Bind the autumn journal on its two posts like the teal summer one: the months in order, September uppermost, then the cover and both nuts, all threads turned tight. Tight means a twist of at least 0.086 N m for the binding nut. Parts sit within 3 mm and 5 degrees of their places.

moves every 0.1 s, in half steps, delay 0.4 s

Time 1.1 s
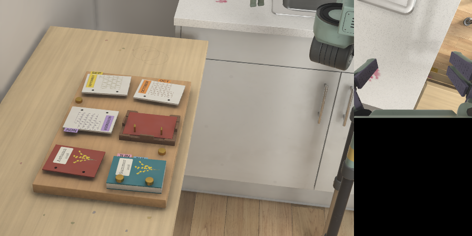C537 R570716707509599511514509401120e652677689

hold
R497500490502500502500
R489500473504502508500
R477500449505502516500
R464500422509502523500e516502493
R459502406509504527500e512498493
R456502395507506526500e502494496
R454502393501506522500e484488503
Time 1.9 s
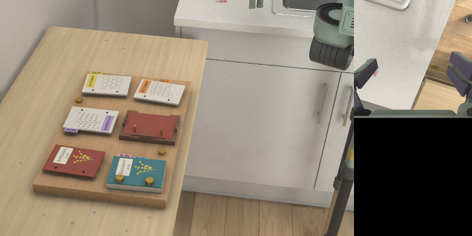C537 R567716701502599513513513402120e653678689

R454502391495504516497e464478506
R454502391491504510500e437494524
R454502389488504505496e416498529
R454502391486504503500e400502530
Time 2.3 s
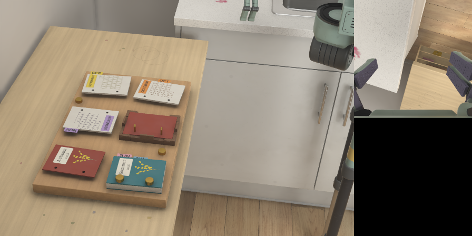C537 R558717679485597519506520402120e653676688

R456500391486506501500e397496522
R456502389488506503500e385500517
R454502391490506503500e381498509
R454502393490504505500e378504501
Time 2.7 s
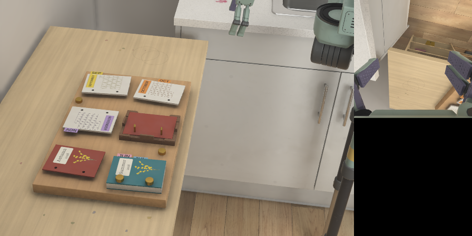C537 R548717655481597513502513401116e636674693

R456502391488504507497e376510493
R456502391488504507500e373516485
R454502393490506507500e377506471
R454502391488506505500e378510461
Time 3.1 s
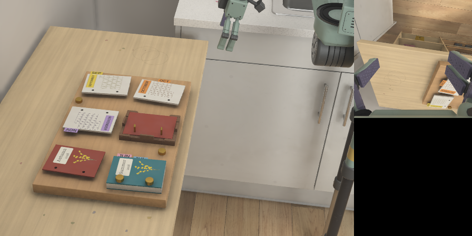C537 R539717631479598506497506400116e610673695

R454500391488504505500e387506451
R456500395488504505500e393514446
R458502397488504505500e401516442
R465502418490504503500e429506450
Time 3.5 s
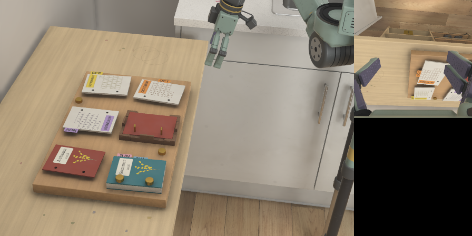C537 R529718607475597499492497400113e583675688

R475500442
R486500471496502504500
R495500490
hold
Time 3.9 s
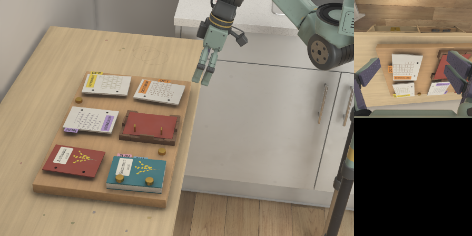C537 R521718586473596493489489401113e562676676

hold
hold
B503505500
B507514500
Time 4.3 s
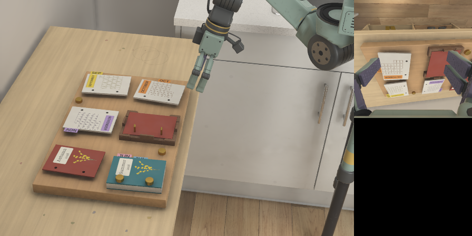C537 R519718582471595491488487402113e560675673

B511522500
B514529500
B517534500
B518536500
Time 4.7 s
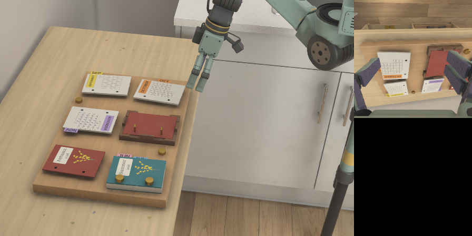C537 R517718580471595491488487402113e558676672

R498500498 B518536500
B516532500
B514528500
B510520500
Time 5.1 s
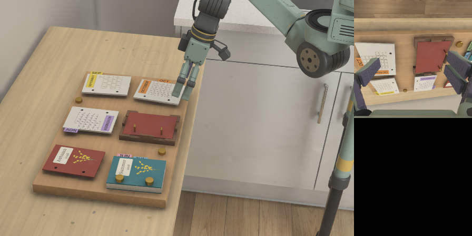C537 R506718569471595491488487402113e547676660

B506512500
hold
hold
R488502503 B500500500
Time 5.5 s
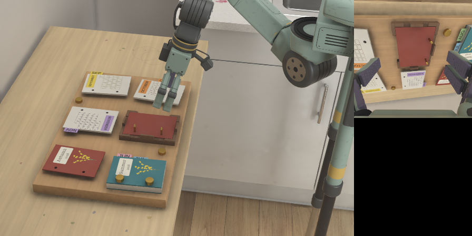C537 R496718558471595491488487401113e537675650

R472506504500500502500
R448514507502500502500
R429518510502500504500
R413520513502500504500e481514489
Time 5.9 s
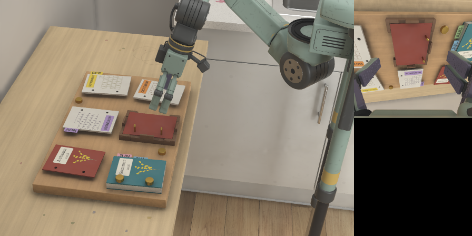C537 R495718558471595491488487402113e536676649

R407522515502500504500e481514487
R411520515502500504500e479516485
R419518513502500504500e481516487
R441514509
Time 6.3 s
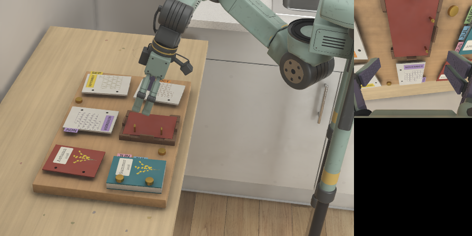C537 R480722560469595492489488401113e532679647

R462508506500502504500
R482502503
hold
hold
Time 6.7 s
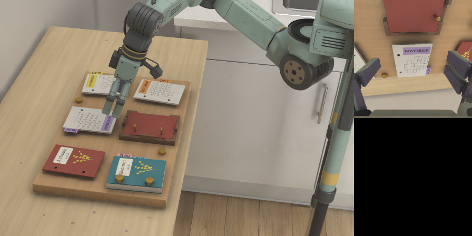C537 R463726562468594493489489401113e528682644

hold
R498504500502500494500
R494510500503500486500
R490516497505500476500
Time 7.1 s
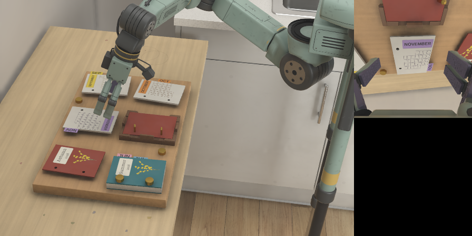C537 R461726563467594493488489401113e527683643

R488520495506502468500
R488520495506502466500
R490522497506500468497
R492526498505500478500e478508467
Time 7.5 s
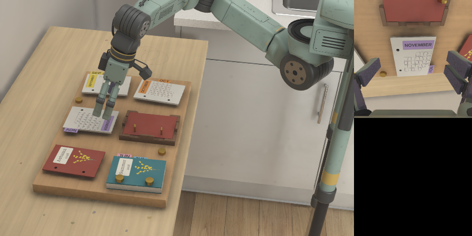C537 R459728563476597496487492401113e524683639

R496530498503502488493e487506481
R498528500
R500522500500500500497
R500516500
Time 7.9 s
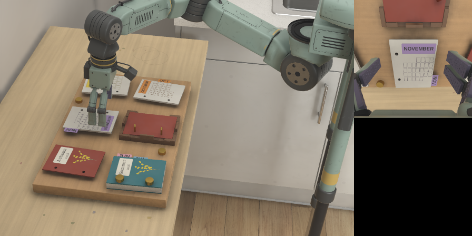C537 R457733562498600500486499401110e517686630

R500508500
hold
R500500500
R500500500500500500483
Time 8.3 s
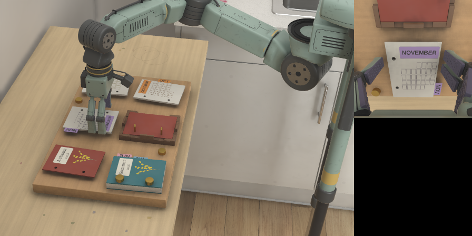C537 R457738562500600500485500401104e516688629

hold
hold
hold
hold
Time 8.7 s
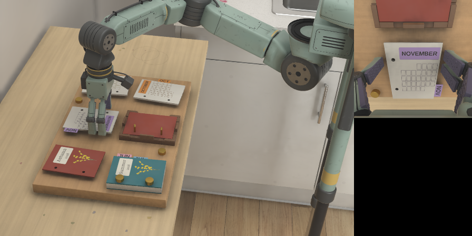C537 R457739562500600500485500401101e516688629

hold
R500498500
R500492500
R500482500500500502500
R500472500500500508500
R498466500497500516500
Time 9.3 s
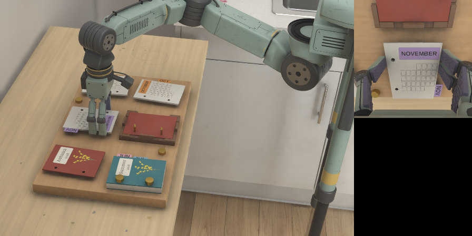C537 R457739562500600500485500401094e516688629

R498466498495500522500
R498468500494500528500
R498468500494500530500e530480536
R498470500494500528500e530482534
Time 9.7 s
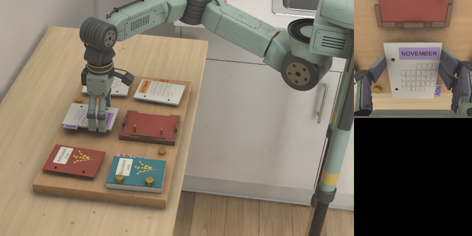C537 R457734562496600500485499401094e518686631

R498478500495500522500e523490525
R498484500497498516500
R498492500498500508500
R500498500
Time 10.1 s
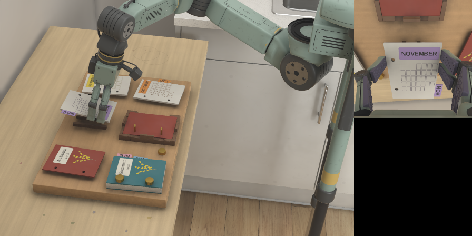C537 R456727562476597496486492401094e523682638

R500500500500500500500
hold
R500500498502498500500
R504500498504490500500
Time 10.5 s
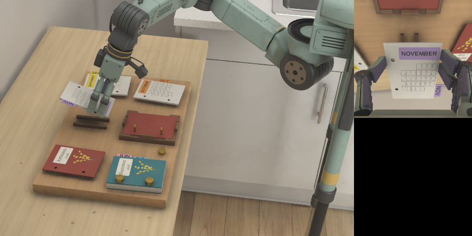C537 R456724562466594493487488402094e525681641

R506500500508478502500
R510500499514462503500
R514500497518448503500e504498504
R518496497520442503500e506496504
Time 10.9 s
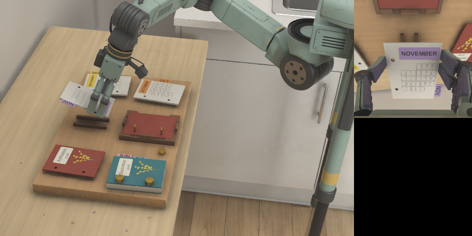C537 R456724561466594494490490401094e525681640

R518490499522440503500e504496502
R518488499522438503500e502500502
R518488497522438503500e504498504
R518490497522438503500e502500502
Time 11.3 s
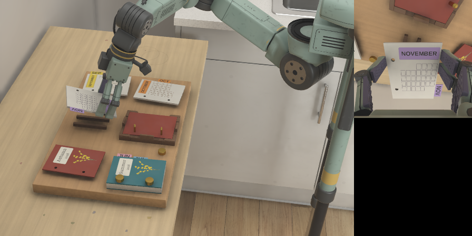C537 R459724561466594493526502404094e526681642

R516490497522438503500e502498502
R516494497522438503500e504498504
R518496497522438503500e504500504
R518498497522438503500e502504504
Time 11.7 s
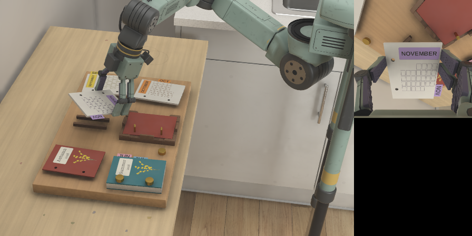C537 R463721561467594493567518428094e527681642

R518500497520438503500e502506504
R516502497520440503500e502506506
R516502497522438505500e500508504
R518500497522438505500e502504504
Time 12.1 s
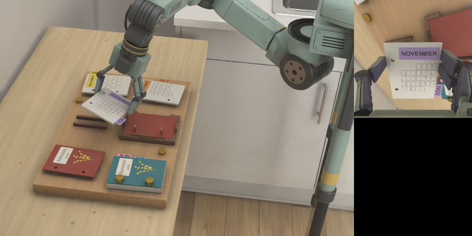C537 R467720560467594493591529471094e527681643

R518496499520438503500e504502504
R518492497520438503500e502500502
R516492497520438503500e500502500
R516496497520438499500e498500498
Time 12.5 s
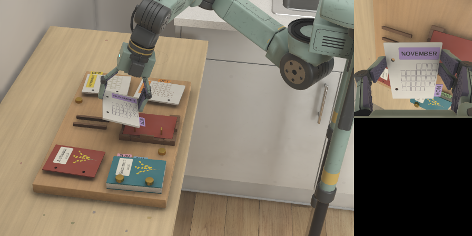C537 R471721559467594493592533519094e528682644

R518502497520440495500e492504494
R518510497521444487500
R516520499519446481500
R516526499515446475500
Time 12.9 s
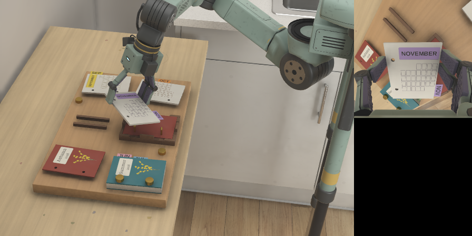C537 R475719559470595492572528564094e528683644

R516526499513450475500
R514524497511456477500e483500477
R510522499509464480500e495478482
R506520500505480488500e500484492
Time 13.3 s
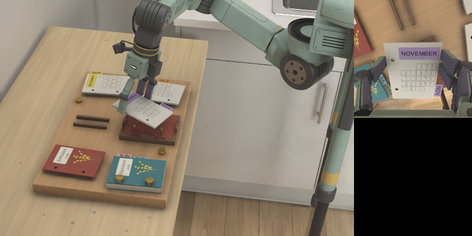C537 R479723559485599496541510591094e524686641

R504520500500492496500e500500500
R502518500
R500516500
R498510500
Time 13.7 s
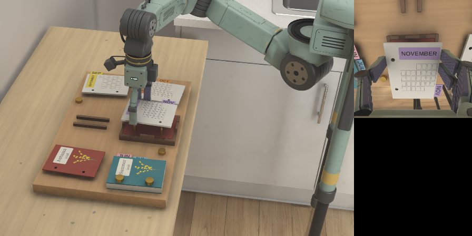C537 R481728558500600501516499599094e522685637

R500506500
R500502500
hold
hold
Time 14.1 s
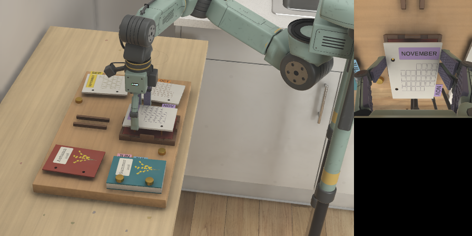C537 R481732558500600500515500599094e521686638

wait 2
R500502500
R500506500
R500510500
R500514500
R500518500
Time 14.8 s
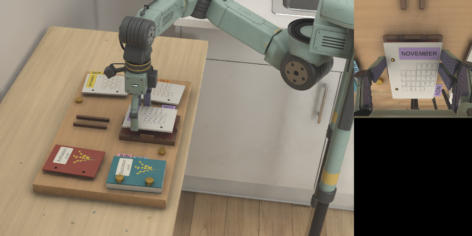C537 R481732558500600500515500599094e521686638

R500518500
R500512500
hold
hold
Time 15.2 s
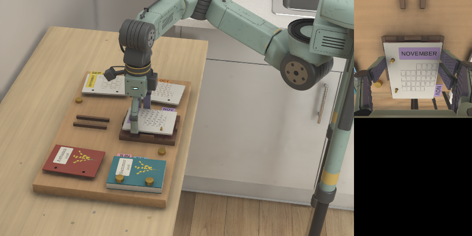C537 R481735558500600500515500599094e521688638

R500500500
hold
R500500500500500500512
hold
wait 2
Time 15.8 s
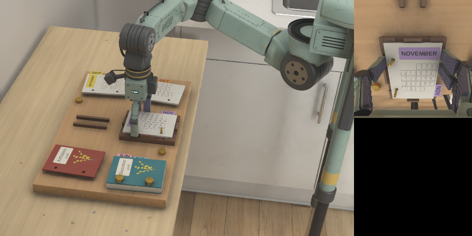C537 R481737558500600500515500599094e521689638

hold
hold
R500498500
R500490500
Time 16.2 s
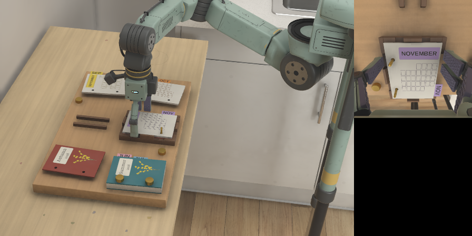C537 R481737558500600500515500599106e521689638

R502480504
R503468518500500506500
R506460538499502512503e534474534
R510462565499504522500e559478561
R513470587500504528504e579492583
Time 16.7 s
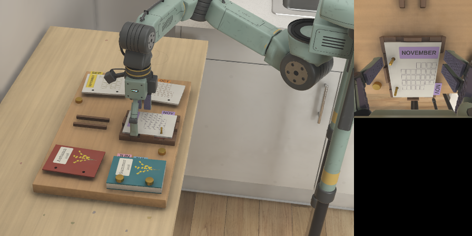C537 R481734558500600500515500599106e521688638

R514482599500504530500e591508587
R516492603501504526500e598516582
R516500599503504518500e592522569
R515504593503506512500e581522553
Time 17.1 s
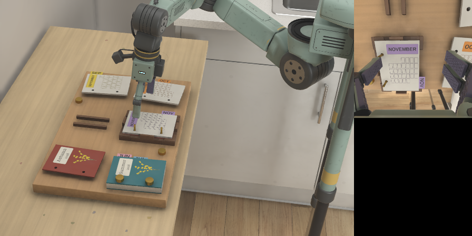C537 R483727572484599500517503598110e533685651

R510504571504504504500
R507502544504502500500
R503502520
R502500506
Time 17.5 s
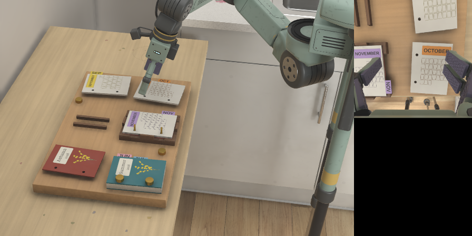C537 R486726593469595501520505598110e553689666

hold
R500500498500502500503
hold
hold
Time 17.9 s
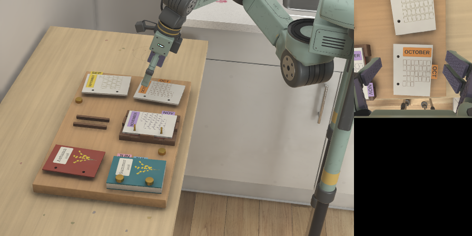C537 R487726600468595503521504598110e558691669

R498504500500500492500
R494510500499500486500
R490516501497500478500
R490520499496500472500
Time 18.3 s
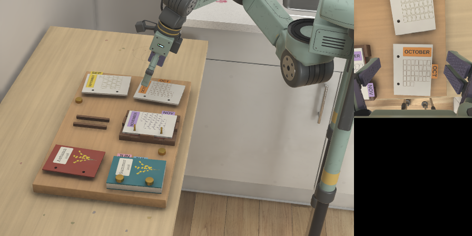C537 R487726599468595503521504598113e558690669

R490522499496502470500e463498480
R490524499496502472497e471486480
R492526502497500482500e481494487
R496530502499500490493e488510495
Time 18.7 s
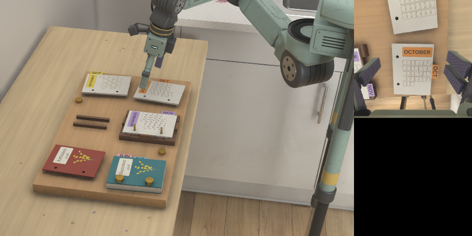C537 R486729599484599502522502598113e552691666

R498528500e494514500
R500520500e500508502
R500512500
R500508500
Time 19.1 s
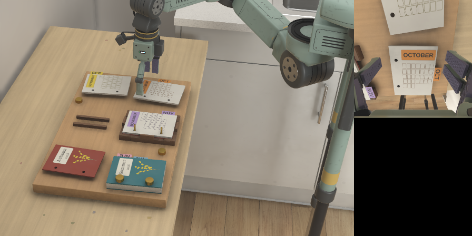C537 R484735600500600499523501597107e547691663

hold
hold
R500498500500500500481
hold
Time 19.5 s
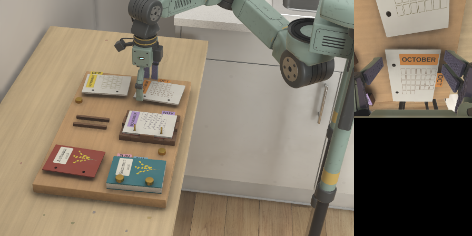C537 R484739599500600500523501597106e547692663

R500500500
hold
hold
hold
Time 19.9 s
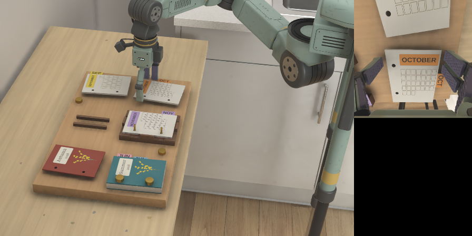C537 R484739599500600500523501597103e547692663

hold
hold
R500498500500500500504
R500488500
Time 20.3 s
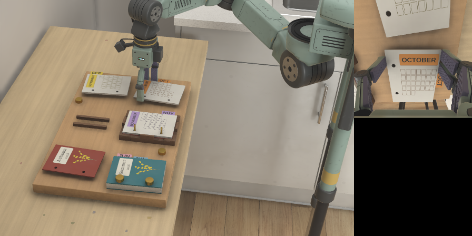C537 R484739599500600500523500597094e547692663

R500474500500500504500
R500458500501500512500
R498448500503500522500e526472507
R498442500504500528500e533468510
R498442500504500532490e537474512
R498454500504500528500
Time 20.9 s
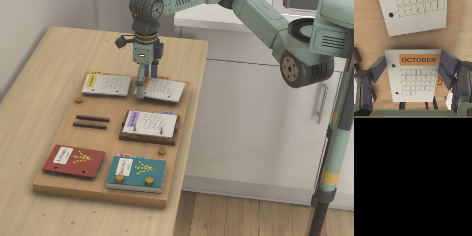C537 R484733599495600500523501597094e548690664

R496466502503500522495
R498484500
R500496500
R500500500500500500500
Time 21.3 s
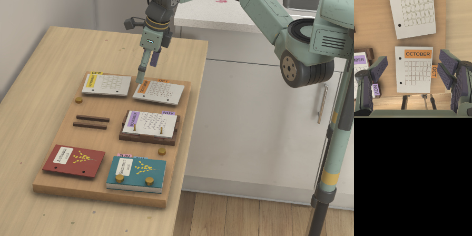C537 R484722599473596503522503597086e555684666

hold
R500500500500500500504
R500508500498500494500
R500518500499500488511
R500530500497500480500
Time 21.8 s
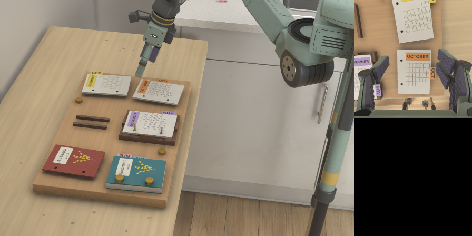C537 R483719600469595504522504597087e556684666

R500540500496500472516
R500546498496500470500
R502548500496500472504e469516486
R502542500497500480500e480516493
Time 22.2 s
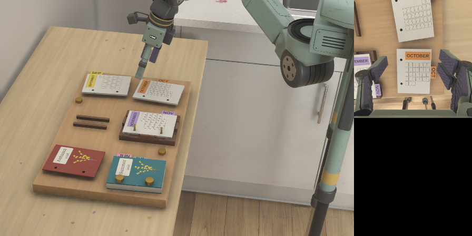C537 R483722600475597503523503597098e553686665

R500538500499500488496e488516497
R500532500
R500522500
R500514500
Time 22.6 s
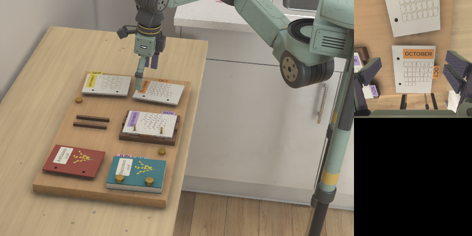C537 R483732600496600499523502597110e547690663

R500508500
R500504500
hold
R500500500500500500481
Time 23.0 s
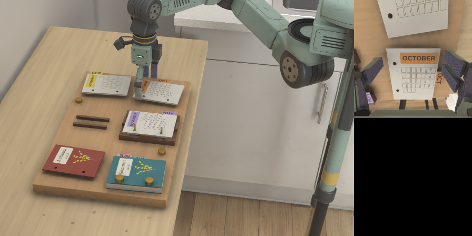C537 R483738599500600499523501597106e546692663

hold
hold
hold
hold
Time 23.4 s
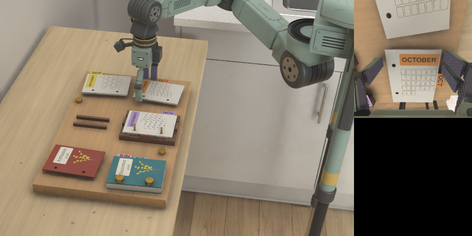C537 R483739599499600499523501597106e546693663

hold
hold
R500500500500500500504
R500498500
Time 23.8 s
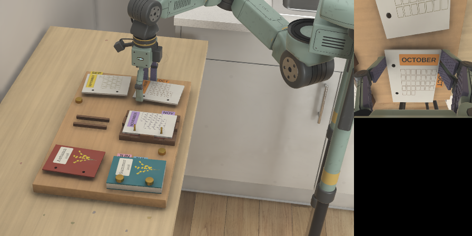C537 R483739599499600499523501597094e546693663

R500490500
R500476500500500502500
R500462500501500510500
R498450500503500520500e524468505
R498442500504500528500
R498440500504500532500
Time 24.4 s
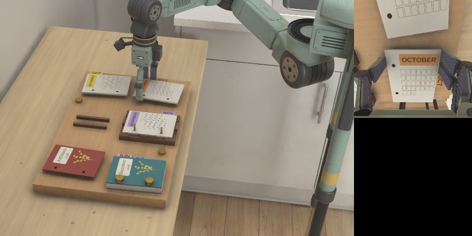C537 R483736599499600499523501597094e547692663

R498452502502500528500
R498464500503500522500
R498480500501500512500
hold
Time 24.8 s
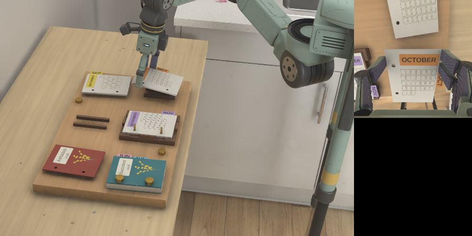C537 R483724599479598502523503597094e553686665

R500500500500500500500
hold
R500500498
R497498482
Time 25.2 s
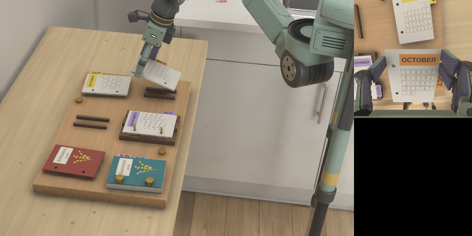C537 R483719600469595503523504597094e556685666

R494496462498498500500e477486485
R492496431496494496500e454480467
R489500403497494490500e427480448
R486516391499494480500e408482429
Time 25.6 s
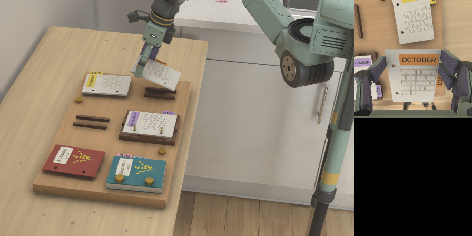C537 R482719598469595503523504597094e555684666

R488530387500492472500e401490414
R490534395500492468500e407502413
R491534407500494470500e421510417
R494532436499496480500
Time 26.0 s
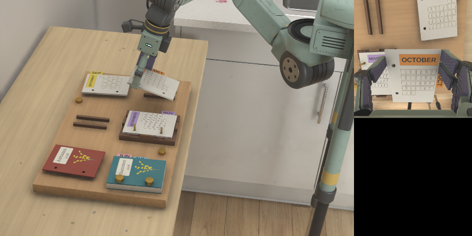C537 R480720579477597501519504598094e540680655

R498530470499498490500
R499524490
R500518498
R500512500
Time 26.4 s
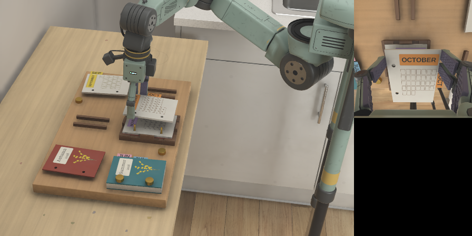C537 R478728560498600501515500599094e523681637

R500508502
hold
hold
hold
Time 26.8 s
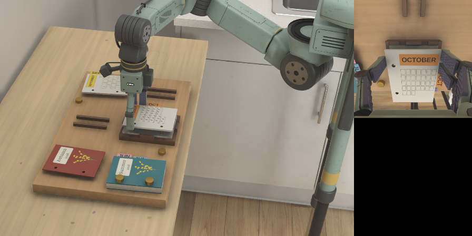C537 R478732558499600500515500599094e522684637

R500502500
R500506500
R500510500
R500514500
R500514500
R500510500
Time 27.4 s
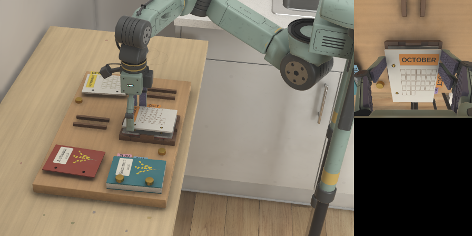C537 R478733558499600500515500599094e522685637

hold
hold
hold
R500500500502500498512
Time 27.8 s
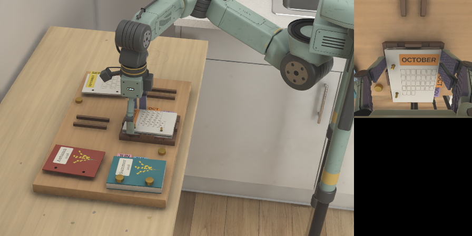C537 R478735558499600500515500599094e521686637

Re500492496
R500500500500500500500
hold
hold
hold
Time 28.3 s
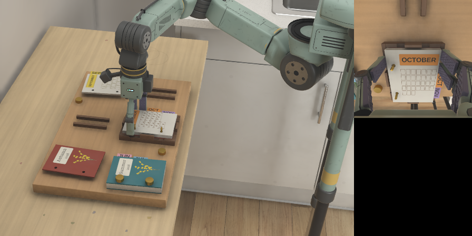C537 R478736558500600501515499599096e521685637

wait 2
R500494500
R500484502500500502500
R493472518500500506500
R484462541499498514500
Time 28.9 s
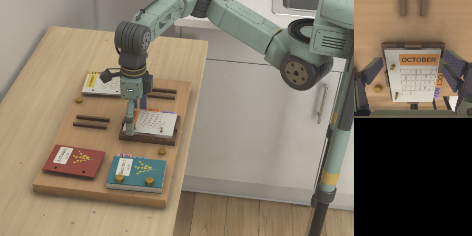C537 R478736558500600500515500599106e521685637

R474462567501496524503e547482551
R467472590500496532500e564490568
R460482604500496534504e572504574
R460492606502496528500e566516566
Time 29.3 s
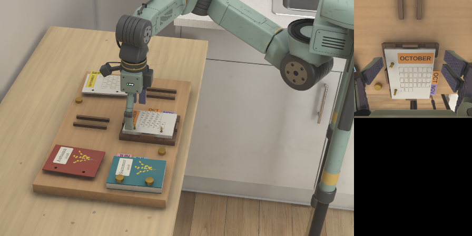C537 R477730563494600500514501599106e524683640

R460500608505496520500e557520553
R460504606507498512500e546518541
R467504588508498506500e533510526
R478502563506500502500
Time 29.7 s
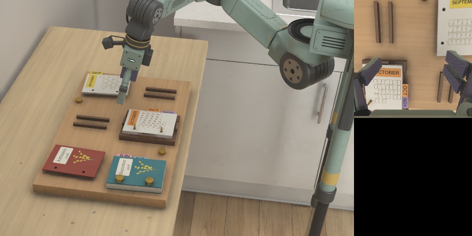C537 R468726584472596500510503599110e539684655

R488500535504500500500
R495500512
hold
hold
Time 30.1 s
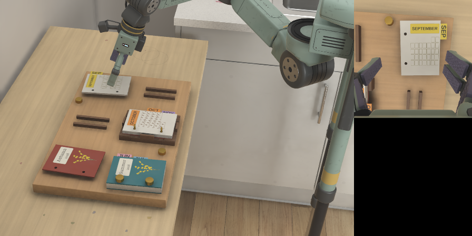C537 R461726603466594504509499600110e546687662

hold
R496504500500500494500
R494508500499500484500
R490514499495500476500
R488520501496500470500
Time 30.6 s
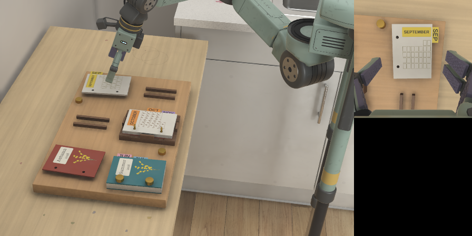C537 R461726605466594504508498600110e547687662

R488522501496500466500
R490522499496500468500
R492526500497500478500e467508474
R496530500499500488496e483508487
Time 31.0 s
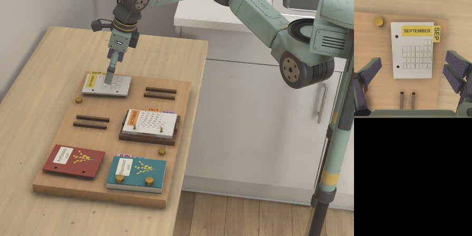C537 R459729605479598503508499600110e540688657

R498528500e498510500
R500522500500500500494
R500514502
R500508502
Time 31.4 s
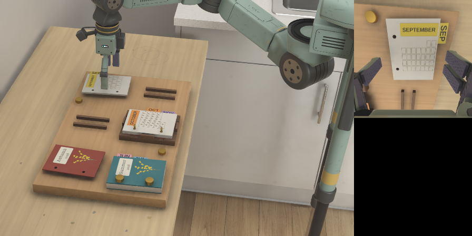C537 R457734605500600500508500600110e532690652

R500504500
hold
R500500498500500500483
hold
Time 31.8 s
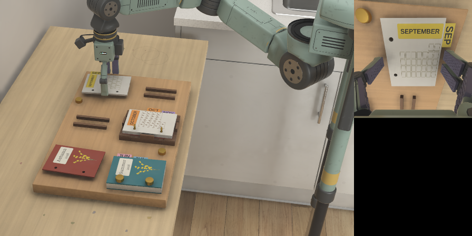C537 R457738605501600500508500600104e532691652

hold
hold
hold
hold
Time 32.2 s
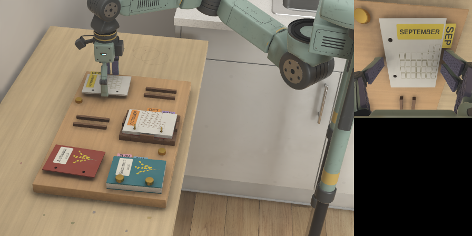C537 R457739605500600500508500600098e532692652

R500498500500500500504
R500490500
R500482500500500502500
R500472500502500508500
R500464502501500514500
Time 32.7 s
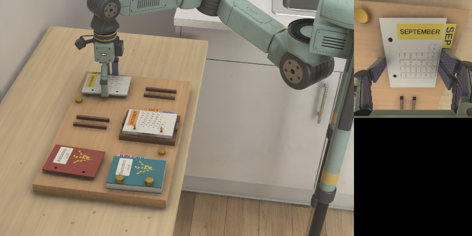C537 R457739605501600500508500600094e532691652

R498462500503500522500
R498464502504500528500e535478522
R498466500504500530500e539478524
R498466500504500528500
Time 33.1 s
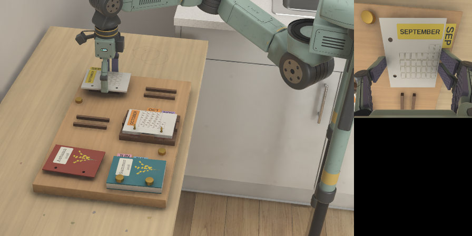C537 R457733605495600500508500600094e534689653

R498474500503500524500
R498482500501498516500
hold
R500498500500500502500
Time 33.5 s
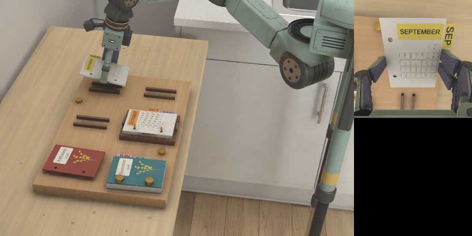C537 R456725605473596504508498600094e542685658

R500500500
hold
R502500498
R509498484
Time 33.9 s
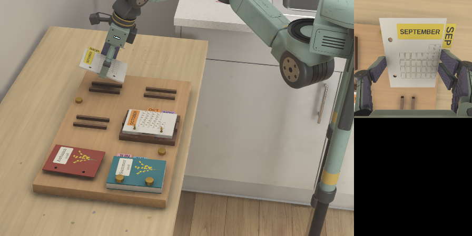C537 R456723605466594504508498600094e544685660

R520494467498502500500
R537492444496502500500e496486492
R552492425494502498500e495484490
R559492413492502496500e487484485
R559494413492502494500e479484479
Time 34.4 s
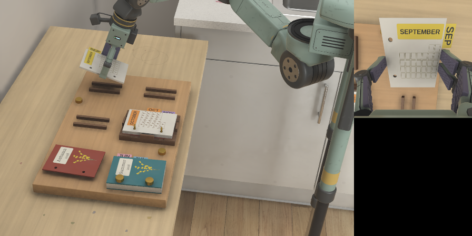C537 R458722602466594504508499600094e544684659

R561504409495502484500e468484468
R561514411497502476500e454486455
R561520413500504470500e447488445
R561522415502504466500e443492441
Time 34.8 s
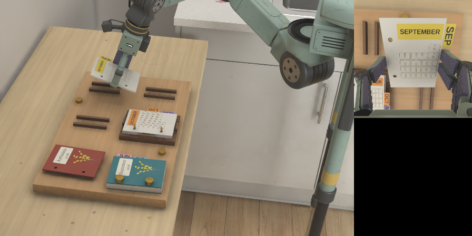C537 R469721586468595500510503599094e541681656

R550522429502502470500e451498445
R537520446499502476500e464504460
R522522469499502486500
R509522488
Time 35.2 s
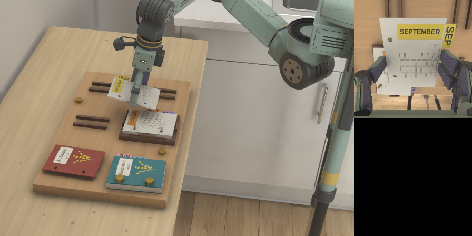C537 R483724567485599500513502599094e530678645

R502518498
R500514500
R500510500
R500506500
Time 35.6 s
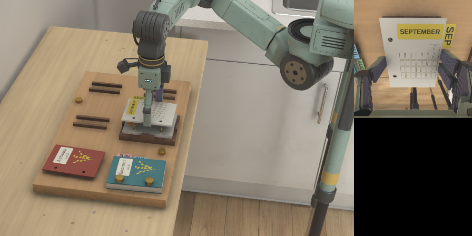C537 R490729557500600501515499599094e525679639

hold
hold
hold
R500504500500500498500
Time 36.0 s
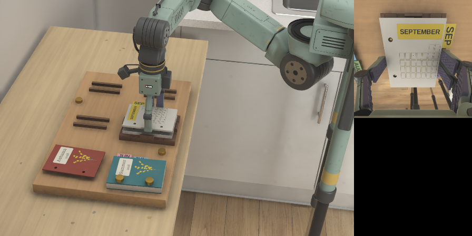C537 R490732557500600501515499599094e525681639

R500508502
R500512502
R500512500
hold
hold
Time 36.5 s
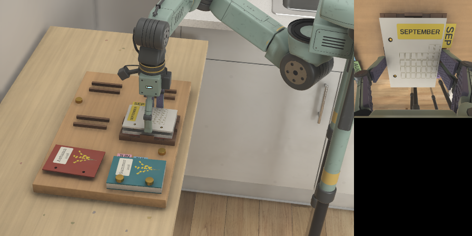C537 R490732557501600501515499599094e524681639

hold
R500500500500500500512
hold
hold
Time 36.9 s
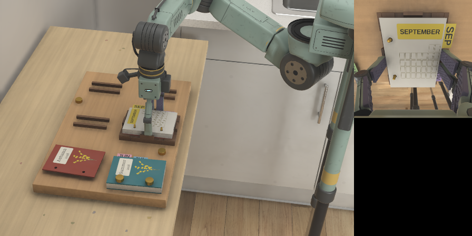C537 R490734557501600501515499599094e524682639

hold
hold
hold
R500498500
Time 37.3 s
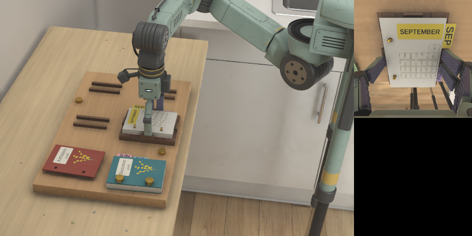C537 R490734557501600501515499599105e524682639

R498492498
R492482494500500504500
R479474483497500510500e499482488
R464468472493500516503e497480484
R444468457491502522500e489486475
R431474446488502527500e484490469
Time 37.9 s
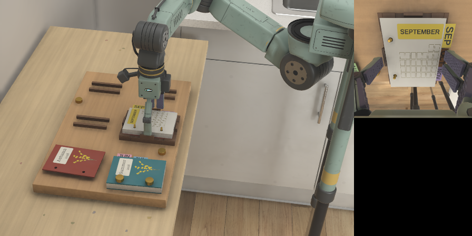C537 R489733556500600500515499599106e524681639

R425480440488502529500e482494469
R423484440488502527500e478498463
R423492438489502521500e474504456
R422498435491502518503e469510446
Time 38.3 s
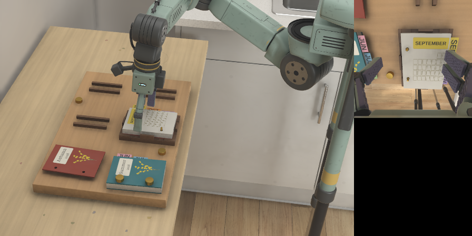C537 R480726549487599495515507599109e522678633

R425502440493502512500e469512442
R433504446496502506500e471512442
R450504459496502504500e480510457
R467502474
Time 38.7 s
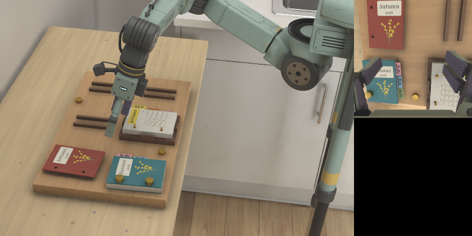C537 R463724535470595488515517597109e516679623

R485502489
hold
hold
R500500500
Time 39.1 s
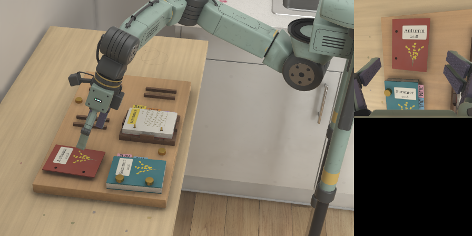C537 R450724525467593486515520597112e511681613

R498502500
R496506498502500494500
R492512496507500484500
R488520493509500476500
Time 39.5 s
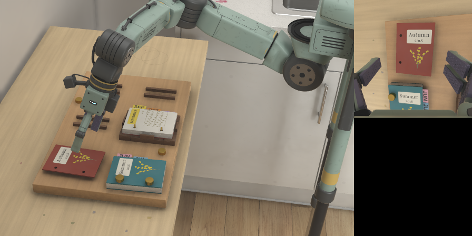C537 R449724524466593485515521597112e511681612

R484526493512502471500
R482530493514502469500
R486530493514500471497
R490532495509500478500
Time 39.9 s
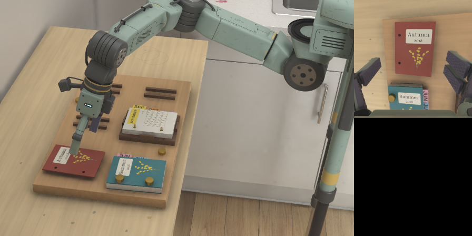C537 R448727523476596489517515597112e509683606

R494532498505500488494
R498530500502500494500e497510486
R498524500
R500514498
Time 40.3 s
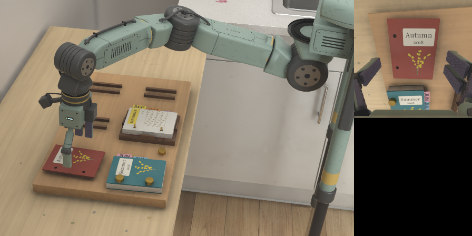C537 R445733522497600498519502598109e506687589

R500510500
hold
hold
R500500500500500500482
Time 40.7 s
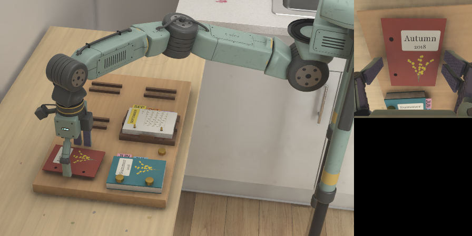C537 R444739522500600499519501598106e505690588

hold
hold
hold
hold
hold
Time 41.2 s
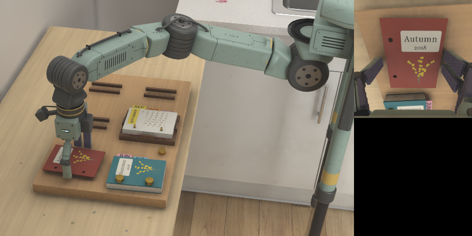C537 R444739522500600499519501598105e505690588

hold
hold
R500498500
R500490500
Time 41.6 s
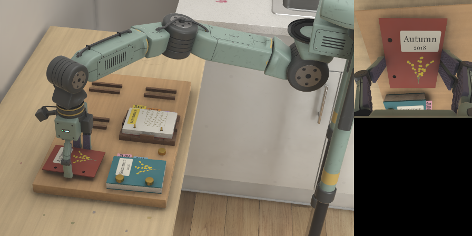C537 R444739522500600499519501598094e505690588

R500478500500500502500
R500466500498500508500
R498460500493500516500
R496456500491500524500
R498456500488500527500e513470557
R498456498486500529500e517468559
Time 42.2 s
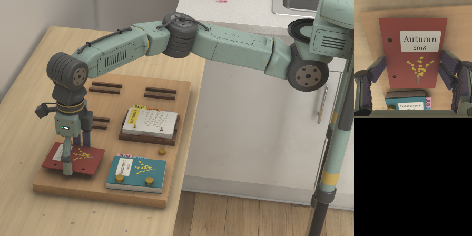C537 R444735521497600499519502598094e506688589

R498460500486500527500
R498468500489500521500
R498478500493500516500
R500488498
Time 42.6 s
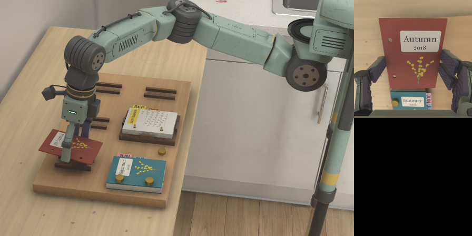C537 R444726521477597490518514597094e508682600

R500496498
hold
hold
R515500513
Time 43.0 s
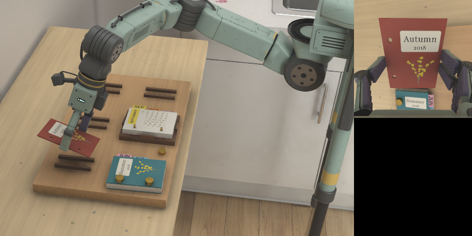C537 R443720521466593485516521596094e510680607

R533498526
R556496543502498498500
R573496556504498496500e518510567
R583496563506498494500e524512573
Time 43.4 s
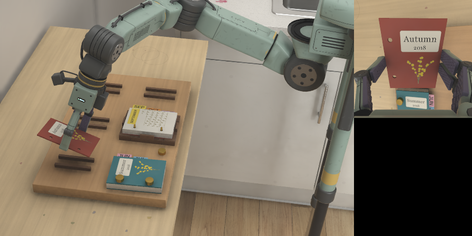C537 R445721522466593485516521596094e511679608

R584502567507498490500e530502568
R584512565509496482500e531498558
R585520563511496475500e525502546
R583524563514498469500e520506537
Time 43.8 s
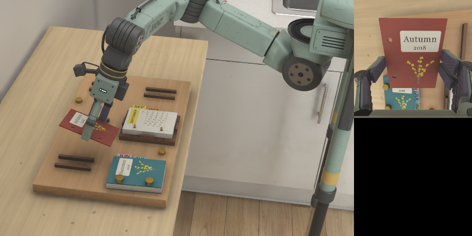C537 R459719533467593487515519597094e515680623

R581526561514498467500e516510531
R569524552512498471500e518500527
R554524541509498476500e517492519
R533524524507498484500e509498513
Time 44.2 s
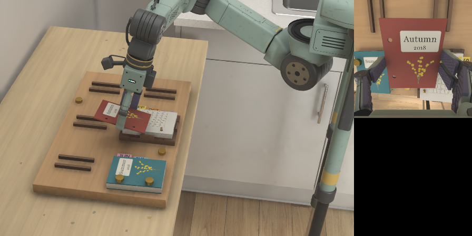C537 R478723548482598494515509598094e521681634

R512524509502498492500e500508504
R502520502
R500516500
R500510500
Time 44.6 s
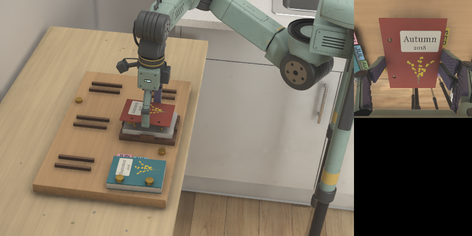C537 R489728557499600500514500599094e525680639

R500506500
hold
hold
hold
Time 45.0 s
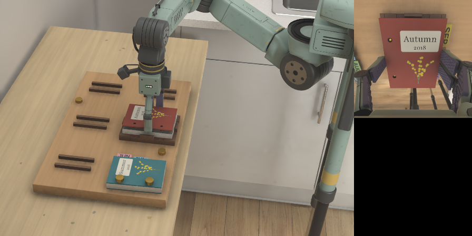C537 R490732557500600501514500599094e524682639

R500502500
R500506500500502500500
R500508500
R500506500
R500504500
hold
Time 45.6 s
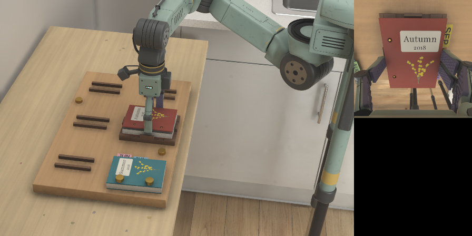C537 R490733557500600500514500599094e524683640

hold
R500502500502500498512
hold
hold
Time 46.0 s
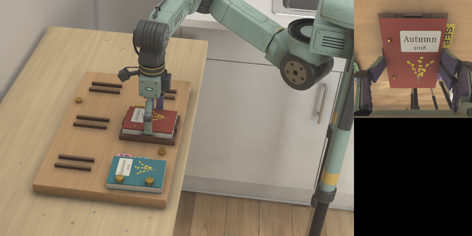C537 R490734557500600500515500599094e524683640

hold
hold
hold
hold
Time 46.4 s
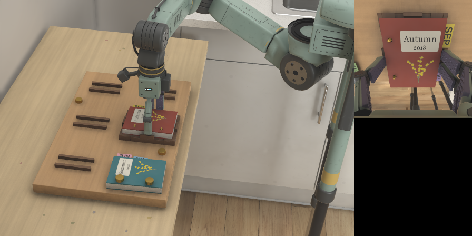C537 R490734557501600501515499599104e524683639

hold
R498494502500500502500
R494486504500498504500
R481476511500496508490
R465468524497494514500e517486515
R446466537497490522476e525488523
R429470546498488530500e528498532
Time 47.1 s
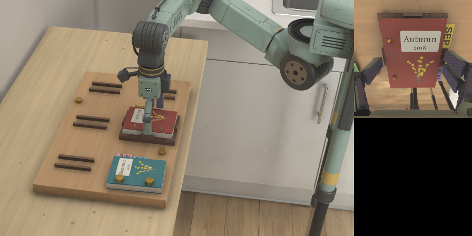C537 R489733557500600501515499599107e524683640

R421478552500486530474e526508534
R415484555500486528500e522514531
R413492557503486524476e517516525
R410498559505484518500e509514515
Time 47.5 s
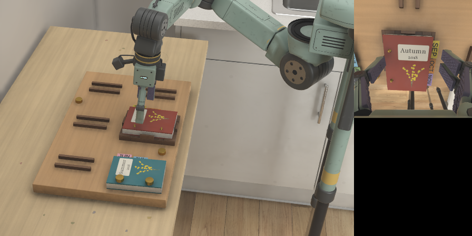C537 R480726563487599499508502600090e529681644

R412502559507486510475
R417506557510486507500
R431506546510488507486
R452504531506492504500e492502494
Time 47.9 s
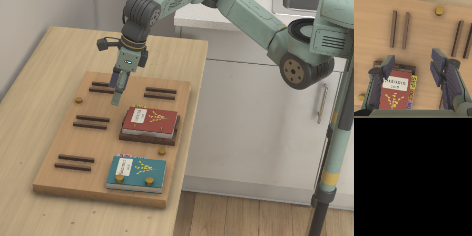C537 R461723575468595497497502600061e532684649

R473502516504496502500
hold
hold
R500500500
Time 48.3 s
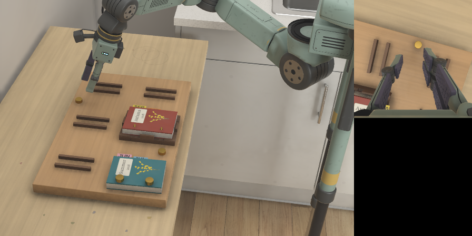C537 R445724586464593499487496599035e530686648

hold
R498504500500500496500
R496510500499500490500
R492516500499500480497
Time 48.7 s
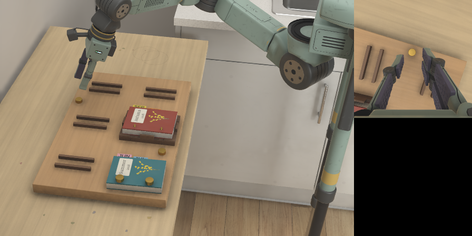C537 R443724588464593500486494599035e530686648

R486524499500500470500
R484528497500500468500
R484528497500500466500
R488528497502500472500
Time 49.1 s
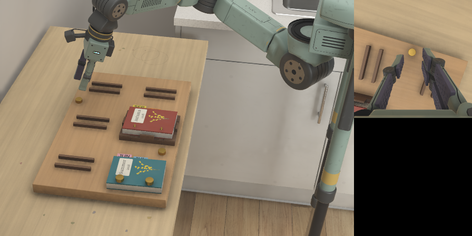C537 R442726588471596500486496599033e527687645

R492532498501500480500
R496530500501500490497e489508483
R498526502
R500518500
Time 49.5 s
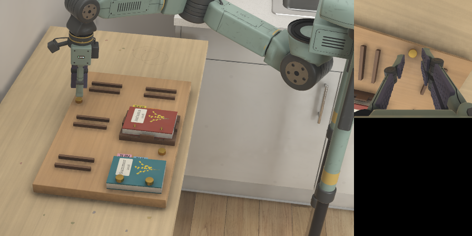C537 R438732587495600500485500599032e517690633

R500512500
R500506500
hold
hold
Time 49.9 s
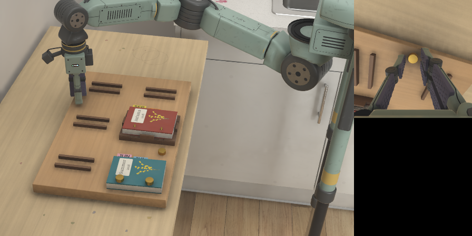C537 R438738587500600500485500599029e516692631

R500500500500500500480
hold
hold
hold
hold
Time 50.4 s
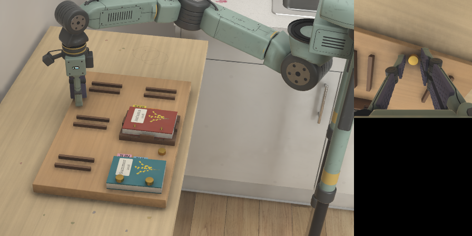C537 R438739587500600500485500599029e516692631

hold
hold
hold
R500498500
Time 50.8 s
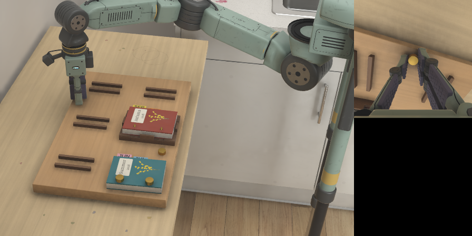C537 R438739587500600500485500599018e516693631

R500490500
R498480500500500502500
R498472500499500510500
R498466500501500518500
R498466502501500524500
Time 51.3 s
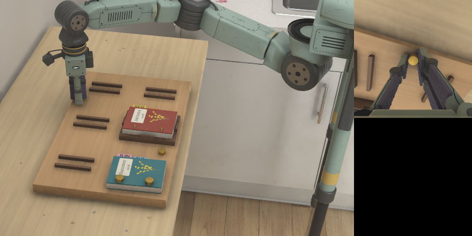C537 R438738587500600500485500599018e516692631

R498466500498500528500e532480540
R498466500498500532500
R498470500500500530500
R498476500501500522500
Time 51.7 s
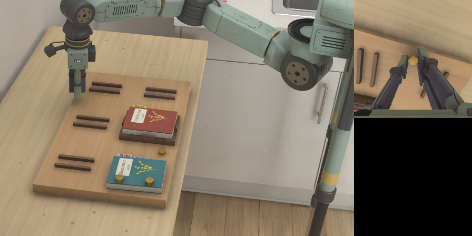C537 R437731587488599500485498599018e519689635

R498484500499500516500
R500492500
hold
hold
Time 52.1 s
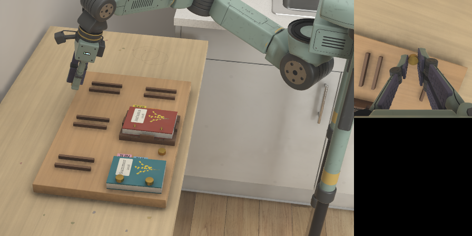C537 R437725587467594500486495599018e526686643

hold
R513498489502494500500
R530498474504486500500
R551496453506476498500e506488502
R570494434508466496500e506484500
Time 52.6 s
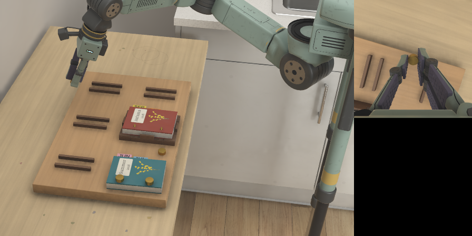C537 R437724587464593500486495599018e527686644

R580492424510460493500e498484492
R585492423511460487500e491484481
R585492423511460479500e480484467
R583494423512460471500e469486452
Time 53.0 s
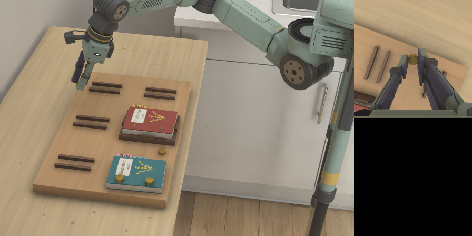C537 R445723580464593498473491596018e528684645

R580494426510460467500e463490444
R576494432510462465500e463494442
R557494449506472472500e471498452
R536496466503482482500e482500469
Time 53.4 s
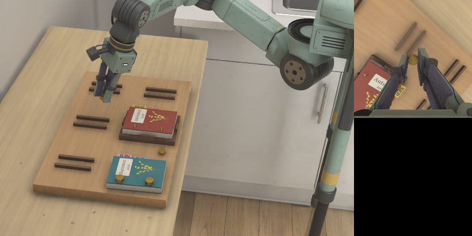C537 R463721563475597497444488582018e524681639

R517498485501492490500
R504500496500498496500
hold
hold
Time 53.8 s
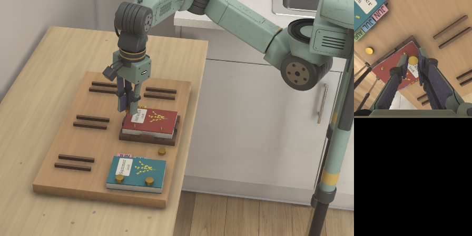C537 R478720551497600500425498566018e519680629

R500512498
R500524498
R500532498
R500534498
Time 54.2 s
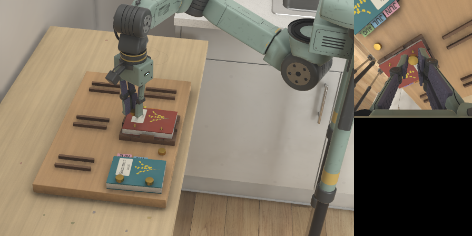C537 R479720550500600500423500564018e518680628

R500528500
R500518500
R500510500e502498502
R500508500500508500500
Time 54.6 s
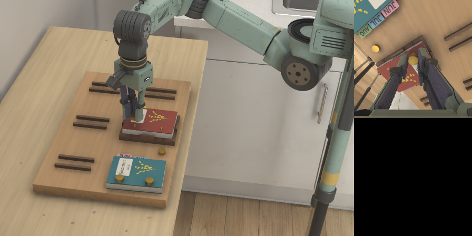C537 R479725549500600500423500564018e517684629

R500504500500548500500
R500502500500592500500e508476500
R500502500500612500500e512466499
R500502500500616500500e514464499
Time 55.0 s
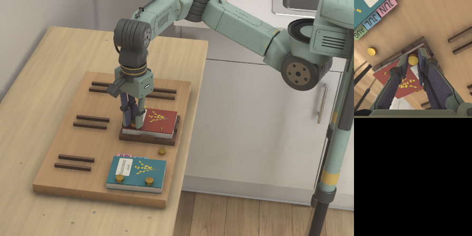C537 R479729549500600500424500565018e517684630

R500502500500616500500e508480498
R500502500500620500500e500496498
R500502500500616500500
R500502500500616500500e498504500
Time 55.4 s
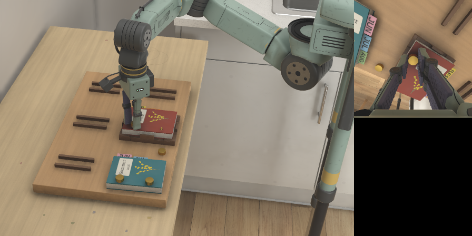C537 R479729549500600500481500598018e520678630

R500502500500616500500
R500502500500614500500e498506500
R500502500500618500500
R500502500498618500500e500502502
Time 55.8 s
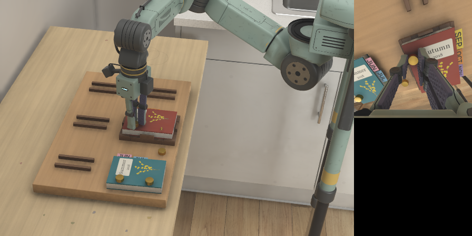C537 R479729549500600500565500576018e520677629

R500502500498616500500
R500502500500616500500e498506500
R500502500500616500500e496510500
R500502500500616500500
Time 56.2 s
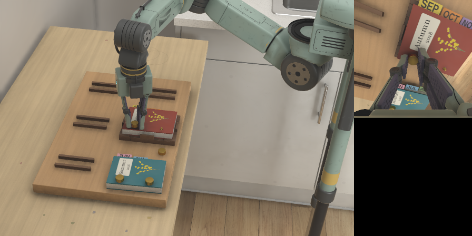C537 R479729549500600500600500499018e520677629

R500502500500618500500e498506502
R500502500500616500500
R500502500500616500500e498504500
R500502500500618500500
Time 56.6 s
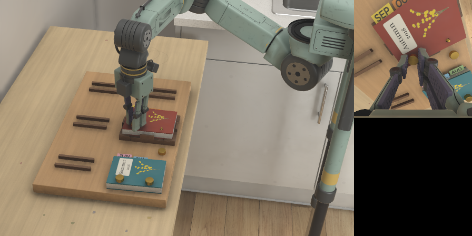C537 R479729549500600500563500422018e520677629

R500502500500618500500e500504502
R500502500500618500500
R500502498500616500500e500500500
R500502498500616502500e498506502
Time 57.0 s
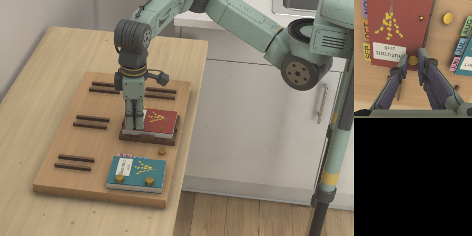C537 R479730549500600500481500402018e520677629

R500502498500616500500
R500502498500608500500
R500502500500568500500e510478499
hold
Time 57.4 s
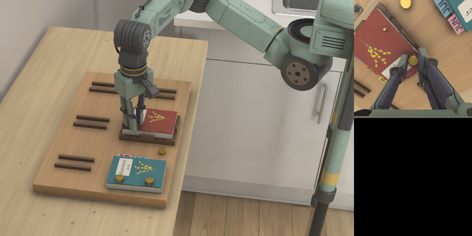C537 R479730549500600500412500453018e520678629

hold
hold
R500502500500500500510
hold
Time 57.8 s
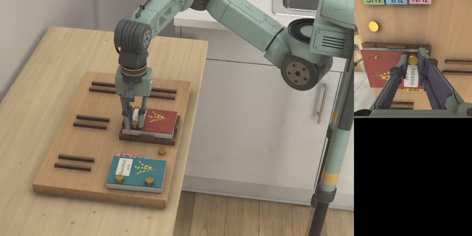C537 R479730549500600500401500514018e521674629

R500502500
hold
R500500500500472500500
R500500500500426500500
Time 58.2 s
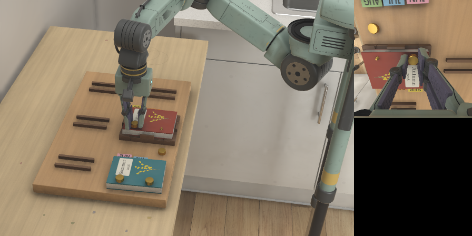C537 R479730549500600500401500515021e521674629

R500500500500396500500e488530503
R500500500500386500500
R500500500500384500500e488530499
R498500500500386500500
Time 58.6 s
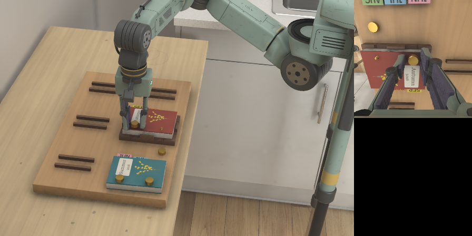C537 R479730549500600500400500499028e520677629

R498500500500384500500e490528499
R500500500500386500500
R500500500500382500500e498510502
R500500500500382500500e502494500
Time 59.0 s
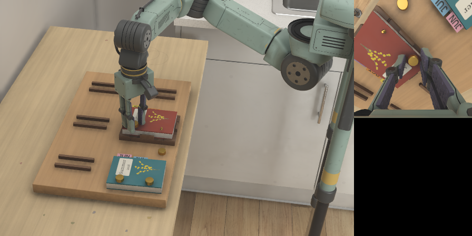C537 R479730549500600500436500423028e517684630

R500500500500386500500
R500500500500386500500e500498498
R498500500500384500500e504488500
R500498500500384500500
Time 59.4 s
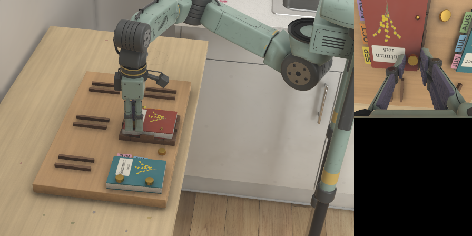C537 R479730549500600500518500402028e516687630

R502500498500384500500e500498500
R500502500500382500500e504490502
R500498500500384502500
R500498500500384500500e500498498
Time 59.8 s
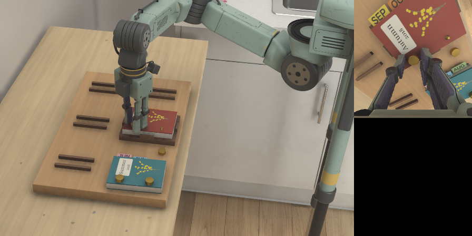C537 R479730549500600500586500450028e516688629

R500502500500382500500e502492500
R500500500500384500500e498506500
R500500498500384500500e502496500
R500500500500384500500e502496500
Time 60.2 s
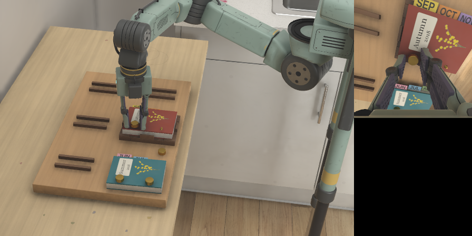C537 R479730549500600500594500534028e516687629

R500498500500384500500e498506500
R500500500500384500500e502496502
R500500500500384500500e500498500
R502500500500384500500e494516498
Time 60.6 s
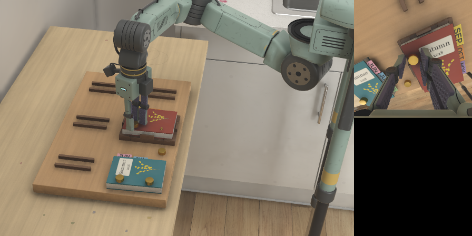C537 R479730549500600500533500594028e516687629

R500500500500406500481
R500500500500444500500
R500500500500476500500
R500500500500492500500
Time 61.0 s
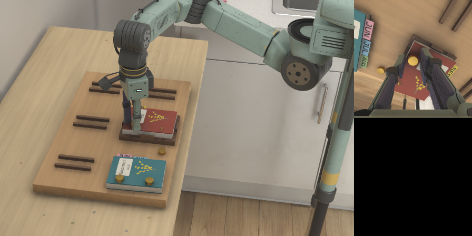C537 R479729549500600500449500586028e516688629

hold
hold
hold
hold
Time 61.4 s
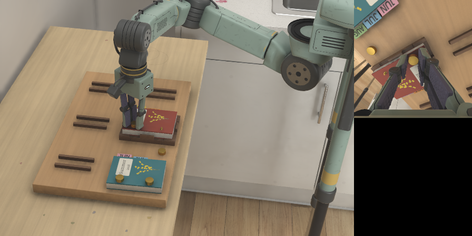C537 R479729549500600500421500561018e515691629

R500500500500548500500e506484502
R500502500500598500500
R500502500500614500500e510470503
R500502500500616500500
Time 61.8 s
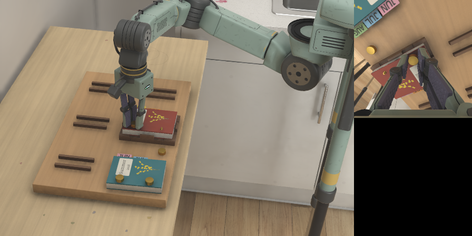C537 R479729549500600500421500561018e515691629

R500500500500614500500e510470501
R500502500500616500500e512466501
R500502500500616500500
R500500500500616500500e512468497
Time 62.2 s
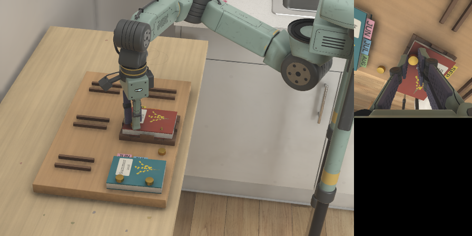C537 R479729549500600500489500599018e517685630

R500500500500616500500e504490498
R500502500500618500500
R500502500500616500500e498502500
R500500500500618500500
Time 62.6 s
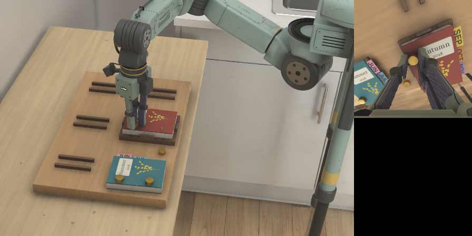C537 R479729549500600500569500573018e520678630

R500500498500616500500e500500500
R500500498500616500500e498506500
R500500498500618500500
R500500500500616500500e500504502
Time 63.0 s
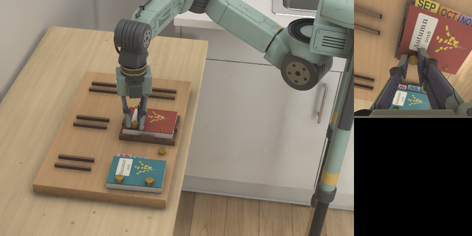C537 R479729549500600500600500493018e520677630

R498500500500618500500
R498502500500616500500e498504500
R500502498500614502500
R500502498500616502500e500500500
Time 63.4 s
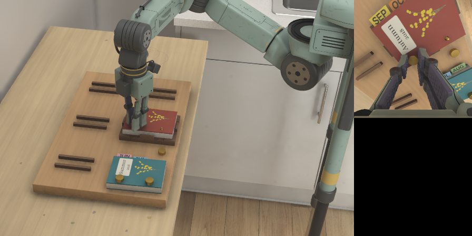C537 R479730549500600500558500419018e520678629

R500500498500618500500e500504502
R500500500498616500500
R500500500500616500500e500502502
R500502500500616500500
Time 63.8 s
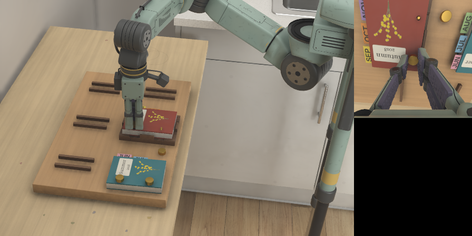C537 R479730549500600500474500403018e520677629

R500500498500616500500
R500500500500610500510e514466495
R500500500500576500500
R500500500500538500500e500500500
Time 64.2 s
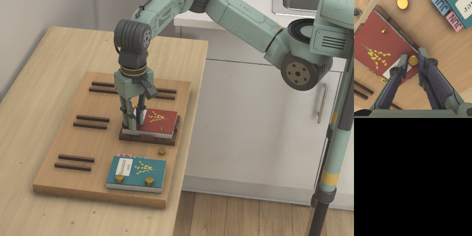C537 R479730549500600500409500458018e520677629

R500500500500516500500
hold
hold
R500500500500450500500
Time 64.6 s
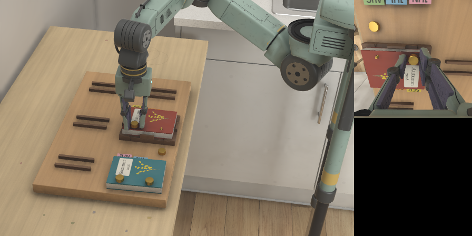C537 R479730549500600500401500515028e522673629

R500500500500402500500
R500502500500384500500e486536503
R500500500500382500500
R500500500500382500500e488532501
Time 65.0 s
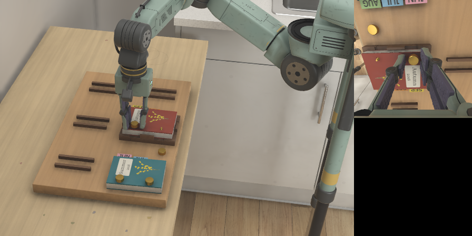C537 R479730549500600500400500503028e521675629

R498502500500386500500
R498500500500382502500e490528499
R500500500500386500500
R502500500500384500500e500498498
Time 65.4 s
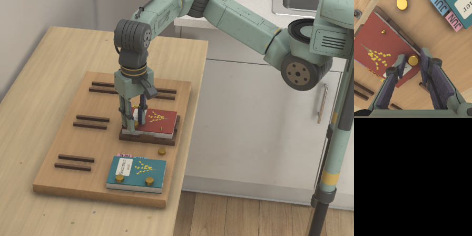C537 R479730549500600500433500426028e518683630

R500502500500384500500e504488500
R500500500500382500500
R498500500500382500500e500496498
R498500500500382500500e502494500
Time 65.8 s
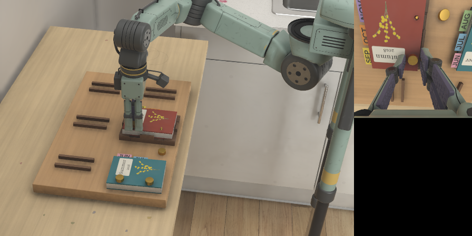C537 R479730549500600500514500401028e516687630

R500498500500382502500e500502500
R502500500500384500500e502494500
R500500500502386500500
R500500500500382500500e496508498
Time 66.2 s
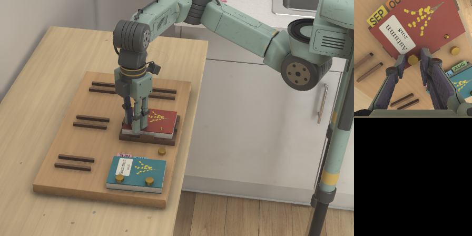C537 R479730549500600500586500449028e516687630

R500502498500384500500e502494500
R500500500500384500500e502496502
R502498500500384500500e498506500
R500500500500384500500e502496502
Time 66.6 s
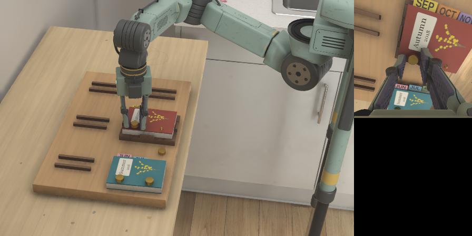C537 R479730549500600500594500533028e516688629

R500502500500382500500e500500500
R500500500500384500500e500502500
R500500500500384500500e502496500
R500500500500384500500e500500500
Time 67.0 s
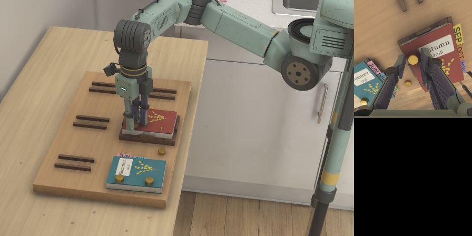C537 R479730549500600500534500594028e516687629

R500500500500388500481
R500500500500424500500
R500500500500460500500
R502500500500486500500
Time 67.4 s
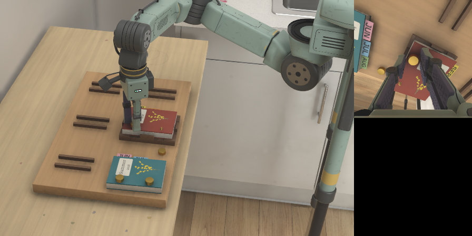C537 R479730549500600500449500586028e516687629

hold
R500500500
hold
R500500500500508500500e502492500
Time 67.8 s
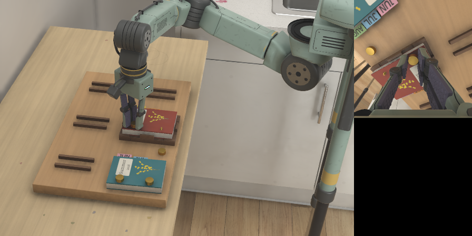C537 R479730549500600500421500561018e515691629

R500500500500548500500e506482502
R500500498500592500500
R500500500500612500500e508474500
R498500500500618500500
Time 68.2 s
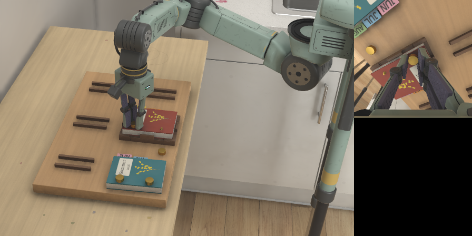C537 R479730549500600500422500563017e515690629

R498500500500618500500e512466501
R500500500500614500500
R500500500500614500500e512466499
R500500500500618500500
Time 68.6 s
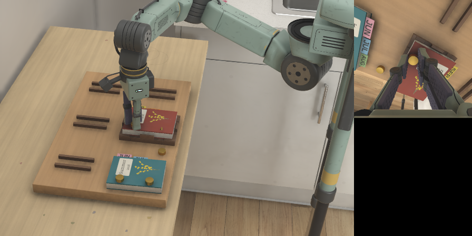C537 R479730549500600500489500599017e517685630

R500500500500616500500e504492500
R500500500500616500500
R500500500500616500500e500500500
R500500500500618500500
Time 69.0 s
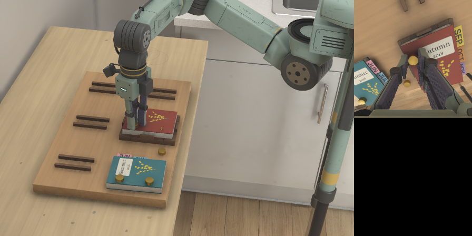C537 R479730549500600500570500572017e520678629

R500500500500616500500e500500500
R500500500500618500500e498506500
R500500500500616500500
R500500500500618500500e498502500
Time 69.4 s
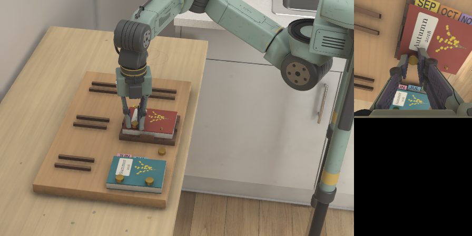C537 R479730549500600500600500493017e520677629

R500500500500616500500
R500500500500616500500e498504500
R500500500500616500500
R500500498500616500500e500502500
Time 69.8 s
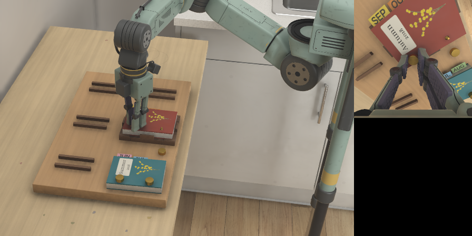C537 R479730549500600500558500418017e520677630

R500500498500616500500e498502498
R500500498500616500500e500496498
R500500498500618500500e500502502
R500500500500616500500
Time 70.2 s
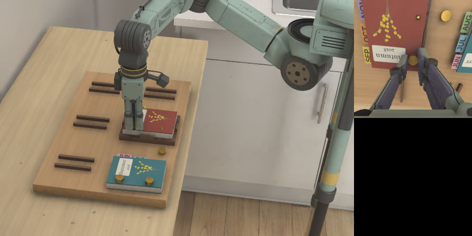C537 R479730549500600500474500403017e520677630

R500500500500616500500
R500500498500608500510e502496500
R500500498500574500500
R500500500500538500500
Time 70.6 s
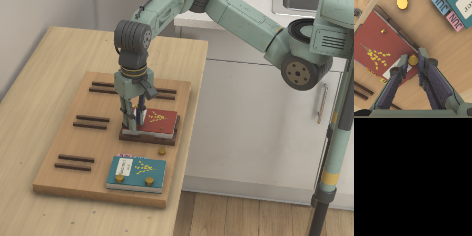C537 R479730549500600500409500459017e520677629

R500498500500516500500
R500500500
hold
hold
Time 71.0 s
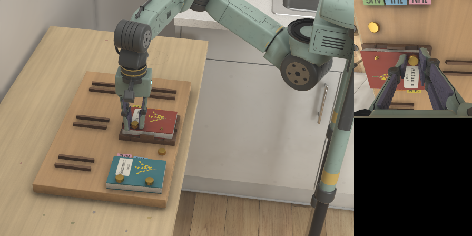C537 R479730549500600500401500516027e521675629

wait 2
R500500500500450500500
R500500500500402500500
R500500500500384500500e486534501
R500500502500382500500
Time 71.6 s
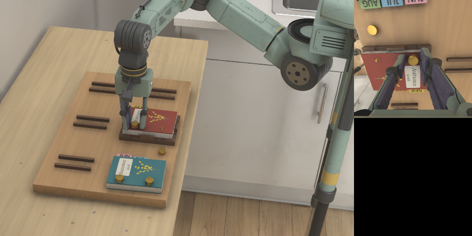C537 R479730549500600500402500518028e521675629

R500500500500384500500e490528499
R498500500500384502500
R500500500500382502500
R500500500502384500500e498502498
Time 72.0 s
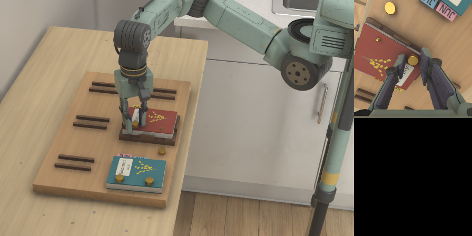C537 R479730549500600500419500442028e518683630

R500500500502384500500e502488498
R500498500500382500500e498502498
R500500500500382500500e502496500
R498502500500384500500e502494500
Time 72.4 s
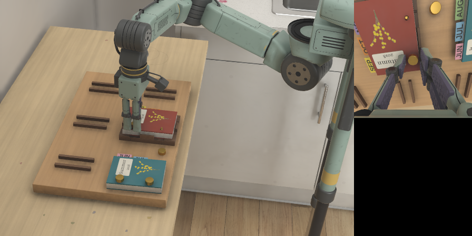C537 R479730549500600500493500400028e516688630

R500500500500382500500e498506500
R500500500500384500500e500496498
R500500500500384500500e500496498
R500498500500382500500e498502498
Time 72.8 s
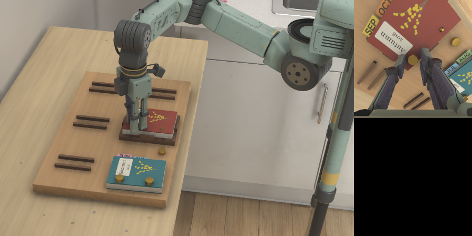C537 R479730549500600500573500432028e517687630

R500500498500384500500e500496498
R500500500500382500500e498502498
R500500500500384500500e500500500
R500500500500382500500e502494500
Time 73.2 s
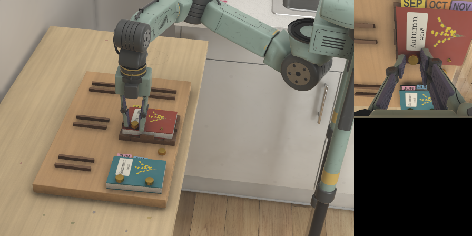C537 R479730549500600500599500512028e516687630

R500500500500384500500e500504502
R502500500500384500500e500500500
R500500500500384500500e502494500
R500500500500382500500
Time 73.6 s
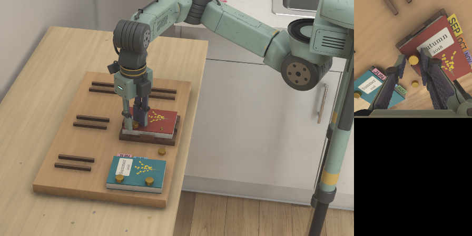C537 R479730549500600500553500585028e516686629

R500500500500384500500e494520500
R500500500500388500481
R500500500500422500500
R500500500500462500500
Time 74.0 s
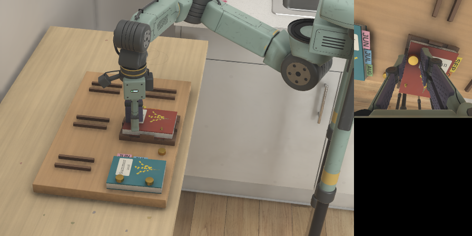C537 R479730549500600500469500595028e516688629

R500500500500486500500
hold
hold
R500500500500550500500e504484500
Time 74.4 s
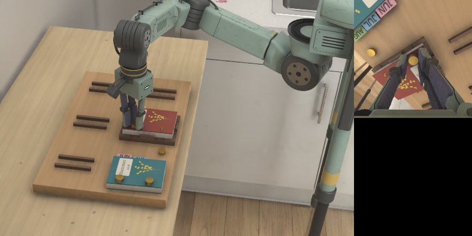C537 R479730549500600500421500562018e515692629

R500500500500598500500e510472505
R500500500500612500500
R500500500500618500500e510472503
R500500500500618500500
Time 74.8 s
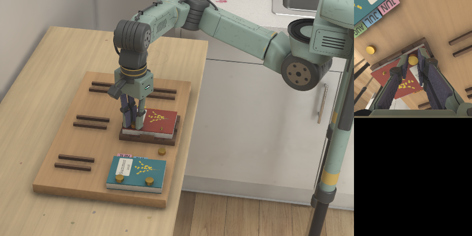C537 R479730549500600500430500572018e515690629

R500500500500616500500e510468501
R500500500500614500500
R500500500500618500500e512464497
R500500500500616500500
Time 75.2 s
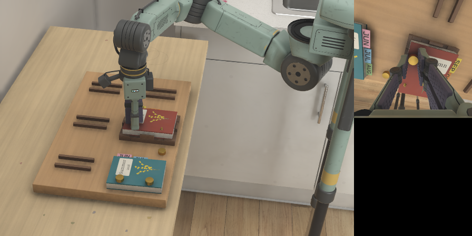C537 R479730549500600500510500599018e517685630

R500500500500618500500e504488498
R500500500500618500500
R500500498500618500500e500500500
R500500498500616500500
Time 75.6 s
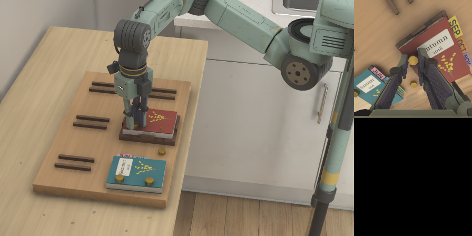C537 R479730549500600500583500556018e520678630

R500500498500616500500e496508500
R500500500500616500500
R500500500500618500500e500500500
R500500498500616500500e498508502
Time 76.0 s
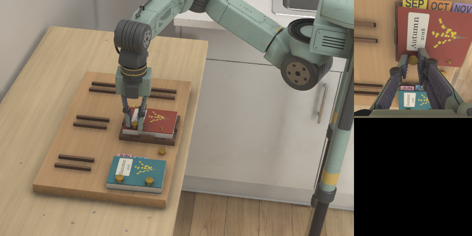C537 R479730549500600500596500472018e520677629

R500500498500614500500
R500500498500616502500e500504502
R500500500500618502500
R498500500498616500500e500502502
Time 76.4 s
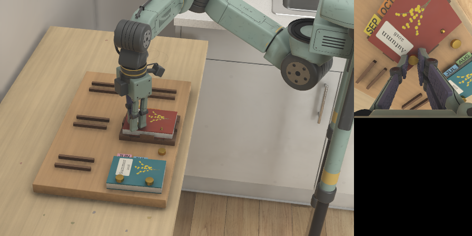C537 R479730549500600500539500408018e520678629

R498500500498614500500
R500500498500618500500e500500500
R500500498500618500500e498506500
R500500500500616500500
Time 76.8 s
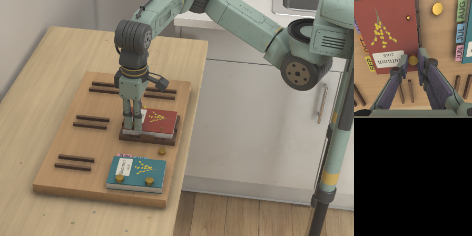C537 R479730549500600500455500411018e520678630

R500500500500610500510
R500500500500578500500
R500500500500540500500
R500500500500516500500
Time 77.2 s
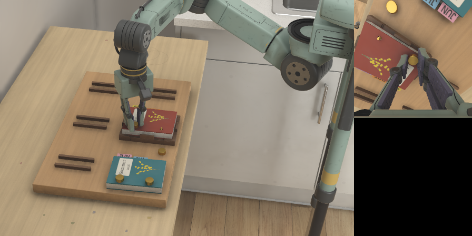C537 R479730549500600500402500478018e520677629

hold
hold
hold
hold
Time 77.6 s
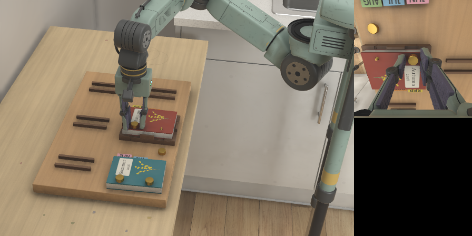C537 R479730549500600500401500517028e521674629

R500500500500452500500e496508500
R500500500500406500500
R500500500500388500500
R500500500500388500500e488532503
R500502500500386500500
R500500500500390500500e490528499
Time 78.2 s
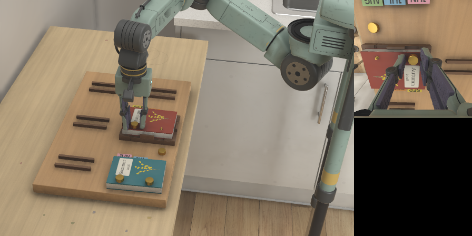C537 R479730549500600500400500492028e520677629

R500500502500388500500
R500500500500388500500e492524500
R500502500500386500500e496508498
R500500500500386500500e502494500
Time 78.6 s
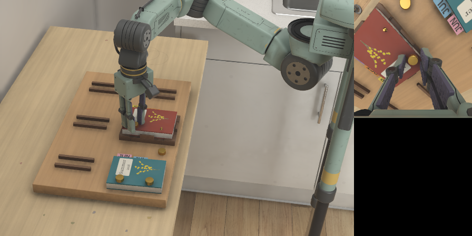C537 R479730549500600500439500421028e517684630

R500500500500386500500
R500498500500388502500e496506496
R498500500500388500500e502490498
R500500500500388500500e500496498
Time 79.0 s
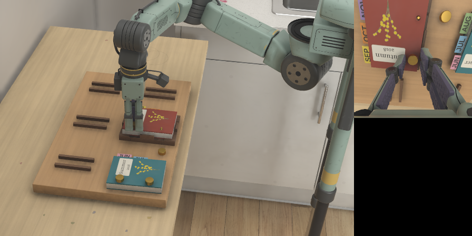C537 R479730549500600500519500402028e517687630

R500500500500388500500e500500500
R500500498500388500500e502494500
R500500500500388500500e498502498
R500500500500388500500e498506500
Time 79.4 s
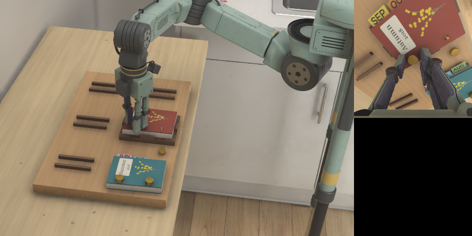C537 R479730549500600500586500449028e516687630

R500500500500388500500e502494500
R500500498500388500500e500500500
R500500500500386500500e498502498
R500500500500388500500e504494504
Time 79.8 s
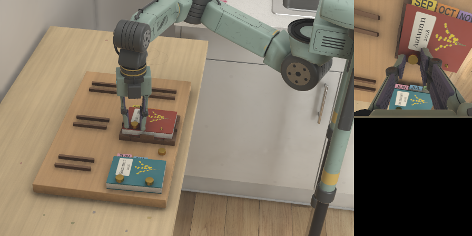C537 R479730549500600500595500531028e516687629

R500500500500390500500e500502502
R502500500500392500481e496514500
R500500500500426500500e502500502
R500500500500462500500e508480502
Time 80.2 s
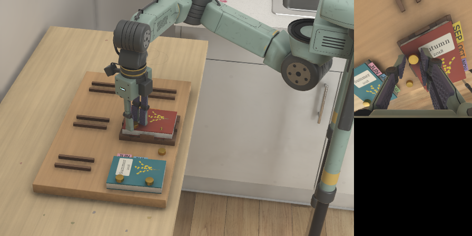C537 R479730549500600500540500592028e516687629

R500500500500486500500
hold
hold
hold
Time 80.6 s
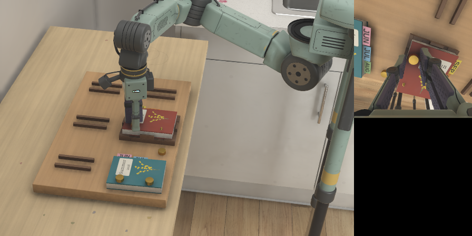C537 R479730549500600500476500597020e517686629

hold
R500500500500546500500e506484502
R500500500500594500500
R500500500500610500500e512468501
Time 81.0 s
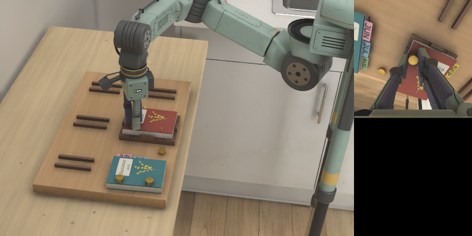C537 R479730549500600500472500596017e517686629

R500500500500610500500
R500500500500612500500e512468499
R500500500500610500500e504490500
R500500500500610500500
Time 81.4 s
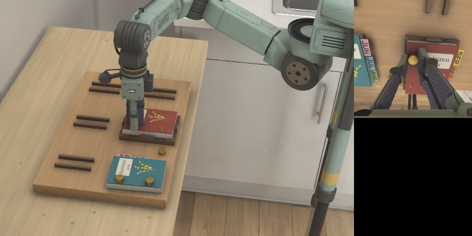C537 R479730549500600500526500596017e518681630

R500500500500610500500e500502500
R500500500500612500500e500502500
R500500500500610500500
R500500500500612500500e500500500
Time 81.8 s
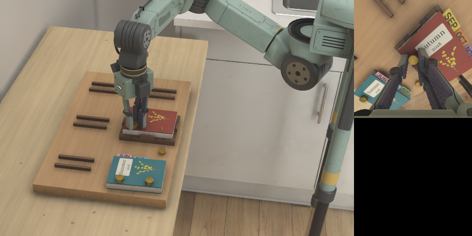C537 R479730549500600500589500545017e520678629

R500500500500612500500
R500500500500612500500e498502500
R500500500500610500500e498504500
R500500500500612500500
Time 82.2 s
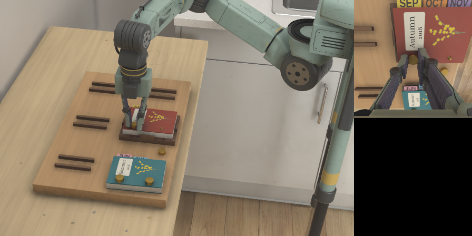C537 R479730549500600500593500464017e520677630

R500500500500610500500e498504500
R500500498500612500500
R500500498498614500500e498506502
R500500498500610500500
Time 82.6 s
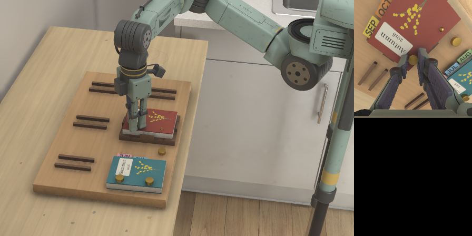C537 R479730549500600500536500407018e520677629

R500500500500606500500e502498500
R500500498500564500500
R500500500500522502500
hold
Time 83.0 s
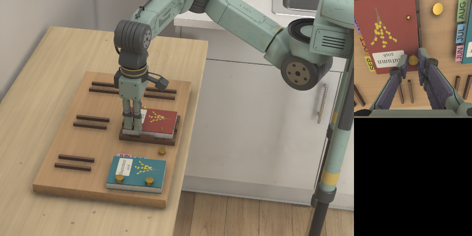C537 R479730549500600500454500411018e520677629

hold
R500500500498526500500
R500500500498548500500e498504502
R498500500500536500500
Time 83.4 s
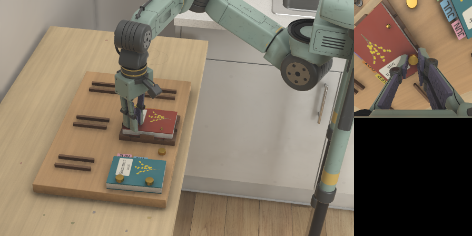C537 R479730549500600501431500427018e520677629

R500500498
hold
hold
R500500498500500500512
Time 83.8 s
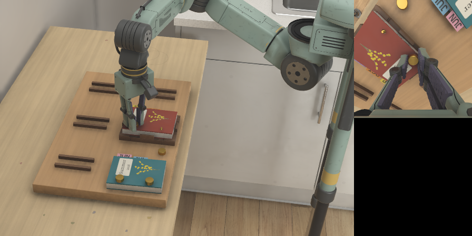C537 R479730550500600500417500444018e520677630

hold
hold
R500500502
hold
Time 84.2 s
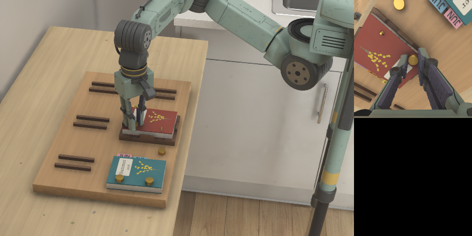C537 R479730549500600500417500445019e520677629

hold
hold
hold
R500496500500498500500
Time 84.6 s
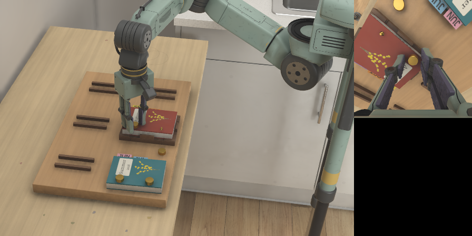C537 R479730549500600500417500445030e520677629

R502488498498494502500
R506482496498482508500
R510478493497466514500
R513478491497452520500
R517482489497440526500
R521488487500434530500
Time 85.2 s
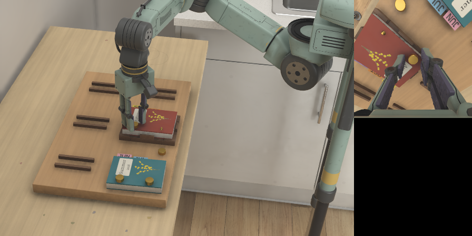C537 R480728549497600499420497439030e521677630

R521492485504432528500e515508525
R521494485509428525503e511506517
R523498485515426519500e503510512
R527500484517422515500e496512502
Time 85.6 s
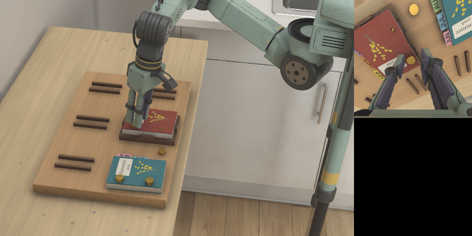C537 R483724547480598493454484412030e523678636

R527500484521422511500e492510498
R527498486524420509500e490508491
R527498484524420509500e488512491
R527500484522420509500e490510491
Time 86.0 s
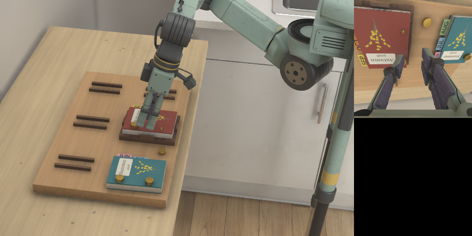C537 R489723543471595488510490401033e524680638

R527502486522422509500e490510491
R525502485522424509500e489510489
R525502485522426509500e489510489
R521502487518438507500e492506494
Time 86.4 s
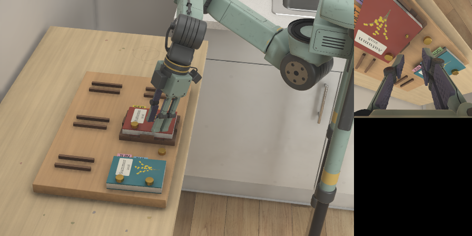C537 R495723540471595486566509425033e522682636

R515500491512458505500
R508500494506476504500
R502500498502490502500
hold
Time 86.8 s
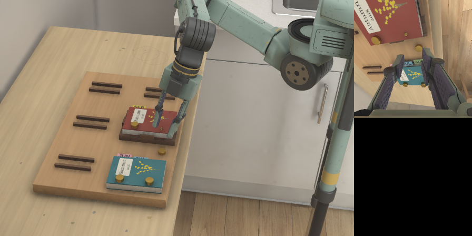C537 R500723537472595485593523471033e520684634

hold
hold
R498506498502500494500
R494516496507500486500
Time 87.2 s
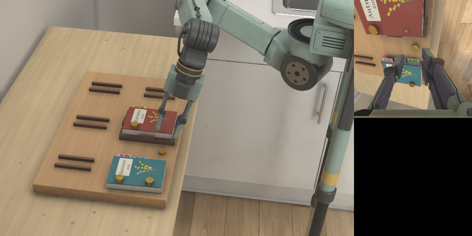C537 R501723536472595485595525482033e520685634

R488526493511500481500
R486532493513500475497
R486534491516500473497
R488534491513500475497
R490534493509500482500
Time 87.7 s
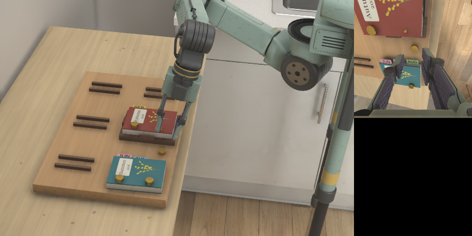C537 R500725536479597488597519483033e517685630

R494532498504500492500
R498526500502500498500
R500520500e500502500
R500512500
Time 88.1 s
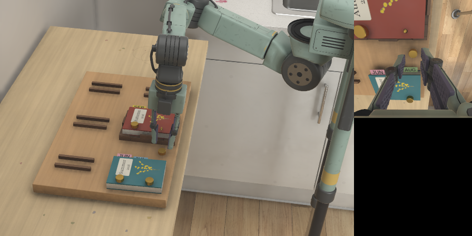C537 R497733534498600498599502484029e512689622

R500508500
hold
hold
R500500500500500500480
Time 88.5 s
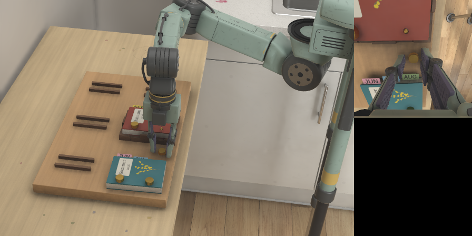C537 R497738533500600500599500484029e512690622

hold
hold
hold
hold
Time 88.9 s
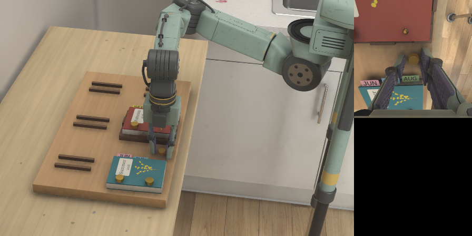C537 R497739533500600500599500484029e512691622

hold
hold
hold
R500496500
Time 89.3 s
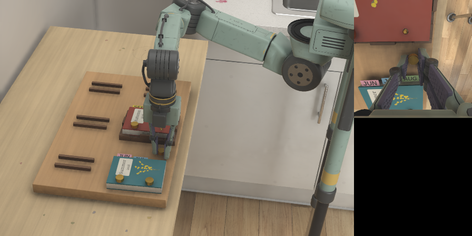C537 R497739533500600500599500484018e512691622

R500486500
R500476500498500504500
R500466500493500512500
R498456500489500519500
R498452498486500527500
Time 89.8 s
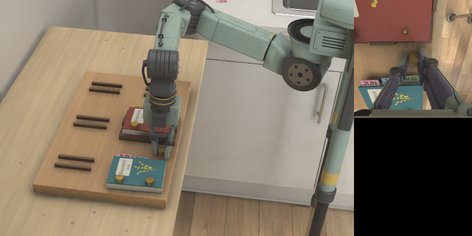C537 R497738533500600500599500484018e512690622

R498456498484500529500e524476535
R498466500487500523500e520482529
R498474500489500517500
R498486498
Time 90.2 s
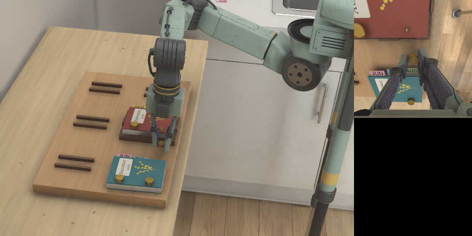C537 R496730533489599494598510484018e515687626

R500496500
hold
hold
R500500502504488502500
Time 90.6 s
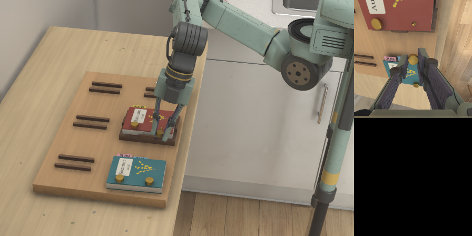C537 R496723533473595485595524482018e518684631

R500500504510472507500
R500498508516450509500
R499496512521432511500e502510508
R499496516525420511500e503508510
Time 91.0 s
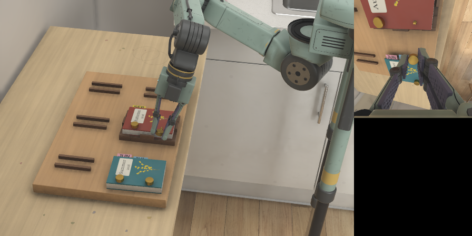C537 R496723533473595485596525486018e518684631

R501498516527414514500e503508510
R501498514527412514500e501512510
R501496514527412514500e500514506
R499496516527414512500e502512508
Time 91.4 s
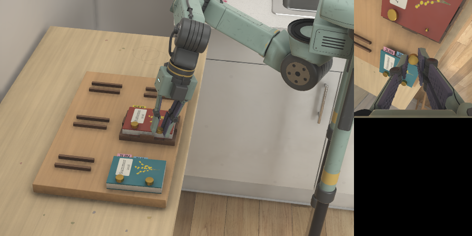C537 R496722536472595486588531535018e518686632

R499498516527414512500e502512508
R499496516527414512500e502512508
R499496514525416511500e502510506
R501496514528414506500e509486511
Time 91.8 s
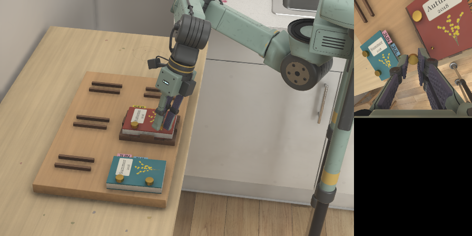C537 R496722539472595486544525586018e518689634

R501498514528418498500e510472505
R501498514527422489500e504476496
R501498514525426483500e501476490
R501498514521428479500e493486482
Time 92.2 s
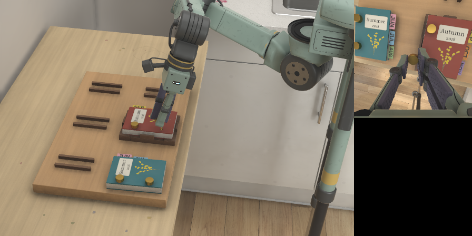C537 R496721543474596488480507598018e519690636

R503496510517434479500e485504479
R502498508513450485500e485510481
R500500506507468488500e497492490
R502500502502484494500
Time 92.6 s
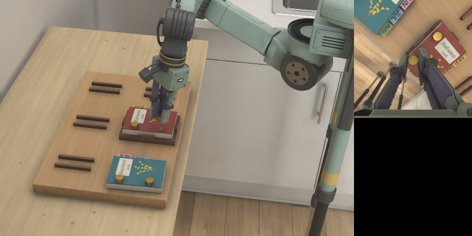C537 R496720546490599495430497571018e519685634

R500498502
R500500500
R500500500500500500500
R500502500
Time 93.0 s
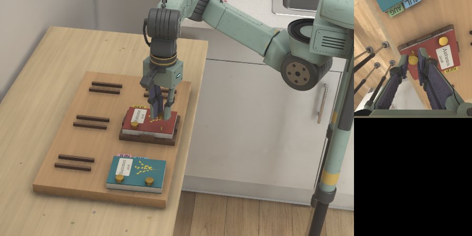C537 R497720547500600500413500550018e518685631

R500512500
R500524498
R500532498
R500534500
R500528500
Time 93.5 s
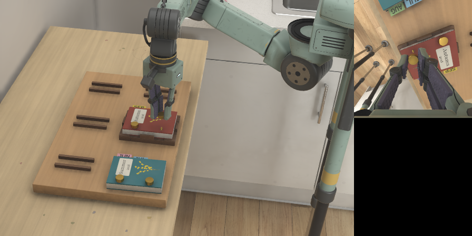C537 R497721547500600500413500549018e518686631

R500518500e502500502
R502512500e502498502
R502508500500508500500
R500504500500548500500
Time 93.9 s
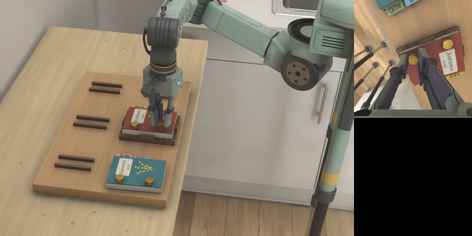C537 R497727547500600500413500549018e517690632

R500502498500592500500e510470501
R500502498500612500500e516458503
R500502498500618500500e516456501
R500502498500618500500e516456499
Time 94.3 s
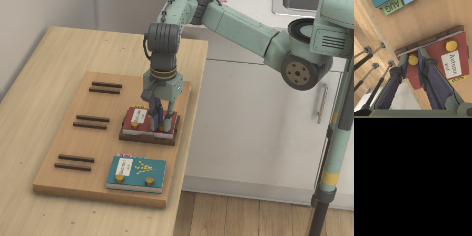C537 R497729547500600500417500555018e518688633

R500502498500614500500
R500502498500614500500e504490498
R498502498500618500500
R498502498498618500500e498504500
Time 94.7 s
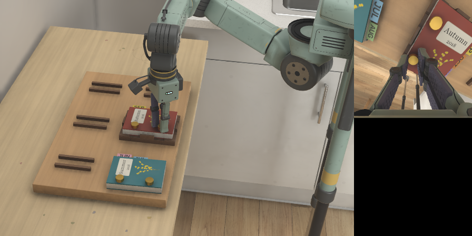C537 R497729547500600500485500599018e521679633

R498502498498616500500e498504500
R498502500500614500500e498504500
R498502500500618500500e500500500
R498502500500614500500e500502500
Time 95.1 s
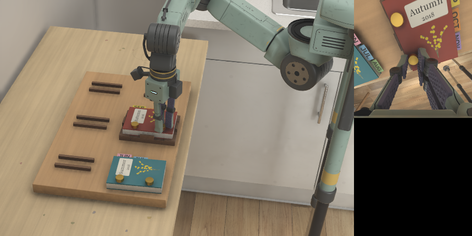C537 R496729547500600500567500574018e522677633

R500502500500614500500e496510500
R500502500500618500500e498504500
R500502500500616500500e498502500
R500502500500616500500e500500500
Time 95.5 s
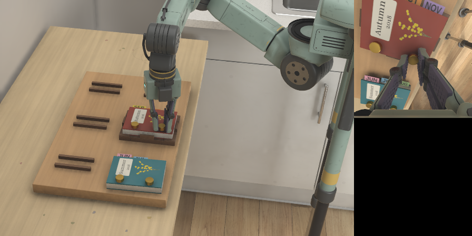C537 R496730547500600500600500497018e522677633

R500502500500614500500e500502500
R500502500500616500500e502498500
R500502500500616500500e500502500
R500502500500618500500e500498500
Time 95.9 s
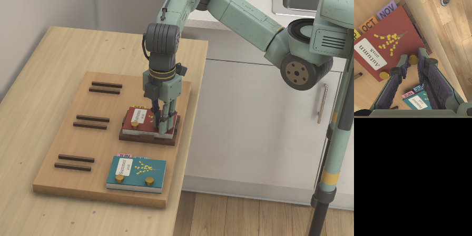C537 R496730547500600500562500421018e522677633

R500502500500614500500e500502502
R500502500500614500500e500498498
R500502500500614500500e500500500
R500502500500618500500e500498498
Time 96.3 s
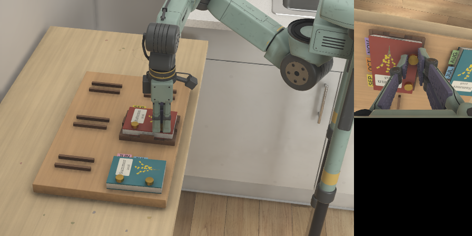C537 R496730547500600500478500402018e522677633

R500502498500608500500
R500502498500566500500
R500502500500522500500
R500502500500504500500
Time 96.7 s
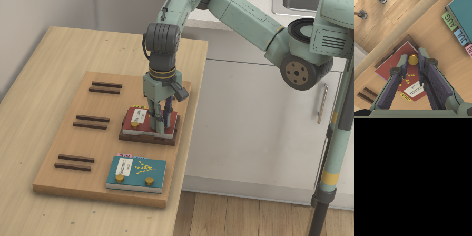C537 R496730547500600500411500454018e522677633

hold
hold
R500502500500498500510
hold
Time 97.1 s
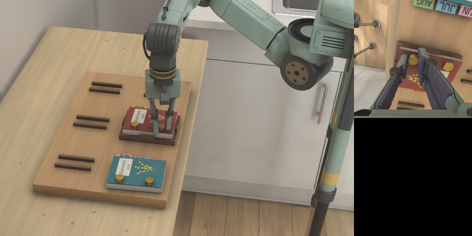C537 R497730547500600500400500493018e524674633

hold
hold
R500500500500492500500
R500500498500452500500
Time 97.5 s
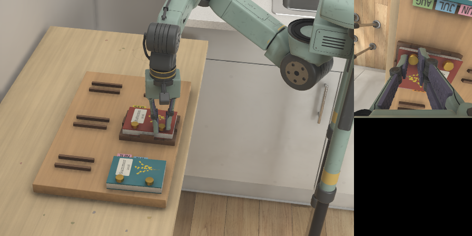C537 R497730547500600500400500493022e524674633

R500500498500408500500e484534499
R498500500500388500500
R498500500500384500500
R500500500500384500500e484536495
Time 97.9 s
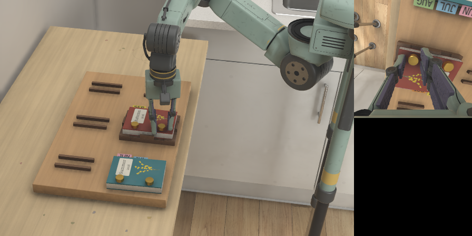C537 R497730547500600500401500486028e522676633

R500500500502386500500e490520495
R500500500502386500500e496506498
R500500500500384500500e498508502
R500500500500384500500e502494500
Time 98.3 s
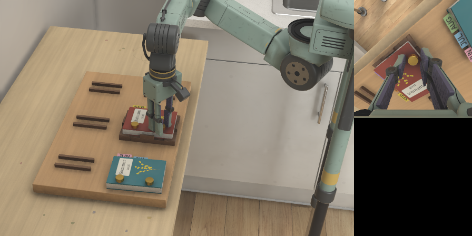C537 R496730547500600500444500417028e519685633

R500500500500386500500e500500500
R500498500500384500500e502496500
R498500500500386500500e500500500
R500500500500386500500e502492500
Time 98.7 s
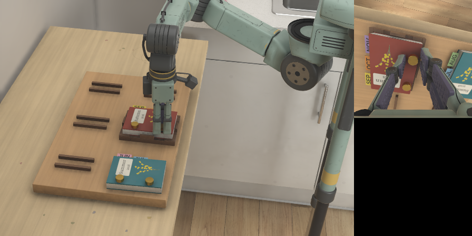C537 R496730547500600500527500404028e518686633

R500500498500386500500e500498500
R500500498500384500500e500500500
R500500500500384500500e500500500
R500500500500384500500e498506500
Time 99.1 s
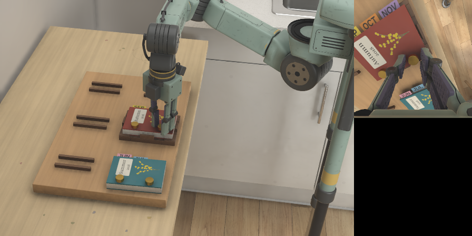C537 R496730547500600500591500458028e518686633

R500500500500384500500e500498498
R500500500500384500500e498504498
R500498500500386500500e502494500
R500500500500384500500e500500500
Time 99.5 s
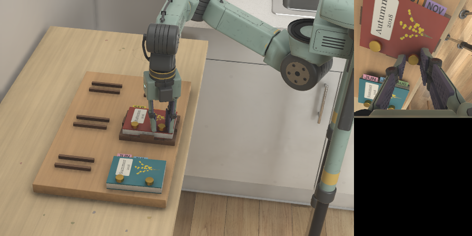C537 R496730547500600500591500542028e518686633

R500500500500384500500e500500500
R502500498500384500500e500502502
R500500500500386500500e498506500
R500500500500386500500e500498498
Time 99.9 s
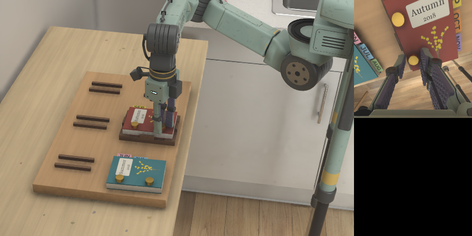C537 R496730547500600500526500596028e518686632

R500500500500390500481e498506500
R502500500500422500500
R500500500500460500500
R500500500500484500500
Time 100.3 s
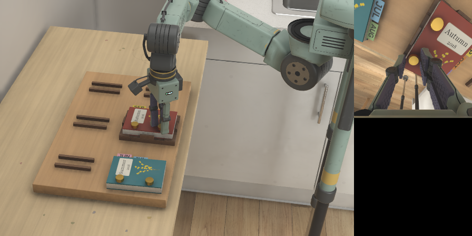C537 R496730547500600500443500582028e518686632

R500500500
hold
hold
R500500500500550500500e508478502
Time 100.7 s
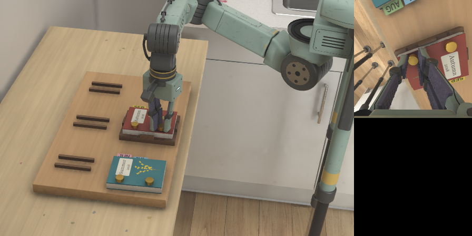C537 R496730547500600500411500546018e517689632

R500500500500598500500
R500500498500614500500e516458503
R500500498500618500500
R500500500500616500500e518456501
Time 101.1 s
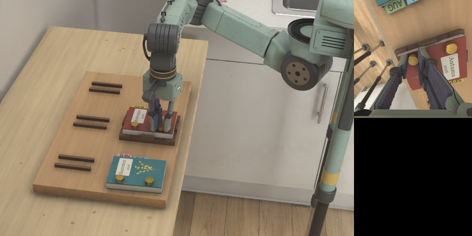C537 R496730547500600500413500549018e518687632

R500500500500616500500e512472501
R500500500500616500500e504488496
R500500500500618500500e500498498
R500500500500618500500e500498498
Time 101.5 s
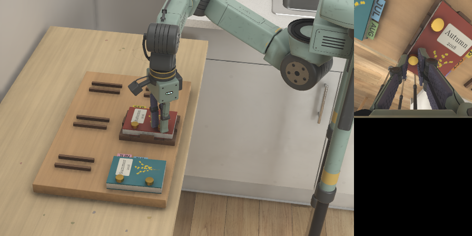C537 R496730547500600500481500598018e521678633

R500500500500616500500e496508500
R500500500500616500500
R500500500500616500500e498502498
R500500500500618500500
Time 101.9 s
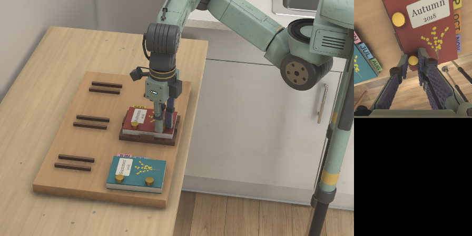C537 R496730547500600500564500577017e522677633

R500500500500618500500e498504500
R500500500500616500500e498502498
R500500500500614500500e498506500
R500500500500614500500
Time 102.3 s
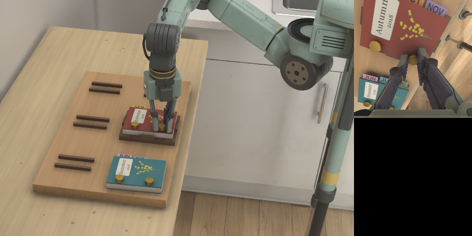C537 R496730547500600500600500500017e522677633

R500500500500616500500e500500500
R500500498500616500500e500500500
R500500498500618500500e498504500
R500500498500616502500e502496500
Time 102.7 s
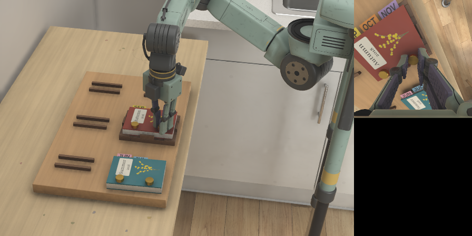C537 R496730547500600500564500423017e522677633

R500500498500616502500e500502502
R500500498500618500500e498506502
R500500498498618500500e498504500
R500500498500616502500
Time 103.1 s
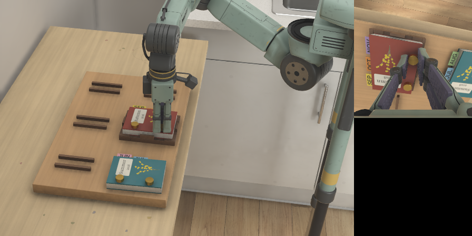C537 R496730547500600500482500402017e522677633

R500500498500610502510
R500500498500578500500
R500500500498540500500
R500500502500516500500
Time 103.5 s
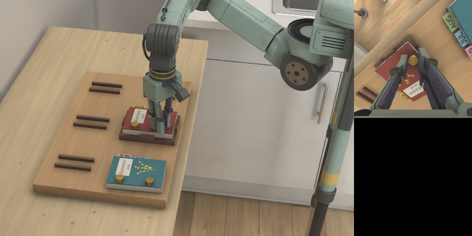C537 R497730547500600500413500451017e522676633

hold
hold
hold
hold
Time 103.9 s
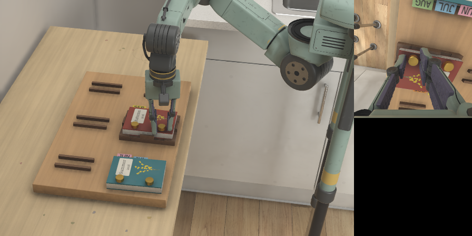C537 R497730547500600500400500498028e524672633

R500500500500452500500e494516504
R500500500500402500500
R500500500500384500500e480546503
R498500500500386500500
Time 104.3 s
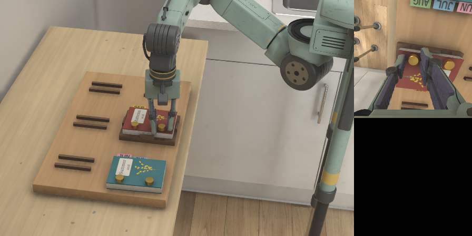C537 R497730547500600500400500499028e524672632

R500500500500384500500e484540499
R500502500500384500500
R500500500500384500500e490522495
R500500500500382500500e498502498
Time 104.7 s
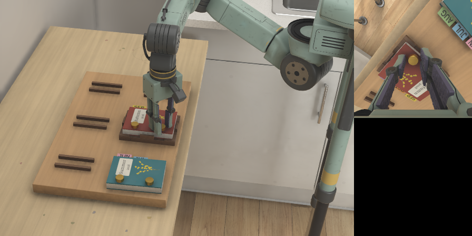C537 R496730547500600500431500428028e520681633

R500500500500386500500e498504498
R500500500500386500500e500496498
R498500500500386500500e500498498
R500500500500384500500e502492498
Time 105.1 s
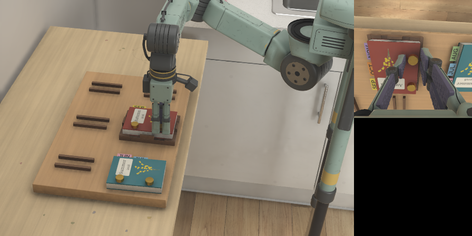C537 R496730547500600500512500401028e518686633

R500500500500384500500e498504498
R500500500500384500500e500498500
R500500498500384500500e498502498
R500500500500384500500e500498500
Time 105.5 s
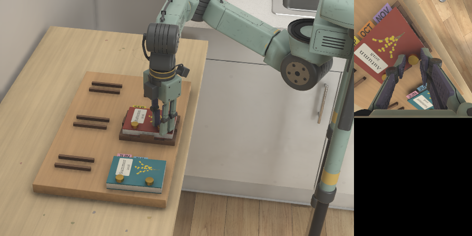C537 R496730547500600500584500446028e519686633

R500500500500384500500e500500500
R500500500500386500500e498504500
R500500498500386500500e500498500
R500500500500382500500e500500500
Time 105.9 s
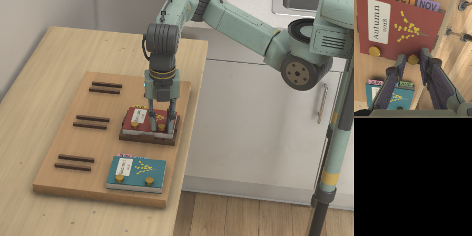C537 R496730547500600500595500530028e518686633

R500500500500384500500e504494502
R500500500500384500500e498504498
R500500500500384500500e502496502
R502500500500386500500e500502502
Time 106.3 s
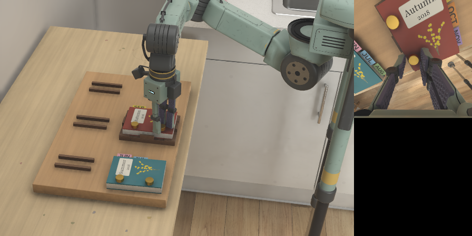C537 R496730547500600500538500593028e518686632

R502500500500384500500e492522498
R500500500500392500481
R498500500500424500500e492524498
R500500500500462500500
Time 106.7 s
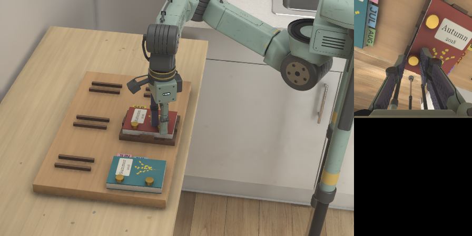C537 R496730547500600500453500588028e518686632

R500500500500486500500
hold
hold
R500500500500550500500
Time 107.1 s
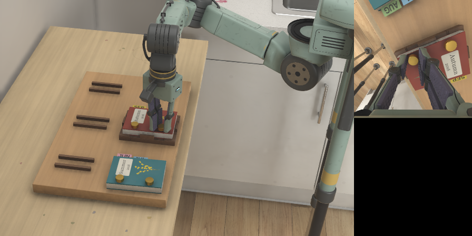C537 R496730547500600500412500548018e516691632

R500500500500598500500e512468507
R500500500500614500500
R500500500500614500500e516460505
R500500500500616500500
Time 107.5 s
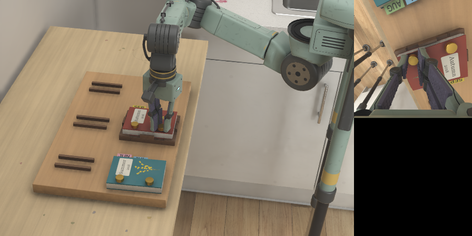C537 R496730547500600500419500559018e517691632

R500500500500618500500e518454501
R500500498500618500500
R500500498500618500500e506486500
R500500500500614500500
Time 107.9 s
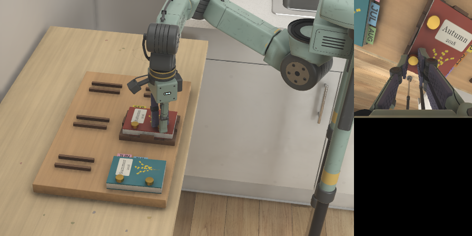C537 R496730547500600500492500600018e520683633

R500500498500614500500e498502500
R500500498500616500500
R500500498500618500500e498504500
R500500498500616500500
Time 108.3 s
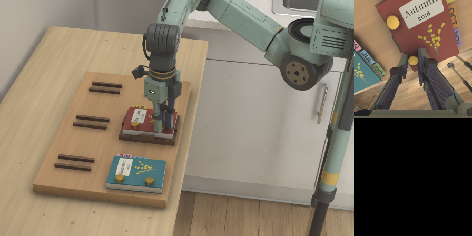C537 R496730547500600500572500569018e522677633

R500500498498614500500e500504502
R500500498498618500500e496512502
R500500498500618500500e496508500
R500500498500614500500e500502502
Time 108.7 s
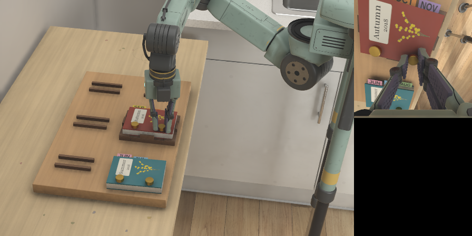C537 R496730547500600501599500489018e522676633

R500500498500616502500e500500500
R500500498500616502500e500500500
R500500498500616500500e500500500
R500500498498614500500e502498502
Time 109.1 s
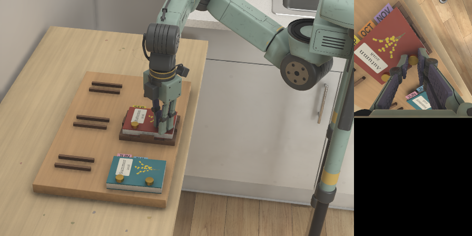C537 R496730547500600500554500416018e522677633

R500500498500618500500e502498502
R500500498500618500500e496508500
R500500500500616502500e500502502
R500500500500614502500
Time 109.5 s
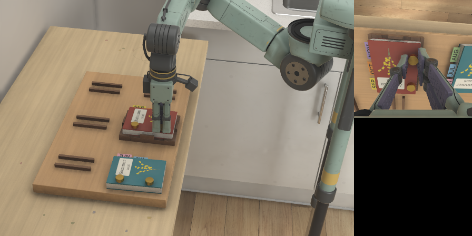C537 R497730547500600500471500404017e522677633

R500500500500610500510
R500500500500578500500e516466497
R500500500500540500500
R500500500500516500500
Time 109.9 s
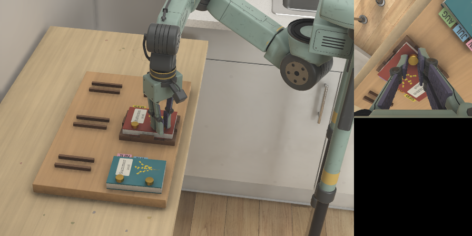C537 R497730547500600500408500461017e523676633

hold
hold
hold
hold
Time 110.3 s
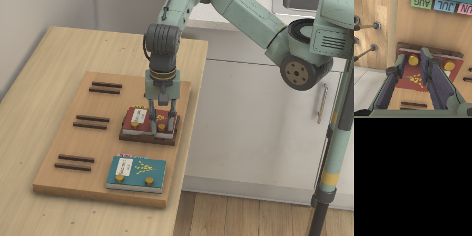C537 R497730547500600500400500499028e525671632

R500500500500452500500
R500500500500402500500
R498500500500386500500e480544503
R498500500500384500500
R500500500500384500500e484540499
R500502500500384500500
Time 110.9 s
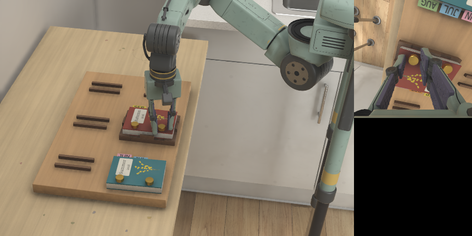C537 R497730547500600500407500464028e522676633

R500500500500384500500e488530497
R500500500500382500500e498504500
R500500500500384500500e498502498
R500500500500384500500e500496498
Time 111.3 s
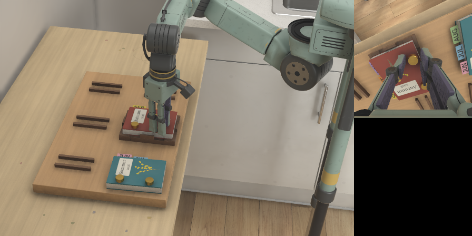C537 R496730547500600500467500406028e519685633

R498500500500382500500e498502498
R500500500500386500500e502492498
R500500498500384500500e500498498
R500498500500382500500e500498498
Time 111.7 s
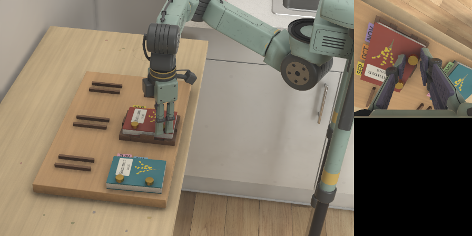C537 R496730547500600500553500415028e518686633

R500500500500384500500e500500500
R500500500500384500500e498504500
R500500498500382500500e500500500
R500500498500384500500e496506496
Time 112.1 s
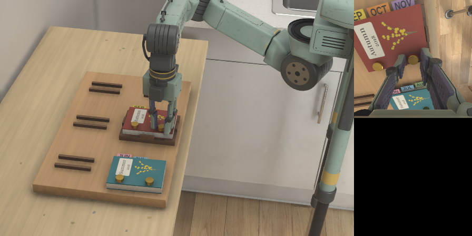C537 R496730547500600500599500486028e518686633

R500500500500386500500e502494500
R500500500500384500500e500502502
R502500500500382500500e502498502
R500500500500384500500e500500500
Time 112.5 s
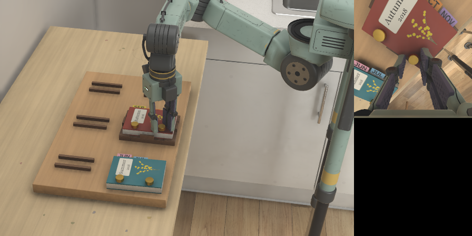C537 R496730547500600500575500567028e518687632

R500500502500382500500e504494504
R500500500500384500500e500500500
R500500500500384500500e494518500
R500500500500390500481
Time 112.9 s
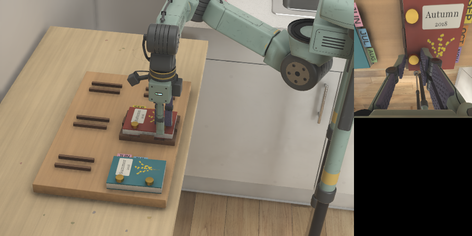C537 R496730547500600500496500600028e518686632

R500500500500426500500
R502500500500462500500e496510498
R500500500500484500500
hold
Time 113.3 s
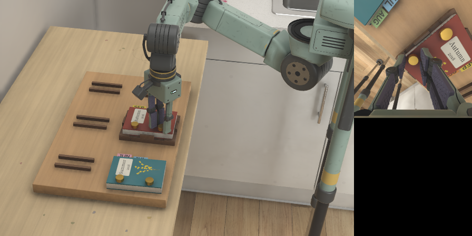C537 R496730547500600500422500562027e517690632

hold
hold
hold
R500500500500550500500e506484502
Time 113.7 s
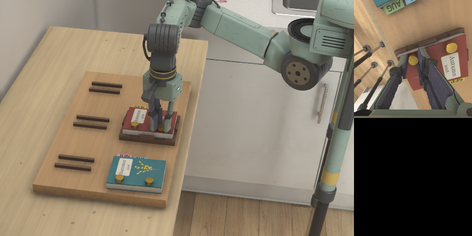C537 R496730547500600500412500547018e516691632

R500500500500598500500e512466505
R500500500500616500500
R500500500500616500500e516460503
R500500500500616500500
R500500500500616500500e518456501
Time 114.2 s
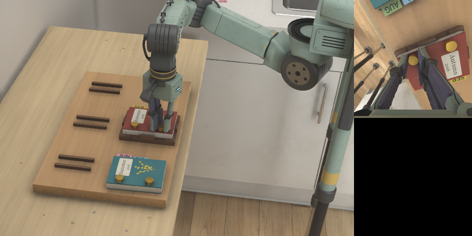C537 R496730547500600500427500568018e518688632

R500500500500616500500e512466499
R500500498500616500500e504486498
R500500498500616500500e500498498
R500500498500616500500e500500500
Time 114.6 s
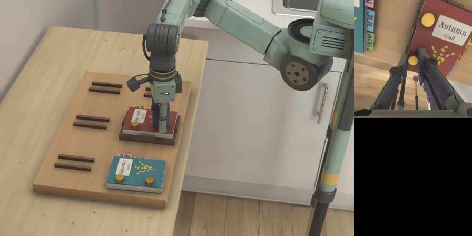C537 R496730547500600500505500600018e521679633

R500500498500618500500e500500500
R500500498500616500500e500500500
R500500498500616500500e500500500
R500500498500616500500e500500500
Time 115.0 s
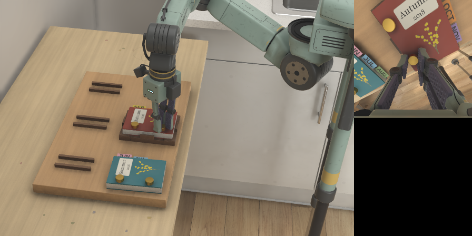C537 R496730547500600500580500561018e522677633

R500500498500616500500e496508502
R500500498500614500500
R500500498500616502500e500502502
R500500498500618502500
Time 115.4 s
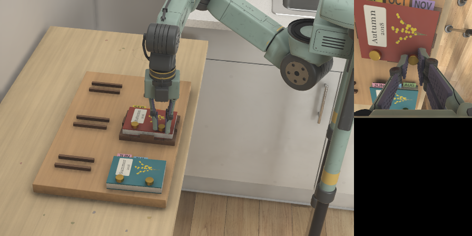C537 R496730547500600501597500477018e522677633

R500500498498614500500e500504502
R500500498498614500500e500502502
R500500498500618500500e498504500
R500500498500616500500e500500500
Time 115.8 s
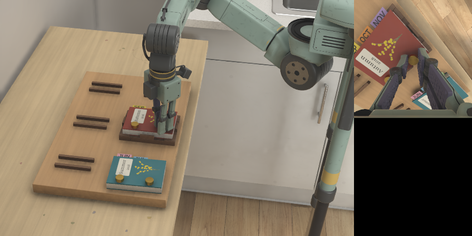C537 R496730547500600501544501410018e522676633

R500500500500616500500e498508502
R500500500500616502500
R500500498500614500500
R500500500500608500510e504490500
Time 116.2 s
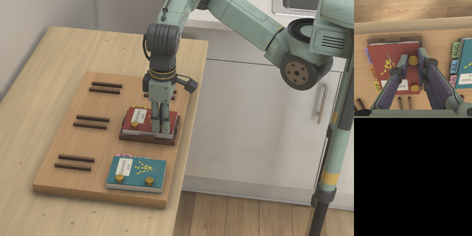C537 R497730547500600500459500409018e522677633

R500500500500578500509e498506502
R500500500500540500500
hold
R500500500500504500500
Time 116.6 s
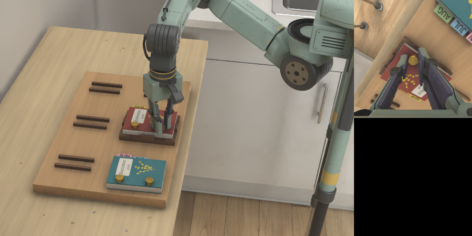C537 R497730547500600500404500472018e523675633

hold
hold
hold
hold
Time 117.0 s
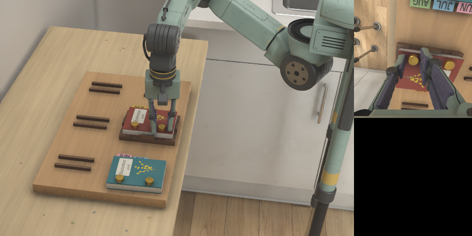C537 R497730547500600500400500500027e523675633

R500500500500452500500
R500500500500404500500
R500500500500388500500e482542501
R500500500500388500500
R500500500500388500500
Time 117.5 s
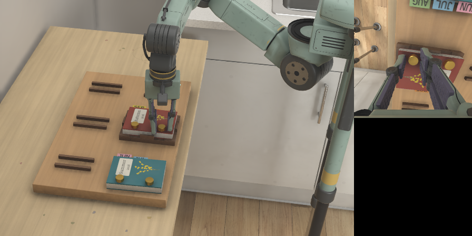C537 R497730547500600500401500485027e522677633

R498502500500386500500e494516498
R498500500500386500500e502496500
R500498500500388500500e500500500
R500500500500388500500e500498500
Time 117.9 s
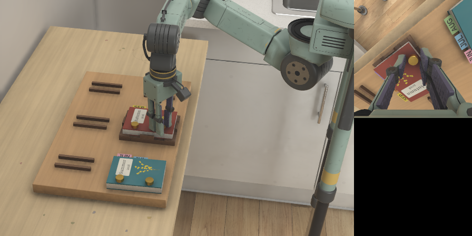C537 R497730547500600500445500416027e518687633

R500500500500388500500e498506500
R500500500500388500500e502494500
R500500500500386500500e498502498
R500500500500388500500e500496498
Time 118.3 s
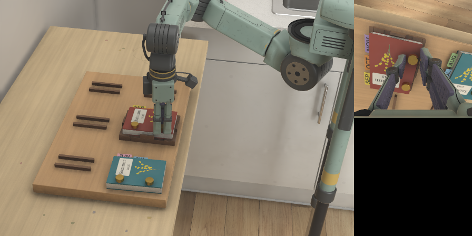C537 R496730547500600500528500404027e518686633

R500500498500386500500e500500500
R500498500500386500500e500500500
R500500500500386500500e500498500
R500500500500388500500e498506500
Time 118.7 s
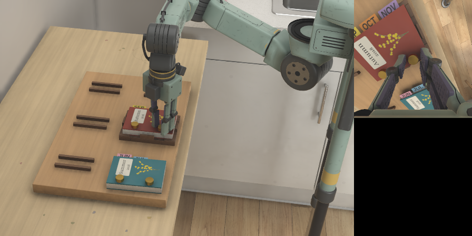C537 R496730547500600500591500458027e518686633

R500500500500386500500e500498498
R500500500500388500500e498506500
R500500500500388500500e502496502
R500500498500384500500e500500500
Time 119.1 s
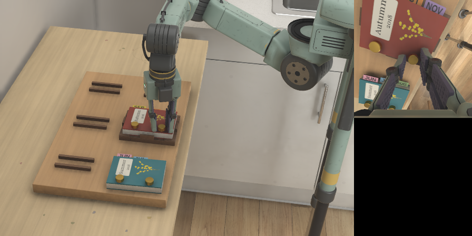C537 R496730547500600500591500542027e518687632

R500500500500384500500e502496502
R500500500500386500500e502498502
R500500500500396500482e496512500
R502500500500426500500e500500500
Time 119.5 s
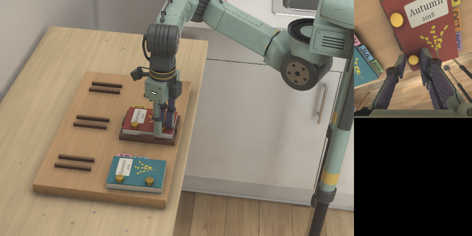C537 R496730547500600500529500596027e518686632

R500500500500460500500e508480502
R500500500500486500500
hold
hold
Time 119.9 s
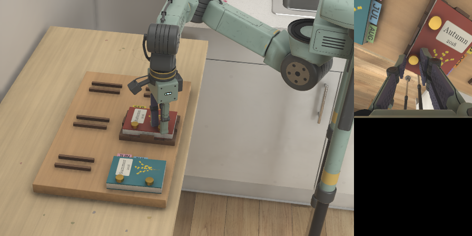C537 R496730547500600500456500590020e518687632

R500500500500546500500e508478500
R500500500500594500500
R500500500500612500500e518456501
R500500500500612500500e512474501
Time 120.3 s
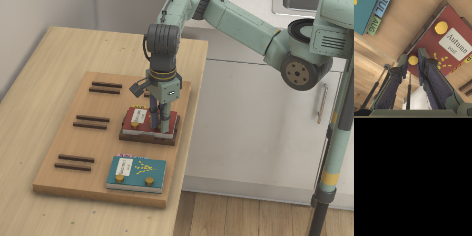C537 R496730547500600500451500587018e519685633

R500500500500610500500e504490500
R500500498500612500500e498502500
R500500498500610500500e500500500
R500500500500612500500e500502500
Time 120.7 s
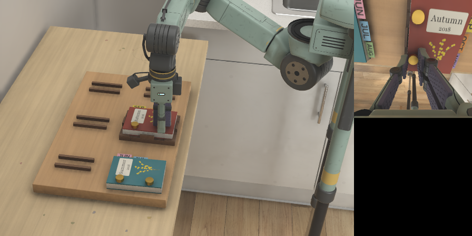C537 R496730547500600500525500597017e522678633

R500500500500612500500e500500500
R500500500500610500500e498502500
R500500500500614500500e500498498
R500500500500612500500e500502500
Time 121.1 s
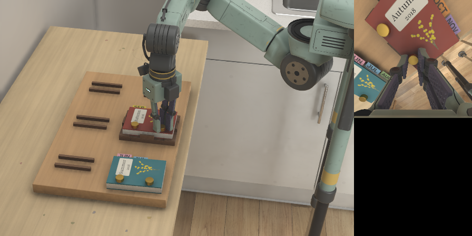C537 R496730547500600500589500545017e522678633

R500500500500614500500e500500500
R500500498500612500500e498502500
R500500498500612500500e500500500
R500500498500612500500e500502500
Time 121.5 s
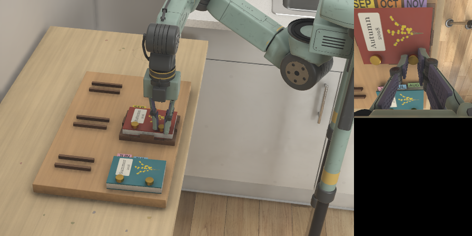C537 R496730547500600500593500464017e522678633

R500500500500614500500e502498500
R500500498500614500500e500500500
R502500498500614502500e502498502
R500500498500606502500e502496502
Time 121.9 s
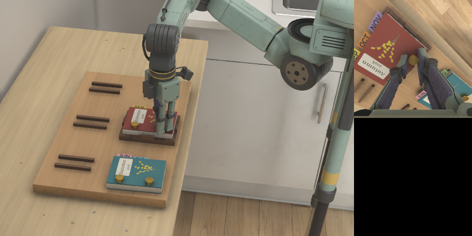C537 R496730547500600500535500406018e522678633

R500500498498568500500
hold
R500500500500504500500
hold
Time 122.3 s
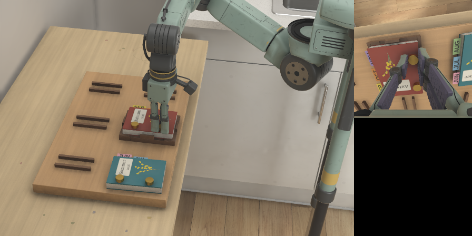C537 R497730547500600501454500411018e522677633

hold
R500500500500524500500
R500500498500546500500e500502502
R500500500500534500500
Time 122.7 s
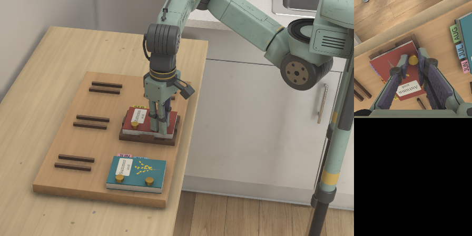C537 R497730547500600500445500416018e522677633

R500500500500514500500
hold
hold
R500500498500500500512
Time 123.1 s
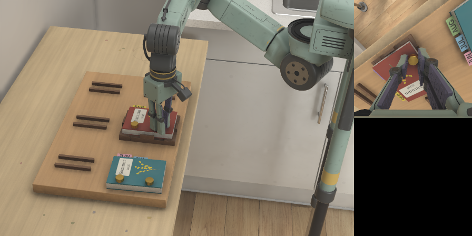C537 R496730547500600500429500430018e522677633

hold
hold
hold
hold
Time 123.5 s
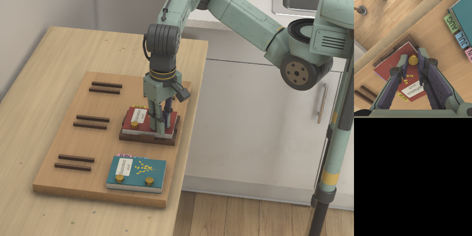C537 R496730547500600501428500431018e522677633

hold
hold
hold
R502496502498500500503
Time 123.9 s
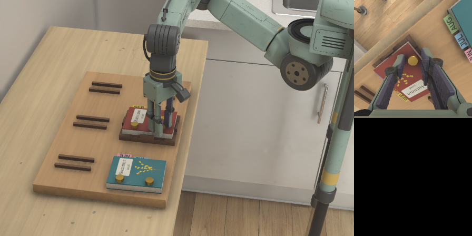C537 R496730547500600500428500431030e522677633

R502486502498500502500
R504474502498500506512
R510456503495500516500e515494519
R516440507491500524519e516508529
R520432509488500527500e524502533
R520434509488500527513
R516448505491500524500
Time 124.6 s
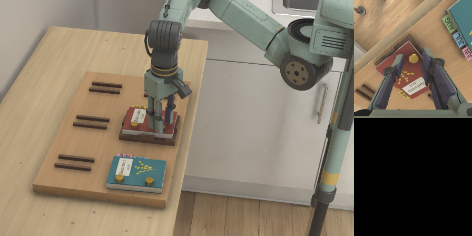C537 R497726547496600499428496431040e524675635

R510468503493500514500
R504486502498500506500
hold
hold
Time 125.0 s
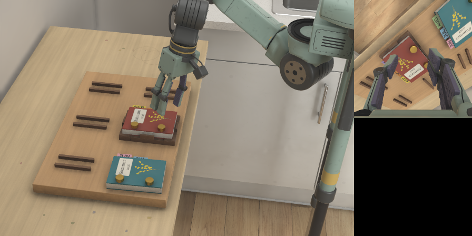C537 R501711549476596490431476432060e530674642

hold
hold
hold
hold
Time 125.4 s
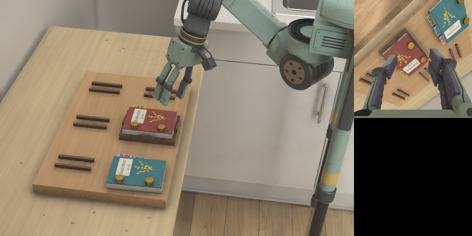C537 R502708549471595488432471433060e531674643

hold
hold
hold
hold
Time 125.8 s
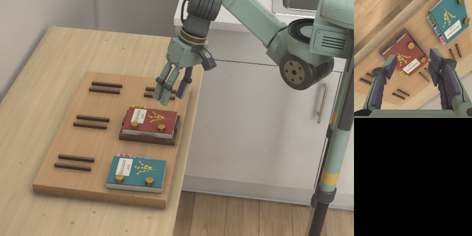C537 R502708549472595488432471432060e531674643

hold
hold
hold
hold
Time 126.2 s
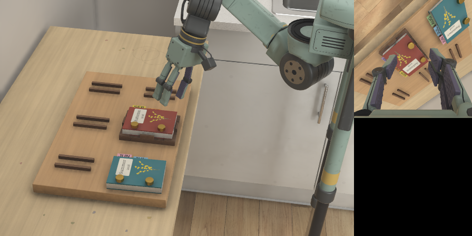C537 R502708549472595488432471432060e531674643

done
